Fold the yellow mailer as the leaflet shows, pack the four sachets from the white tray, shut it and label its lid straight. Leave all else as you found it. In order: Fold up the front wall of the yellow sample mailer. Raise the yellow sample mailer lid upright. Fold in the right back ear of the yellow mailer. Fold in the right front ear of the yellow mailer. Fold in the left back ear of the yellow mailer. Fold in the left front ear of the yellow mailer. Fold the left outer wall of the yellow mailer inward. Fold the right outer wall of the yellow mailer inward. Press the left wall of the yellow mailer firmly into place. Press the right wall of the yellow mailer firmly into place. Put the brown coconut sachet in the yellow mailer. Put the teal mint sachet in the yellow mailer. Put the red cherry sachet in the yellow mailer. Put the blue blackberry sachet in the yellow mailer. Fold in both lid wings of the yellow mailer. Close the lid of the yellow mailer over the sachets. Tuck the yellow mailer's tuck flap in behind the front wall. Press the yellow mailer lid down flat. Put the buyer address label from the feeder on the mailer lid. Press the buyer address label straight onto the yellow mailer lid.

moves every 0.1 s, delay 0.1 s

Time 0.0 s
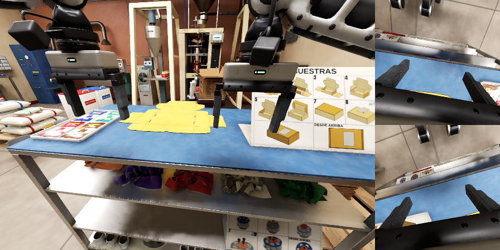C526 R532533313500600500402500519110e588506278 L450528319500600500402500519110e401486268 E510526

hold
R500498500 L500499500
R500494500e500495500 L500495500e500495500
R500489500e500489500 L500489500e500488500
R500484500e501483500 L500483500e500483500
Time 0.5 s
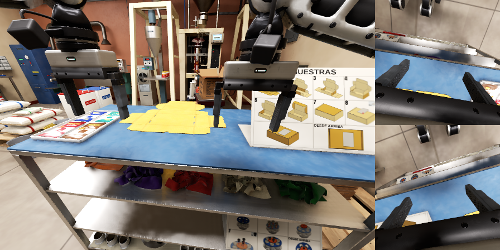C526 R532533313500600500402500519110e588505278 L450528319500600500402500519110e401486268 E510526

R500480500e500480500 L500480500e500480500
R500476500e499478500 L500476500e501478500
R500475500e499477500 L500475500e501478500
R500476500e499477500 L500476500e501478500
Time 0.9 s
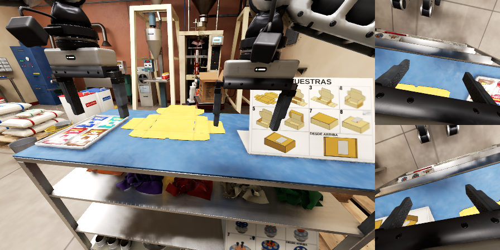C526 R532532313500600500402500519110e588505278 L450527319500600500402500519110e401485268 E510526

R500478500e500478500 L500478500e501478500
R500479500e500479500 L500479500e500479500
R500479500e500479500 L500479500e500479500
R500479500e500479500 L500479500e500479500
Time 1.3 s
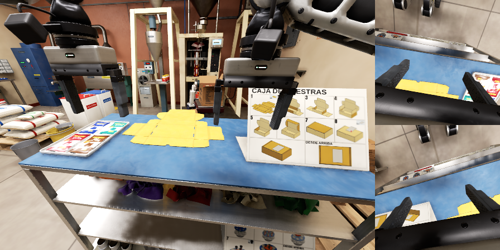C526 R532531313500600500402500519110e588505278 L450527319500600500402500519110e401485268 E510526

R500480500e500480500 L500480500e500479500
R500480500e500480500 L500480500e500480500
R500481500e501481500 L500481500e500480500
R500481500e501480500 L500481500e500480500
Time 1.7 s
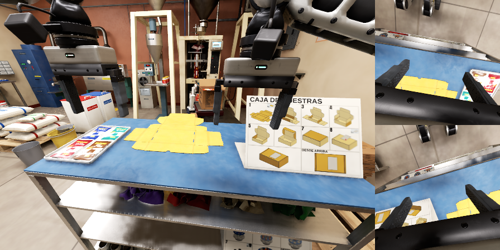C526 R531531313500600500402500519110e588505278 L450527319500600500402500519110e401485268 E510526

R500481500e500480500 L500480500e500480500
R500480500e500480500 L500480500e500480500
R500479500e500480500 L500480500e500480500
R500480500e500480500 L500480500e500480500
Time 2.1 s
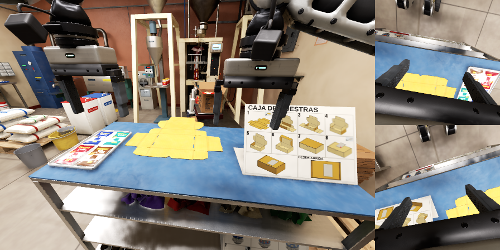C526 R532531313500600500402500519110e588505278 L450527319500600500402500519110e401485268 E510526

R500480500e500480500 L500480500e500480500
R500481500e500480500 L500480500e500480500
R500482500e501481500 L500482500e499481500
R500485500e502482500 L500486500e498482501
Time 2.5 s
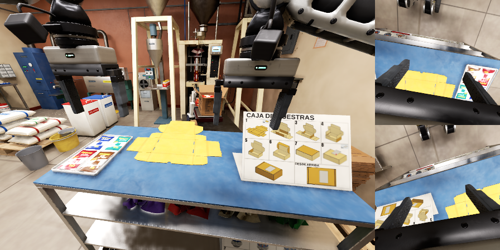C526 R531532313500600500402500519110e588505278 L450527319500600500402500519110e401485268 E510526

R500490500e502487500 L500491500e498487501
L500496500
hold
hold
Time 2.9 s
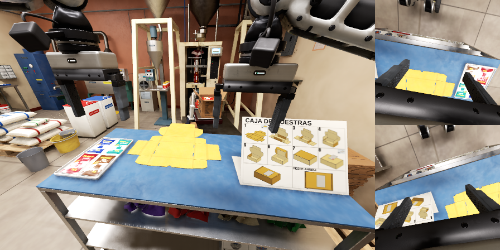C526 R532533313500600500402500519110e588506278 L450529319500600500402500519110e401486268 E510526

hold
hold
R509511499497513507460e519502490
R518524499495526514460e537512482
R524528499494531517460e543523480
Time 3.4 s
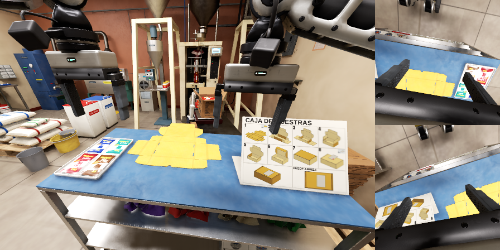C526 R534537313493600498405494532086e596508274 L450529319500600500402500519110e401486268 E510526

R523528499493531517460e541528478
R521527500493531517460
R521527501494531517467
R522526501494531516500
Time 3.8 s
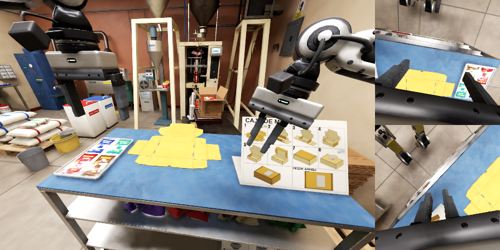C526 R544549313466594498434478572007e613520263 L450529319500600500402500519110e401486268 E510526

R523526501494531516500
R523526502494531516500
R523527503494531517500
R524527503494530517500
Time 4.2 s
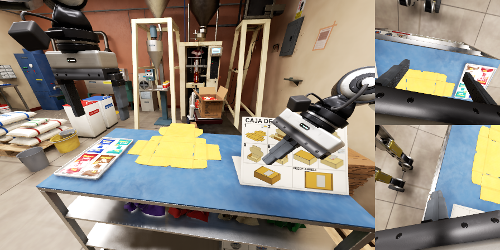C526 R554561314446583512481475595000e624532247 L450529319500600500402500519110e401486268 E510526

R524526503494530516500
R524526503493531516500
R525526503494531517500
R526526503494531517500
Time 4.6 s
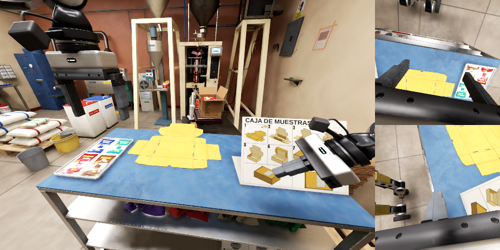C526 R564573315437570532532486594000e629538229 L450529319500600500402500519110e401486268 E510526

R525524503494528515500
R516515502497517509500
R505505501499506503500
hold
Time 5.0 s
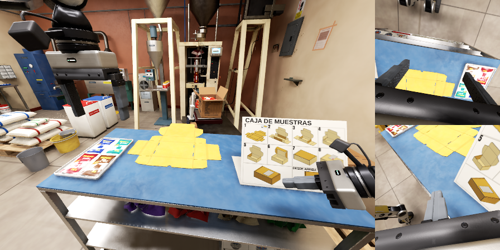C526 R573581316438561549562500578000e629540221 L450528319500600500402500519110e400486268 E510526

hold
hold
L500499501
L498499502502501500500
L497499505504503500500
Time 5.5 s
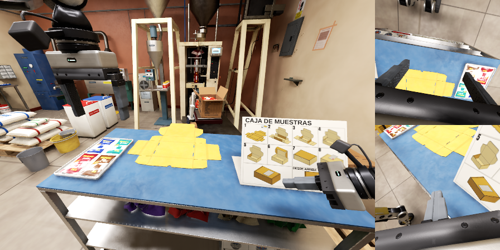C526 R572581316438561549562500578000e629540221 L450528320500600500402500519110e401486269 E510526

L495499507506505499500e497499493
L493498509508506499500e496499490
L491496512510508500500e494500489
L490495515512510501500e493501488
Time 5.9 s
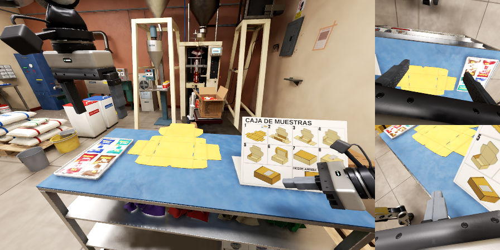C526 R572581316438561549562500578000e629540221 L448528323501599511404499526110e398486265 E510526

L488494516514512501500e492502486
L487492517516513502500e491503484
L485489519518515504500e490503483
L483487520519517506500e489505482
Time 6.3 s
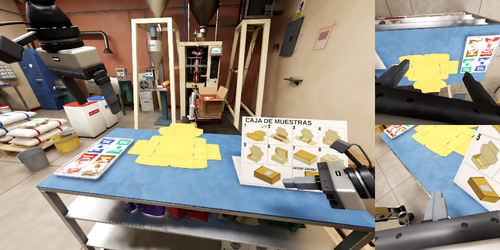C526 R572581316438561549562500578000e629540221 L442524331503595532410489543110e394487258 E510526

L482485520521518508500e488507481
L481483520522520511500e488508480
L481480519523521514500e488509479
L482477518525522516500e487512479
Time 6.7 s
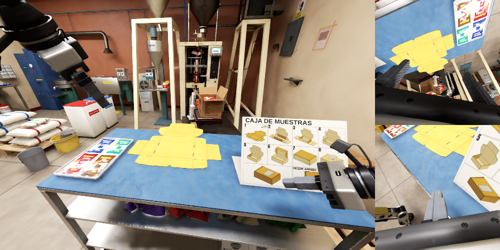C526 R572581316438561549562500578000e629540221 L434518340504580559429461559110e389491250 E510526

L483475517526522520500e486515480
L484473514527522524500e487516481
L487472511528522527500e487518481
L490470508530522531500e487520483
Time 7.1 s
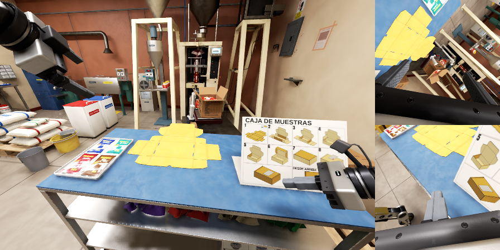C526 R572581316438561549562500578000e629540221 L427506346508553585469421552110e383498241 E510526

L493469505531521534500e487523485
L498470502533519537500e487526488
L502473500534516537500e487528492
L505479499532513533500e488528497
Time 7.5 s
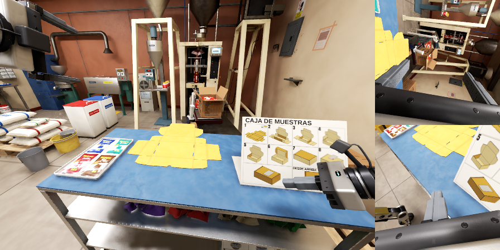C526 R572581316438561549562500578000e629540221 L425493348519514597528404508110e377509236 E510526

L507487499528511527500e490526502
L510496501524510522500e491524506
L512504502520510518500e492524510
L514512503516510515500e494522512
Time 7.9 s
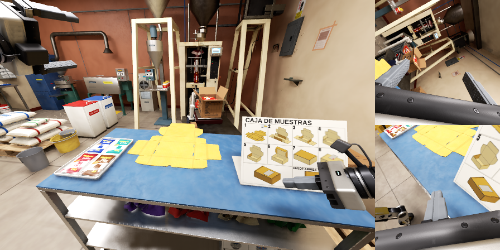C526 R572581316438561549562500578000e629540221 L429489348536485592559427465110e374519238 E510526

L517518504512510513500
L520524504509511513500
L523530503508512514500
L526536501506513515500e498516515
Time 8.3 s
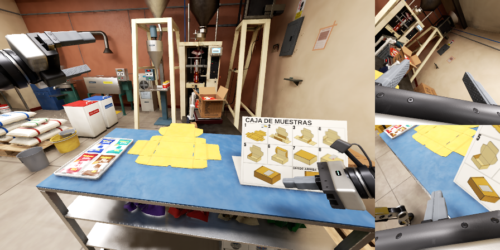C526 R572581316438562549562500578000e629540221 L437498349554478581564449443110e372527245 E510526

L528540499504513516500e499514515
L528544498502513516500e500513516
L528548496501514517500e501512516
L527550494500514518500e501509515
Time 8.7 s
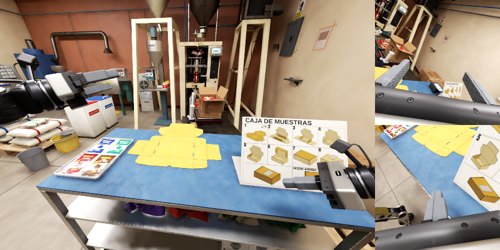C526 R572581316438561549562500578000e629540221 L449516349573489567561467428110e372534252 E510526

L525552492499513518500e501508515
L523552491499513518500e502509515
L519552491498512518500
L515551490497511518500
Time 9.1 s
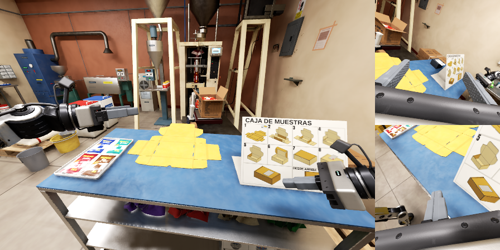C526 R572581316438562549562500578000e629540221 L460538345585512551552483416110e373537258 E510526

L512547490498511517500
L509545490498510517500
L506542491498508516500e503504512
L504538492498507515500
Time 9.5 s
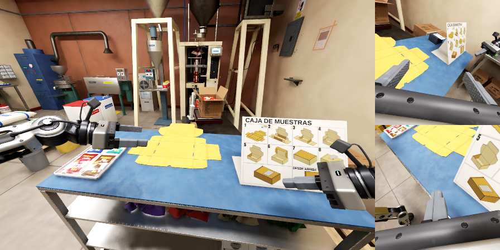C526 R572581316438562549562500578000e629540221 L465559341586535537542492409110e375540263 E510526

L502534492498507514500
L499531493498506512500e502502509
Re501500500 L498526495499505511500e502498507
L498520496500504509500e501499506
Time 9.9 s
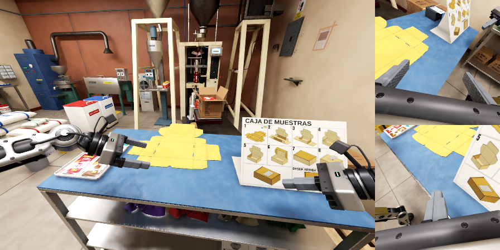C526 R572581316438561549562500578000e629540221 L465575338581553527534497406110e376542267 E510526

L499517496499503507500e501500505
L499512497499502506500
L499507498
L499504499500501502500
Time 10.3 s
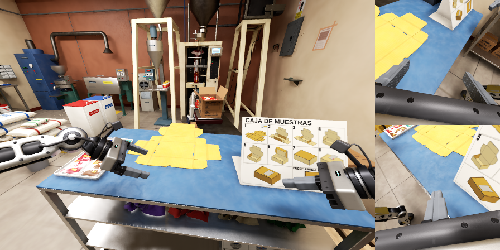C526 R572581316438562549562500578000e629540221 L465580336576561524530500405110e376541268 E510526

hold
L500500501500500500500
hold
hold
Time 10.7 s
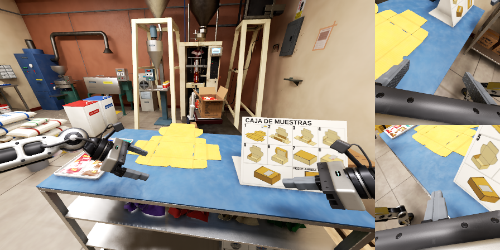C526 R572581316438562549562500578000e629540221 L464581337575562523530500404110e377541269 E510526

E496507
E484528
E469553
E460569
E464563
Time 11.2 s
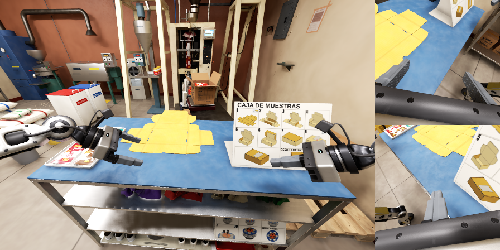C536 R563577324434562543554500584000e629536235 L454577333573562531539500408110e373538257 E505536

hold
hold
hold
hold
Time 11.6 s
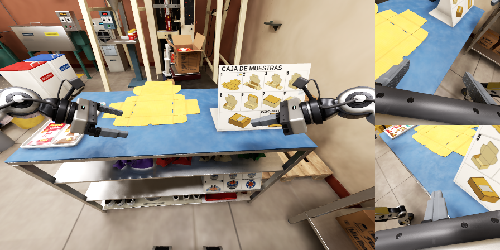C544 R556574329431562538548500588000e628534246 L446574331570562536546500411110e371535249 E500544

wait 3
B500500501
B500500506
B500500513
B500500522
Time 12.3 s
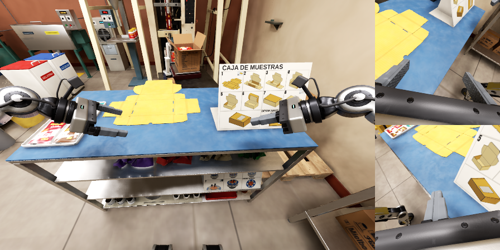C544 R556574329431561538548500588000e628533246 L446574331570562536546500411110e371535249 E500544

B500500530
L499500499 B500500537
R499500501 B500500544
B500500551
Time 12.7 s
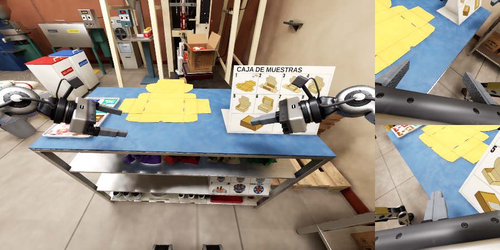C544 R556574330431561538548500588000e628534246 L446574331570562536546500411110e371535249 E500544

B500500557
B500500562
B500500567
B500500572
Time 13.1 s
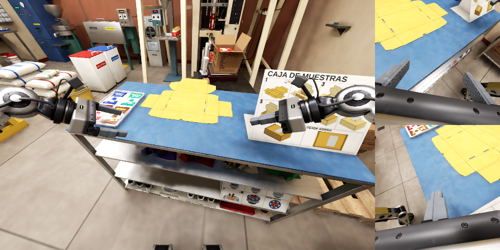C544 R556574330431562537548500588000e628534246 L446574331570562536546500411110e371535249 E500544

L499500500 B500500576
B500500578
B500500580
B500500582
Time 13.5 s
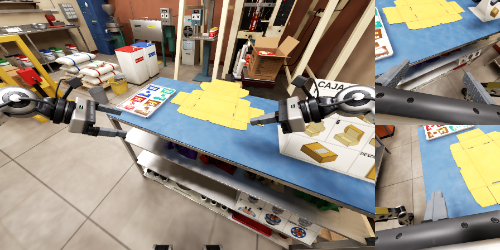C544 R556574330431562537548500588000e628534246 L446574331570561536546500411110e371535248 E500544

R499500500 B500500583
B500500582
B500500581
B500500579
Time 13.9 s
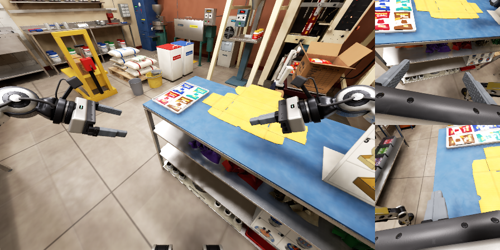C544 R555574330431562537548500588000e628534246 L446574331570561536546500411110e371535248 E500544

B500500577
B500500573
B500500569
R501500500 B500500564
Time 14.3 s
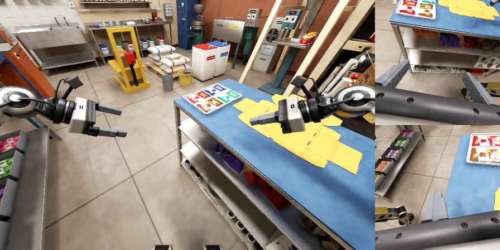C544 R555574330431562537548500588000e629534243 L446574331570561536546500411110e372535252 E500544

B500500559
L501500500 B500500553
B500500547
B500500540
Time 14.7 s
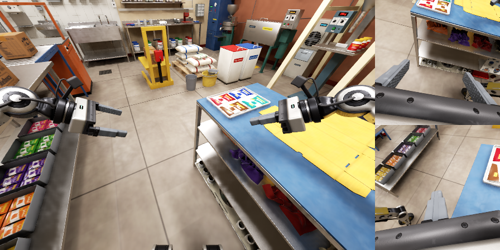C544 R556574330431562537548500588000e628534246 L446574331570561536546500411110e371535249 E500544

R501500499 B500500533
B500500525
B500500517
R501500500 L501500501 B500500508
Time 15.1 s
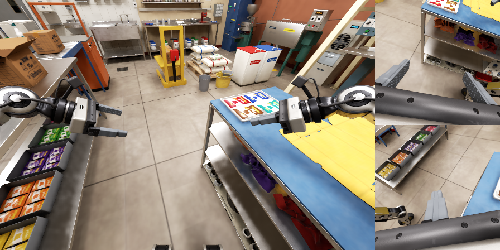C544 R556574330431562538548500588000e629534245 L446574331570561536546500411110e371535249 E500544

B503500502
B510500500
B522500500
B533500500
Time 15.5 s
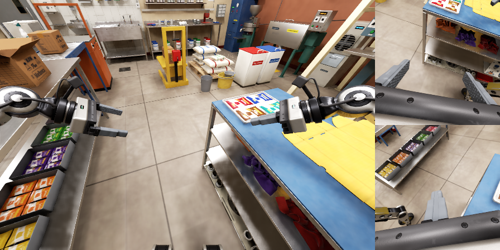C544 R556574330431561538548500588000e628534245 L446574331570561536546500411110e371535248 E500544

B543500500
B551500501
B558500501
B563500500
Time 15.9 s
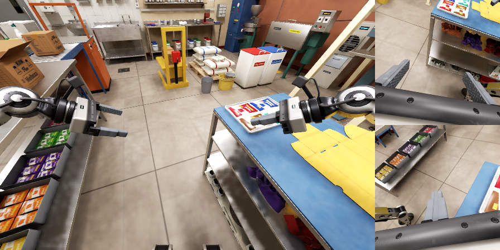C544 R556574330431561538548500588000e628534246 L446574331570561536546500411110e371535249 E500544

B565500500
B565500500
B563500500
B559500500
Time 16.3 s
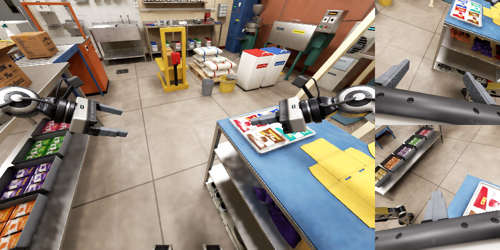C544 R556574330431562538548500588000e628533246 L446574331570562536546500411110e371535249 E500544

B553500501
B545500501
B536500500
B526500500
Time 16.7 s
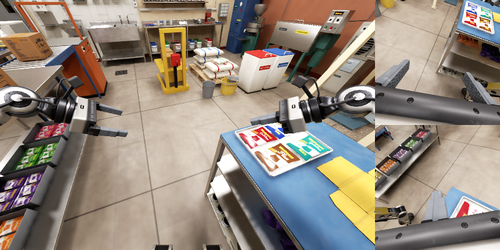C544 R556574329431562537548500588000e628533245 L446575331570562536546500411110e371535249 E500544

B515500500
B505500499
B500500495
B499500489
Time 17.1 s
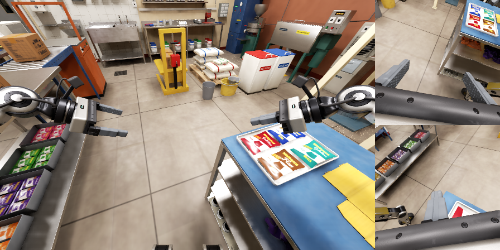C544 R556574330431562538548500588000e629534246 L446574331570562536546500411110e371535249 E500544

B500500481
B500500474
L501500500 B500500468
R501500499 B500500462
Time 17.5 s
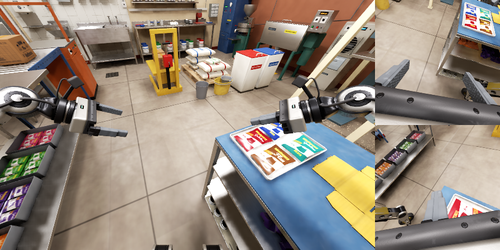C544 R556574330431562538548500588000e628534246 L446574331570562536546500411110e371535249 E500544

B501500456
B501500450
B500500444
L501500500 B500500439
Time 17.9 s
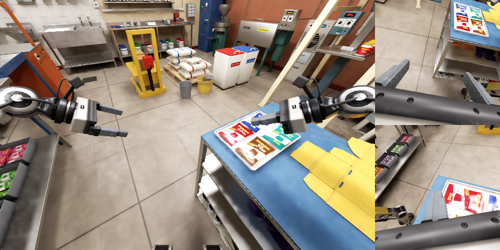C544 R556574329431562538548500588000e629533245 L446575331570562536546500411110e371535249 E500544

L501499500 B500500435
B500500431
B500500427
R501499499500501500500 B500500424
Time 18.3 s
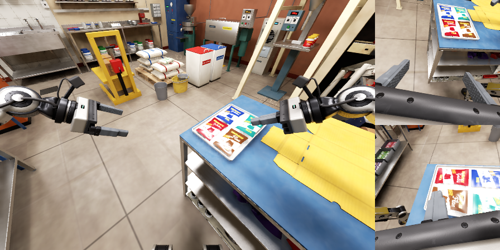C544 R556574329431561538548500588000e629533245 L447574331570562536546500411110e371535249 E500544

B500500422
R500500500 B500500420
B500500418
B500500416
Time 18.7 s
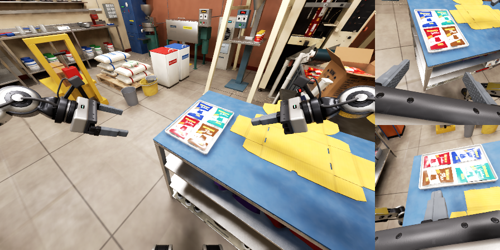C544 R556574329431561538549500587000e629533245 L447574331570562536546500411110e371535249 E500544

B500500416
B500500417
L500500500 B500500417
B500500418
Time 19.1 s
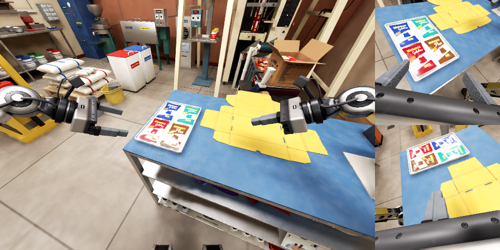C544 R556574329431561538549500587000e629533245 L447574331570562536546500411110e371535249 E500544

B500500420
B500500423
B500500426
B500500430
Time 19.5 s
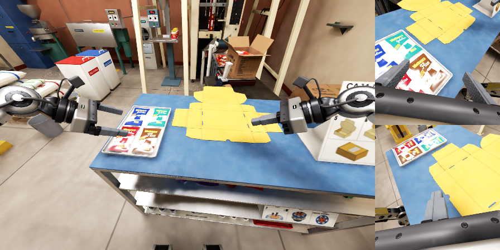C544 R556574329431561538549500587000e629533245 L447574331570562536546500411110e371535249 E500544

B500500434
B500500438
B500500442
B500500448
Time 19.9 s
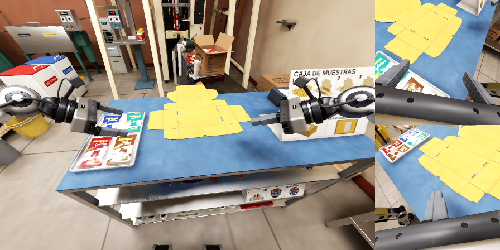C544 R556574329431561538549500587000e629533245 L447574331570562536546500411110e371535249 E500544

B500500454
R499500501 L499500500 B500500459
B500500465
B500500472
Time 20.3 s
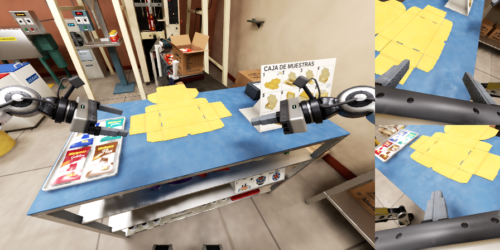C544 R556574329431561538549500587000e628533245 L446574331570562536546500411110e371535249 E500544

L499500499 B500500479
R499500500500499500500 B500500486
B500500492
hold
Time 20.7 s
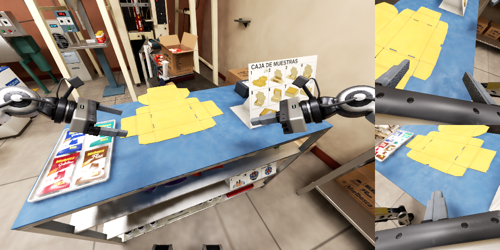C544 R556574330431561538548500588000e628534246 L446574331570562536546500411110e371535249 E500544

hold
hold
R494511517498507498500 L497512506495487502460
R488522535496514496500 L495523511489474504460
R485527543495516496500 L494527514487470505460
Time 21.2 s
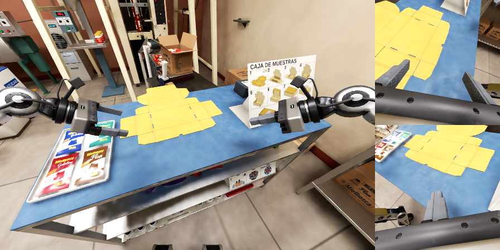C544 R554577335435564541554501584000e627535253 L445578333563565541557497418080e371535250 E500544

R485528544495516496500 L494528514488470505460
R485528544495517496500 L493528513488469505460
R486528544495517495500 L492528512488469505470
R486527543496517495500e471503542 L492527511488469505500
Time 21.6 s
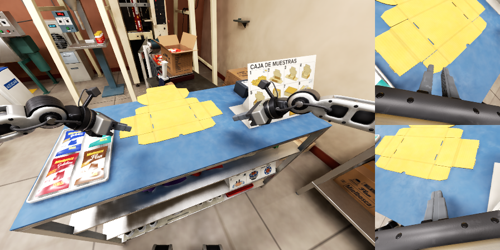C544 R548590353449571549572503569000e617537273 L443590338537578551587490453001e374538259 E500544

R487526540496517495500e468504539 L492526510488468505500
R489523537495517496500e466505536 L493524509488468505500
R490522533495517496500 L494522507488469505500
R493519528495517495500 L494518504488470505500
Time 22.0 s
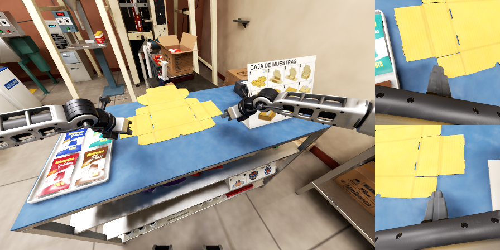C544 R543601370467577554587503549000e603540288 L440601342507589546600493499000e382543273 E500544

R495514522496516495500 L495513503489472504500e521504528
R497508512498510497500 L498507501493482503500
R499503504 L499502500
R501500500500501500500 L500500499500499500500
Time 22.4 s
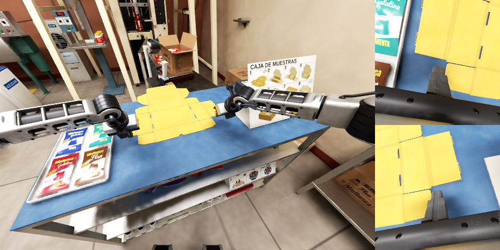C544 R541606378481582555594500533000e595541294 L438606343488594533595500532000e388544281 E500544

hold
L500500500
R500502500 L500502500
R498511500 L501512500
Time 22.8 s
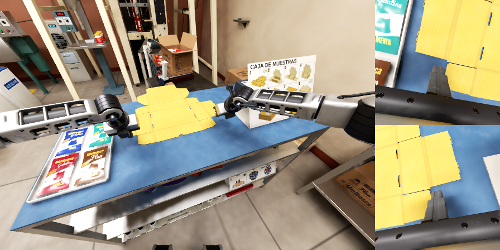C544 R541606378481581555595500532000e595541294 L438606343489594533595500532000e388544281 E500544

R497521499 L502521501
R498520499 L502520501
R498513499 L502513501
R499506499 L500506500
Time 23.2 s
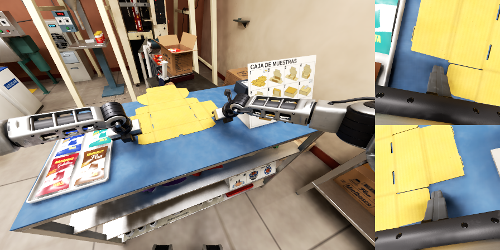C544 R540613378481581555595500532000e593545295 L439613344488594533595500532000e389548282 E500544

hold
hold
R497502499 L503503501
R494500498498500499500 L505501502
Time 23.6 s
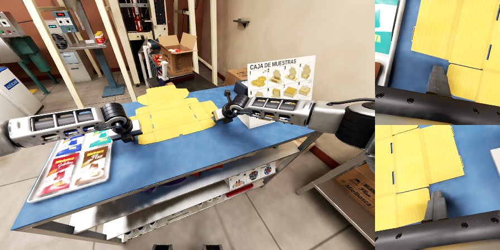C544 R540613378481581556595500532000e593545295 L439613344488594533595500533000e390548282 E500544

R491500497 L508500503
R493499496499500500500 L509500502501501500500
R498499490498501500500 L506500498500502500500
R501500482496502499500 L504500491499503499500
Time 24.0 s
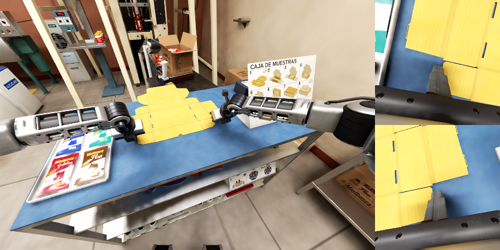C544 R538612375483583554595499531000e593544295 L441613344488594533595501532000e391548283 E500544

R502501474494503499500 L504500486498504498500
R503500469493504499500 L504501484497504498500
R504500464493504499500 L505500481496505498500
R504500461492504499500e513493492 L505501479496506498500
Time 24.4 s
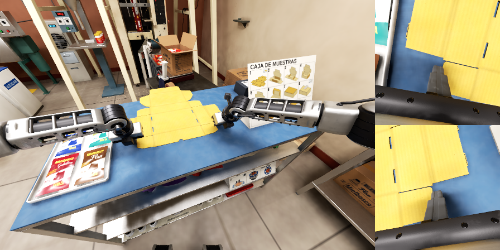C544 R540613363488587547597499525000e598543292 L442613337491595530597501526000e388547280 E500544

R505501458491505499500e514492491 L506501477496506498500
R505501456491506499500e513494491 L506501476495506498500
R505501454490506499500 L507501475495507498500
R504500454490506499500 L507501475495507498500e493494493
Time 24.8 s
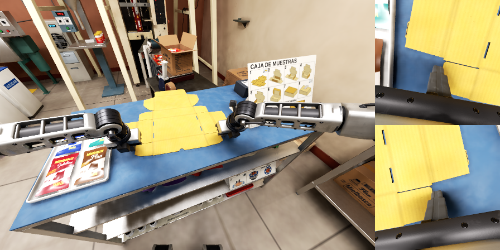C544 R543613345495593536599499516000e604540287 L443613328494597525598501518000e385547277 E500544

R504500454491506499500 L507501475495507498500e496495495
R504501455491505500500 L507501476495507498500
R504501457491505501500 L508501477495507498500
R503501459492505501500 L507501478495506498500
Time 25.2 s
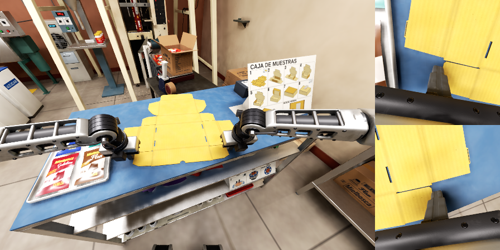C544 R546613326499597525600499508000e610540283 L445613318497598520600501508000e383545274 E500544

R502501463493505500500 L507501480495505499500
R502501467493504500500 L507501481496505499500
R502500472494503501500 L507500484497505498500
R501500477495503501500 L505500487
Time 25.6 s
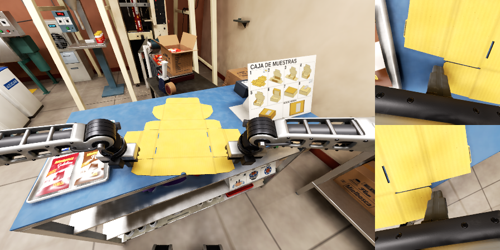C544 R548613312501599516600499501000e613540279 L446613311499599515600501501000e382545273 E500544

R502499486 L501499493499502499500
R504496495e505494495 L497496498
R505484501 L496484501
R502474505501497500540 L498474504500501499500
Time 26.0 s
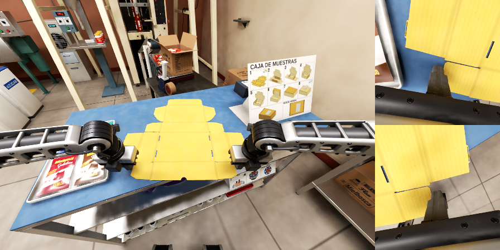C544 R550611309500599514600500499000e615538276 L446611309500599514600500499000e381544271 E500544

R492477511510483499540 L509479508501505499500
R483486516519469498540 L520490512501510500500
R477491517523463497540 L526495514502513500500
R475491516524461497500e499500500 L527496515502513499500
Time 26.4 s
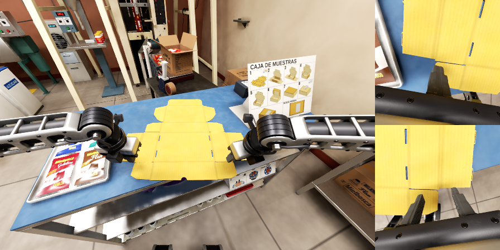C544 R543603315494593536593492537080e615536276 L453604314503599516599500486000e385543277 E500544

R473492509524461497500e504501496 L526497515502513499500
R473494502524461498500e506505491 L526499515502513499500
R478498491523461498500e512507482 L526501516503513499500e516500518
R484501483522463498500e516511473 L524503516503513499500
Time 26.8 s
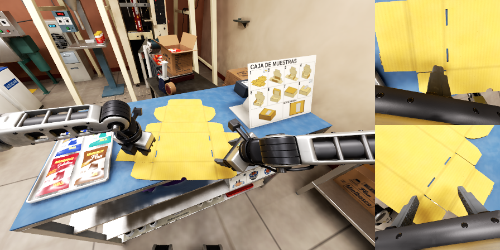C544 R533600317473579555562471573080e616537275 L463603320507598517595499469000e391544284 E500544

R490502483517472499500e516521467 L517502512502509499500
R495502489511483499500e514529466 L510502507501505499500
R498502493508488499500e510527468 L507502505501504500500
R498502492508486499500e507521469 L509503505501505500500
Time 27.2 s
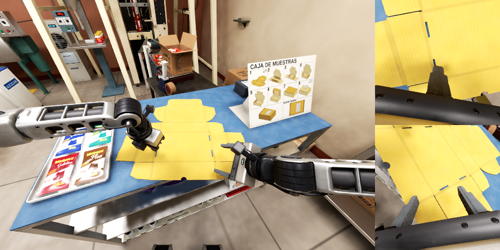C544 R529601310452566558530451582080e623548259 L470605324510598519590499457000e397544290 E500544

R497503490510484499500e507514471 L511502507501506500500
R496504485512481499500e506509472 L514503511501508499500
R495505480513478499500e506504473 L519504515502510499500
R495505478510483499500e504505476 L523505516502512499500
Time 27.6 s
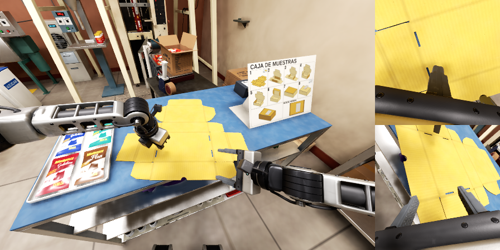C544 R527603304438558552506436577080e625553247 L476606329513597519585499447000e402545293 E500544

R495506479505492500500e500513477 L524505516502513499500
R497505485e498513481 L518504512502510499500
R499503493
L501500501
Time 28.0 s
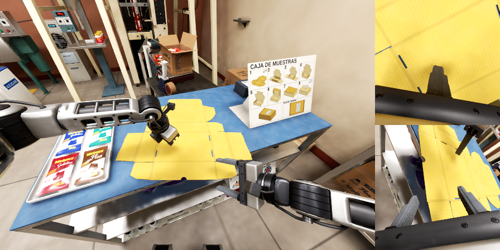C544 R526604298434556551500433574080e625557239 L484608334517597520576500435000e408547297 E500544

hold
L500500500
R493505505 L500504501
R482514514e481539505 L499510502
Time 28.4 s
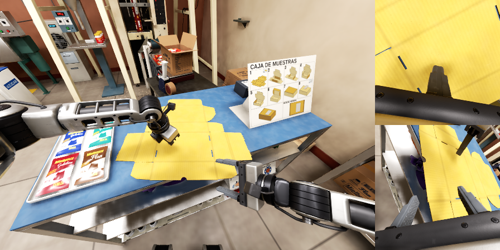C544 R525605299434556551500433574080e624559240 L484608334517597520576500435000e408547297 E500544

R476519520500501499500e473552503 L498514502
R478517519e473544504 L499512501
R485507514500500500490e482524507 L500507500
R494493509
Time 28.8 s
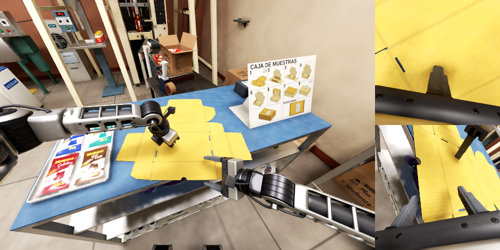C544 R516612306435556551500433574078e614576242 L483613335517597520576500436000e408549297 E500544

R499486505500500500467 L500503500
R500487503
R498489503501500501474
R499491503
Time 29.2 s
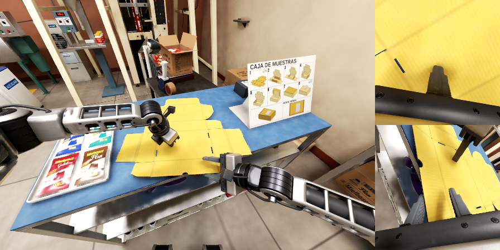C544 R516607307435557550500433575021e614575245 L483612336517596521577501436000e408549297 E500544

R499494503501501501479
R499498500
hold
hold
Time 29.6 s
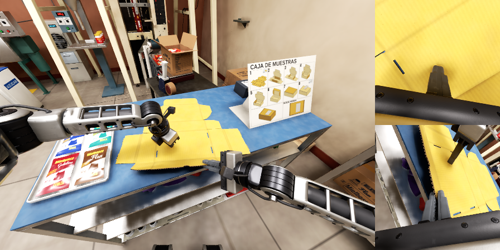C544 R516605308435555553500431572004e614576244 L483613335517596520576500436000e408549297 E500544

R500503498 L499498510498496501500
L498489528496488502500
L497486544495483503500
L495493549494481503500
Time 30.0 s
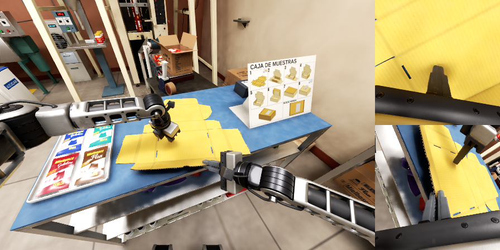C544 R516605308435555553500431572004e614576244 L483609345511598517585499448000e414547300 E500544

L494502549494481503500
L493507546494483503500
L494509538496486503500
L496509521498492502500
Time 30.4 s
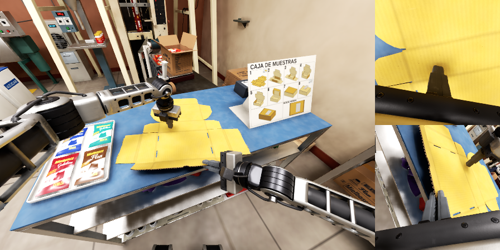C544 R516605308435555553500431572004e614576244 L480611365503599510596500471000e431547305 E500544

R500499498495500500500 L499508506
R500488500492500500500 L499505500
R500474504489500501500 L500503500501500500500
R500460512487501501500
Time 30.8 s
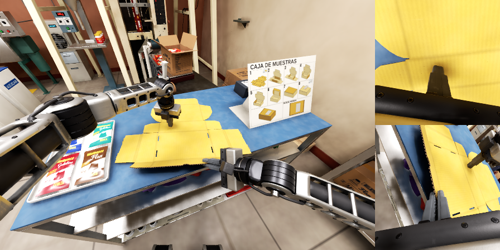C544 R516600309435560547499437578004e615573250 L480613366503599510596500473000e434548306 E500544

R500452519485501502500
R501450529483502502500
R500451539483502502500
R500455548484503502500
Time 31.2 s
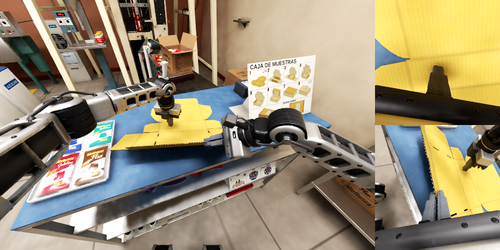C544 R516579320435570529497459591003e610565270 L480612367503599511596500474000e433548306 E500544

R500462553484504502500
R501472553486504502500
R502482546489505502500
R503494529
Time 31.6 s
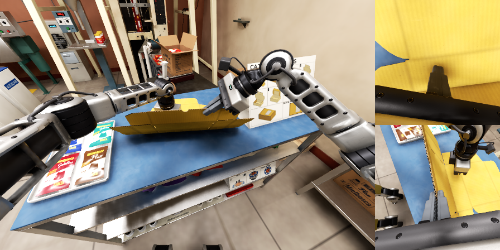C544 R515565339435575513496480598004e598558288 L481612367503599511596500473000e434548306 E500544

R503501514499505501500
hold
hold
hold
R504509493497505502500
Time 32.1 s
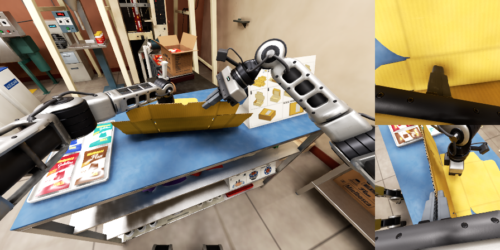C544 R515565341435575511496482598004e596557289 L480613367503599511596500473000e434548306 E500544

R504515479493505502500 L498501499500501500500
R504524470488504501500 L497487496503505499500
R502531467485504500500 L496472494507509498500
R500539467482502500500 L497462493509511497500
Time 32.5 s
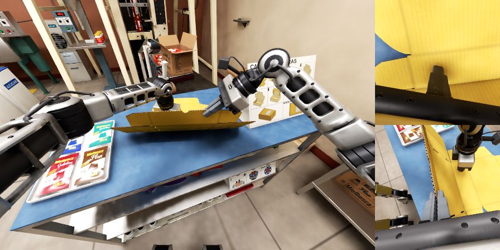C544 R516572330434575504500494600003e601562283 L479609365505599513595499469000e426545304 E500544

R500545471481500500500 L495461493508511496540
R500549479480500500500 L485470494506505490540
R500548487480500500500 L473477495505499483540
R500542494479500500500 L466480494504497479535
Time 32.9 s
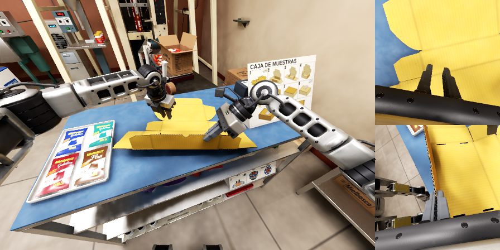C544 R516591319435574484500521598003e600569278 L474594363518595524591493459046e409542298 E500544

R500533500480501500500 L465479495504497479500
R500523503484501500500 L466481502504497479500
R500514503489500500500 L467484512503497479500
R501512500494500500500 L475491525503497479500
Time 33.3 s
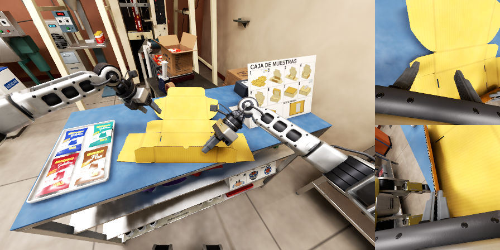C544 R516602320434568467501544590003e595572280 L461586362543585530587470461072e395544288 E500544

L484497535504497480500
L491501538504496480500
R501510497 L492501536504496480500
L493502531503497485500
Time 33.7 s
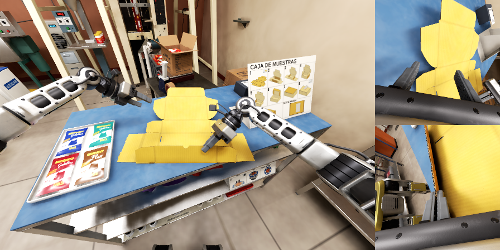C544 R516602320434565464500548588003e594572282 L453584377568563538574443463072e397552288 E500544

L495502525502498490500
L498501515
hold
hold
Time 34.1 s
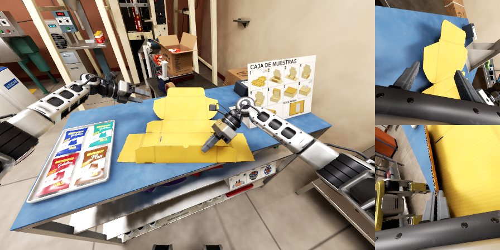C544 R516602320433565464500549587003e594572282 L451584386574553540566435463072e403554292 E500544

hold
R501506498 L512518508495493507500
R500503499 L524535515490487514500
R500502499 L526532516493490510500
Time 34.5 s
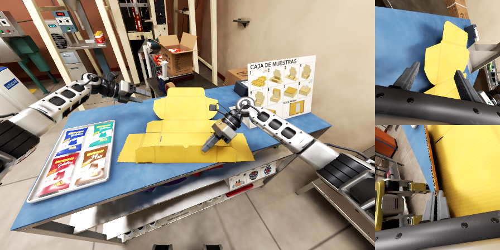C544 R516602321433565464500549587003e594572282 L454589388567561542573438471072e407553295 E500544

L519522514498496504500
L515518511
L514513509500500500478
L511501503
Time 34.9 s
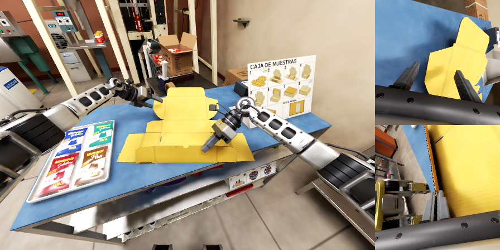C544 R515602320433565464501549587003e594572281 L463599393561566543579442479072e417554299 E500544

L508488497500500500460
L506484495
L506488495500501500477
L506492496501500500500
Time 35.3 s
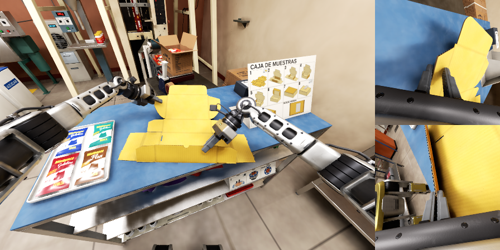C544 R516602320433566465502549587003e594572282 L466595393561566544579442478009e415553299 E500544

L501495498502500500500
L500495497503501500500
L500493496505501500500
L499485489513504495500
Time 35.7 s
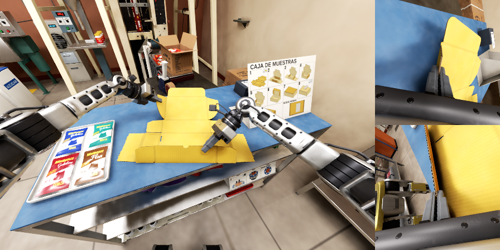C544 R515602320433565464501549587003e594572281 L467592391561564547578442477002e410553296 E500544

L498475480523508489500
L498469469530512486500
L499467461535515486500
R500500496510499500500 L500471455537517488500
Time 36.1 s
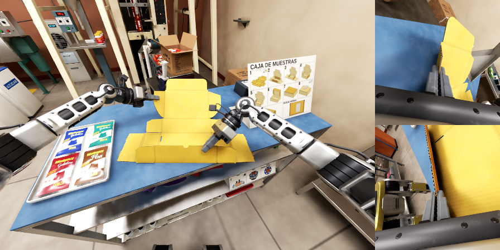C544 R516602320434566464501549587003e594572282 L465581381575533557564444448002e397565280 E500544

R500498492521499500500 L500477452538519491500
R500498489528500500500 L500482447539521493500
R500499488531500500500 L501490440543524495500
R500500487533500500500 L501499437545526497500
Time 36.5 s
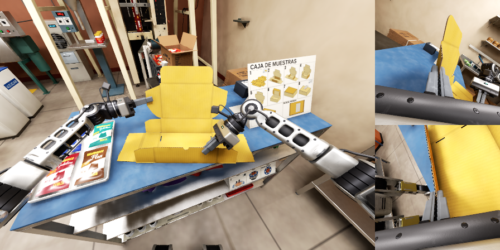C544 R516601316434574485501520598003e604572273 L463571360590491542540480410002e400583266 E500544

R500502486534499500500 L502507440543525501500
R500502488528499500500 L502510451534520503500
R500502494515499500500 L503508473517512502500
hold
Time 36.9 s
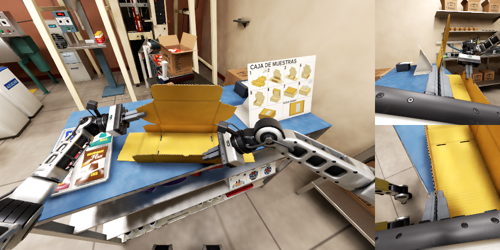C544 R516601311434573518502478597003e611571262 L463573338598478505513534407002e403586264 E500544

L503502498500503500500
hold
R499501501502499500500
hold
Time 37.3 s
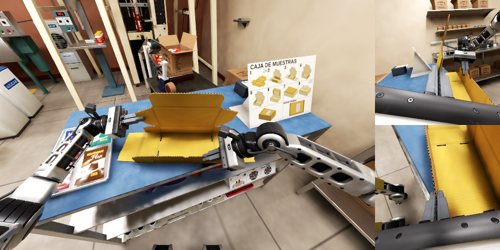C544 R516601311434573518501477597003e612571262 L462573338598479503511536407002e403586264 E500544

hold
hold
L504507486510507502500
L504513474519511505500
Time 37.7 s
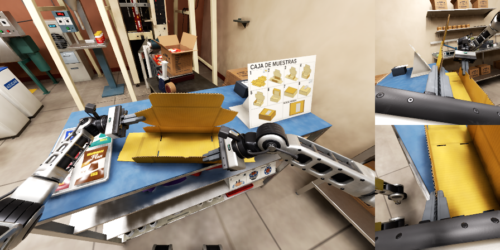C544 R516601311434573519502476597003e612571261 L463574335598480499508542410002e403586264 E500544

L503512479514510504500
L503506490505507503514
L504502498500505502507
L503499503498503504500
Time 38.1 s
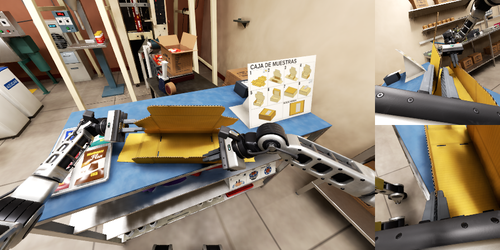C544 R516601311435573519501476597003e611571262 L463577330598486488498554416012e403586265 E500544

L504499506498501520500
L507500510499499538497
L509499514502499549500
L510500516504501553500
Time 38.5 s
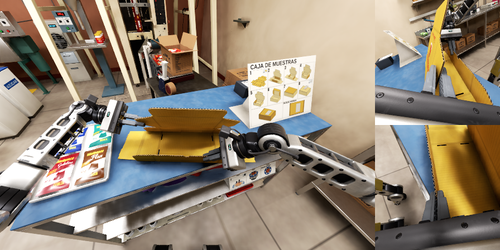C544 R516601311434573520502476597003e612571261 L465576335594532489473548416006e396573272 E500544

L508500518505505547503
L504499517505509538500
L502498513502507524497
L500497510499500512500
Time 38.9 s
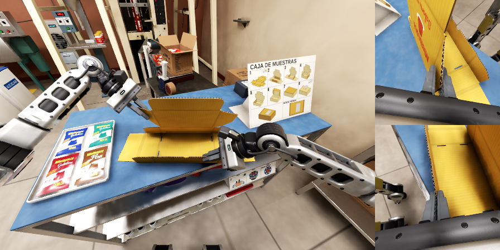C544 R516601311434573519501476597003e611571261 L467575341562578486444531423008e401558289 E500544

L498496512492485501500
L498494516485470493505
L501492517483464492500
L506490515484466494500
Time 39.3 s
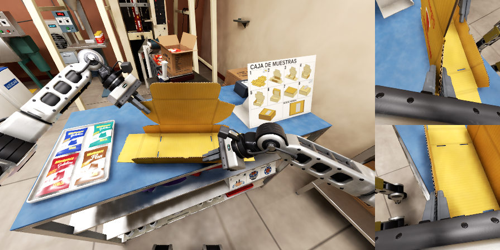C544 R516601311435573518500476597003e611571262 L467573347568573496477517404008e401558288 E500544

L518488513488477497500
L527489510491489499500
L527491507495496500500
R500500501500500500500 L520495505497499500500
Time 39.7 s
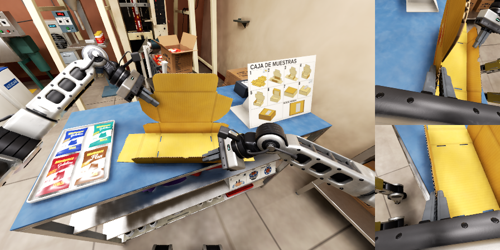C544 R515601311434573519501476597003e611571262 L476568352570571502499503400008e405557292 E500544

L511498502
L505499501500500500492
L502499502499500500500
L502500502
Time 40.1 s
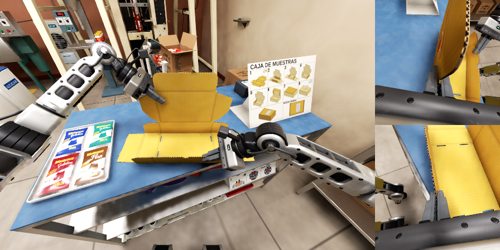C544 R515601311435573518501476597003e611571262 L479567353570571501499501400002e408556294 E500544

L502501501
L501501500499500499500
hold
L501500500
hold
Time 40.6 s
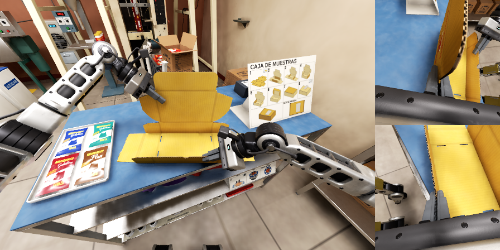C544 R515601311435573518501476597003e611571262 L479567353570571500499501400002e408556294 E500544

hold
R500502498508500500500 L501500502
R500502495515500500521 L501501505
R501500495511500500500 L501501507
R503496497504499500500 L500501508
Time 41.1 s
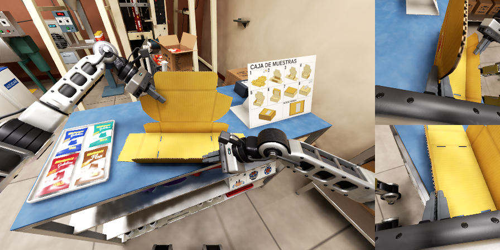C544 R516602309435571528501464593024e613571257 L479568355570571499499500400002e410555296 E500544

R510487496
R517480493
R520478491
R521479494500500501476
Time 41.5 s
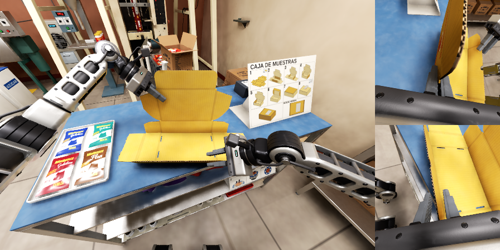C544 R521595307435570529500463593024e619563253 L479568356570571499499500400002e411554296 E500544

R526483511497500503500
R531488529494500505500
R533490539493500506500
R532491542493500507500
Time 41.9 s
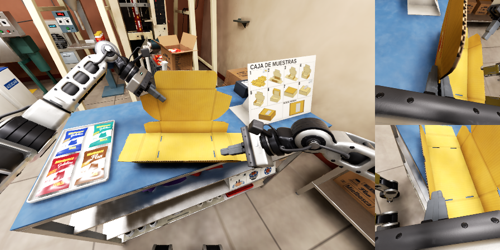C544 R533589314431568525502468595000e623555251 L479568356571571499499500400002e411555296 E500544

R527493546493500507500
R521498550493500506500
R515502553493500506500
R510506553493501506500
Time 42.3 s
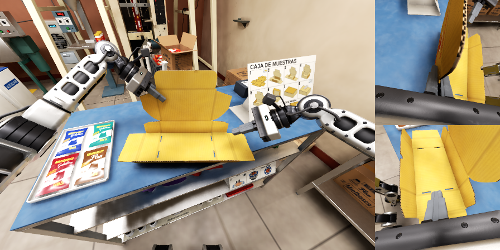C544 R545586334424563518505479598000e616561263 L479568356570571499499500400002e410555296 E500544

R507509551493501506500
R505511547493500506500
R498519536494500506500
R490528524494501505500
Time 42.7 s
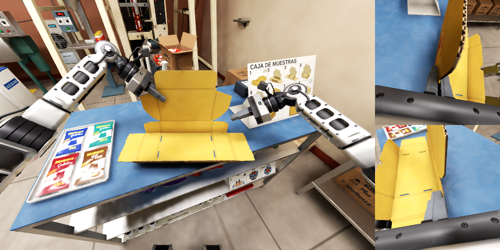C544 R548590355418556511506490599000e602565280 L479568356571571499499500400002e411554296 E500544

R486531514493501505500
R486527507493501505500
R491517503
hold
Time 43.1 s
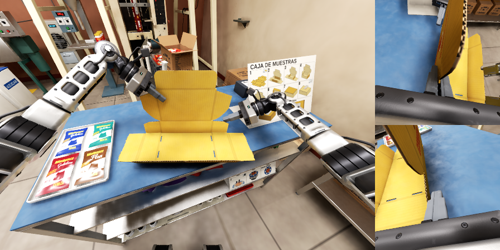C544 R542601361413550506507500600000e593568285 L479568356571571499499500400002e411555296 E500544

R500501500500500500500
hold
hold
R498502497
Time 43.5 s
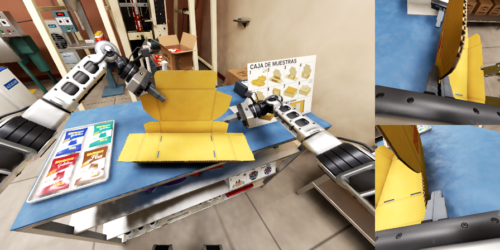C544 R542602361413550507507500600000e593568285 L479568356571571499499500400002e411555296 E500544

R496504493
R499503485
R502500478500500499500
R499500473501501498500
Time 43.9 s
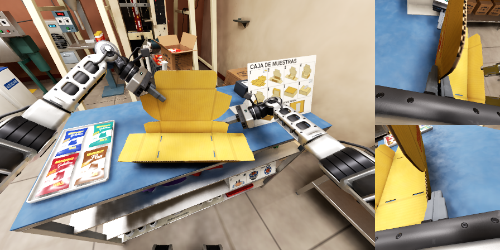C544 R541603356414550507508500600000e598570279 L479568356571571499499500400002e411555296 E500544

R493501473503502496500
R485502475504507494500
R479503479503512492500
R474503485503517492500
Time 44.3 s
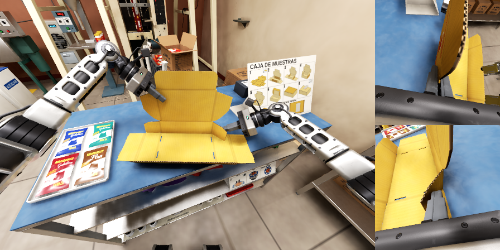C544 R537604345419556516516494599000e607571268 L479568356570571498498499400002e411554296 E500544

R472502493503521492500
R473500499501522493500
R476499505500522493500
R479500509500520495500
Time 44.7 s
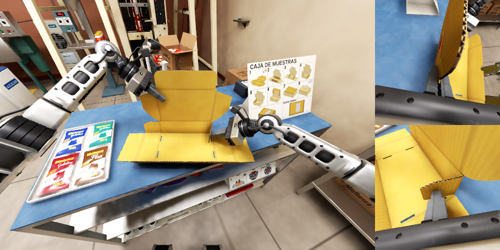C544 R526604343435565541544488589000e608571267 L479568356570571499499500400002e411554296 E500544

R482501513501519496500
R487501515501517498500
R491501515501514499500
R496501510500508500500
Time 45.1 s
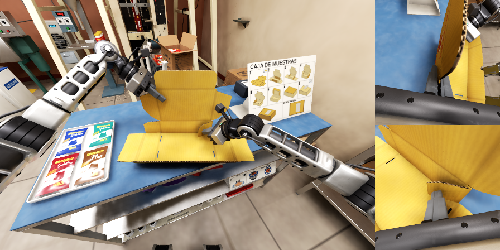C544 R519605348452567556565485574000e599578271 L479568356570571500499500400002e410555296 E500544

R501499502
R506489494498495499500
R510476487497489497500
R514467478496485496500
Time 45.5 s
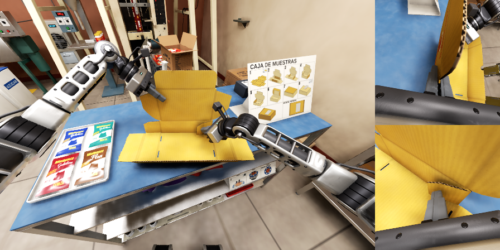C544 R519601348452568555565485575000e602574272 L479568356570571500500500400002e410555296 E500544

R517466467495483496500
R520474457494482495500
R522484450494482495500
R522498446493483495500
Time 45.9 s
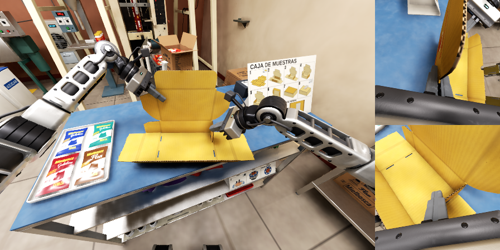C544 R527589332446575537543487589000e614562267 L479568356570571500499500400002e410555296 E500544

R520508445493483495500
R518512447494482495500
R517511452494482496500
R515510459493483496500
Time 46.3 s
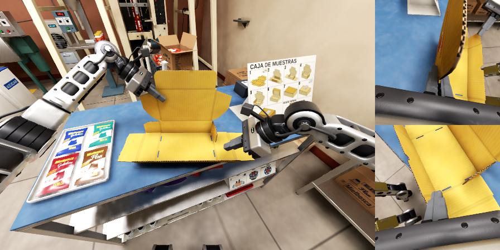C544 R535592309445582516519493598000e623554255 L479568356570571500499500400002e410555296 E500544

R512510468495484495500
R506520486503490493500
R500529503510497493500
R498521506508500496500
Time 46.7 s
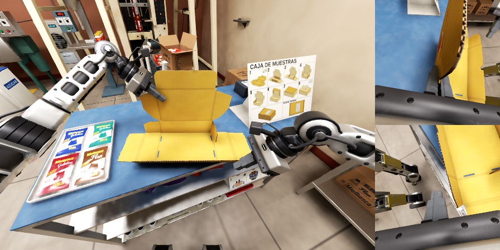C544 R539599300450586507501492600000e623554252 L479568356570571500499500400002e410555296 E500544

hold
hold
R500500500
R500503501501500499500
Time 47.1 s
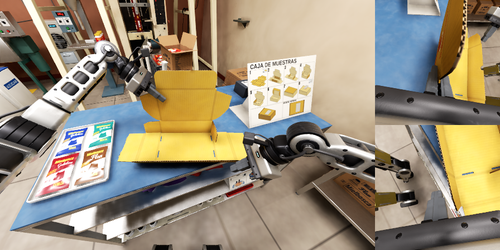C544 R539602301452587511501488599000e623555252 L479568356570571500499500400002e410555296 E500544

R498516506507500496500
R497526510512501494500
R501517512509501496500
R506501514
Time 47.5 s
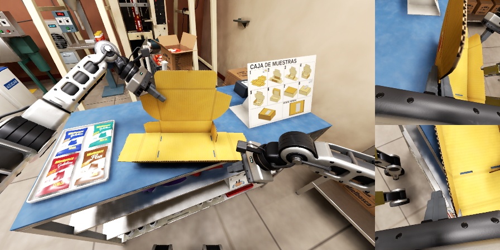C544 R538610304458588522500476597000e622559252 L479568356570571500499500400002e410555296 E500544

R508493520498500500500
R506491523494500500500
R500491524494500500500
R494492524496500500500
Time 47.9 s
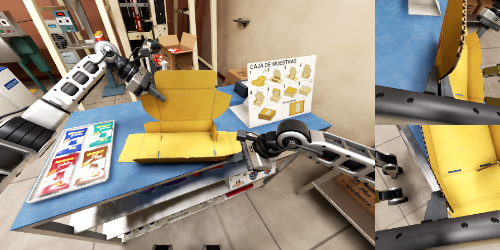C544 R541606313458589517500482598000e619560258 L479568356571571500500500400002e410555296 E500544

R487492521500500500500
R481492518503500500500
R477494512505500500500
R475495506505500500500 L501501500
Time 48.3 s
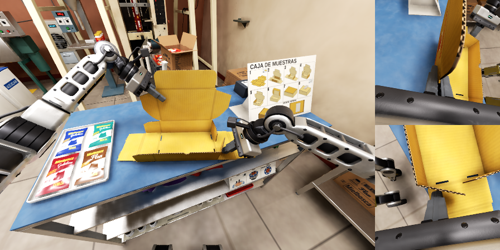C544 R533603321458589519500480598000e613564267 L479568356571571500500500400002e410555296 E500544

R476497500504500500500
R477500496503500500500
R479502492503500500500
R482504489503500501500
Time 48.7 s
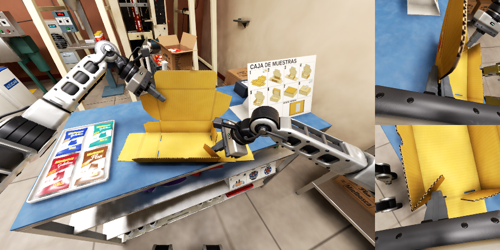C544 R524603320458588523500474597000e608568271 L479568356570571499499500400002e411554296 E500544

R486505487502500501500
R490506487501500500500
R495504492
R500499498
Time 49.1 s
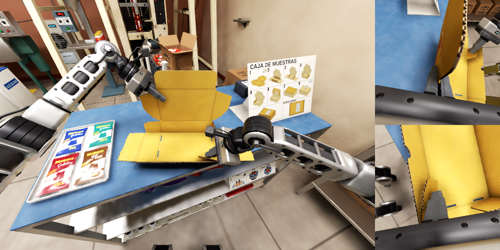C544 R519605315458587525500472596000e606570271 L479568356570571499499500400002e411554296 E500544

R505486502498500500500
R509474504497501500536
R507474502497506502500
R504480499498514503500
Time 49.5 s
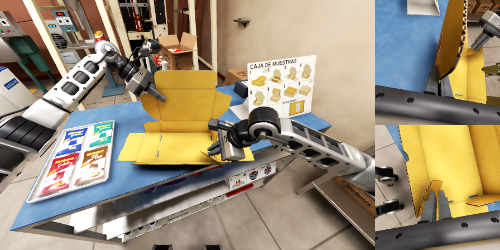C544 R522596316458587524504475597035e607567272 L479568356570571499499500400002e411554296 E500544

R503482498498524505500
R503482500498533506500
R505485505498537507500
R507488510498538507500
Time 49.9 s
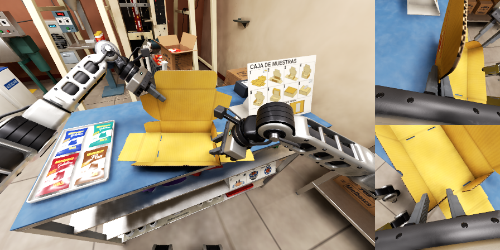C544 R523589316465585539548480585036e606568273 L479568356570571499499500400002e411554296 E500544

R508496514498538508500
R507503516498538508500
R507508516498537507500
R507508515497537507500e485503512
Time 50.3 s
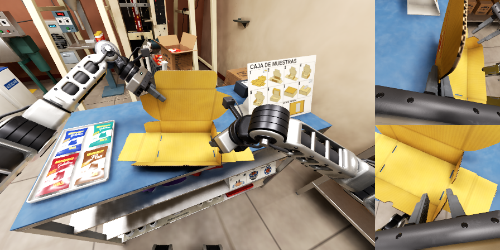C544 R527589323482583553588490546036e599574275 L479568356570571499499500400002e411554296 E500544

R507508513497538508500e491489518
R507506511498535507500e493483520
R505504506499522504500e495489513
R502501502
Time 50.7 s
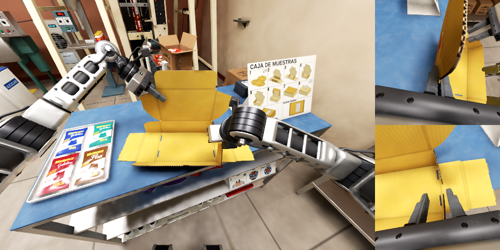C544 R530591327500584554600500501036e596569282 L479568356570571499499500400002e411554296 E500544

R500500500500501500500
hold
R499504500
R499523498e506499496
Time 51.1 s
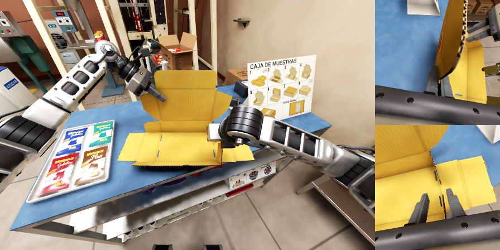C544 R529592327500584554600500499036e596569282 L479567356570571499499500400002e411554296 E500544

R499542498e508503491
R500540505
R500528513
R500514518
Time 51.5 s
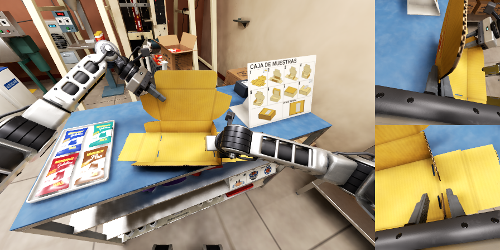C544 R529607329501584554600500499036e598571279 L479568356570571499499500400002e411554296 E500544

R500505519
R500504519
R500504519
R500505520 L500501499
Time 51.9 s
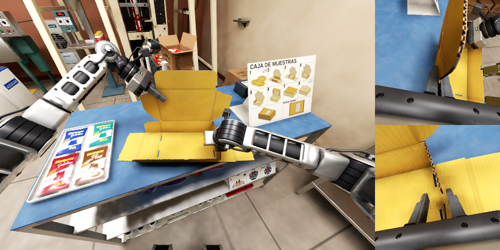C544 R529608338500584554600500500036e596570282 L479568356570571499499500400002e411554296 E500544

R500507518 L500500497
R500506514 L500500496
R500505508 L500500496
R500503505 L500500497
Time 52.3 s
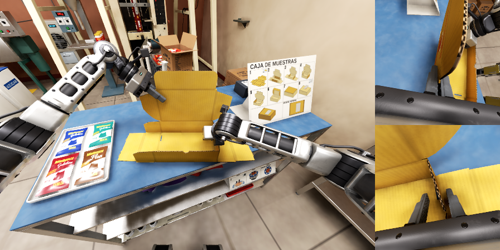C544 R529610343500585553600500500036e594570283 L479567355570571500500501400002e409555295 E500544

R500503503502501500464
hold
R500503501501500500500
hold
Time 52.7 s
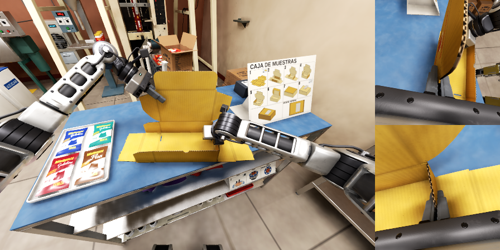C544 R529610344501584554600500499002e594570283 L479567354571571500500501400002e409555295 E500544

R500503502
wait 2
L500499500499501500523
L496497500
L481491501
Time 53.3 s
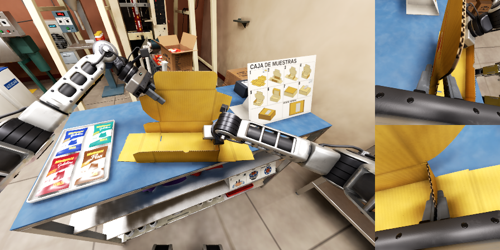C544 R529609344501584554600500499002e594570283 L479567354570571499499500400025e409555295 E500544

L466486502
L460483502
L460486503500500499474
L460502507500499497500
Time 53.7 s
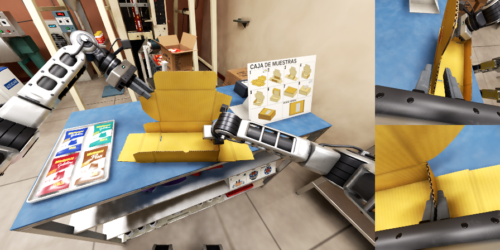C544 R529610344500584554600500499002e594570283 L463560355571570500499500400008e403551293 E500544

L460521511500498495500
L466535512500498493500
L474543511500498493500
L487549508500498494500
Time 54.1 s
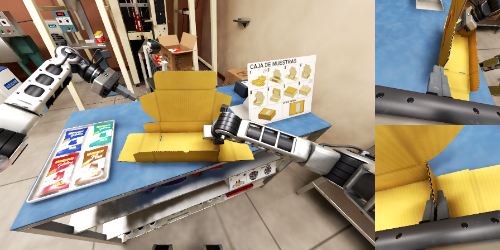C544 R529609344500584554600500499002e594570283 L448573360577563502502500400000e400555289 E500544

L500551505500498494500
L510549503500498493500
L515543503501498493500
L518535502501498494500
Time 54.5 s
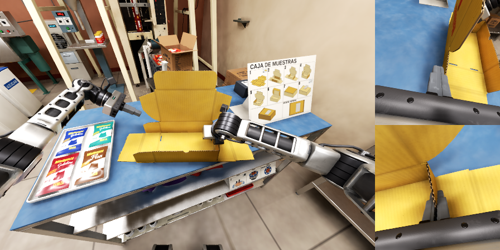C544 R529609344500584554600500499002e594570283 L451594361584555504505500400000e404565287 E500544

L519527501500498494500
L516518498
L510510494
L503505485500500500500
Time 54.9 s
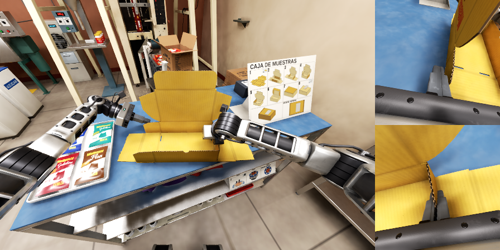C544 R529610344500584554600500499002e594570283 L457602360586550505506500400000e406570285 E500544

L498502477
L501502473501499502500
L508503473503497504500e481510470
L516504476504493506500
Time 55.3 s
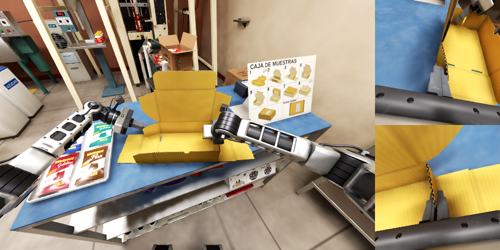C544 R529610344500585553600500500002e594570283 L458603349585553509509503400000e398575273 E500544

L520504481504490507500
L514502489502493504500
L505500496
L501500500500500500500
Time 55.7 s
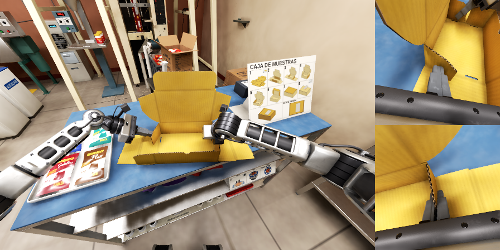C544 R529610344500585553600500500002e594570284 L464605344580557520519507402000e393576266 E500544

hold
L502501500500499501500
L512502499501490504500
L523503497502481507500
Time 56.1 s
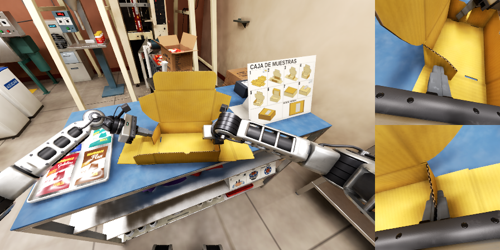C544 R529610344500585553600500500002e594570283 L464605344578559522521508403000e393576266 E500544

L527502499501478508500
L524500505500479507500
L520499510500480505500
L517500513501481504500
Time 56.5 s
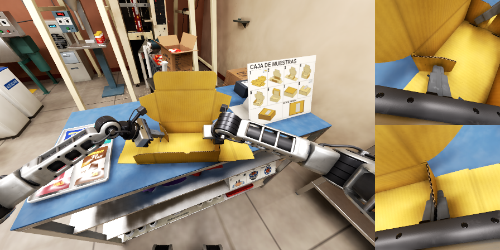C544 R529610344501585553600500499002e594570283 L476605345558566547552514416000e395578266 E500544

L514500515501483502500
L510501515500486500500
L504501510500492500500
L499499503500498501500
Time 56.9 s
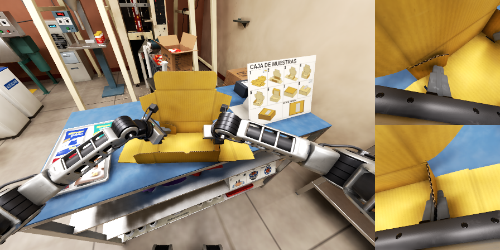C544 R529610344501585553600500499002e594570284 L481605350547567558568515428000e404583269 E500544

L494489494499505502500
L490477486497511502500
L487469479495515503500
L485468473494517504500
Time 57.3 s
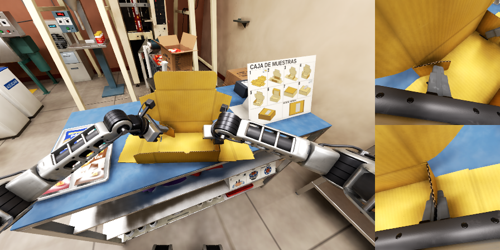C544 R530610344501585553600500499002e594570284 L477597344551571549557515419000e397576270 E500544

L482472465494517505500
L480479459494517505500
L479490454493518505500
L480500452493518505500
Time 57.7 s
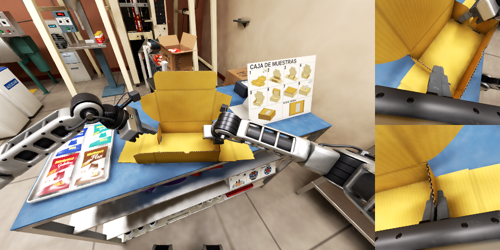C544 R529610344501585553600500499002e594570284 L468587327556578529534511406000e386565266 E500544

L481506454493517504500
L483506458493517504500
L485505464493518504500
L488507471494517505500
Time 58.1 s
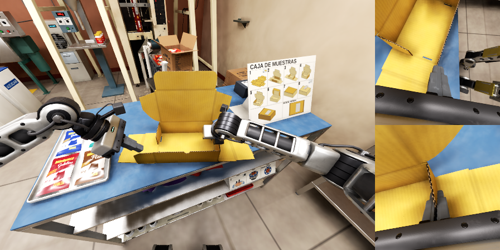C544 R530610344501585553600500499002e594570284 L460589310555583508509503400000e379558257 E500544

L495519485495510506500
L501531498496504507500
L503536504497501508500
L503534505498500508500
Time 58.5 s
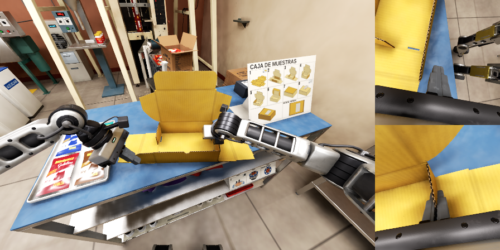C544 R529610344501585553600500499002e594570283 L459601306546589498499498400000e381563259 E500544

L502521503499500505500
hold
L500501500
hold
L499500501
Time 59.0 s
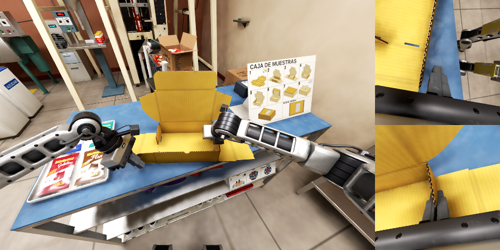C544 R529610344501585553600500499002e594570283 L460606307542591497499497400000e383565261 E500544

L497501506501499500500
L494501511502499500500
L494501517
L495500522
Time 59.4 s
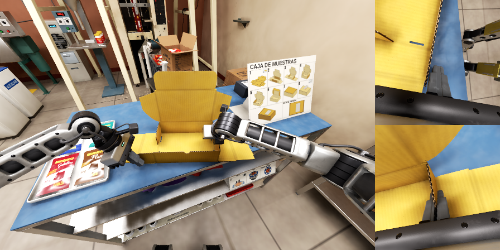C544 R530610344501585553600500499002e594570284 L458607312542591499500499400000e384565262 E500544

L500501524
L505501525
L512501523
L518500521
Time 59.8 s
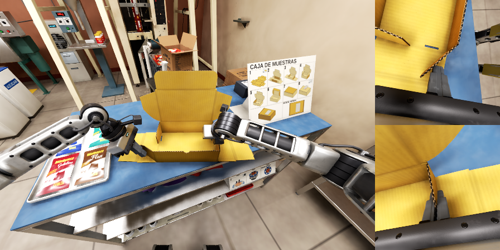C544 R530610344501585553600500499002e594570284 L460607322543590499500499400000e389568269 E500544

L522500515
L524500510
L523500504
L522500499
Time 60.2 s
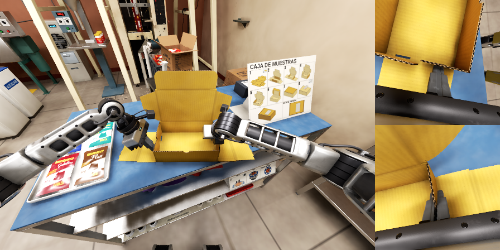C544 R530610344501585553600500499002e594570283 L469607326542591499500499400000e395570275 E500544

L521500494
L519500491
L515500488
L511501488
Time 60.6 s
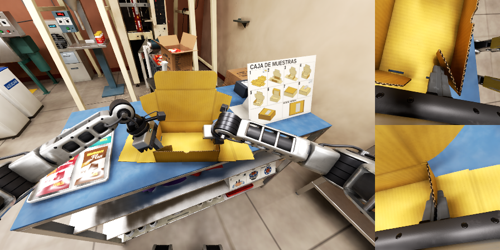C544 R530610344501585553600500499002e594570283 L478607322542591499500499400000e400573278 E500544

L505501492
L500499498
L494488507
L490475513
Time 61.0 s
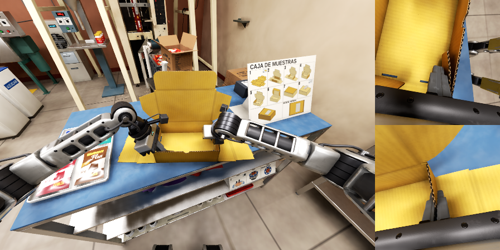C544 R529610344500585553600500500002e594570283 L478605321542591499500499400000e400572278 E500544

L488464510e497487509
L487460501499498499500e494487505
L485471489492488495500
L484485480487479491500
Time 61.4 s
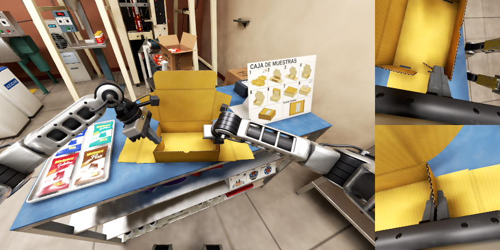C544 R529609344500585553600500500002e594570284 L472589322545589498508494400000e396567279 E500544

L489496485490484493500
L496499495
L501500500
hold
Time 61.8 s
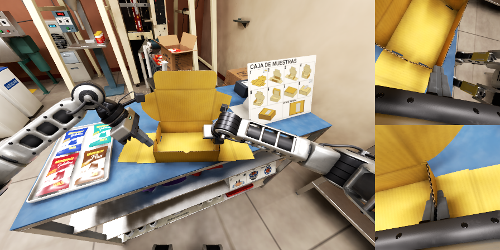C544 R529609344500585553600500500002e594570283 L470588318551586498521485403000e392567274 E500544

hold
hold
L500501501
hold
L500501501
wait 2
L492497489492488494500
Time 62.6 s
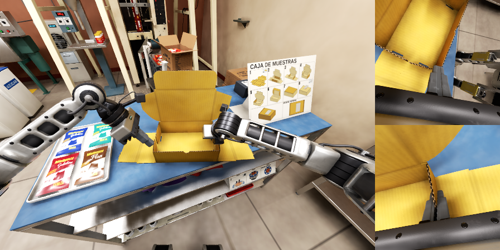C544 R529609344500585553600500500002e594570283 L470588318551586498521485403000e392567274 E500544

L483495477484476489500
L476499475482472487500
L475506480482472487500
R501504500501500504500 L475513487482472487500
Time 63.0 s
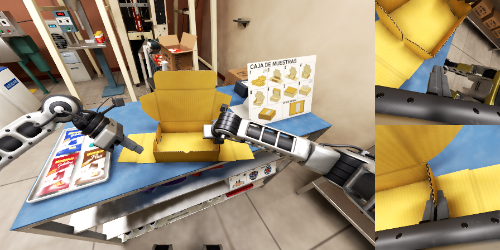C544 R529609344500585553600500500002e594570284 L460588309566575500550456425000e379562254 E500544

R501504500501500507500 L476518493482472488500
R501504500501500509500 L477521498482473488500
R501504500501500509500 L478523501482473487500
R501504500501501509500 L480522503483472487500
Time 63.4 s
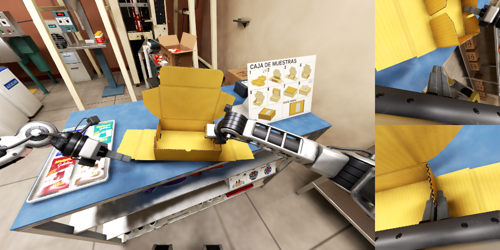C544 R530609344490584553599512500002e598570280 L450597307577563511562430466000e372550240 E500544

R501504500501501509500 L482520503484473489500
R501504500501501509500 L484517502487480492500
R501504500501501508500 L486514503492488495500
R501504500501501506500 L492509516497495497500
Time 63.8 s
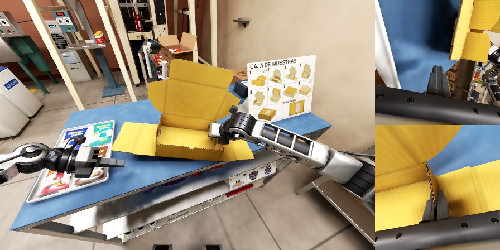C544 R530609344480582553597524499002e601570276 L443604308579556524558419499000e370543237 E500544

R500504500502500502500 L498504530
R499504500502500497500 L501501537
R499504500502500493500 L501500536
R498504500502501492500 L504495529500500501500
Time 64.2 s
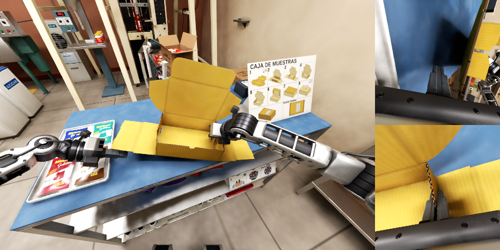C544 R530609344484583553598520500002e600570277 L443605322580555524557418500000e376560242 E500544

R498504500502501492500 L507488521
R498504500502500491500 L514482518500500499500
R499504499501500491500 L519479518500500497500
R499504499501500492500e492498508 L521483518500499497500
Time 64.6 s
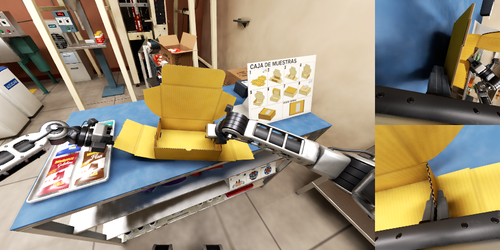C544 R530609344495584553600507499002e596570281 L448598331581554524556417500000e379564250 E500544

R498503499502499492500 L519489517500499498540
L510495512500500499540
L499497506501500499540
L495499503501500499540
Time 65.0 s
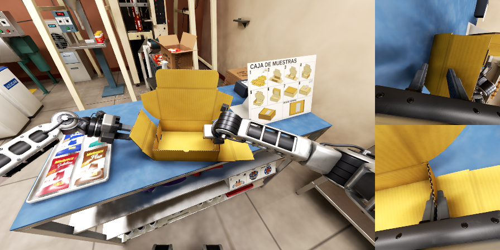C544 R530609344500585553600501499002e594569283 L453595336582552524554416500052e382567255 E500544

L495499503500500499500
hold
L499500501
hold
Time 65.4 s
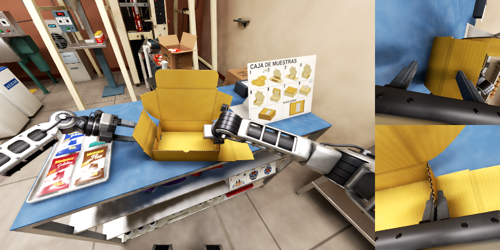C544 R530609344500585553600501499002e594569283 L451595336582552524553415500079e382567255 E500544

hold
L514497504500501500500
L528495508500502500495
L534496507500502501500
L533499502500501503489
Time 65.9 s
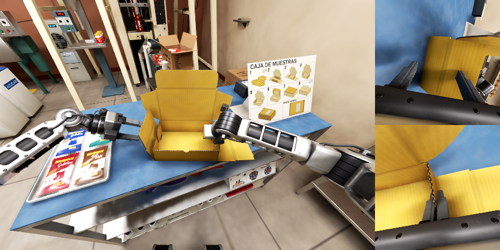C544 R530609344500585553600500499002e594569284 L459594338583552523553415499074e386569261 E500544

L530502500500500505500
L527505500500499508503
L521506500500499514500
L515507501501499521500
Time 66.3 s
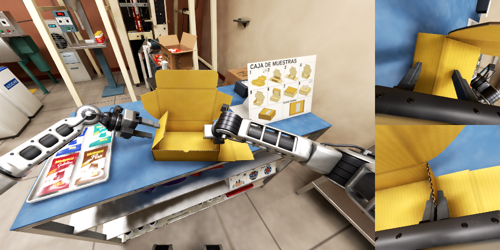C544 R530609344500585553600501499002e594569283 L471595339577560523562421499066e389569268 E500544

L509511502502499528500
L505515504503498532492
L502516505505497530500
L499516505505497525486
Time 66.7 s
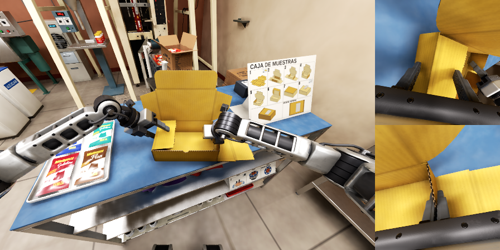C544 R530609344501585553600500499002e594569284 L475599340546584528588453497058e396566280 E500544

L497516505504498520500
L497517505504499517490
L494516505504499516490
L494514505504499514480
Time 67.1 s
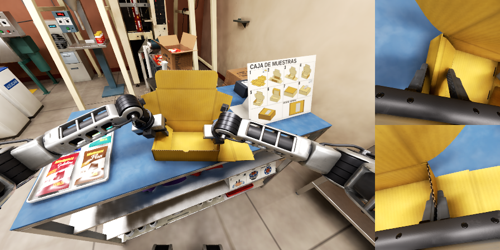C544 R530609344501585553600500499002e594569284 L473604342518591536598481498038e403566286 E500544

L491510505503500513500
L492507504501501511490
L490507504500500508490
R498503500 L490507503500499504490
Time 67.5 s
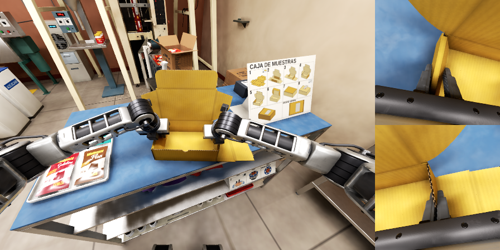C544 R530609344501585553600500499002e594569284 L471606343504591540600497497023e406565288 E500544

L491506502501499503500
L493506502502499503500
L494505502503498503500
L494505503504498503500
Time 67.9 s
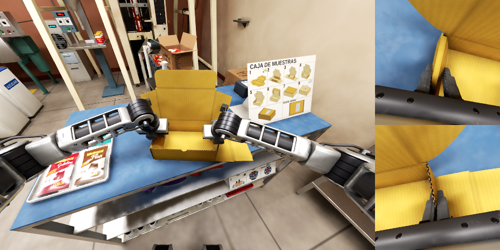C544 R529609344500585553600500499002e594569284 L470606344504591542600497496021e404565287 E500544

L494505503503499503490
hold
L495505502500498504490
L495506502500498504490
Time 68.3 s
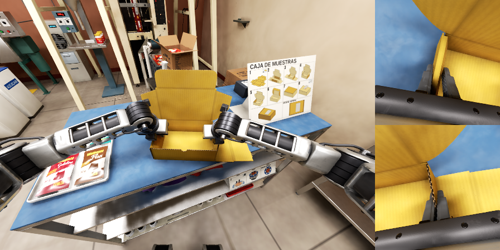C544 R529609344500584553600500499002e594569284 L470605344504589545600497496019e404565287 E500544

L495506502500498503491
hold
hold
L495505502502499503500
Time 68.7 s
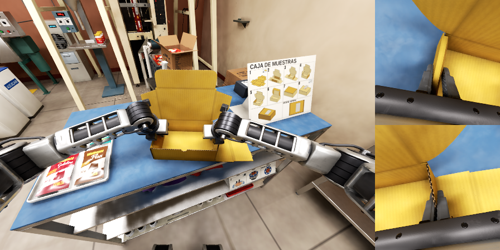C544 R529609344500584553600500499002e594569284 L470605344504589545600497496018e404565287 E500544

L495505502504499503500
L496509503504498503500
L496515503
L496520503501499502500
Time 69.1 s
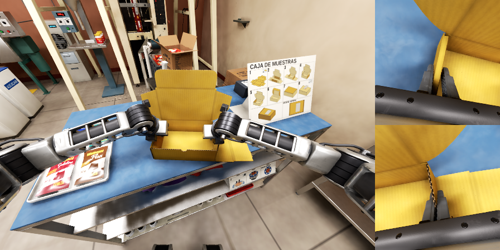C544 R530609345500584554600500499002e594569284 L470605344503587550600498497017e403566286 E500544

L496523503
L496524502
hold
L496520501
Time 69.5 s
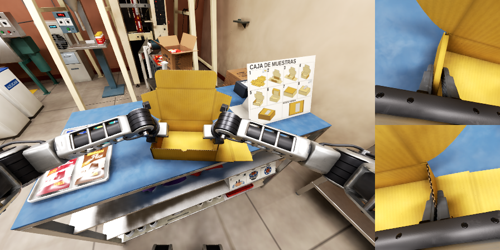C544 R530609345500584554600500499002e594569284 L470607345503585552600499497016e403567286 E500544

L497518500497499501492
L497519500
L497521500
L497523500
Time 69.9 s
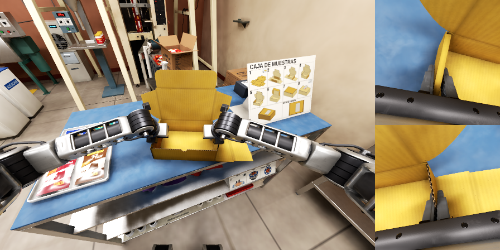C544 R530609345500584554600500499002e594569284 L470608345503585552600498497013e403567286 E500544

L497525500
hold
L497523500498499502514
L497523500498499502509
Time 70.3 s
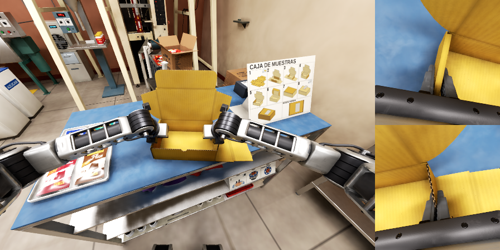C544 R530609345500584554600500499002e594569284 L469609345502586551600499497027e403567286 E500544

L499518501
L499514502
L499509503
L498502503
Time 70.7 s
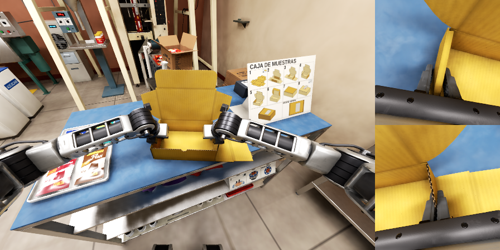C544 R530609345500584554600500499002e594569284 L469609344502588547600500497022e404567286 E500544

L499496503
L499495503
L499497502502499500478
L499498500
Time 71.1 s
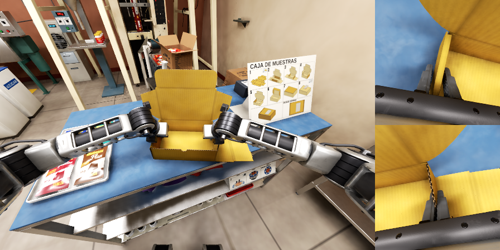C544 R529609344500584554600500500002e594569284 L469607344501587549600500498014e404567286 E500544

L499499500
hold
hold
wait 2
R500502500501500499524 L500500501501499500500
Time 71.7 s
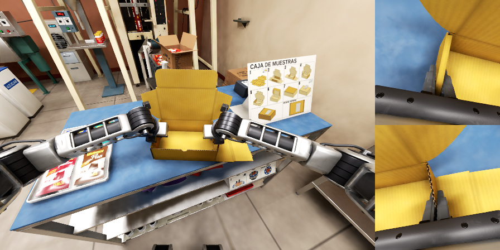C544 R530609344500584554600501499002e594569283 L469607344501587549600500497009e404566286 E500544

R500496499
R500472494
R500451488501498500474
R503462484500483499500
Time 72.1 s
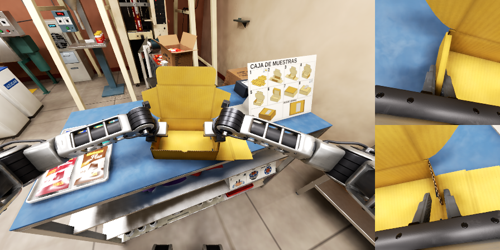C544 R529598341500584554600500501006e595566285 L469607344501587550600500498009e404567286 E500544

R506485482499467497500
R505495478498459496500
R504495476497457496500
R504495474497455497500
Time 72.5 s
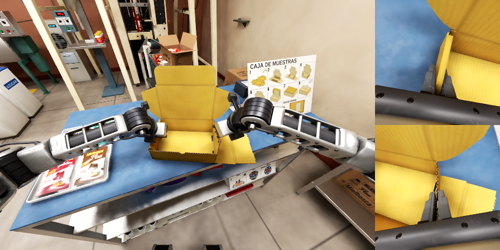C544 R534594334479586546587495550008e609558276 L469607344507586550600496493011e402566284 E500544

R504495474497455497500
R508496478498457496500
R509497479497458497500
R509498481497458497500
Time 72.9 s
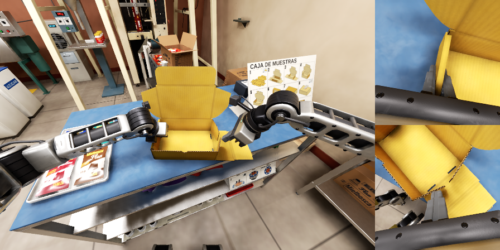C544 R536593324460589522539495592000e616552270 L469607344502587550600500497009e404567285 E500544

R508500484498461497500
R504511492499476498500
R500523500500491499500
R498529503
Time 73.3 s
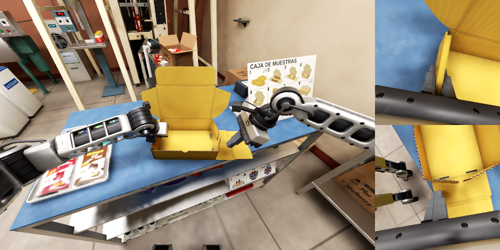C544 R538597320458590505502496600000e616553270 L469607344501587550600500498009e404567286 E500544

R497528505
R492519509
R486508511
R481502510
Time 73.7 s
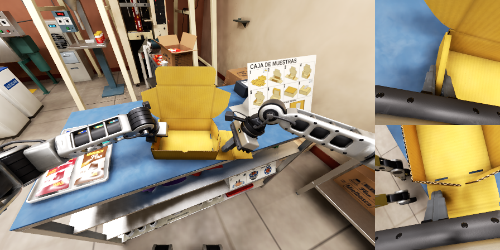C544 R535605323458590505502496600000e612557273 L469607344501587550600500498009e404567286 E500544

R478500508
R477500504
R478500498
R480500493e491501509
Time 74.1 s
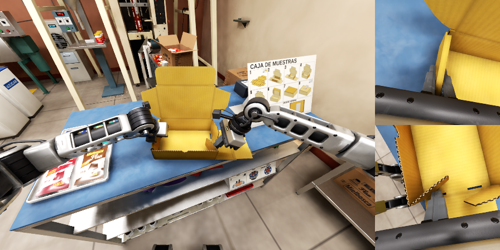C544 R525605325458591505502496600000e606559279 L469607344501587550600500498009e404567285 E500544

R482500490
R485501488
R489501487
R495501492
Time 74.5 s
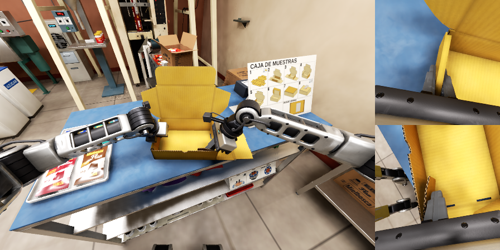C544 R519606321458591505502495600000e604560281 L469607344501587550600500497009e404567285 E500544

R500498498
R505488505
R509477510
R507483508
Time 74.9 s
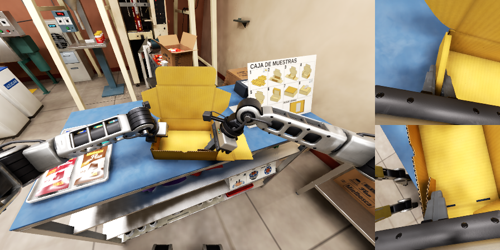C544 R520601322458591505502496600000e605558282 L469607344501587550600500497009e404567285 E500544

R502494503
hold
hold
R500500500
R503489500
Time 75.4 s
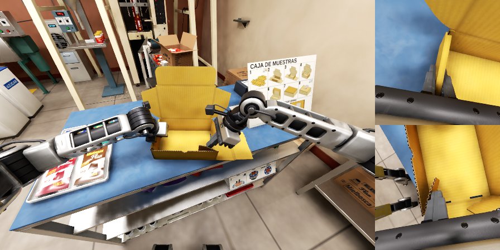C544 R521599323458591505502496600000e605557282 L469607344501587550600500497009e404567285 E500544

R509471500
R514467494496506503500
R517479484488518508500
R519490476482525512500
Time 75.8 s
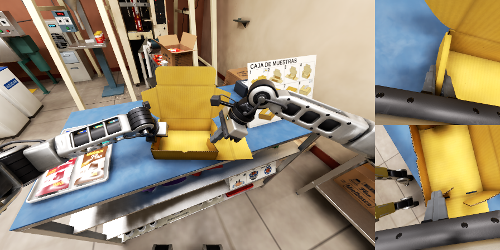C544 R525588321455589504510500600000e611553278 L469607344501587550600500498009e404567285 E500544

R521494474481527514500
R523498476481528514500
R525504480481528513500
R525511486481528513500 L499500500500500498500
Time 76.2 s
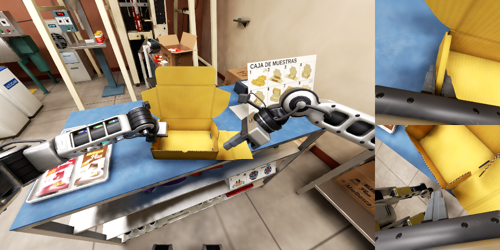C544 R535587310439579503545533583000e623549258 L469607344501587550600500498009e404567286 E500544

R524518492481527513500 L498500500500500495500
R523521497481527514500 L498500500500500492500
R522522500481528513500 L499500500500500491500
R521521501482528513500 L498500500500500491500
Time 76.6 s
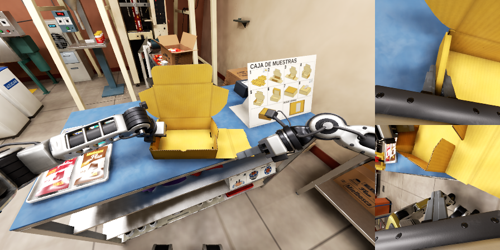C544 R545594307426566511563563545000e628543243 L468607344508586550600492498009e400567282 E500544

R519520502482527513500 L498500500500500491500
R517518502484523511500 L498499501501500491500
R515516501490515507500 L498500500500500491500
R510511508495508504500 L499500500500500493500
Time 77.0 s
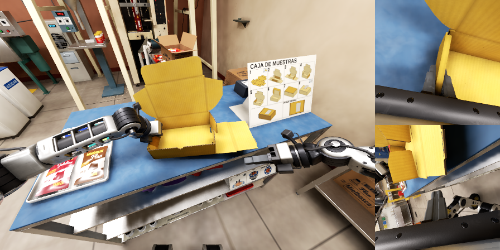C544 R553603307421557524559581504000e629540238 L467607344520585549598478498009e395567278 E500544

R504505523 L499500500
R500501534 L501500500500500501500
R499500538 L502500500500500506500
R498497533e492514523 L502500500500500508500
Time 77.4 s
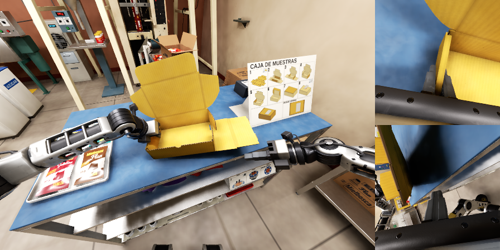C544 R555605318421555526557582499000e627548245 L467607344521584549597477498009e396567278 E500544

R495491524e494506518 L502500500500500509500
R489484518500500500500 L502499500501500509500
R482479517500500503500 L502500500501501509500
R479480518 L502500500500501509500
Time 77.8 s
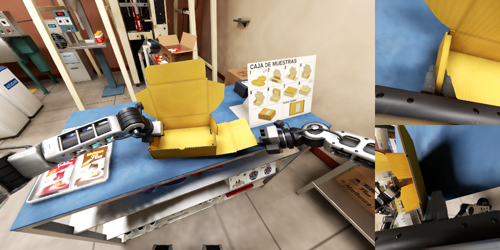C544 R552600329420555525557582499000e624551253 L468607344510586550599489498009e400567282 E500544

R480486518 L502500500500501509500
R483491514500500502540 L504500498500501507500
R495497508500501502540 L503500499501502504500
R503498504501501501540
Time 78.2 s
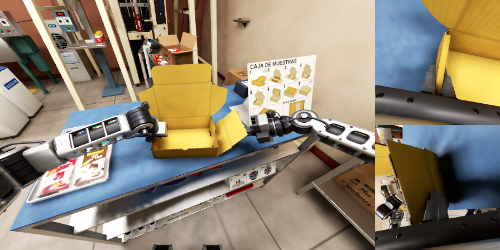C544 R545595335419553525554584499028e622553258 L469607344501587550600499499009e404567285 E500544

R506498503501500501540
R504499502500500501500
hold
hold
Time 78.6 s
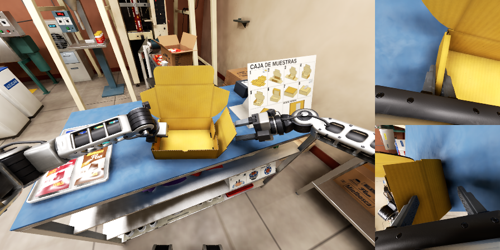C544 R546595336418552526553585499079e622553258 L469607344501586550600500498009e404567285 E500544

R485497506
R470495512500500500495
R464496509500499499500
R466499503500500497489
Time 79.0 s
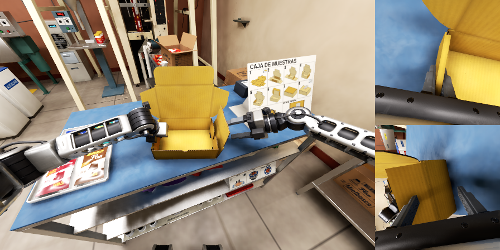C544 R538593339418552526553585499074e618555264 L469607344500587550600500499009e404567285 E500544

R469501500500500495500
R473503500500500492503
R479506500500501485500
R486508501501501478500
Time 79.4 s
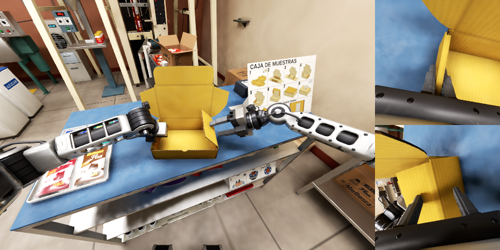C544 R526594340424560526562579499066e614554273 L469607344501587550600500498009e404567285 E500544

R491511502502502472500
R494515504503503469492
R497517505504503471500
R500517505504502475485
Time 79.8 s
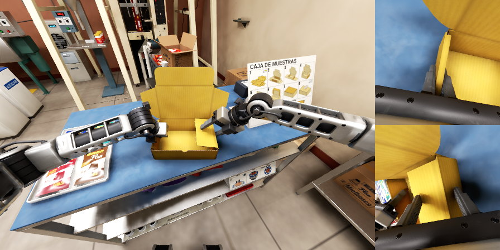C544 R523599341456584530588547499059e605548285 L468608344500587549600501499009e404567286 E500544

R502519504504502480500 L504498500
R502521505504501483490
R504521505504501484490
R504514504504500486478e485498511
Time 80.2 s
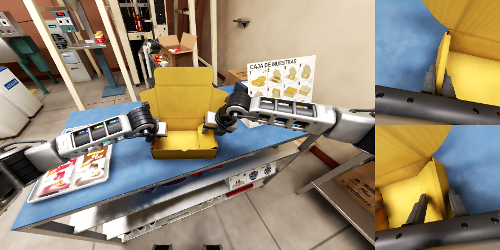C544 R524604344483591537598519498041e597547292 L468608345500587550600501499009e404567285 E500544

R507509503502500487500
R505507503500500489490
R506505503500500494500
R506504502501500497491
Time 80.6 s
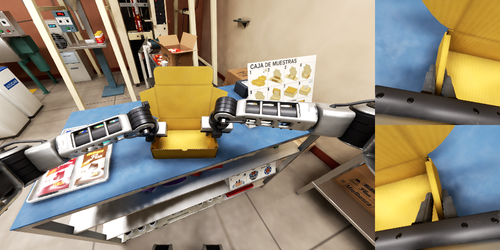C544 R527606345499592540600501498019e593545295 L468607345499587550600501500009e404567286 E500544

R505504502502500498491
R503503502503501498492
R502503502503501498493
R501502501504501499495
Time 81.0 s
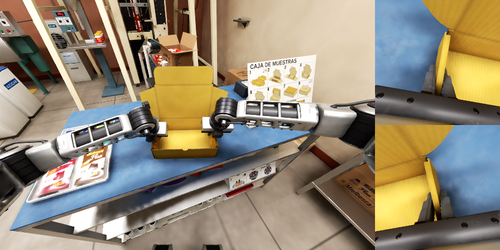C544 R528606345500590543600501499010e594545294 L468607345499587550600501500009e404567286 E500544

R500501501505501499495
R500502502505501500495
R500507502504501500500
R500513502504502500500
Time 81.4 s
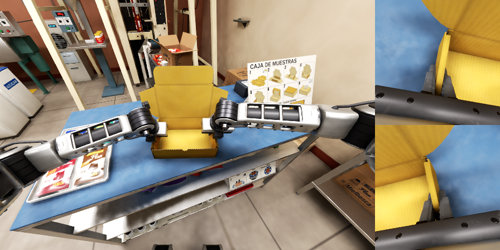C544 R528605345500588547600500500009e595546294 L468607345499586551600501500009e404567286 E500544

R501517502
R501519501
R501521500500502499500
hold
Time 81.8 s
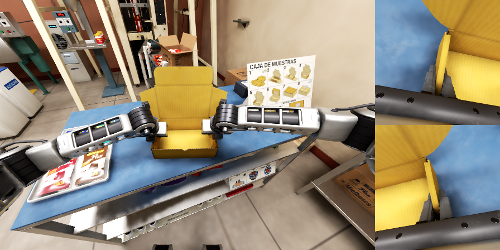C544 R528606347499586551600501500009e595547294 L468607345499587550600501501009e404567286 E500544

R501521499
R501521499
R501523499
R501525499
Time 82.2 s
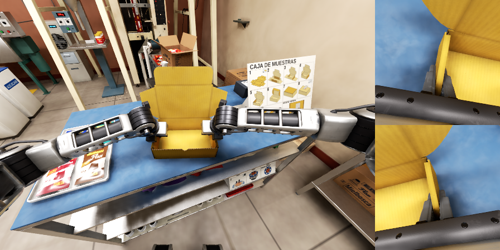C544 R528606347499585552600501500009e595547294 L468607345499587550600501500009e404567286 E500544

R501526499
R501526499
hold
R502522498497502499514
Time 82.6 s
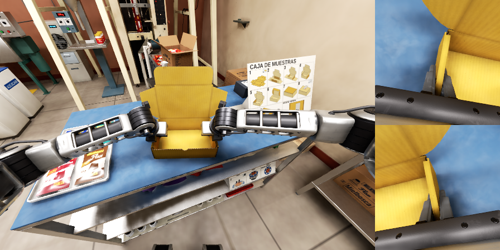C544 R528608347499585552600501501010e595548294 L468607345499587550600501500009e404567286 E500544

R502521498497502499513
R501517500
R501511501
R502506502503502499510
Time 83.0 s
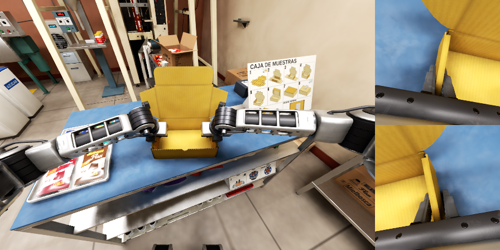C544 R528610346499588548600501500022e594548294 L468607345499587550600501500009e404567286 E500544

R502499502
R501492502
R501492501
hold
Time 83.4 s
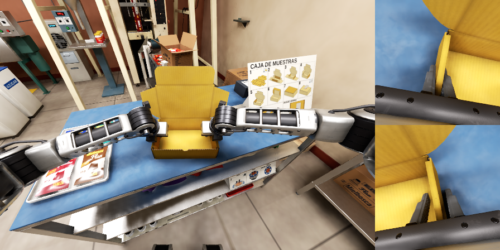C544 R528607346500587549600500499032e594547294 L469607344501586550600501498009e404567285 E500544

R501500501501501500500
hold
hold
hold
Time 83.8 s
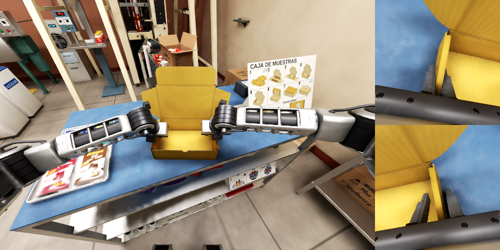C544 R528607346501586550600500498032e594547294 L469607344501586550600500498009e404567285 E500544

R501486500e502490501 L500498500500500499523
R501471498e502483502 L500494499
R500461491e506480500 L500478493500500500500
R501460484500499500500 L500462487500501500500
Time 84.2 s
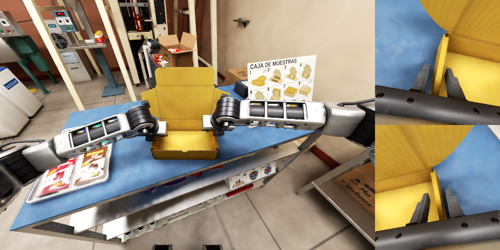C544 R528596344501586550600500498032e596541294 L469603343501586550600500498032e403565286 E500544

R508460480501492500500 L498453485501508500500
R516465479502484500500 L494455484502516500500
R525474480503478501500 L484463483503521499500
R532484482504475501500 L474473483503523499500
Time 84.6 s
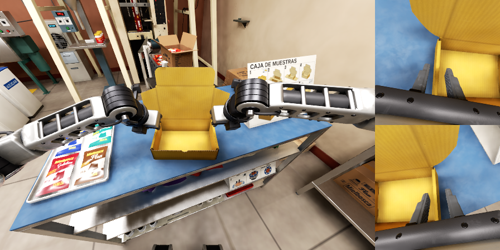C544 R535581335489585552598500519032e609535284 L465584336513585552597500477032e394557282 E500544

R533489484504475501500 L469482484503524499500
R529492486503477501500 L471488486504522499500
R517496492502486501500 L482494492503514499500
R506499497501495500500 L494498498
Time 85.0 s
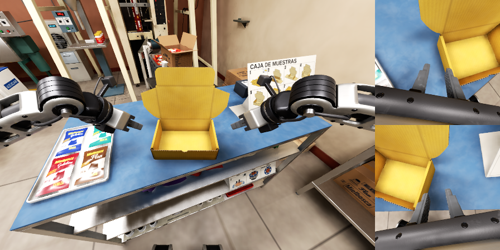C544 R546577330472582551587500548032e623533264 L454578331529582550586500449032e379549266 E500544

hold
hold
L512507511498490500528
L525515523497481501500
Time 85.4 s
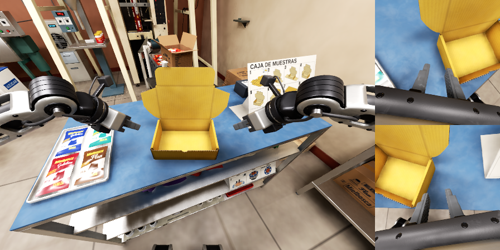C544 R546577329472582550587499549032e623533264 L456579333527582550589499454037e381551269 E500544

L531518528496477501500
L529516526496477501500
L526514522497477501500
L522514518497479502500
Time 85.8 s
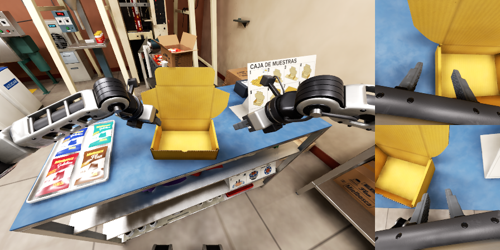C544 R546577329472582550587500549032e623533263 L469586343508586551599499486060e401559288 E500544

L513519511498487501500
L504524503
R499500500 L499526499500499500500
L499526500
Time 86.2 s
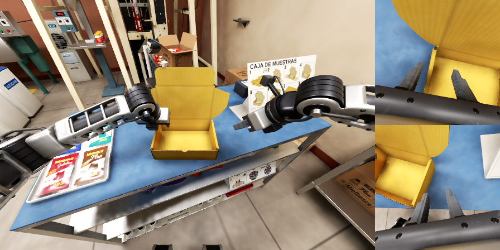C544 R546577329472582550587500549032e623533263 L472595346501587550600500498060e407563290 E500544

L500527500
L499525500500501500470
L494515500
L490505500500500500476e490497495
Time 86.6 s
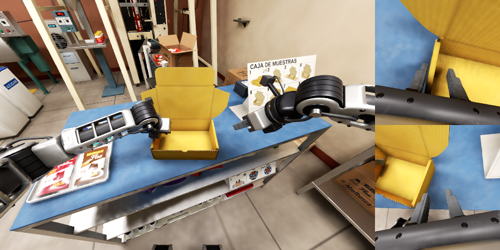C544 R546578329472582550587500549032e623533263 L471605346501587550600500498030e406567287 E500544

L493501500
L497501500500500500485
L500502500
hold
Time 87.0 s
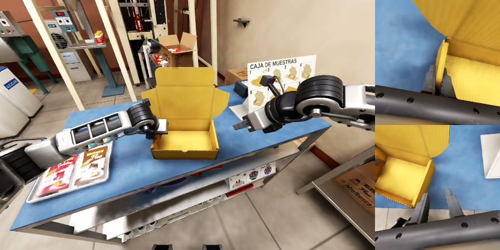C544 R546577329472582550587500549032e623533263 L469605346501587550600500498009e404566286 E500544

hold
L500501500
L500502500
L500504500
L500509500
L500514500
hold
L500515499500500500500
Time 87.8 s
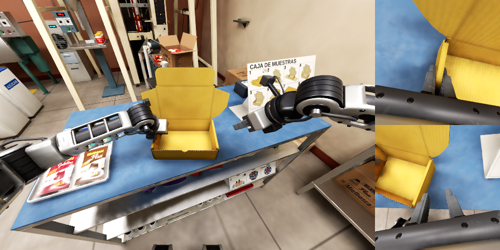C544 R546577330472582550587499549032e623534264 L469606347501587550600500498009e404566287 E500544

hold
hold
hold
L500519499
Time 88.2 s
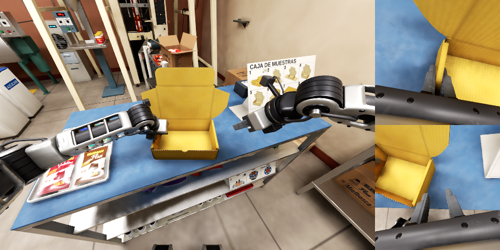C544 R546578330472582550587500549032e623534264 L469606347501586551600500498009e404566287 E500544

L500522499
L499523499
L499524499
hold
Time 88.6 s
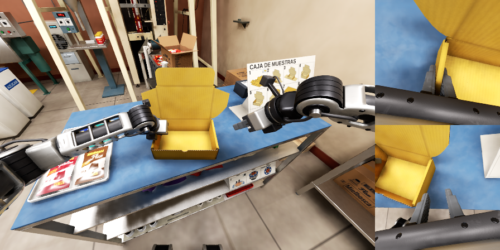C544 R546577330472582551587499549032e623534264 L469606347501586552600500498008e404567287 E500544

L500523499498500500504
L500525499
L500524499
L499521499
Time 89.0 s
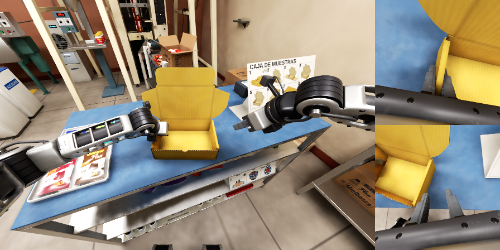C544 R546577330472582550587500549032e623534264 L469608347501586551600499498009e404568286 E500544

L499522499
hold
L499520500500500501514
L499519500500500501512
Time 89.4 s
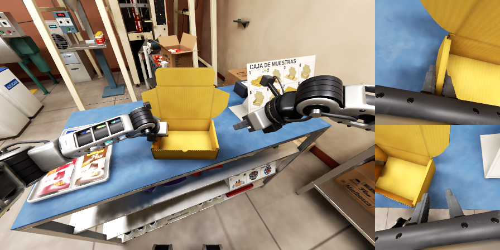C544 R546577330472582551587499549032e623534264 L469609347501587550600500498009e405568286 E500544

L499518500
L498513501
L498508502504500500510
L498500502
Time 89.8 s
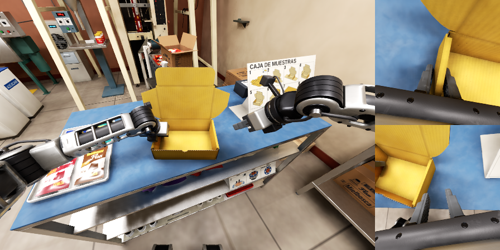C544 R546577330472582550587500549032e623534264 L469610346501589547600500498021e405567286 E500544

L498491502
L499478502
L500466499
L500457490502501500500
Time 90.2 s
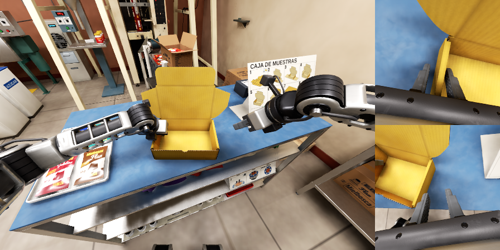C544 R546577329472582550587500549032e623533263 L469603346501587549600500498031e404565287 E500544

L497453481501504500500
L486456476503515500500
L475464475504527499500
L468475476505532498500
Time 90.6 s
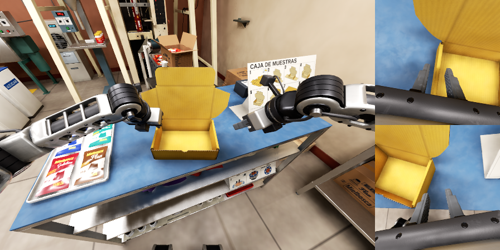C544 R546577329472582550587500549032e623533263 L465584338510585552598500482031e392556281 E500544

L468484479505531498500
L480492487503519499500
L493497496501507500500
hold
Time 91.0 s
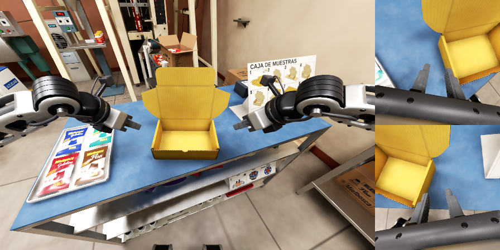C544 R546577329472582550587500549032e623533264 L454578331529582550586500449031e379549265 E500544

hold
R485507511498510500528
R471514521497520499500e468503552
R465518526496523499500
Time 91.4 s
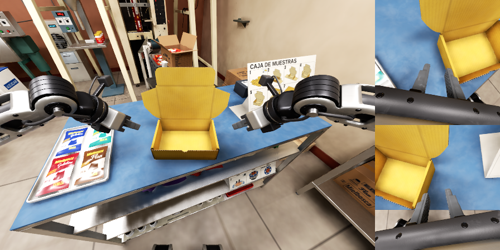C544 R542580333477583551592501540053e616534275 L454578331529582550586500449031e379549266 E500544

R466516525497523499500
R470515521497524499500
R475513518497522499500
R486518510498514499500
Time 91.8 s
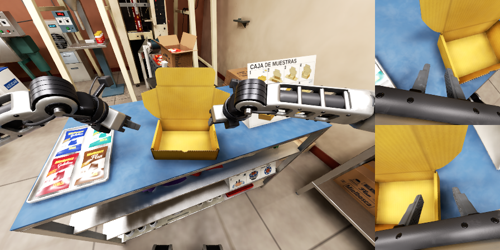C544 R528587343497586551600500506060e597538294 L454578331529582549586500449031e379549265 E500544

R496524503
R501526500
R500526500e499510499
R500526500e499509499
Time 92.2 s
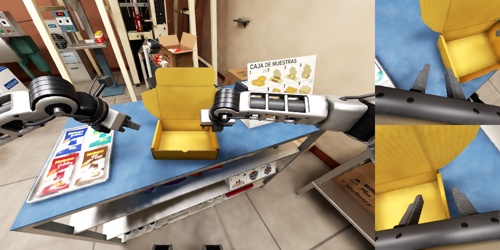C544 R526597345502586550600499497060e593543295 L454578331529582549586500449031e379549265 E500544

R501524499500500501470
R506516499
R510506500500500500469
R507501500
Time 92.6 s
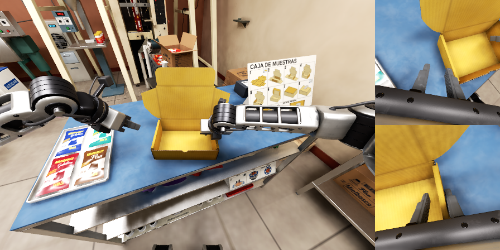C544 R528605345501587550600500497017e595546293 L454578331529582549586500449031e379549265 E500544

R503501500500500500485
R501502500
hold
hold
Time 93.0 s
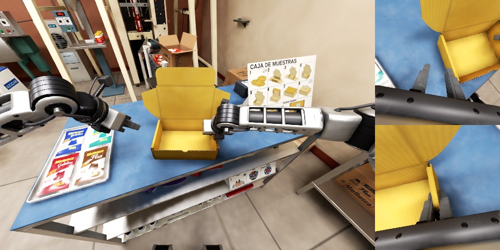C544 R529605345501587550600500498009e596546293 L454578331529582549586500449031e379549265 E500544

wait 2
R500504500
R500509500
R501514500
R501515500
hold
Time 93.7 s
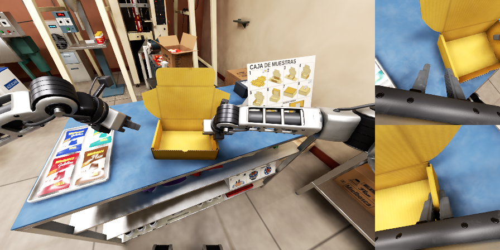C544 R529605345501586550600500497009e596546294 L454578331529582550586500449031e379549266 E500544

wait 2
R501519500
R501523500
R501524500
hold
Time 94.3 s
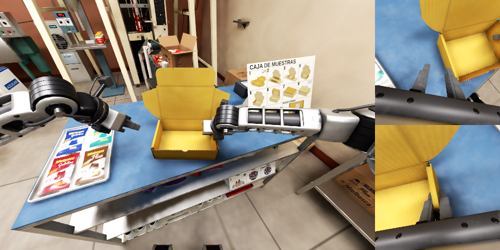C544 R529606345501586552600500497009e595547294 L454578331529582550586500449031e379549266 E500544

R501521499
R501522499498500500504
R501524499
R501525499
R501520500
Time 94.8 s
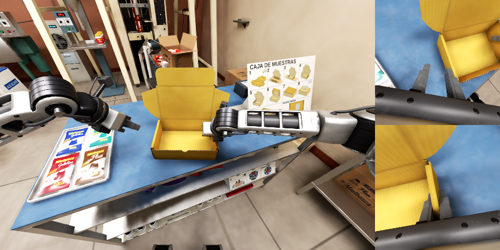C544 R529608345501586551600500497010e595548293 L454578331529582550586500449031e379549266 E500544

R502520500
hold
R502518500500500500514
R502517500500500500512
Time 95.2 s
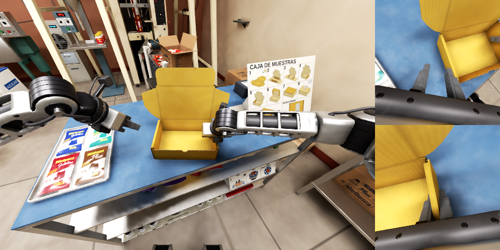C544 R529609345501587550600501498022e595548294 L454578331529582550586500449031e379549266 E500544

R502514501
R502510502
R502506502504500499510
R502498502
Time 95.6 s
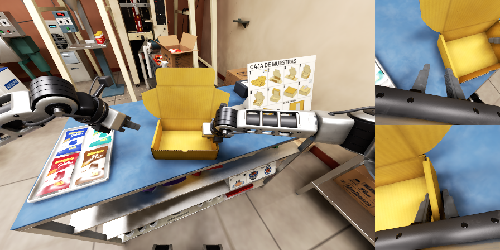C544 R529610344500588547600501498024e595548293 L454578331529582549586500449031e379549266 E500544

R502489502
R501476502e503487501
R500466499
R501457490501499500500
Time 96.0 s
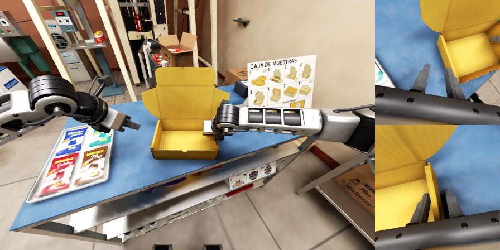C544 R529602344501587550600500498032e596543293 L454578331529582549586500449031e379549265 E500544

R504451480501495500500
R517455475503484500500
R531465475504472501500
R539476478505467501500
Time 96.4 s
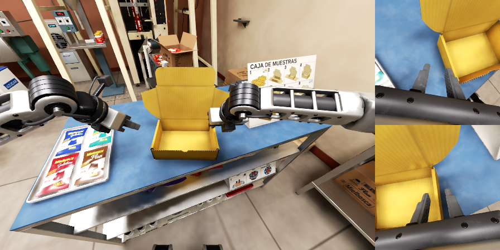C544 R534583336492585552599500515032e611535282 L454578331529582549586500449031e379549265 E500544

R538485482505468501500
R523493490503480501500
R508498497
hold
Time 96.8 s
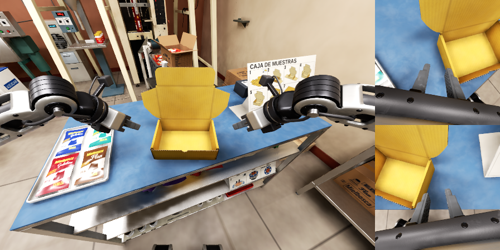C544 R547577329472582550587500549032e623533263 L454578331529582549586500449031e379549265 E500544

L500501500
hold
hold
E509499
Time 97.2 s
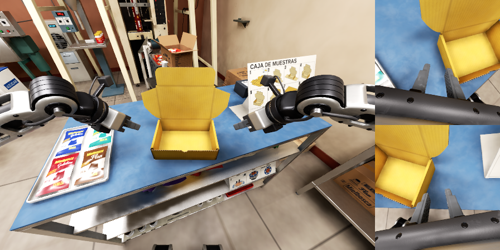C544 R547577329472582550587500549032e623534263 L454578331529582549586500449031e379549265 E500544

E532498
E563496
E586494
E590494
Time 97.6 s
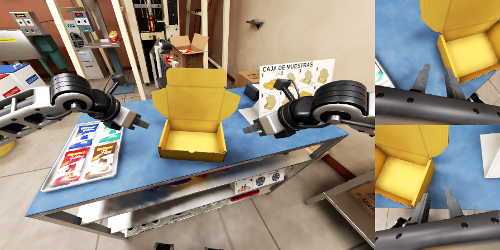C543 R562578320481582554594500534032e627534243 L471578337537582544577500436031e386549284 E509543

E572495
hold
hold
hold
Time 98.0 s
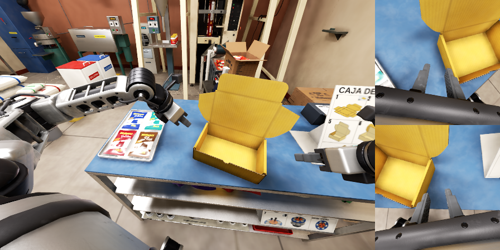C542 R585578299497582557600500506032e625534206 L503579340548582532555500417031e406549314 E526542

hold
hold
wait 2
L475510504498488501524
L450520507497475502500
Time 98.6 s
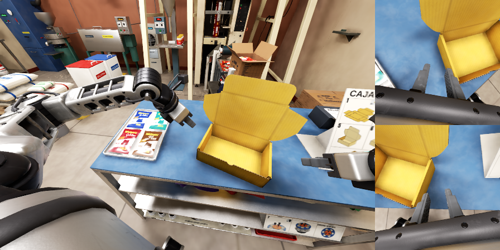C542 R586578297497582557600500505032e625534204 L503579340548582532556500417031e404549313 E527542

L438523508497471502500
L438524507496471502500
R500500500 L440524507496471503500
L443522506496471503500
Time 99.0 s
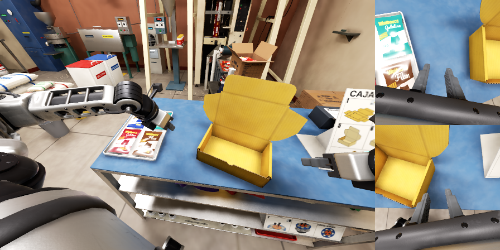C542 R586578298497582557600500505032e625534204 L476589344528585544586498449052e390538300 E527542

L450518505497473502500
L459515504497477502500
L477509503498486502500
L493503501
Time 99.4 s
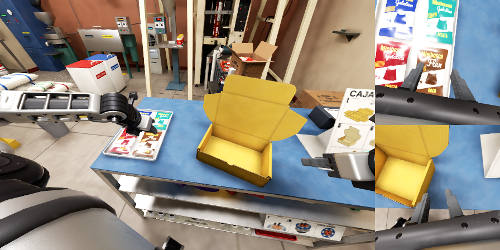C542 R586578297498582557600500505032e625534204 L456597346508588546599499483055e387532295 E527542

hold
hold
L500500500
L501503500
L503518501
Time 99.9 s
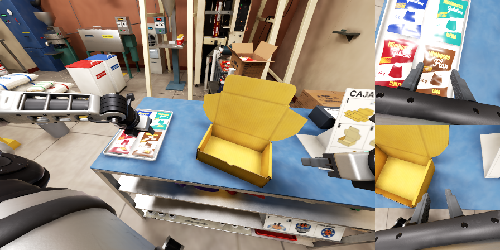C542 R586578297498582557600500505032e625534204 L456597346507588546599500485055e387532295 E527542

L505532502
L504532502
L502524500
L501515500
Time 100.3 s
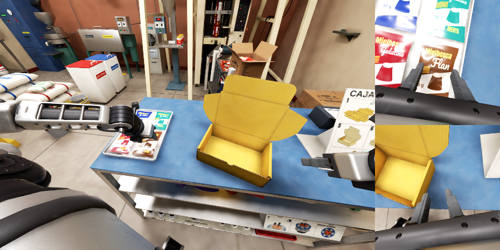C542 R586578297498582557600500505032e625534204 L458609347507588546599500485055e389539298 E527542

L500508500
L500503500
L500501500500500500490
L500501500
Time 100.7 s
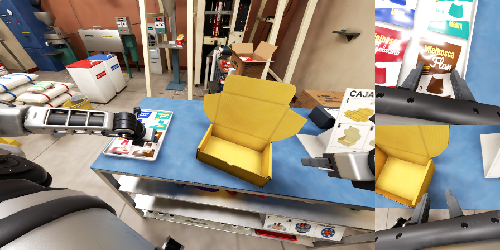C542 R586578298498582557600500505032e625534204 L458612347507588546599500485055e389540299 E527542

L500501499500500500490
L500501500
hold
L500501500500500500490
L500501500500500500490
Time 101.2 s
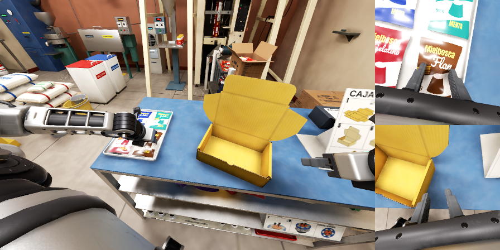C542 R586578297498582557600500505032e625534204 L458612347507588547599500485037e389540299 E527542

L500501500500500500490
L500500501500500500490
L499501500499500500490
L499501500500500500490
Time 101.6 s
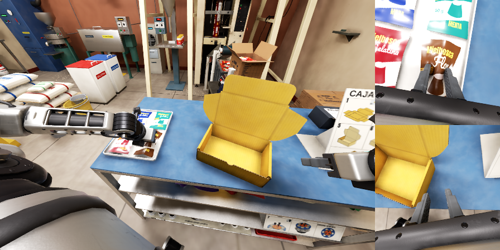C542 R586578298498582557600500505032e625534204 L458612347508588546599500485021e389540298 E527542

L499502500500500500490
L499502501500500501490
L498502500499500501494
L498501500499500500494
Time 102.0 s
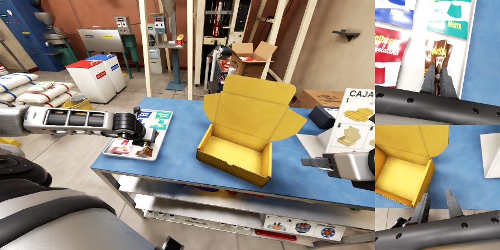C542 R586578298497582557600500505032e625534204 L458612347508588547599500484006e389540298 E527542

L499496500
L499487500
L500474501
L500463501
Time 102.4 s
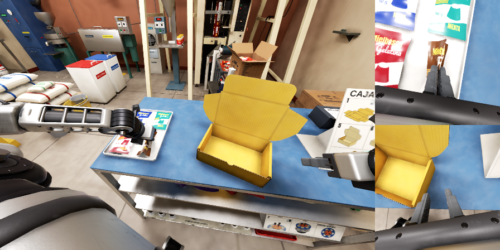C542 R586578297498582557600500505032e625534204 L458606347508588546599499484004e388537297 E527542

L500458500500500501490
L500460500
L500475500
hold
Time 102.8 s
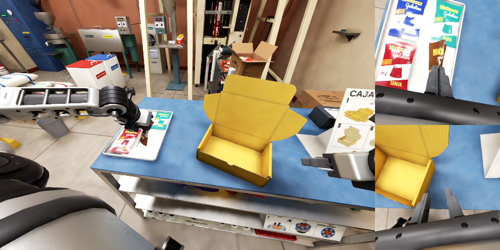C542 R586578298498582557600500505032e625534204 L458590347507588546599500484002e387532295 E527542

hold
hold
hold
hold
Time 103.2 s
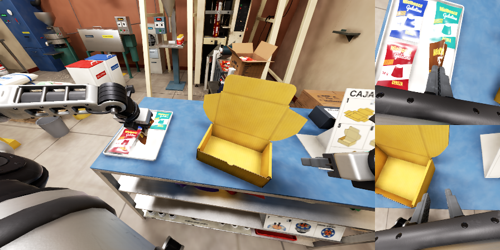C542 R586578297498582557600500505032e625534204 L458590347507588546599500484002e387532295 E527542

hold
hold
hold
L525490494499502500500
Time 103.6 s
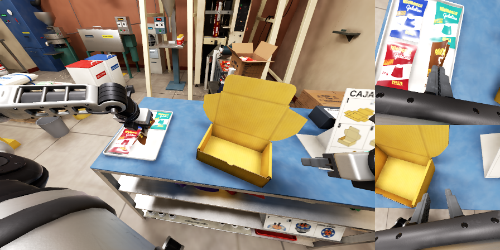C542 R586578297498582557600500505032e625534204 L458590347507588546599500484002e387532295 E527542

L549481488498505500500e529537538
L561479486497507501500e547539550
L563481486497507501500
L564488485496507501500
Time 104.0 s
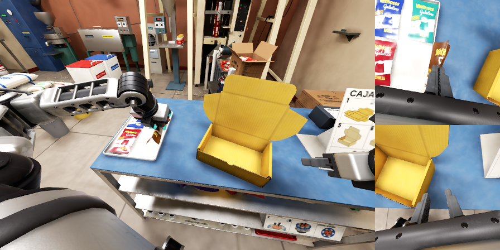C542 R586578297498582557600500505032e625534204 L482582341510590542597500476002e406548314 E527542

L565493484497507501500e569516538
L566497484497507501500e567496532
L567499484497507501500e565483526
L566499484497507500500e561477519
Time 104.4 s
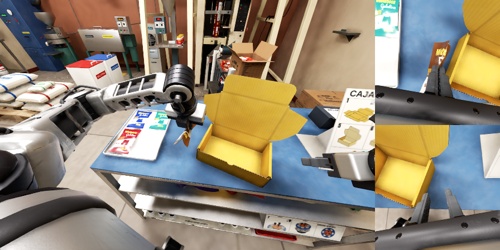C542 R586578298498582557600500505032e625534204 L510580334511593536594502466002e436549329 E527542

L564499484496507500500e560481511
L563500484496507500500
L563501485497506500500
L560505486497506500500
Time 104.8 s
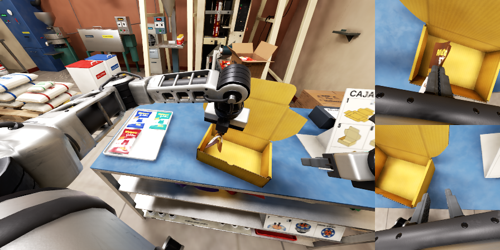C542 R586578297498582557600500505032e625534204 L538580327513594531591501458002e463543330 E527542

L554513487497506499500
L538529492
L521543496
L509549500
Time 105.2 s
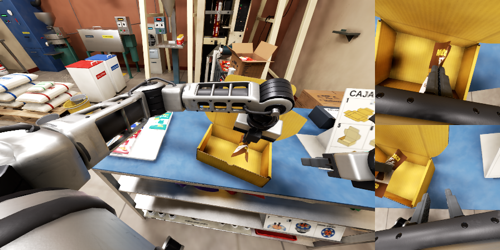C542 R586578297498582557600500505032e625534204 L555591323514595528588501453002e477548326 E527542

L503547501
L501538501
L500527501
L500517500
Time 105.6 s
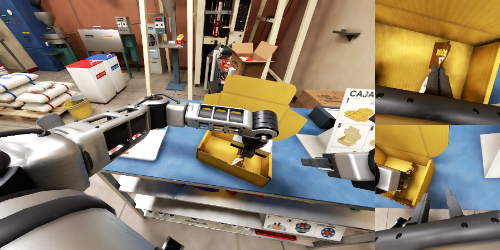C542 R586578297498582557600500505032e625534204 L556608323515595527588500453002e477556324 E527542

L500511500500500500540
L500505500500500500540
L499501500500500501540
L499500500500500500522
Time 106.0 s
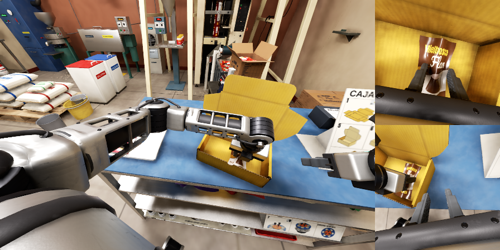C542 R586578297498582557600500505032e625534204 L556611323514595528588500453051e477557323 E527542

hold
L500500500
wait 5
L500499500
hold
hold
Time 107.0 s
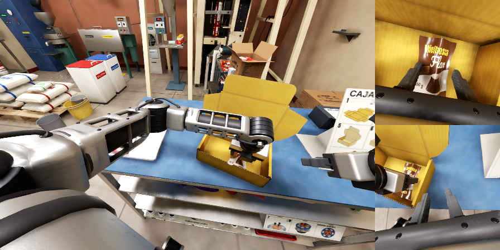C542 R586578297498582557600500505032e625534204 L556611323515595528588500453062e477557323 E527542

hold
L499475497500500500494
L497451496
L492441499
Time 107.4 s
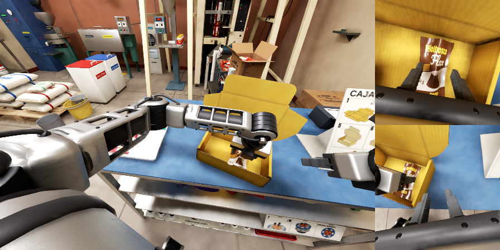C542 R586578297497582557600500505032e625534204 L555600322515595528588500453056e477552325 E527542

L485445504500498500500
L471459516501497500500
L457476528502496500500
L449491536502495500500
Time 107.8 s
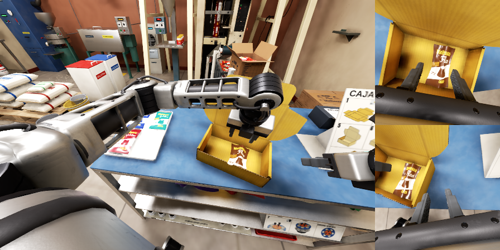C542 R586578298497582557600500505032e625534204 L543582329514594530590500457056e466544330 E527542

L447500538502495500500
L446504538503495500500
L447503537503495499500
L448503537503495499500
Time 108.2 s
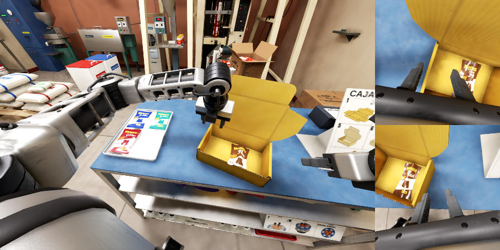C542 R586578297497582557600500505032e625534204 L520582346513593535593500463056e442544331 E527542

L448503537502494500500
L450504536502494500500
L451506534503495499500
L453509532503495499500
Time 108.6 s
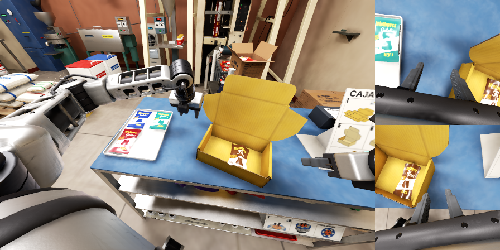C542 R586578297497582557600500505032e625534204 L498584362511591539596500471056e422544325 E527542

L455512531502495500500e468496484
L458514529503495500500e474497485
L461515526503495499500e478498486
L464516524503495499500
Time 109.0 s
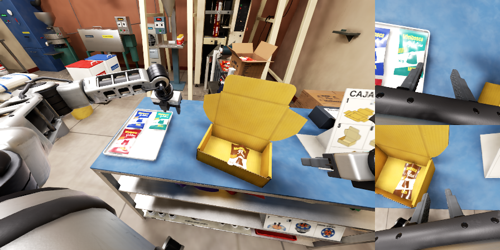C542 R586578297497582557600500505032e625534204 L479590374509590543598500478056e410543319 E527542

L466515522503495499500
L470514519502496500500
L475511516501497500500
L486507509
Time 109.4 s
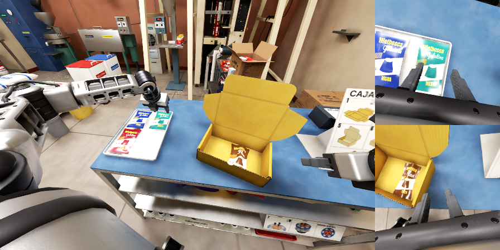C542 R586578297498582557600500505032e625534204 L466596383507588546599500484056e405543315 E527542

L496502503
hold
hold
L504518505
L508534509
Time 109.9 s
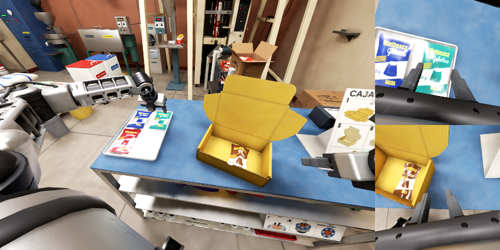C542 R586578298498582557600500505032e625534204 L465597385507588547599500485056e405544315 E527542

L506534506
L502524502
L500514500
L500508500
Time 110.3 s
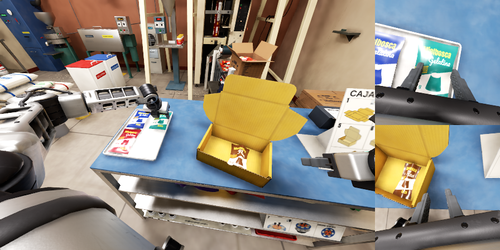C542 R586578298498582557600500505032e625534204 L467611387507588546599500485056e409548317 E527542

hold
L500501500500500500490
L500501499
L500501499500500500490
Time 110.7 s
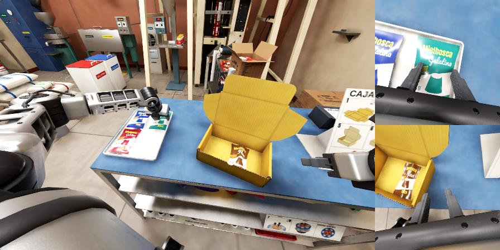C542 R586578298498582557600500505032e625534204 L467612387507588546599500485047e409549316 E527542

L500500500500500500490
L500500500500500500490
L500500500500500500490
L500501499500500500490
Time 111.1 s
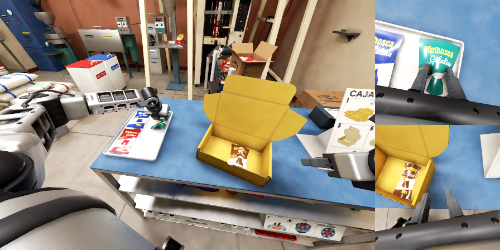C542 R586578297498582557600500505032e625534204 L467612387507588547599500485034e408549316 E527542

L500501500500500500490
L500501501500500500490
L500501501500500500490
L500501500500500500492
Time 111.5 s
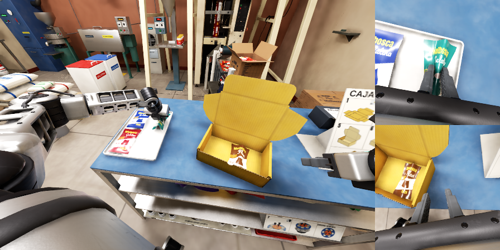C542 R586578298498582557600500505032e625534204 L467612387507588547599500485015e408549316 E527542

L500501500500500500494
hold
hold
L500500499
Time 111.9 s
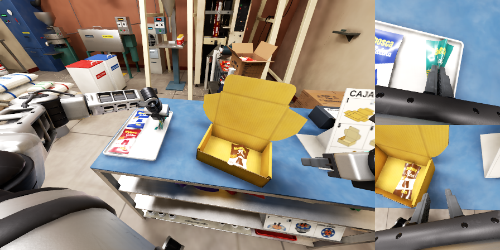C542 R586578298498582557600500505032e625534204 L467612387507588547599500485003e408549316 E527542

L500494500
L499486501
L500474501
L500463500
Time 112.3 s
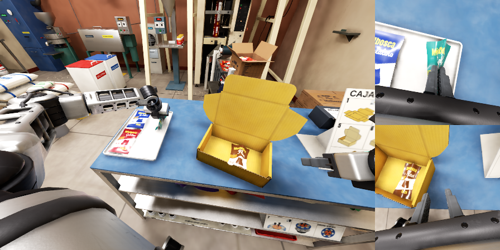C542 R586578297498582557600500505032e625534204 L467608386507588547599500485003e408547316 E527542

L500457500
L500459500
L501475500
hold
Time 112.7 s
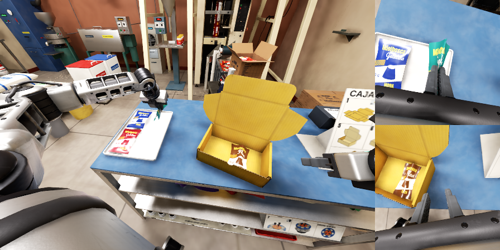C542 R586578297498582557600500505032e625534204 L467590386507588547599500485003e406543316 E527542

hold
hold
L500500500
hold
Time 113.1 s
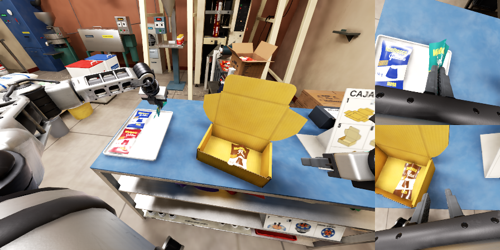C542 R586578297498582557600500505032e625534204 L467590386507588547599500485003e407543316 E527542

hold
hold
L520489485498503500500e507495506
L541478469496506501500e515493512
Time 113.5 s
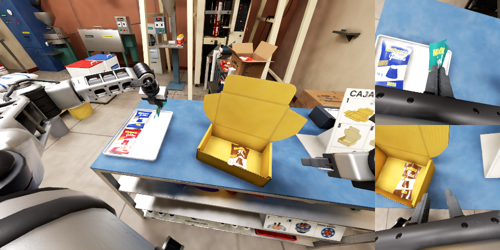C542 R586578297498582557600500505032e625534204 L468590386507588546599500485003e407542317 E527542

L552476461496508501500
L553483460496508501500
L554490459496507501500
L556495458497507501500
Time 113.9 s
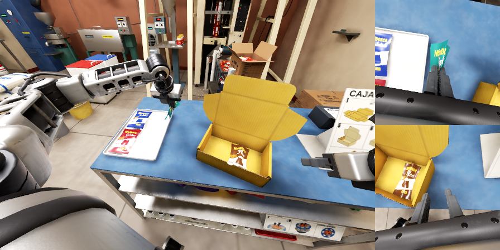C542 R586578297498582557600500505032e625534204 L490581369511591540596500473003e419541324 E527542

L556498458497508501500
L556499458496508501500e546501515
L555499459496507501500e550498513
L553500460496507501500
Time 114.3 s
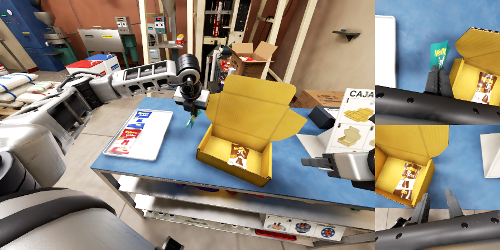C542 R586578297498582557600500505032e625534204 L515580350513593534593500462003e439542330 E527542

L551504461496507501500
L547511464496507501500
L534527475
L520543486499502500500
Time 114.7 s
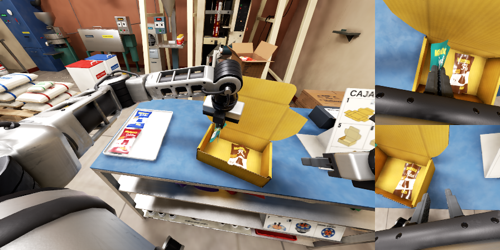C542 R586578297498582557600500505032e625534204 L535583334514595528588500453003e459545331 E527542

L509550495
L503547500
L500537501
L500527501
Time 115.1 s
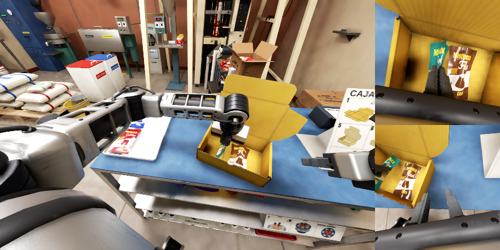C542 R586578297498582557600500505032e625534204 L539604331514595527588500453003e460555328 E527542

L500517501
L500511500500500500540
L500505500500500500540
L500501500500500500540
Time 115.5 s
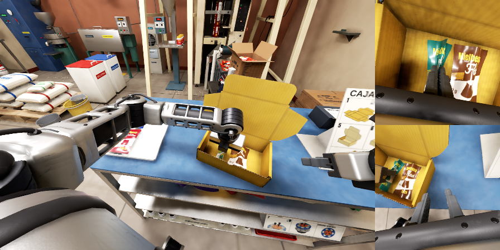C542 R586578297498582557600500505032e625534204 L539611332514595527588500453030e460557327 E527542

L500499500500500500519
hold
hold
hold
hold
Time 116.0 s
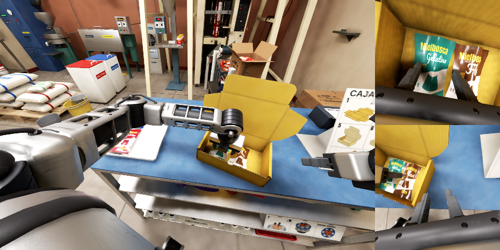C542 R586578297498582557600500505032e625534204 L539610332515595527588500453062e460557328 E527542

hold
L499475498500500500494
L497450496
L491441496501499500500
L482445498501497500500
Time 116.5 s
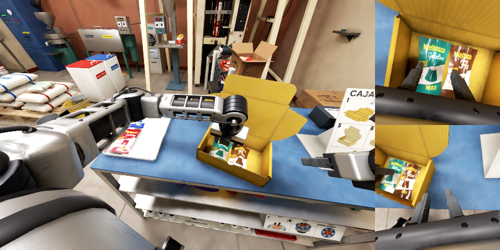C542 R586578298497582557600500505032e625534204 L537594330515595528588500453056e459550330 E527542

L465459503501496500500
L448476506502494500500
L438491509502493500500
L435500511502493500500
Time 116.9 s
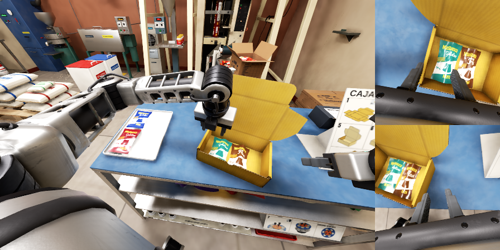C542 R586578297497582557600500505032e625534204 L518581333513594532592500460056e441544330 E527542

L434504511502493500500e431494482
L434504511502493499500
L435504511502494500500
L437504511502494500500
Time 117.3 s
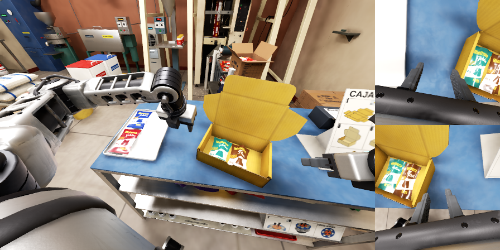C542 R586578297497582557600500505032e625534204 L489583338511592536595500470056e411542320 E527542

L439505510502493500500
L440506509503493500500
L443509509503493500500
L446511508502493500500
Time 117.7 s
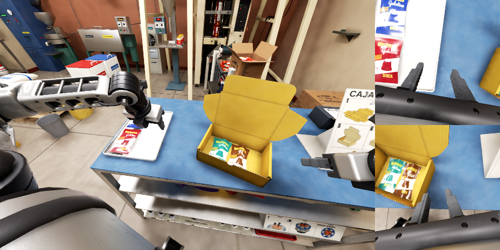C542 R586578297497582557600500505032e625534204 L463586343508591541598501480056e390534299 E527542

L449514508502494499500
L452515507503494499500
L456515506503493500500e488487468
L460515505503493500500
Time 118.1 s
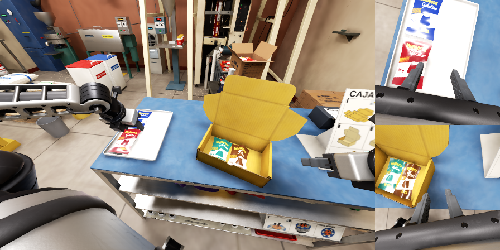C542 R586578298497582557600500505032e625534204 L442592346505589545599500489056e381526282 E527542

L465514505502495500500
L470512503501497500500
L482506502
L494502501500499500500
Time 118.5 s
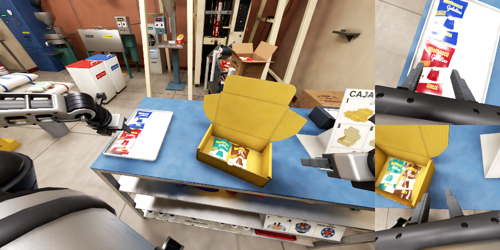C542 R586578297498582557600500505032e625534204 L430597348503588547600500494056e380523275 E527542

hold
hold
L505517506500506500500
L508533511500511500500
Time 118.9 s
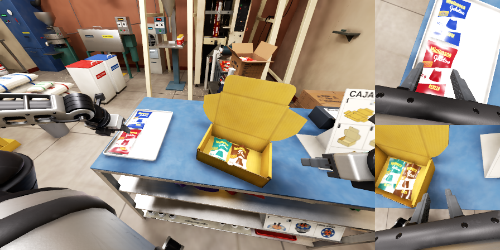C542 R586578298498582557600500505032e625534205 L430600349504588547600500491056e380524277 E527542

L505534508500508500500
L502524503
L500514500
L500508500
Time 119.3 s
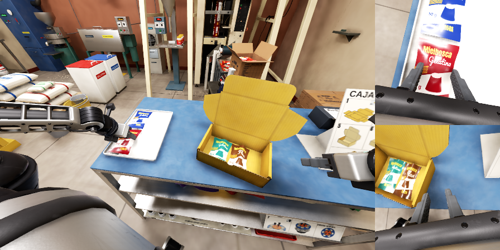C542 R586578298498582557600500505032e625534204 L432611351507588547599500484056e382527283 E527542

hold
L500502500500500500490
L500501499
L500500499500500500490
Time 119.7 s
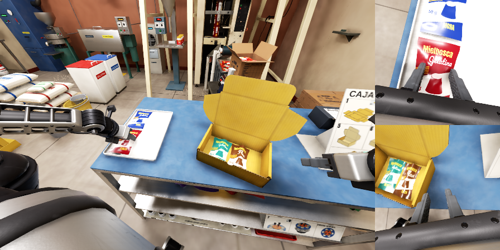C542 R586578298498582557600500505032e625534204 L432612351507588547599500484047e382527284 E527542

hold
L500501501500500500490
hold
L500500500500500500490
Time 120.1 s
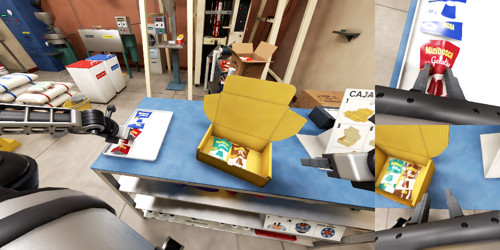C542 R586578297498582557600500505032e625534204 L432612351507588547599500484031e382527284 E527542

hold
L500501500500500500490
hold
L500501500499500500494
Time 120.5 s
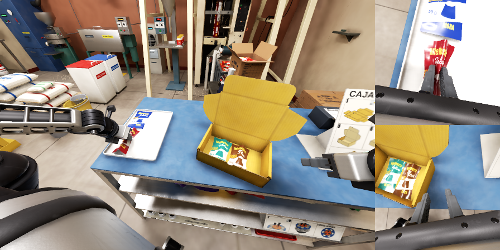C542 R586578298498582557600500505032e625534204 L432612351507588547599500484012e382527284 E527542

L499501500499500500494
hold
hold
L500500500
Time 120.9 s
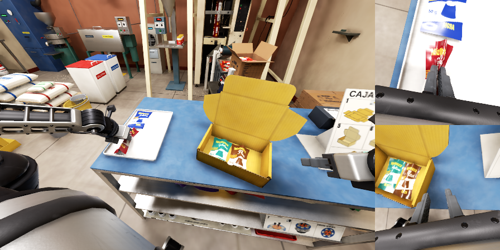C542 R586578297498582557600500505032e625534204 L432612351507588546599500484005e382527284 E527542

L500494500
L500486500
L500474500
L501463501
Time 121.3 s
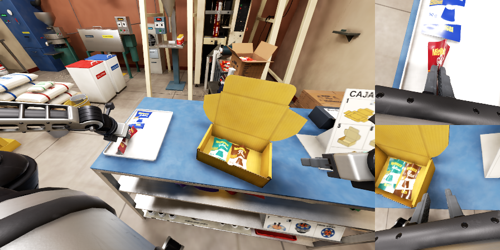C542 R586578297498582557600500505032e625534204 L432606351507588546599500484005e381525281 E527542

L501458501
L500460500e496497484
L500475500
hold
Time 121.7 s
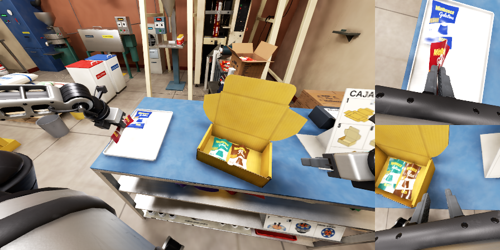C542 R586578298497582557600500505032e625534204 L432590351507588546599500484005e379523275 E527542

hold
L500500500
hold
hold
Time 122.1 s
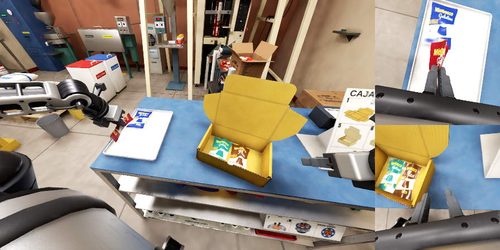C542 R586578298498582557600500505032e625534204 L432590351507588546599500484005e380523275 E527542

hold
hold
hold
hold
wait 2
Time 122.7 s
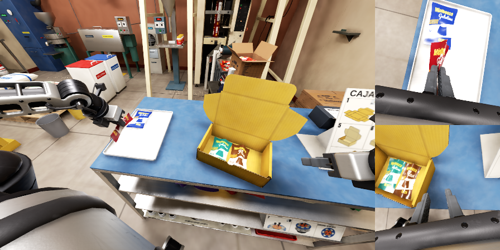C542 R586578297498582557600500505032e625534204 L432590351507588546599500484005e380523275 E527542

hold
hold
L524493495499502500500
L549485490498504501500
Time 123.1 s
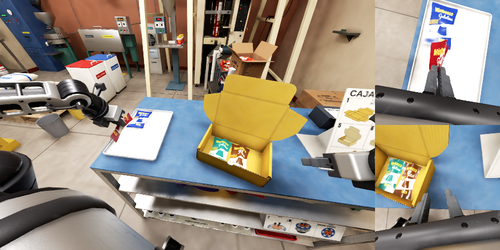C542 R586578298498582557600500505032e625534204 L436589350508589546599500483005e380524277 E527542

L560482488498505501500
L560483487497506501500
L561486486497506501500
L563490486497505501500
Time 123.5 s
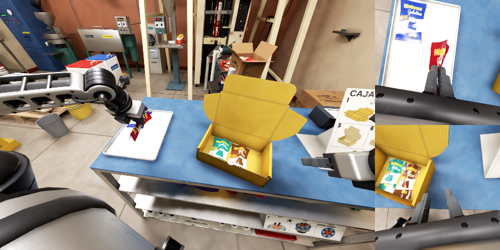C542 R586578297498582557600500505032e625534204 L462581344510591541597501475005e388533297 E527542

L564495486497505500500e547521557
L564498486497505500500e554518552
L564499486498506501500e562517547
L565500485498506501500e566513540
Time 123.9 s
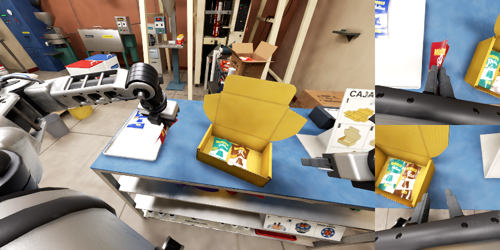C542 R586578297498582557600500504032e625534204 L490580337512592537595501468005e412542320 E527542

L564499486498506500500e568511530
L563499486497506500500e566506522
L562500485497506501500
L561500486497505501500
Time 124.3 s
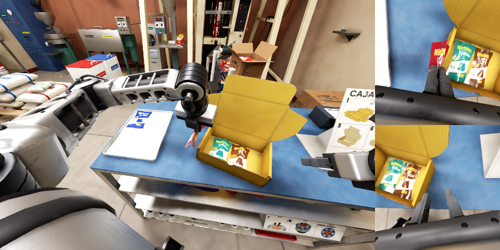C542 R586578297498582557600500505032e625534204 L517580331513594532591501460005e442545330 E527542

L560500486497505500500
L558500486498505500500
L556501488499504500500
L552505489499503499500
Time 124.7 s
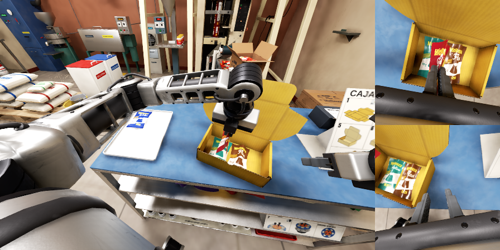C542 R586578297498582557600500505032e625534204 L543580325513595528589501454005e468544329 E527542

L540520492
L526535496
L513543500
L504543502
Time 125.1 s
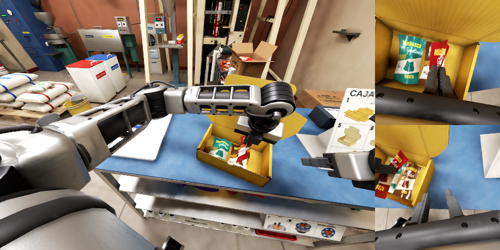C542 R586578297498582557600500505032e625534204 L555593322514595527588500453005e478549325 E527542

L500536502
L500527501
L500518501
L500511500500500500540
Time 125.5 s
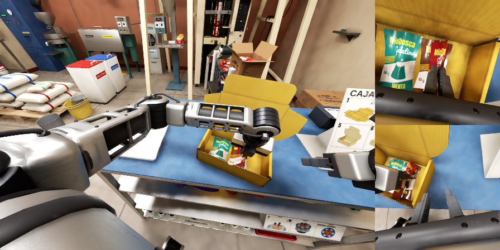C542 R586578297498582557600500505032e625534204 L556605323515595527588500453005e477555324 E527542

L500505500500500500540
L500501500500500500540
L499499500500500500527
hold
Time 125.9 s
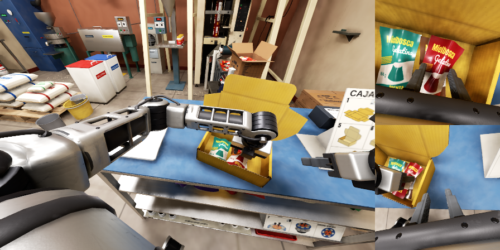C542 R586578297498582557600500505032e625534204 L556606323515595527588500453062e477556324 E527542

hold
hold
hold
hold
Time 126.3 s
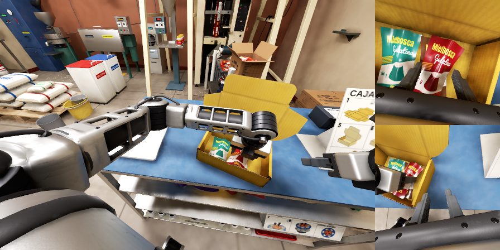C542 R586578297498582557600500505032e625534204 L555606323515595527588500453062e477556324 E527542

hold
hold
L499474498500500500494
L496448496
L485441501
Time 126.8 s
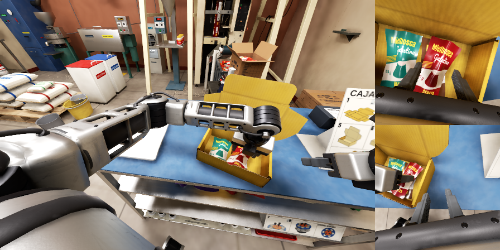C542 R586578297497582557600500505032e625534204 L555595322515595527588500453056e477551325 E527542

L471450509500499500500
L456470520501497500500
L444490529502496500500
L439500534502495500500
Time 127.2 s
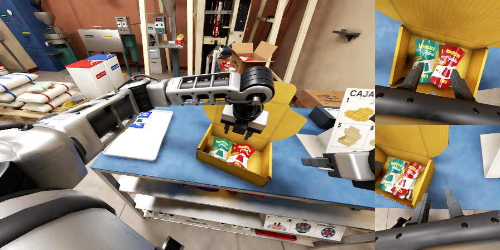C542 R586578297497582557600500505032e625534204 L537581330515594530590500456056e460545331 E527542

L438503535502495500500
L438504535502496500500
L439503535502496500500
L439502534502495500500
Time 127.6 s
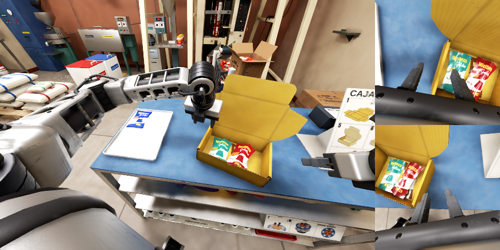C542 R586578297497582557600500505032e625534204 L510582346514593534592500462056e432545329 E527542

L439503534502495500500
L440503533502495499500
L442504533503495499500
L444506532503495500500
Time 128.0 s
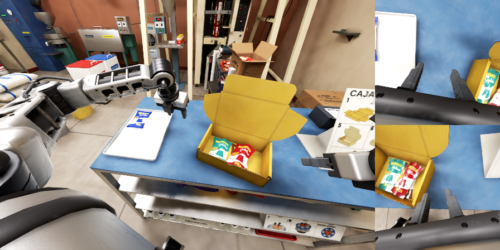C542 R586578297497582557600500505032e625534204 L484583361512592538595500469056e409542318 E527542

L445508530502495500500
L447510528502495499500
L450512527503496499500
L453513525503496500500
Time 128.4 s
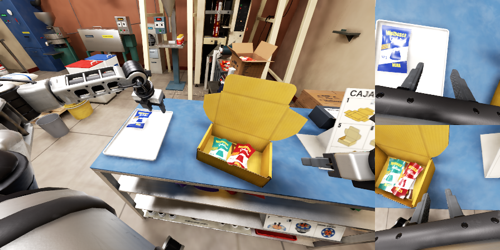C542 R586578297497582557600500505032e625534204 L461588374511590542597500475056e397539308 E527542

L456514523502495500500
L459514521502495499500
L462514520502495499500
L466512518502496500500
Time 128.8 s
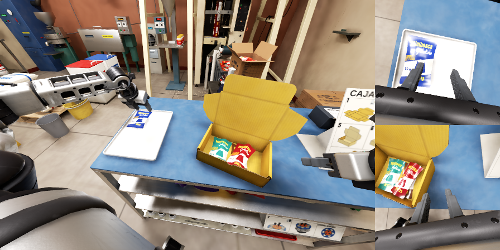C542 R586578297498582557600500505032e625534204 L443594384508589545598499483056e393538303 E527542

L471510514
L483506508501499500500
L495502503
hold
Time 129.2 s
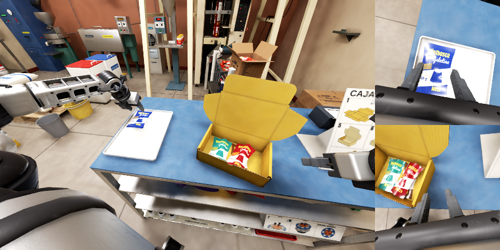C542 R586578297498582557600500505032e625534204 L435597388508588546599500485056e392538302 E527542

hold
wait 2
L503517502
L506533503e507508508
L505534502e507506508
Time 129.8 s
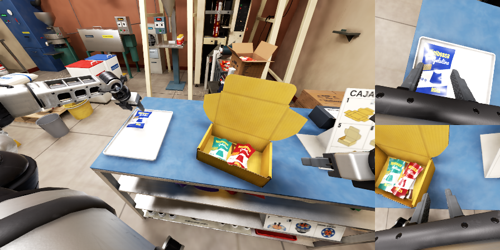C542 R586578298498582557600500505032e625534204 L436602388508588546599500485056e394540304 E527542

L502524501
L500515500
L500508500
L500504500
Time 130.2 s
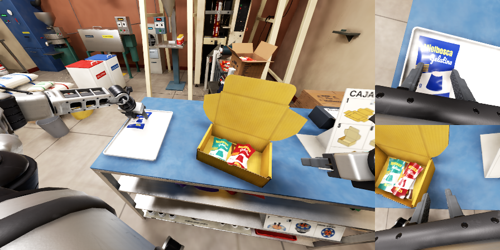C542 R586578298498582557600500505032e625534204 L437611389507588546599500485055e395542306 E527542

L500502500500500500490
hold
L500501499500500500490
L500501499500500500490
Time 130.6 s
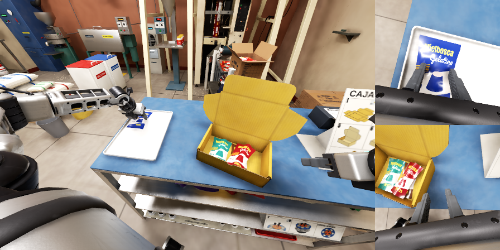C542 R586578298498582557600500505032e625534204 L437612389507588547599500485046e395542306 E527542

L500501500500500500490
hold
L500501500500500500490
hold
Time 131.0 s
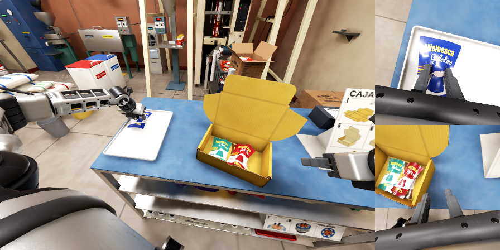C542 R586578298498582557600500505032e625534204 L437612389507588547599500485021e395542306 E527542

L500501501499500500490
L500501500
L500501500500500500494
L500501500500500500494
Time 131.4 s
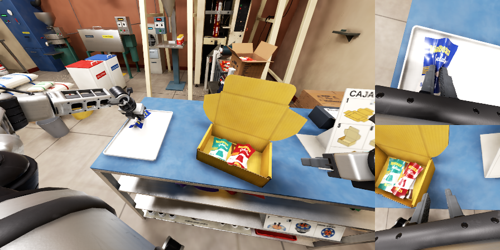C542 R586578298498582557600500505032e625534204 L437612389507588546599500485012e395542306 E527542

hold
hold
L500499500
L500494500
L500486501
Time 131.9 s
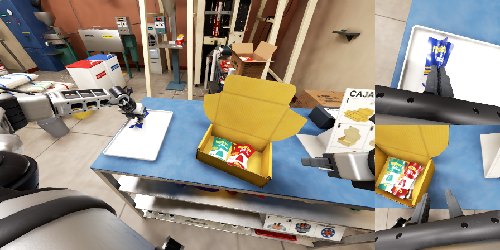C542 R586578297498582557600500505032e625534204 L437612389507588546599500485004e395542306 E527542

L500473501
L500463500
L500458500
L500459500
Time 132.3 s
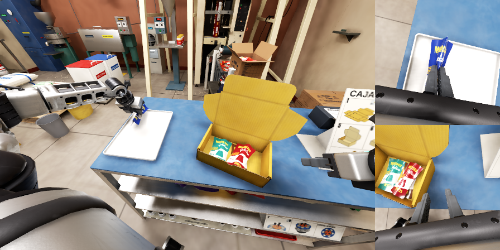C542 R586578297498582557600500505032e625534204 L437599389507588546599500485004e393538304 E527542

L500475500
hold
L500500501
hold
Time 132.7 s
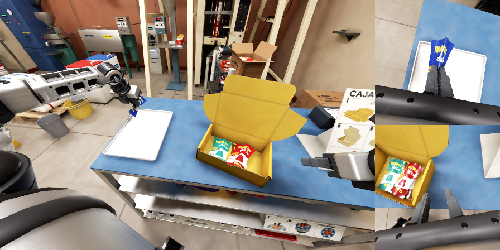C542 R586578297498582557600500505032e625534204 L437590389507588546599500485004e393537303 E527542

hold
hold
hold
hold
hold
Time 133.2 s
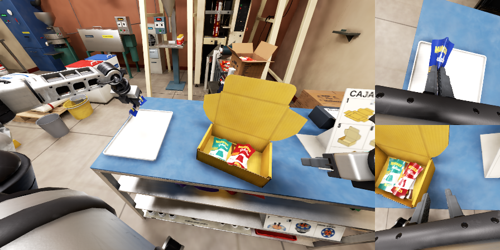C542 R586578297498582557600500505032e625534204 L437590389507588546599500485004e393537304 E527542

hold
hold
hold
hold
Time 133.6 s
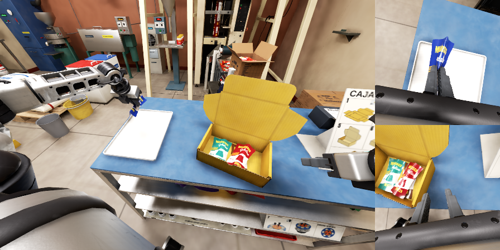C542 R586578297498582557600500505032e625534204 L437590389507588546599500485004e393537304 E527542

L522491487499503500500
L545483475498505501500
L555480470498506501500
L556482470497506501500
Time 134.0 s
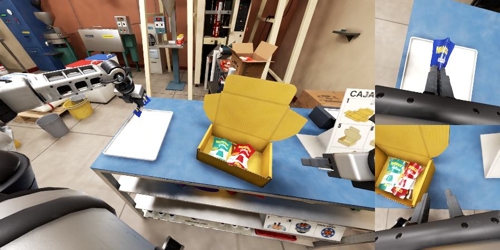C542 R586578297498582557600500505032e625534204 L449585382509589544598501480004e395538306 E527542

L557487469496506501500
L559491468497506501500e525504524
L559496467497506501500
L559498468497506501500
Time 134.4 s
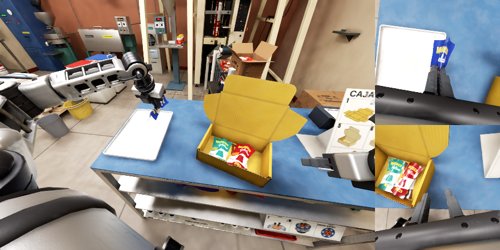C542 R586578297498582557600500505032e625534204 L474580367511591540596501471004e406540316 E527542

L559500468496506500500
L559500468497506500500
L558499468497506501500e550503523
L557499468497506501500
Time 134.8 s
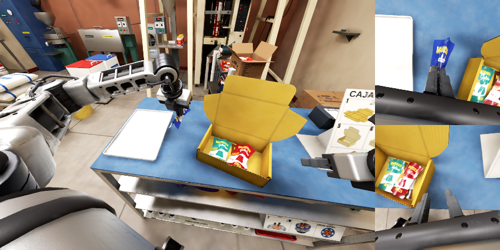C542 R586578297498582557600500505032e625534204 L500580353513593534593501462004e425543327 E527542

L556500469497506501500
L554500470497506500500
L552501471497505500500
L549505473498503500500
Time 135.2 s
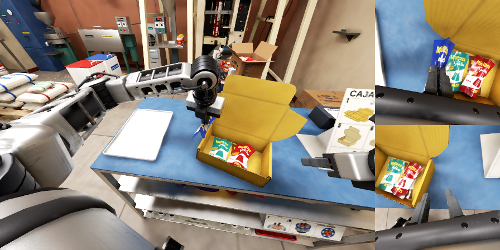C542 R586578297498582557600500505032e625534204 L524580339515595529589500455004e449544331 E527542

L539519480
L526534487500501500500
L512544495
L504544500
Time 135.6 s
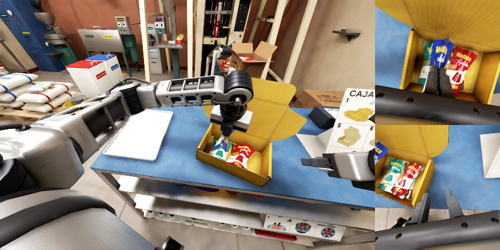C542 R586578297498582557600500505032e625534204 L539590331514595527588500453004e461551329 E527542

L501536501
L500526501
L500517501
L499511501500500500540
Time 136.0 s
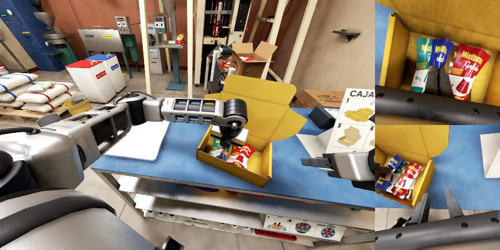C542 R586578297498582557600500505032e625534204 L539605332514595527588500452003e460556328 E527542

L500504500500500500540
L500500500500500500540
L500499500500500500525
hold
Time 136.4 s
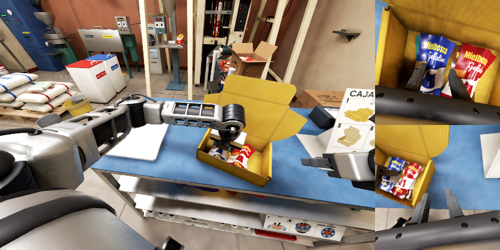C542 R586578297498582557600500505032e625534204 L539607332515595527588500452059e460557328 E527542

hold
hold
hold
hold
L498476497
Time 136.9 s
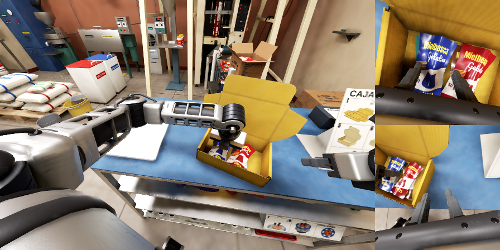C542 R586578297498582557600500505032e625534204 L539606332515595527588500452061e460557328 E527542

L495452494
L489444495502504498500
L481449499504508496500
L466464507506513495500
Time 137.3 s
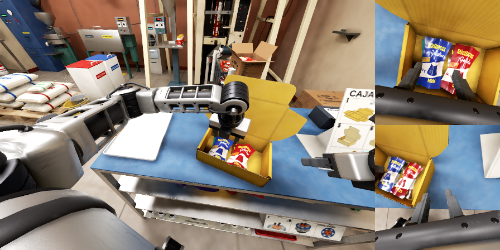C542 R586578298497582557600500505032e625534204 L534585330519594529585499447061e455548331 E527542

L455480513507517494500
L450491515508519493500
L452496515508519493500e420493477
L456497514508519493500
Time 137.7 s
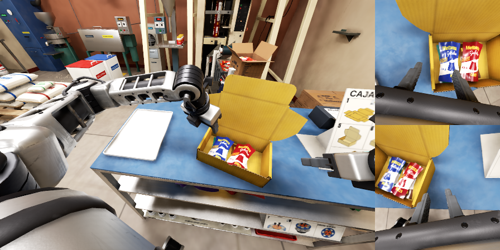C542 R586578297497582557600500505032e625534204 L514579336537587532568498426061e423545325 E527542

L462498512508518493500
L477498507505511496500
hold
L501500501500500500500
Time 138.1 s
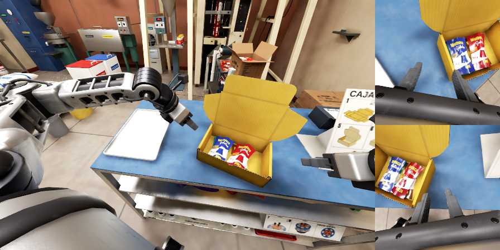C542 R586578297498582557600500505032e625534204 L504578340548582531554500416061e406542316 E527542

hold
E498500
E481499
E453498
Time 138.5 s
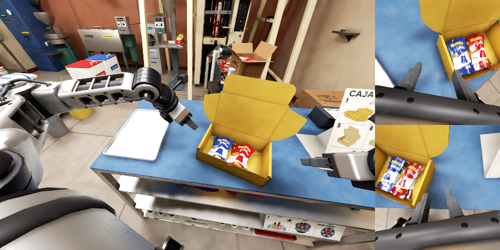C542 R585578299496582557600500506032e625534207 L502578340548582532556500417061e404542314 E526542

E425497
E411497
E420497
E447498
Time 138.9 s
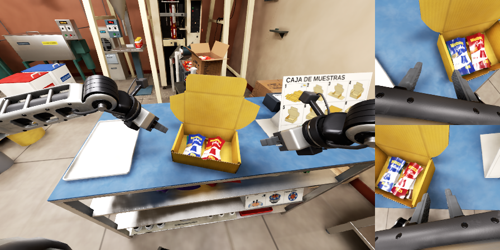C541 R557578323478582553592500539032e626534249 L465578334534582546580500440061e382542278 E506541

hold
hold
hold
hold
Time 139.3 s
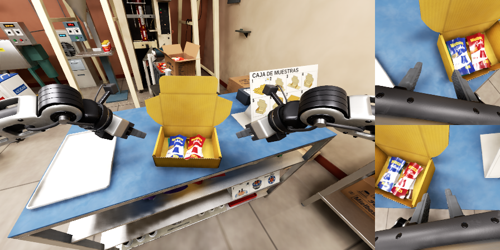C541 R548578328473582550588500547032e623534261 L456579331530582549585500448061e378542267 E501541

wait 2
R500479499497489496505 L500479499497511504472
R499459500495477491500 L501459500495523509500
R496454511494472490500e487478523 L503454510494527511500
R494462524494473490500e478479535 L505462524494527511500
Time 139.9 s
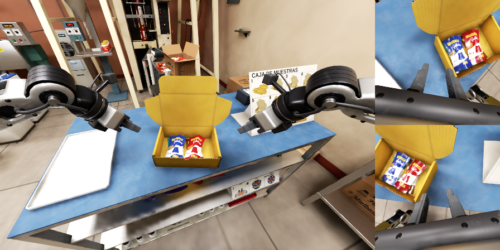C541 R548570328471586543579496561037e623531263 L456570331532585541575503434033e379539270 E501541

R492477537494473490500e470483542 L507478538494527510500
R491492544494472489500e461490547 L508493545494527510500
R491499546494473489503e455493546 L508500547494527511500
R492501544494473490500e450493542 L506501545495527511500
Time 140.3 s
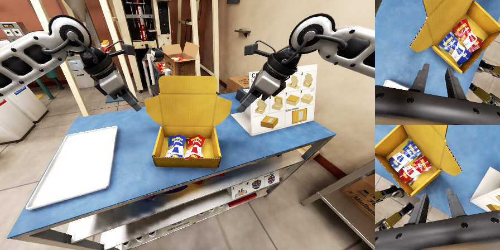C541 R545559345472594518542495591037e605523285 L459559348530594517537505407033e399533293 E501541

R495501539494474490494 L505501539495526511500
R496501533495476490500 L503501533496524510500
R498501520498484493500 L501500520498516507500
L500501507
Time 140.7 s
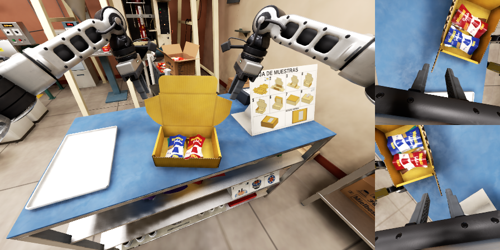C541 R542559360481598500505501600034e584520298 L462559363519598500500500400033e419527303 E501541

hold
hold
hold
R500500501500500500500
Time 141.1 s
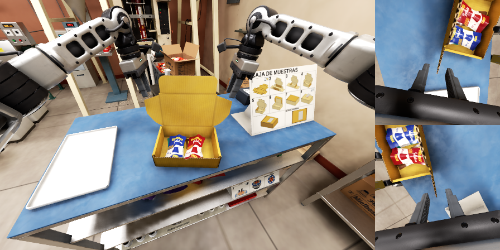C541 R542559361483599501503500600034e584520298 L462559364517598500498500400033e419527304 E501541

R500500500
hold
hold
R498514498493499500500 L502514497492499500500
R495527497487497501500 L505527495486498500500
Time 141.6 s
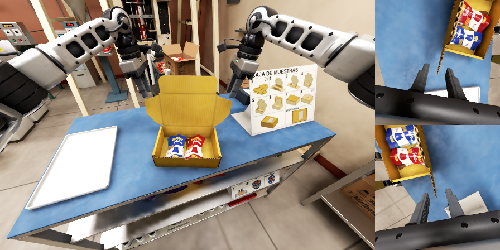C541 R542559361483598500503501600034e583521299 L462559364517598499498499400033e420527305 E501541

R495528498490498501500 L505527497490498501500
R497519498 L503518498
R499508497 L502508498
R500503499500500499466 L500503499500500500466
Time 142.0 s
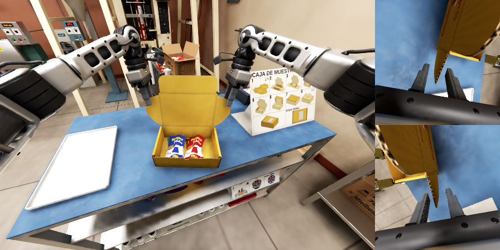C541 R540569360482598488500513599034e579525301 L464569362516598487500487401033e424531306 E501541

L500502500
R499502499500503500500 L500501499500497500500
R499500493501516498500 L501500493501485501500
R498499488501530496500 L502500488502471503500
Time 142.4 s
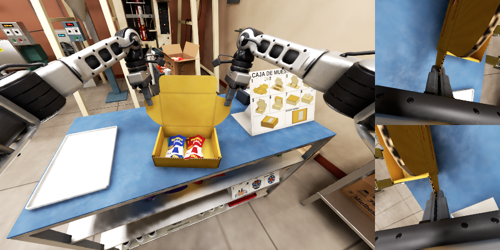C541 R540570359482598489506512599002e582525300 L464570362516598488505487401002e421532305 E501541

R495499484501541496500 L505500484502460504500
R492499482502548495500 L508500483502454504500
R488499483501551495500 L511500484501452504500
R486500486501551496500 L514500485501452504500
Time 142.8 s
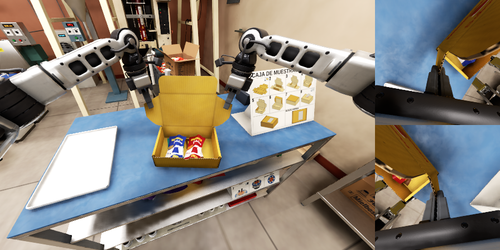C541 R538569352486599503564507576002e591523295 L466569355513599503562494422002e412533301 E501541

R484500489501551496500 L516500488501452504500
R483501491501551496500e488487504 L517501491501452503500
R482501495501550497500 L518501494501453503500
R483501498501547497500 L518501496502455502500
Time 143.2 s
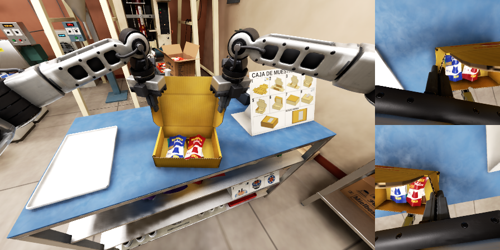C541 R531569348498599512599501510002e587519297 L472569350503599512599499483002e415532303 E501541

R486501500501540498500 L516501499502461502500
R489501501501531499500 L512501501501471501500
R494501501500516499500 L507501500500486500500
R500500500500500500520 L501500499500501500520
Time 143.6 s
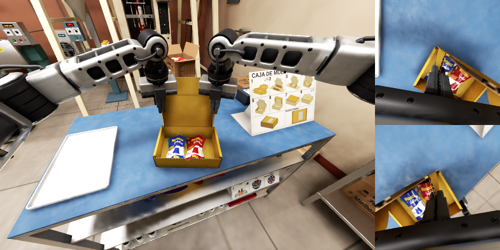C541 R525570348507599513591499458002e580517299 L477570350494599513594501534002e421531305 E501541

R506499498500481501500 L495499498500519500500
R512494496500465501500 L489494497500534499500
R515479495500459501500 L485479497499540498500
R517466495501459503528 L483466497501541497528
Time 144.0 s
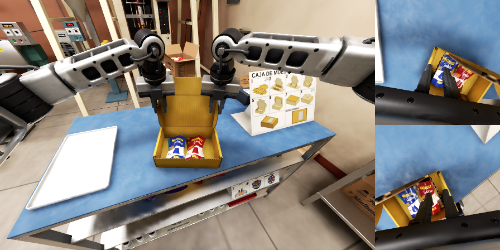C541 R529568346501599514600500491022e588517296 L474568349500599514600500500022e415530302 E501541

R521472499508463510500 L480472500508537489500
R524487503516467518500 L477486504514533480500
R524496506519469523500 L475496507517531476500
R523499507518469524500 L477499508518530475500
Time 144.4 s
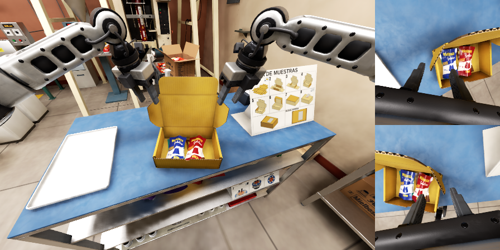C541 R538558346473593525588514545050e608524283 L465558350530593522584486447050e396535291 E501541

R518506509518470523500 L482506510517530476500
R513514511518471523500 L487514513517530476500
R508519512518471523500 L493519513517529476500
R505520512519471522500 L496521512517529477500
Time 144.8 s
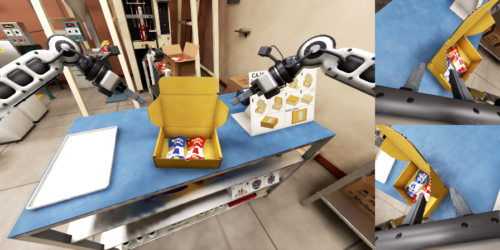C541 R545562350432569525552521582050e616539274 L458562354570568520545479413050e389548282 E501541

R503519511518473521500 L498520510516527479500
R503518509516475519500 L499519509514525480500
R502516506514479516500 L499516507512521483500
R501509503508488510500 L499509503507512490500
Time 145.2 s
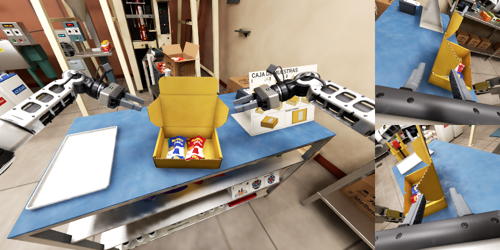C541 R547570355408540508512508599050e607552280 L457570358592539499502492400050e400557289 E501541

R500502501503496503500 L499502500503504497500
hold
L500500500
R498501501499500500500 L503501501499500501500
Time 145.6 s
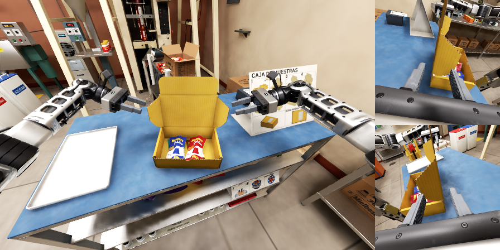C541 R547571355406534503504503600050e606553282 L457571359594534494495497400050e402558290 E501541

R488501502496499500500 L514500500496499501500
R476500504493498500503 L525500499493498500503
R469500503 L532501498
R466500500 L535500498
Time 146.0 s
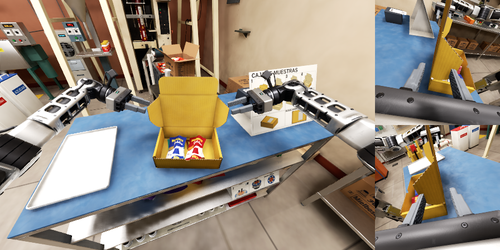C541 R542571356406534500503509600053e602553285 L462571359594534494497491400051e403559291 E501541

R466500499 L535500497
R466500499500501500487 L534500498500500500487
R470500498 L530500498
R475499497500500500477 L524499497500500500482
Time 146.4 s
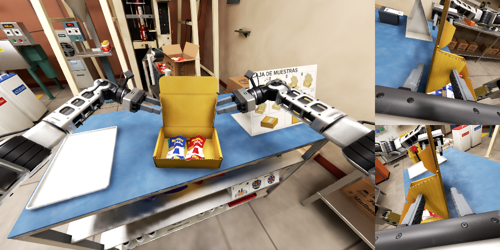C541 R526571356406534499503510599041e598555288 L479571357594534493497490401040e408561292 E501541

R485500498 L515499497
R493500500500500500470 L507500500500500500469
R497500504 L503501504
R498500507 L502501506
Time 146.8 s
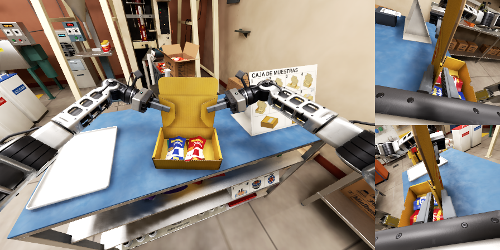C541 R520571356406534499503510599008e596555289 L484571357594534493496490401008e409562293 E501541

R498500506 L503501505
R497500503
hold
R498500500500501500531 L502501501
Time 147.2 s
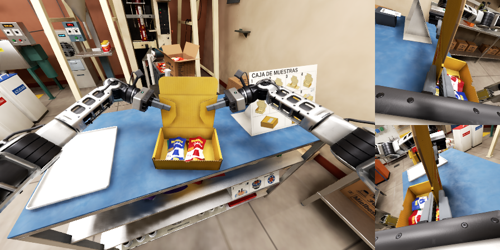C541 R520571357406534498502510599007e595554290 L484571358594534492496490401008e411561294 E501541

R500499497
R506499494
R521500495
R533500499
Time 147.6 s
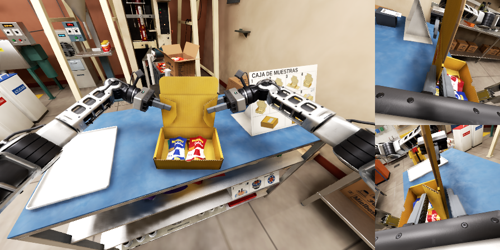C541 R522571355406534499502510599038e598555288 L485571358594534493496490401007e411561294 E501541

R537500500
R534496501
R525482504
R513467509500500499462
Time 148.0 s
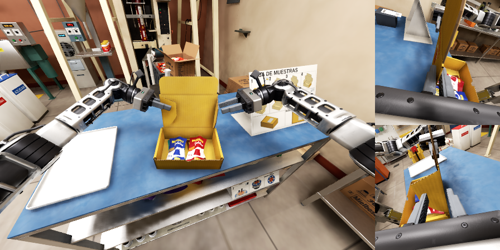C541 R537569355406534499503511599038e602552285 L485571358594534493496490401007e411561294 E501541

R504462516501502496500
R497464521502504493500
R490467522502505492500
R482470520501505491500
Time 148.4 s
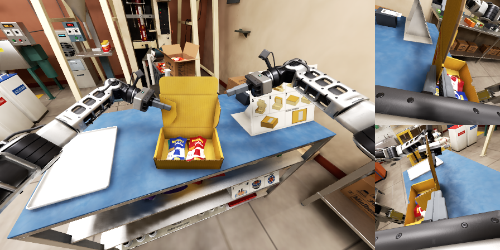C541 R538555362408539502506509599000e599545290 L485571358594534493496490401007e411561294 E501541

R471480513502506491500
R462491506502506492500
R461498502502505492500
R462501500502505492500
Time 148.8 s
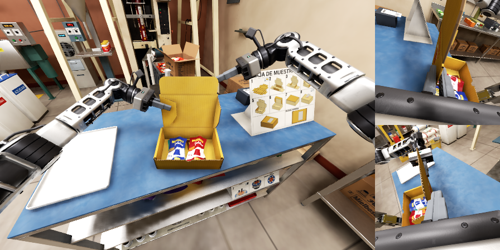C541 R525546368415552511516505599000e592535295 L485571358594534493496490401007e411561294 E501541

R466502499502505492500
R473502499501505492500
R485501500501503495500
hold
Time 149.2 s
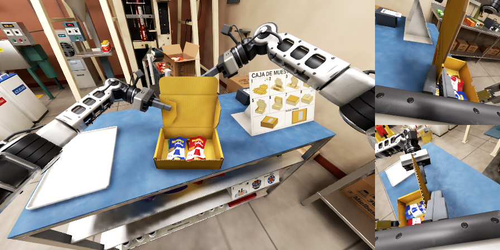C541 R511547367423562518523500597000e588532297 L485571358594534493496490401007e411561294 E501541

R500500500
hold
R500499497
R500496484500501500500 L500500499501499500500
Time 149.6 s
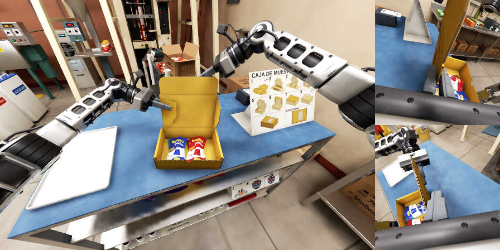C541 R511547367424562519524500597000e589532297 L485571358594534493496490401007e411561294 E501541

R500494470500502500500 L500500497504499500500
R501496459500504500500 L500500494508499500500
R500503454499506499500e533494477 L499500492511498500500
R500514449499508498500 L498501489515497500500
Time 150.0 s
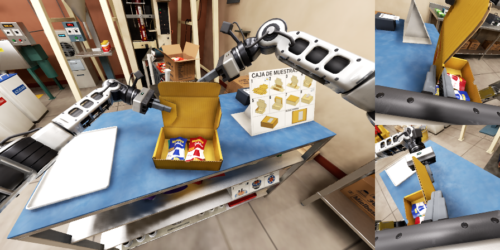C541 R511546354425562523528499596000e598532292 L485571355594534494494500400008e409562292 E501541

R500525446499508498500 L498502486518497500500
R500537449498508498500 L498503484522497500500
R501545455497508497500 L498505482524497499500
R501548464497507497500 L498507481526497499500
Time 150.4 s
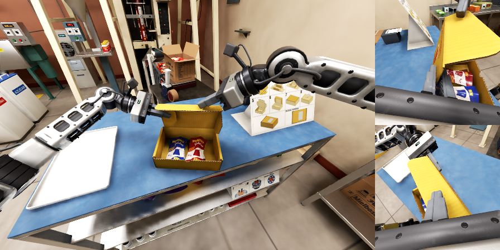C541 R510559331431564533542499591000e612532279 L485573347594533508495536407008e398569281 E501541

R501548474497507497500 L499509481527498499500
R501547483497507497500 L500511482527499499500
R501545489497507497500 L500512484525499499500
R501540493497506497500 L500512486523500499500
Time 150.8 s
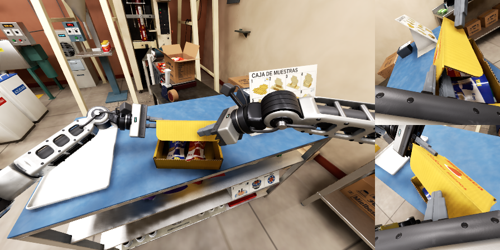C541 R510577322436566539551500586000e614539277 L484579338594526522497570429008e392575267 E501541

R501533495498505497500e496511503 L501511487521500499500
R501527496498504497500e498510502 L501510489518501499500
R501523496498503497500e497511502 L501510491515502499500
R501518495 L501509492514502499500
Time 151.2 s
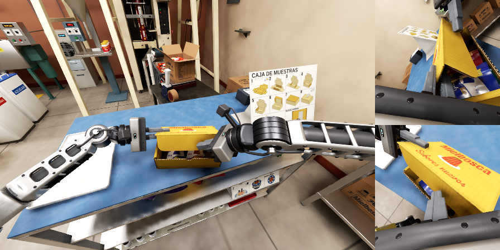C541 R510588319440569540556500583000e613544277 L484584334594519529497588452007e393581258 E501541

R501514494 L502508493512501499500
R501510495499501498500 L502507495510501500500
R501507496 L502507496509502500500
R500503498
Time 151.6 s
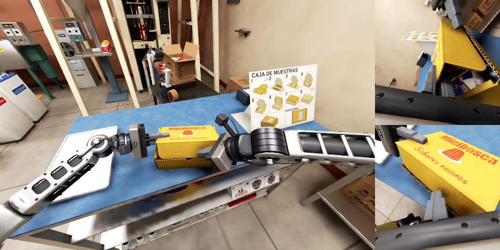C541 R511592316442571540557500582000e613546276 L484587332594513532498594466007e395585253 E501541

R500498497 L501502497
R502491489 L501501498
R503484484
R500475492500498500500
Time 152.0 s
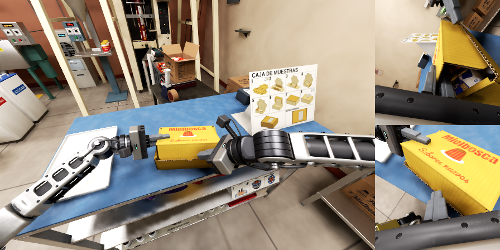C541 R511588311442571540557500582000e614545275 L484588332594513531498595467007e395586253 E501541

R496470506500497500500
R494475518500497500500e495481510
R492485526500497500500 L500501500501500500500
R491498530500497500500
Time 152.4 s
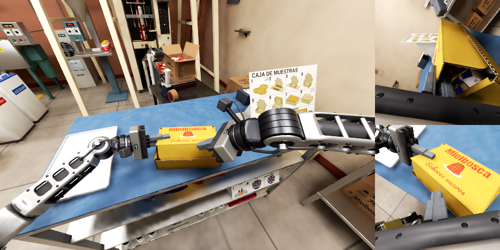C541 R509578318440571538553500585000e612538279 L484588332594513531498595468007e395586253 E501541

R492507528500497500500 L500501500500500500514
R496512515 L500501499500500500510
R499512502 L500501499
R501509498 L499500499
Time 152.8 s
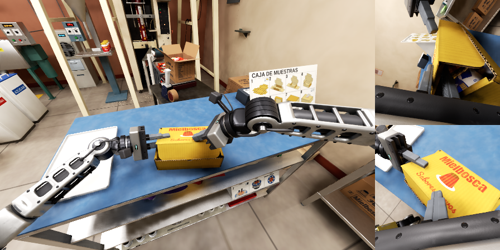C541 R507582325439571536551500586000e609540282 L484589332594513531497595467018e395586253 E501541

L493499498
L480497494
L468495489
L465494488e481486480
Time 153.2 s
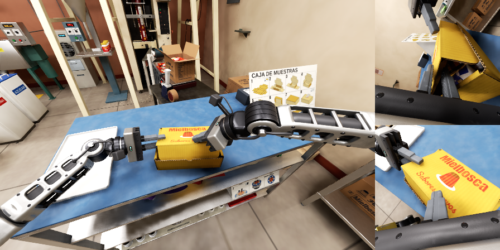C541 R507582324439570536551500586000e609541282 L476588329594513531498595468018e391583248 E501541

L467495489e484486482
R500502500 L469496490e487488482
L472497490e490490484
L484498494e494494491
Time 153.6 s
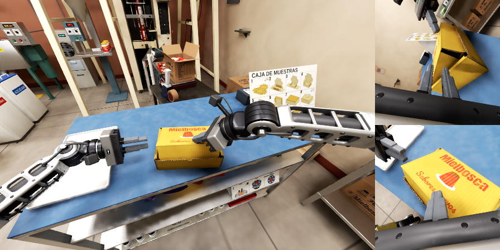C541 R507582324439570536551500586000e609541282 L462585324594513531498595468017e385577240 E501541

L495499499e499498498
Le501500501
hold
hold
hold
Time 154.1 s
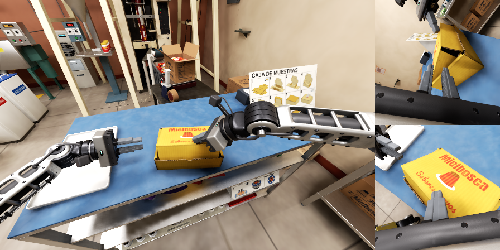C541 R507582324439571536551500586000e609541282 L461585324594513531498595468017e384577239 E501541

L500501500
L499501501
hold
L500500500
hold
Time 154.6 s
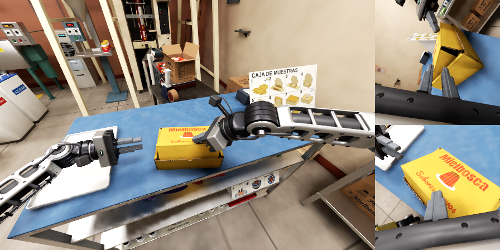C541 R507582324439571536551500586000e609541282 L461585324594513531498595468017e385577239 E501541

hold
R500506498 L498499501491499497500
R500513496 L496498500476497492500
R500519494 L495497500467496488500
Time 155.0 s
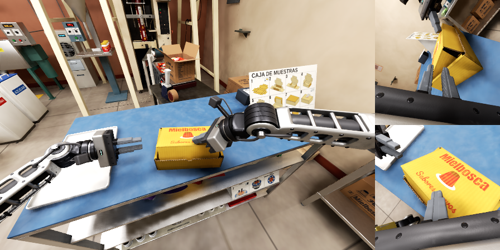C541 R507585324439571536551500586000e609542282 L460585324594513531504588452017e383575239 E501541

R500522494 L495496500464495487500
R500521495 L494496500464495488500
R500517497e500506499 L494496500464495488482
R500513499 L492494504468492495500
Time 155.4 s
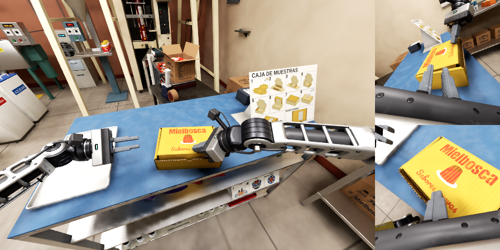C541 R507593322439570536551500586000e609546281 L458583324594513531521548415009e379568241 E501541

R500508500 L488490509473489506500
R501505500 L485488511475488513500
L484487511476488515500
R501497500 L484488510476487515500
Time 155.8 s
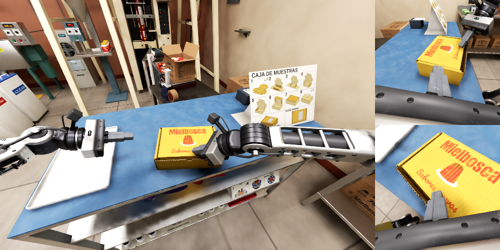C541 R507595322439570536551500586000e609547281 L452578328584540536532517407000e372548245 E501541

R501488500 L485489509476487515500
R506474501500500500500 L488492506482489511500
R516460502501499502500 L494497503492494505500
R531464503501499503500
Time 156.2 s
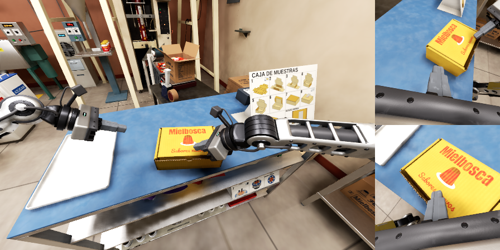C541 R510584322438570536551500586000e612542278 L447575331571562535544500410000e372545249 E501541

R546479506502499503500
R554490508502499503500
R555493509502500503500
R553494508501500503500
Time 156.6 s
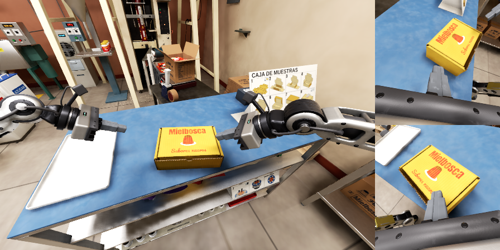C541 R532578325435566538550500587000e624537259 L447575331571561535544500410000e372545249 E501541

R551494507501499502500
R548494507502499502500
R544495506502499503500
R530496504
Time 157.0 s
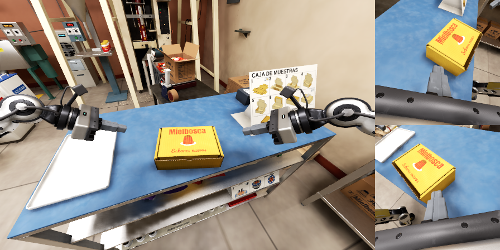C541 R551575327432563539550500587000e628536247 L447575331571561535544500410000e372545249 E501541

R512498502
R502500501
hold
hold
hold
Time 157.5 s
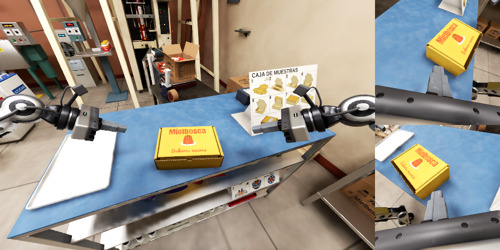C541 R557575328432562539549500587000e629536243 L447575331571561535544500410000e372545249 E501541

B500500499
B500500495
B500500489
B500500481
B500500473
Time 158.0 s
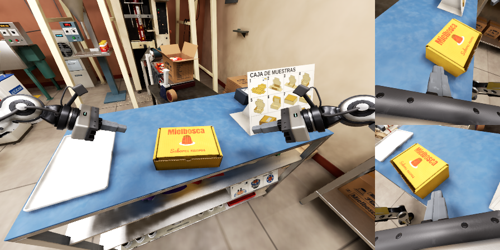C541 R557575328432562539549500587000e629536242 L447575331571561535544500410000e373545250 E501541

L501500501 B500500465
B500500459
R501500500 B500500452
B500500446
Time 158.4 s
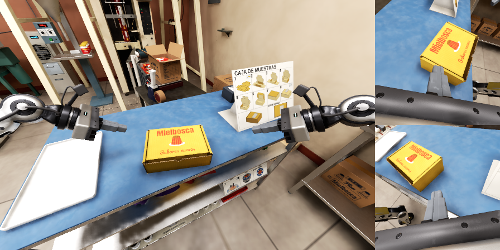C541 R557575328432562539549500587000e629535241 L447575331571561535544500410000e373545252 E501541

B500500440
B500500435
R500500499 B500500431
B500500427
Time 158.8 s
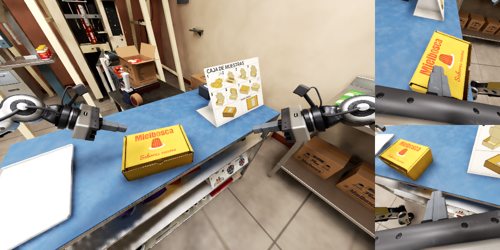C541 R557575328432562539549500587000e629535243 L447575331571561535544500410000e372546249 E501541

B500500423
L501500500 B500500421
R501500500 B500500419
B500500418
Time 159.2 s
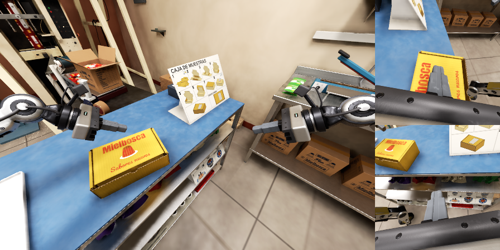C541 R557575328432562539549500587000e629535239 L448575331571561535544500410000e373546254 E501541

B500500417
B500500418
B500500419
B500500420
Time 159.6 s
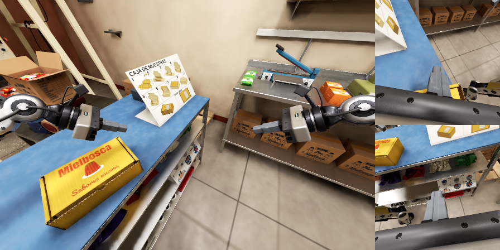C541 R557575328432562539549500587000e629535239 L448575331571561535544500410000e373546254 E501541

B500500422
B500500426
R499500500 B500500430
B500500435
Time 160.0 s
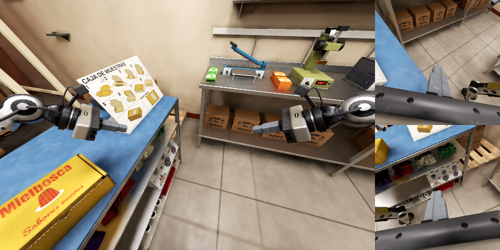C541 R557575328432562539549500587000e629535239 L448575331571561535544500410000e373546253 E501541

B500500440
B500500445
L499500500 B500500451
B500500457
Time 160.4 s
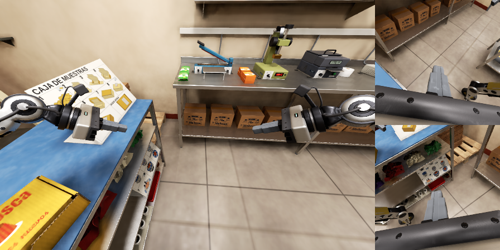C541 R557575328432562539549500587000e629535241 L448575331571561535544500410000e373546252 E501541

B500500464
R499500501 B500500472
L499499499 B500500479
B500500487
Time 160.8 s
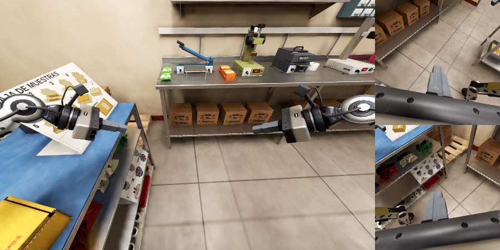C541 R557575328431562539549500587000e629536242 L447575331571561535544500410000e372545250 E501541

hold
B507500503
B519500511
R499501502 L499502502499500500500 B533501520
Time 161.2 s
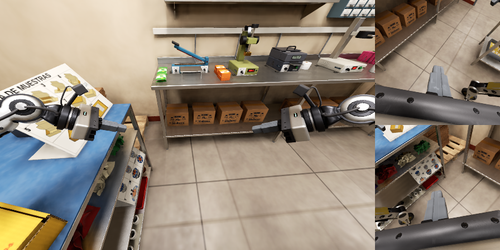C541 R557574328432562539549500587000e629536246 L447575331571561535544501410000e372545251 E501541

B545501528
B554501533
B559502535
L500500500 B560502535
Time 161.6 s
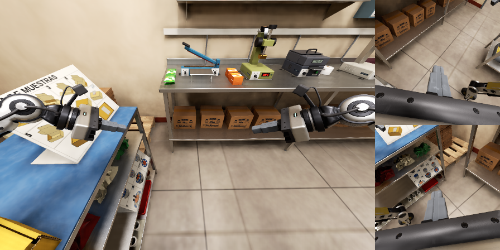C541 R557575328432562539549500587000e628536249 L447575331571562535544500410000e372545251 E501541

B556502534
B548501530
B537501523
B524501515
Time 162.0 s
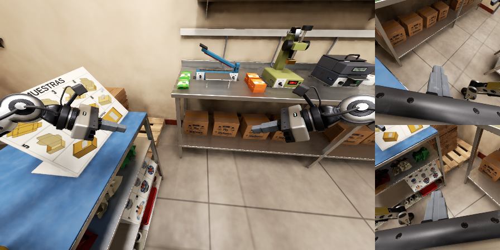C541 R557575328432562538549500587000e629535246 L447575331571562535544500410000e372545249 E501541

L501499499 B510500507
hold
hold
hold
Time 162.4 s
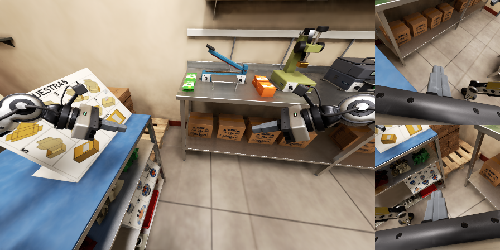C541 R557575328432562539549500587000e629536243 L447575331571562535544500410000e372545249 E501541

hold
hold
hold
E506499
E526496
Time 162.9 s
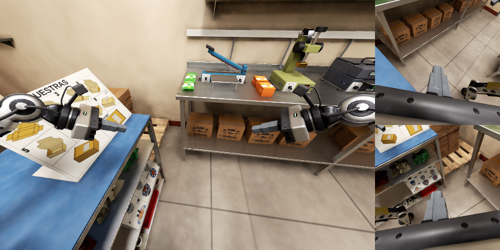C541 R557575328432562539549500587000e629536243 L447575331571562535544500410000e372545250 E501541

E557491
E591486
E618481
E634479
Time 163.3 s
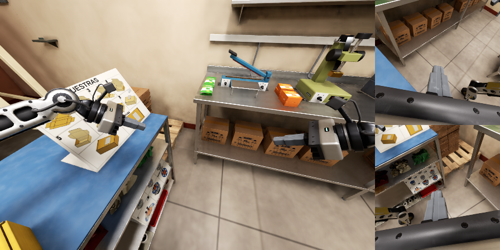C539 R580575309444562555570500571000e628536209 L475576341577562515519500402000e382546281 E516539

E636479
E625481
E600484
E565489
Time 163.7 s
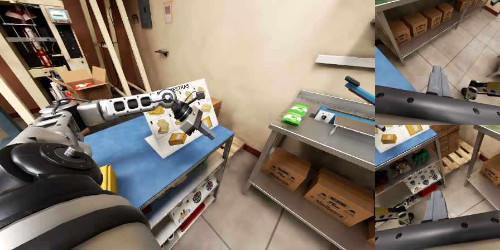C534 R611577253482562577597500522000e597538142 L539578336573562471463500407000e429548336 E549534

hold
hold
hold
hold
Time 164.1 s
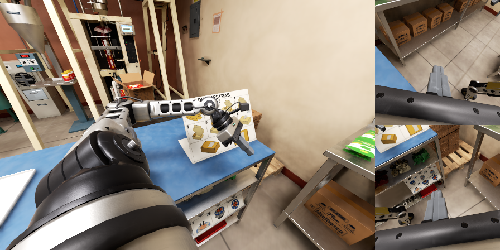C532 R613578234495562578600500506000e581539128 L556578328568562460449500414000e447549346 E558532

hold
hold
L488500499496497499528
L475499499491494498500
L470498499490492497500
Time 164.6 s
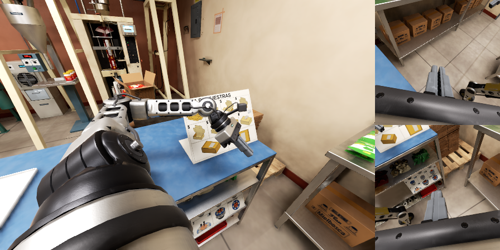C532 R613578234495562578600500506000e581539127 L551578327570558459452495412028e441540344 E558532

L471498499490492497500
L468499499488491497500
L463498500487490496500
L459498500487489496500
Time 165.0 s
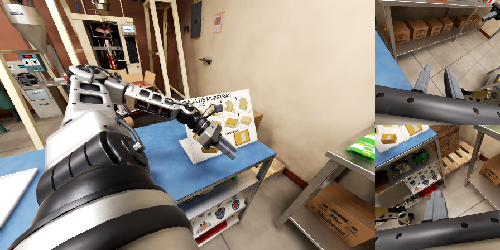C532 R613578234495562578600500506000e581539127 L536578327578548460465481408028e430520336 E558532

L451498500484488496500e473474467
L442498502480485495500e474474462
L439498510479484494500
L439499519479484494500
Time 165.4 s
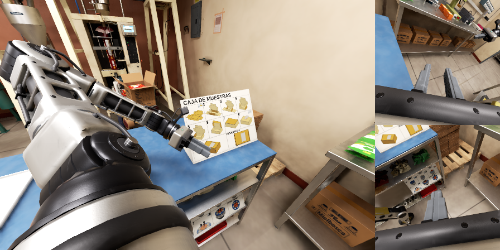C532 R613578234495562579600500506000e581539128 L513576329589532468483459411028e418510320 E558532

L444501532479485494500
L452503544479485494500
L461504553479485495500
L468505559479485495500
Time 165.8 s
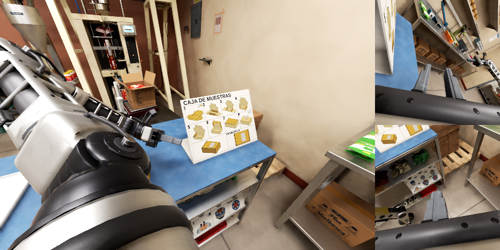C532 R613578234495562578600500506000e581539127 L491577348597516484499434425028e416511318 E558532

L473505562479484495500
L477505562479484494500
L482506562479484494500
L488507562479484495500
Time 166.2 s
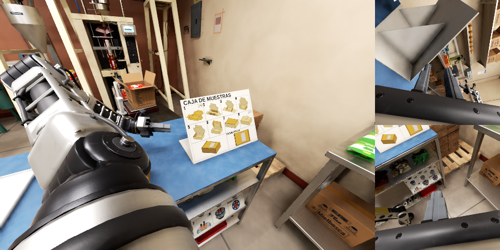C532 R613578234495562578600500506000e581539127 L480579375600506505508414450028e420520327 E558532

L502508559479484495500
L517509555479484494500
L530509546479484494500
L536510538479484495500
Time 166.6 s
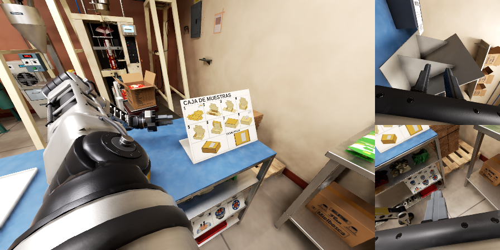C532 R613578234495562578600500506000e581539127 L485583398596503527508402480028e426528334 E558532

L538509530485488496500
L538508525492494498500
L536507522496498499500
L531506518
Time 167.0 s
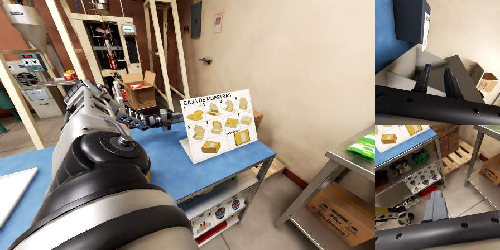C532 R613578234495562578600500506000e581539127 L501586410593504537506400496028e432534339 E558532

L519504511
hold
hold
hold
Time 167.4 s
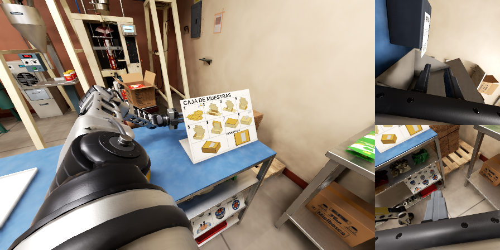C532 R613578234495562578600500506000e581539127 L505587412593504537506400497028e435537341 E558532

hold
hold
hold
L499500499
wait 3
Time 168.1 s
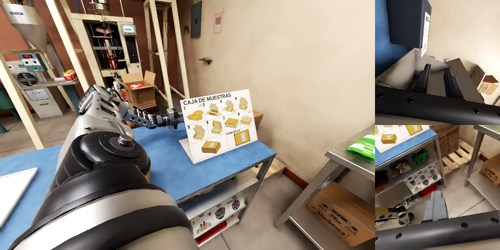C532 R613578234495562578600500506000e581539127 L505587412593504538506400497028e434537341 E558532

L508510503
L515519507
L518523509
L518522509500499500500
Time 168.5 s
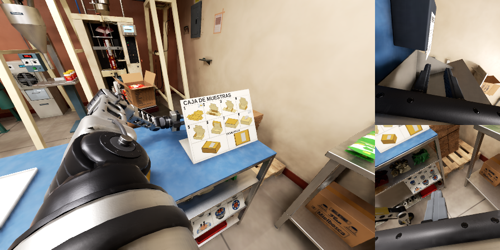C532 R613578234495562578600500506000e581539127 L510593415593504537506400497028e440543344 E558532

L520516509
L522511509
L522505509
L520502509500500500503
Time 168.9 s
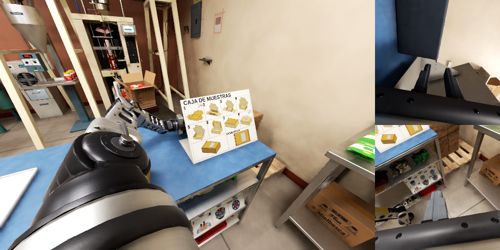C532 R613578234495562578600500506000e581539127 L520599418593504538506400497028e449549347 E558532

L518501508
L516501507500500500497
L510500504
L503500502500499500474
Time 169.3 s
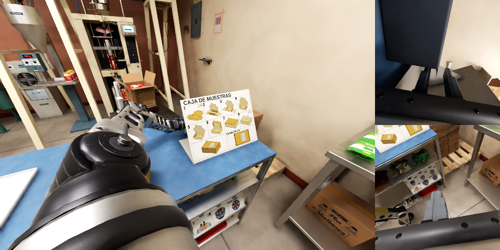C532 R613578234495562578600500506000e581539127 L526599421593504538506400497026e454553347 E558532

L501500500
L501499500500500500500
L502495499
L502489498
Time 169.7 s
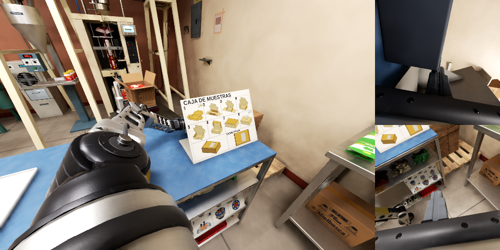C532 R613578234495562578600500506000e581539127 L526599421592504538506400497000e454553348 E558532

L501479497
L495470497
L486470493
L479478490
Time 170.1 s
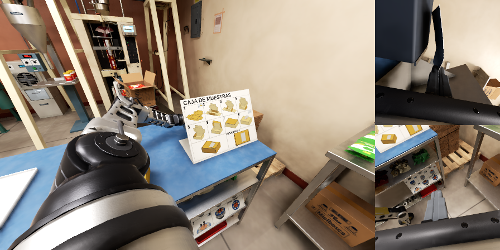C532 R613578234495562578600500506000e581539127 L524587419592504538506400497000e445544346 E558532

L484488493
L494496497
hold
hold
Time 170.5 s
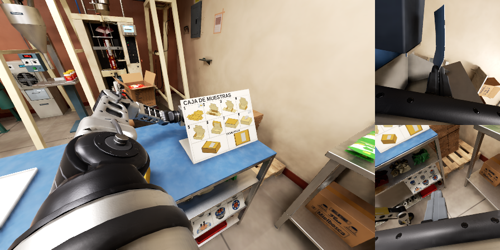C532 R613578234495562578600500506000e581539127 L520584417592504538506400497000e440541344 E558532

L478496489
L455491478
L444488474e464475478
L445488473
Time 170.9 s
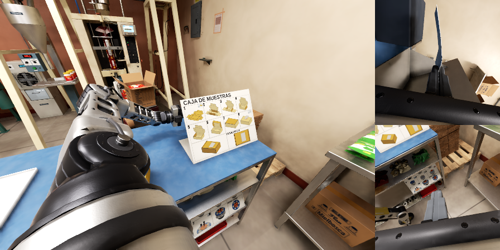C532 R613578234495562579600500506000e581539128 L505581410592505538506400497000e430533338 E558532

L445488473
L444489472
L445489469
L449488465
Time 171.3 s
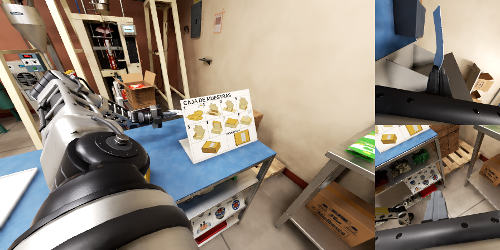C532 R613578234495562578600500506000e581539127 L481576398592504539506400497000e419523327 E558532

L458488457
L470490448
L488492442
L504494439500502500500
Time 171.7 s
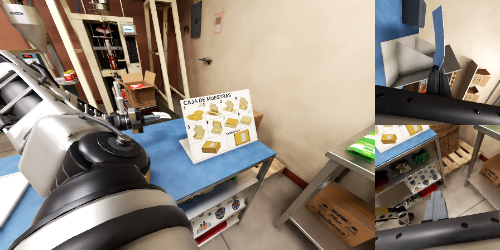C532 R613578234495562578600500506000e581539127 L468572377592504539506400497000e412512312 E558532

L516496438499510500500
L522497438499518500500
L525498439499523500500
L525497441498524500500
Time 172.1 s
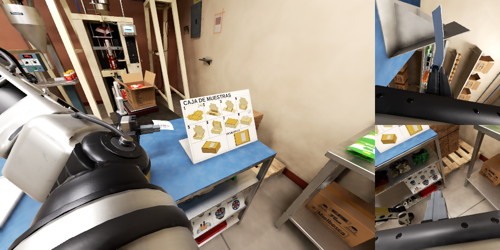C532 R613578234495562578600500506000e581539127 L476570350598505518506400497000e412505306 E558532

L525497443498524500500
L526498445499524499500
L527498449499524499500
L527497452498524500500
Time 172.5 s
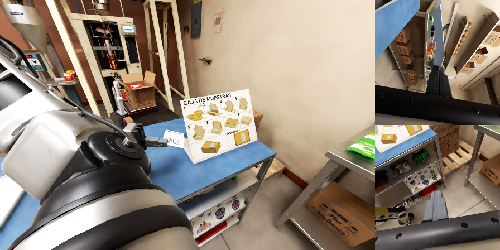C532 R613578234495562578600500506000e581539127 L487569327599504483504400497000e415502309 E558532

L526498455498524501500
L523498461499522500500
L513498477499514500500
L504499492
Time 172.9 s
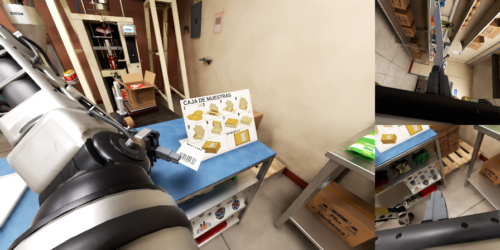C532 R613578234495562578600500506000e581539127 L496568311589504455504400498000e418503315 E558532

L500500499
hold
hold
hold
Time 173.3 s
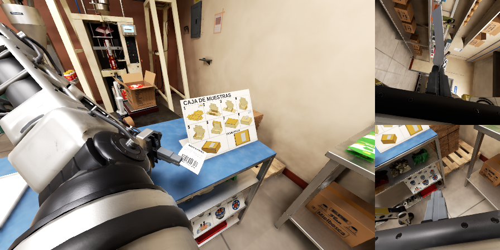C532 R613578234495562578600500506000e581539127 L496568311589504455504400498000e418503315 E558532

B499500502
B497500508
B496500516
B494500525
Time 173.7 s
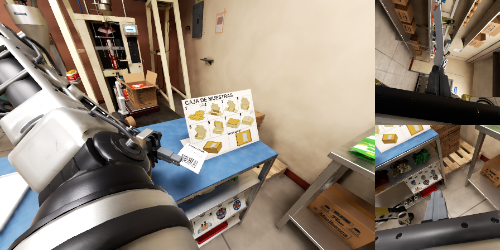C532 R613578234495562578600500506000e581539127 L496568311589504455504400498000e418503315 E558532

R500500501 B492500534
B490500542
L499500500 B488499549
B486499556
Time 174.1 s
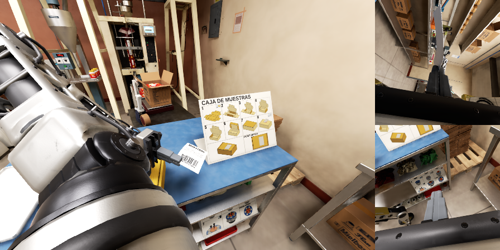C532 R613578234495562578600500506000e581539127 L496568311589504455504400498000e418503315 E558532

R500500500 B485499562
B484499567
L499500500 B482499572
B481499576
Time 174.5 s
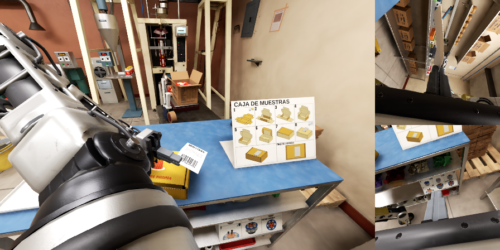C532 R613578234495562578600500506000e581539128 L496568311589504455504400498000e418503315 E558532

R499499500 B481499579
B481498580
B480498581
B480499581
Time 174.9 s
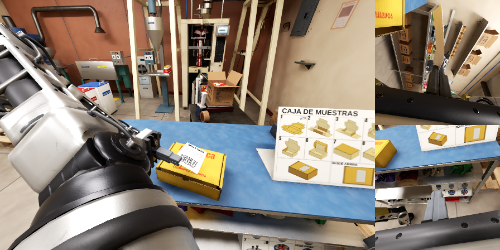C532 R613578234495562578600500506000e581539128 L495568311589504455504400498000e418503315 E558532

B481499580
B481498579
B482498576
B483499572
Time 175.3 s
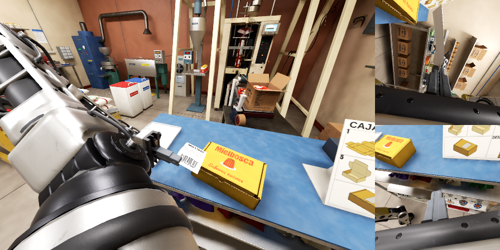C532 R613578234495562578600500506000e581539128 L496568311589504455504400498000e418503315 E558532

B484499567
B485499562
B486500555
B488500549
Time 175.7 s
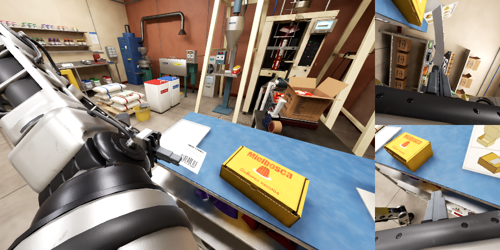C532 R613578234495562578600500506000e581539128 L496568311589504455504400498000e418503315 E558532

L501500500 B490500541
B492500534
R501501499 B494500525
R500500499 B496499517
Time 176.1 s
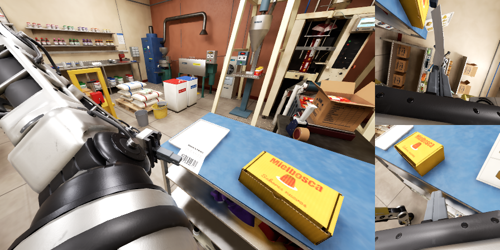C532 R613578234495562578600500506000e581539128 L496568311589504455504400498000e418503315 E558532

R500500498 L501500500 B498500508
hold
hold
hold
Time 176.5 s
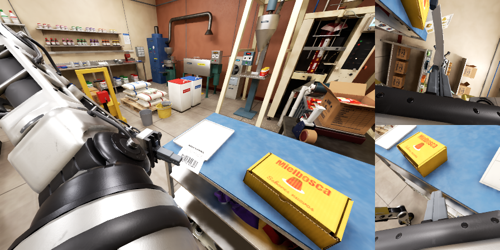C532 R613578233495562578600500506000e581539127 L496568311589504455504400498000e418503315 E558532

hold
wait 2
E488502
E463505
E430510
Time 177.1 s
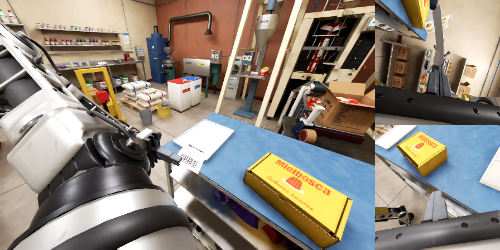C532 R613578236493562578600500508000e583539129 L494568311590504457504400498000e416503313 E557532

E399514
E379517
E374517
E386515
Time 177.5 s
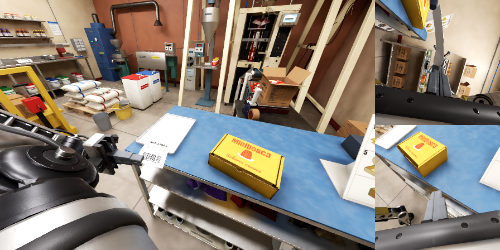C535 R603577276467562571590500543000e613538165 L466567304600504491504400500000e392502278 E537535

E412512
E447507
hold
hold
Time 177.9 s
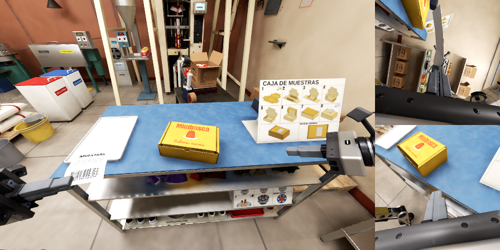C538 R573575315440562550564500577000e629536219 L437566283594504534504400502000e381500229 E512539

hold
hold
hold
hold
R483500504495507512540 L514502514500503500500
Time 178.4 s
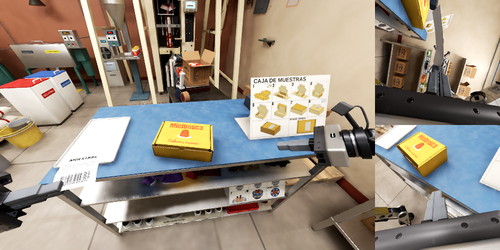C538 R572575317439562549563500578000e629536222 L436566282593504536504400502000e381500227 E511539

R466499508490513523500 L528504529500507500500
R459500511488515527500 L533505536500509500500
R458499511488516527500 L533505537500508500500
R458499510488516528500 L535505537500508500500
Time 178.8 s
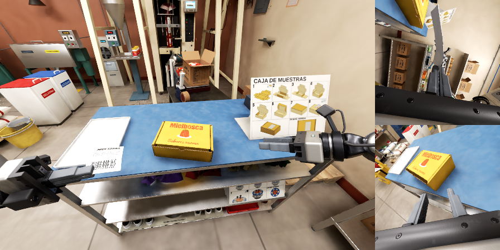C539 R556575321430545555571537560040e629540228 L450567296597504524504400501000e374512238 E511539

R459499510489515527500 L535505537500507500500
R465500509490513523500 L529504533500506500500
R471498508492511520500 L524503527500505500500
R474498507493510518500e493483531 L523503524500505501500
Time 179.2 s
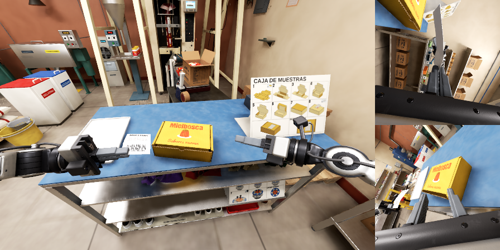C538 R540575325428528564561569539040e627540239 L463569309599504514504400500000e372528253 E511539

R471498508492512520500e489488536 L526504528500506501500
R467500511489514524500e483501541 L530505533500507500500
R466502511488515527500e481512540 L532505535500507500500
R468501511488516527500 L532504535500507500500
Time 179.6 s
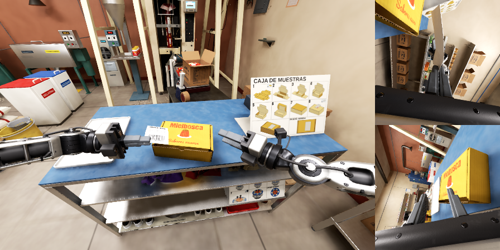C539 R526575330435514574538591516040e620540256 L476571323600504503504400500000e377544269 E511539

R471500509488516527500 L531504533500508500500
R473500509489516527500 L529504530500508500500
R476500508492512520500 L526504528500508500500
R478500506495506511500 L524504526500508500500
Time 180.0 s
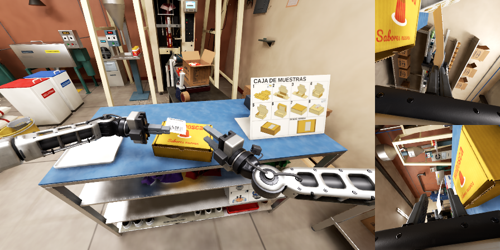C539 R514575334449505586503600496040e609552269 L489573336599504490504400500000e390556287 E511539

R486500503498503504500e486505513 L522504523500507501500
R495500501500501501500 L519503519500507501500
L511501512500505500500
L504501504
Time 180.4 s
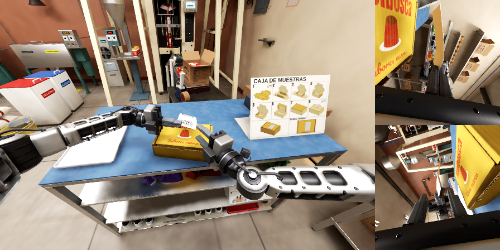C539 R510575334451504587499600495040e605553272 L496574344598504480504400499000e402559297 E511539

L500500500
hold
hold
hold
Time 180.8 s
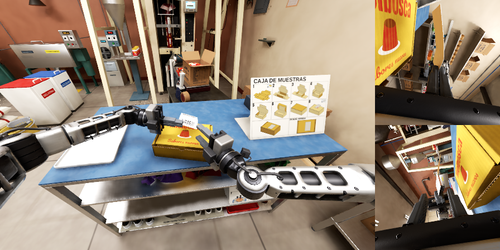C538 R510575334451504587499600495040e605553272 L497574344598504480504400499000e402559297 E511539

R493500512500500500503
R487501523
R487501523500500500495
R491500516500500500489
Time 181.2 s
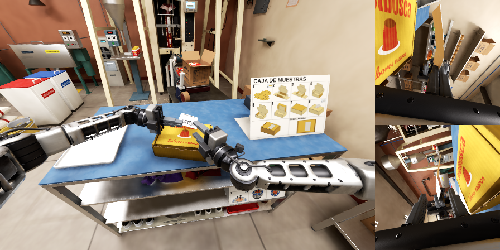C539 R506575342451504587499600495041e601554276 L497574344598504480504400499000e402559297 E511539

R495499508
R498498503500500500468
R500497501
R500496501
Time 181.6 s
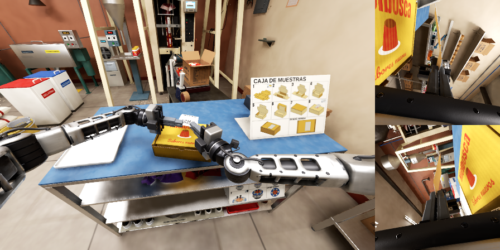C538 R505574344451504587499600495000e599553278 L496574345598504480504400500000e402559297 E511539

hold
R500498500 L500501500501500500522
hold
L497501501
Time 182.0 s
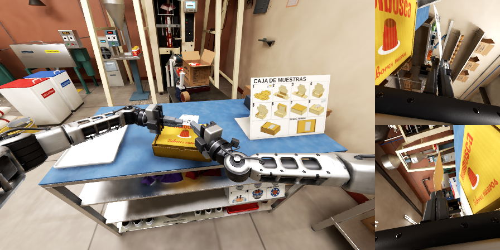C538 R505574344450504587499600495000e599553278 L497574344598504480504400500021e402559297 E511539

L485500503
L473500506e490492495
R500500500 L464498507
R500502500 L462499508503502501478
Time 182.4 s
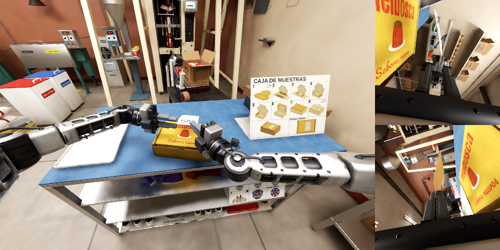C538 R505573344451504587499600495000e599553278 L487574346598504480504400499022e398556296 E511539

R499511500499500500500e498502501 L477504510515508508500
R500521500497500500500 L495508512529514514500
R501525500497500500500 L504511513536518517500
R500526499497500501500 L504512514537518519500
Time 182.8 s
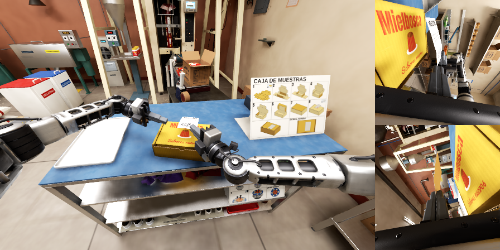C539 R505581344451507587499600492000e598556277 L481577351591530469517409462000e404552302 E511539

R499525499497500501500 L502512515536518519500
R499522499497500500500 L501512517536518518500
R500518500497500500500 L502511518536518518500
R500514500e498503500 L502510518537517518500
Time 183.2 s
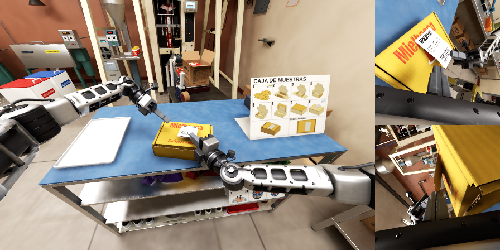C539 R505591344451510586498599487000e597561276 L482582359569568475519450416000e411544308 E511539

R500508500499500500500 L501509518537517518500
R500503500499500500500 L500508518534516517500
L501506516522511511500
L502504513510505505500
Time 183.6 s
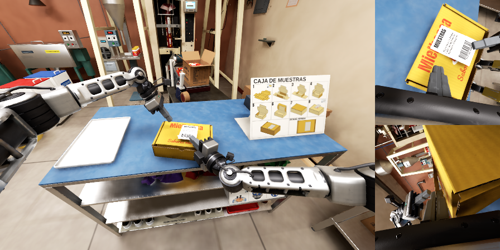C538 R505593344451511586498599486000e596562276 L483585366548588499504497400000e412539309 E511539

L502502507
L501501502
L500500500
hold
hold
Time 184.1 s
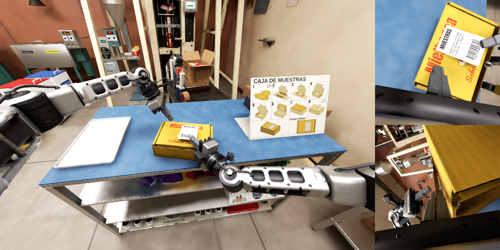C538 R505593344451511586498599486000e596562276 L483586368547588501503500400000e414539310 E511539

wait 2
R501500500500498500500 L518501498
R502500500500497500500 L537502495e520498509
L545503493e524497510
L540505494
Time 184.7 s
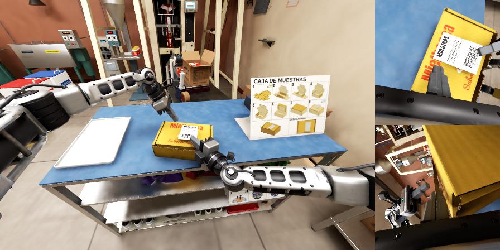C538 R505593344448511585498599486000e597561276 L493587366547588501503499400000e421538313 E511539

L527515496
L514523499
L505522499
L501515500
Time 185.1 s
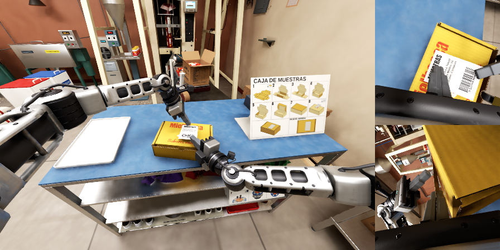C538 R505593344448511585498599486000e597561276 L504594365547588501503499400000e426541314 E511539

L499508500
R500500500500500500514 L499506500
R500500500500500500510
R500499500
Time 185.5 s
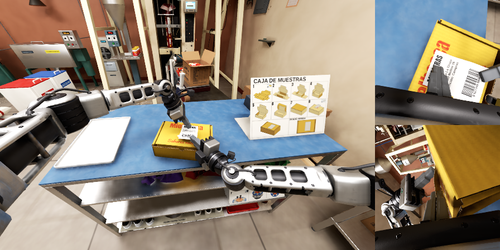C538 R505592344448511585498599486014e597561276 L504595365547588501503500400000e426542314 E511539

R500498499
R500497497
R501497487 L499504500
R504495477500500500530 L499501500
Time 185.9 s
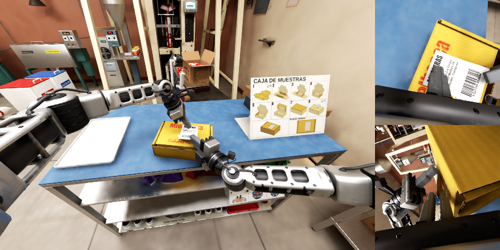C538 R505591343449511585498599486010e599561275 L504595365548588501503500400000e426542314 E511539

R517484478 L499496497
R529472483e531476482 L498491493
R539470487e536471474 L497491483
R544474490e537474465 L497497474
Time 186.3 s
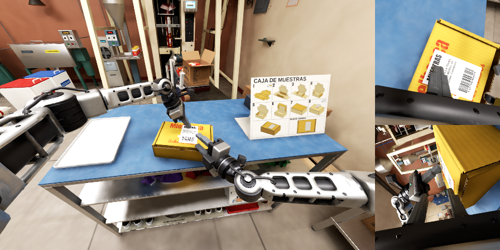C539 R514583333449511585498599486040e610553267 L503593363547588501503500400000e423541313 E511539

R547481492e535479458 L497507480
R547486494e531482455 L499514491
R544489496 L500512497
R538492496
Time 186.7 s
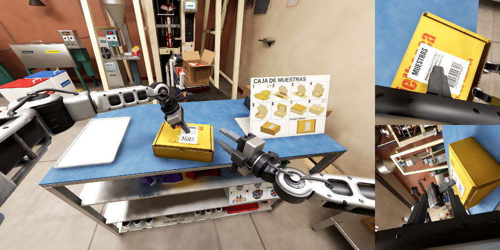C538 R534575330449511585498599486040e623545248 L502596356547588501503500400000e419542312 E511539

R522496498 L500506499
R507499500 L500505498
L500498496
L499491491
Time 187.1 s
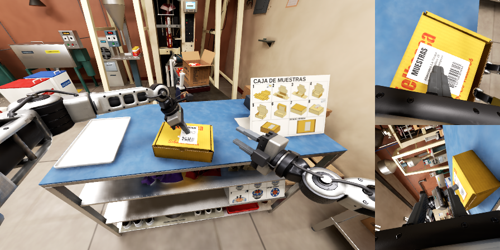C538 R542573329448511585498599486040e626544242 L502596356547588502503500400000e418542312 E511539

L498490482
L496496475
L497507481
R500500500 L499514491
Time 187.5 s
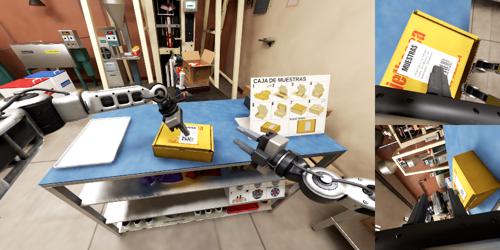C538 R542573329448511585498599486040e626544242 L501593347547588501503500400000e413541309 E511539

L500511497
L500505499
L500506499
hold
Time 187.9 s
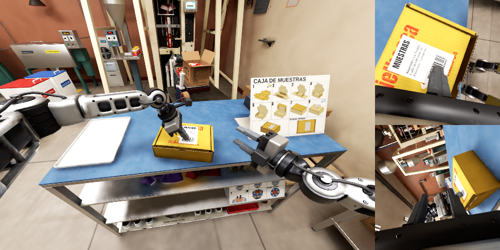C538 R542573329449511585498599486040e626544242 L501596346547588502503500400000e413542309 E511539

hold
L500505499
L500503499
L500500500
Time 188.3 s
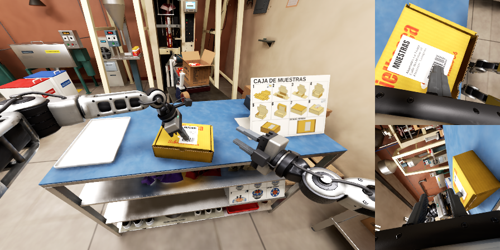C538 R542573329449511585498599486040e626544242 L501596346547588502503500400000e413542309 E511539

L500493500
L500487500
L500489500
L500496500
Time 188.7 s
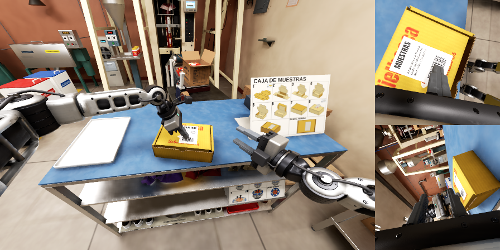C538 R542573329449511585498599486040e626544242 L501592346547588501503500400000e413540309 E511539

hold
hold
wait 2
L500500501
hold
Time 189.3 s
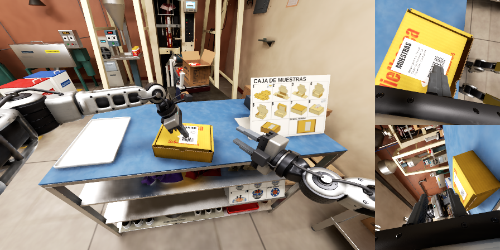C538 R542573329449511585498599486040e626544242 L501592346547588501503500400000e413540309 E511539

hold
hold
L485485498500506500540
L468471496500512500500
L457468497500514500500
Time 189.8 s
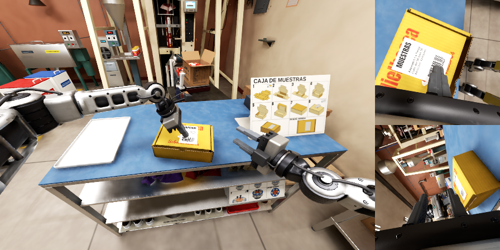C539 R542573329449511585498599486040e625544242 L496587346547588498497500400015e408538307 E510539

L454475499500515500500
L453481503500515500500
L452487504500515500500e485492490
L455490504499515500500
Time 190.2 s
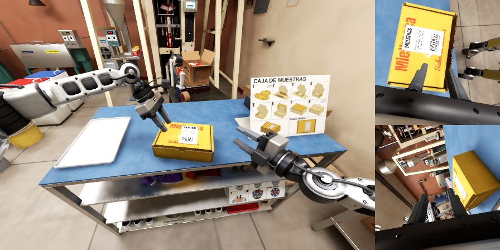C538 R542573329448511585498599486040e626544242 L476577346546588489475500403040e400535301 E511539

L462491504499513500500
L478495503500508500500
L492498501
L499500500
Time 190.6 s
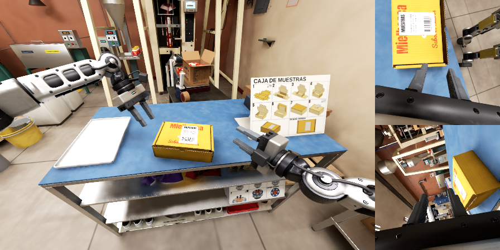C538 R542573329449511585498599486040e626544242 L463574348544588481460500408040e398534299 E511539

hold
hold
hold
hold
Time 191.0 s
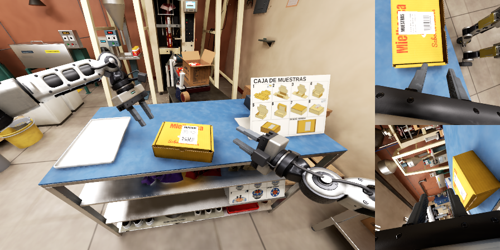C538 R542573329449511585498599486040e626544242 L463574348543588481460500408040e398534300 E511539

hold
hold
hold
hold
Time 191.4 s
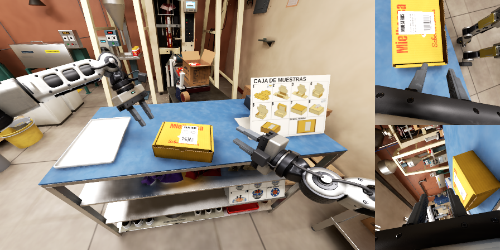C538 R542573329449511585498599486040e626544242 L463574348543588481460500408040e398534300 E511539

done
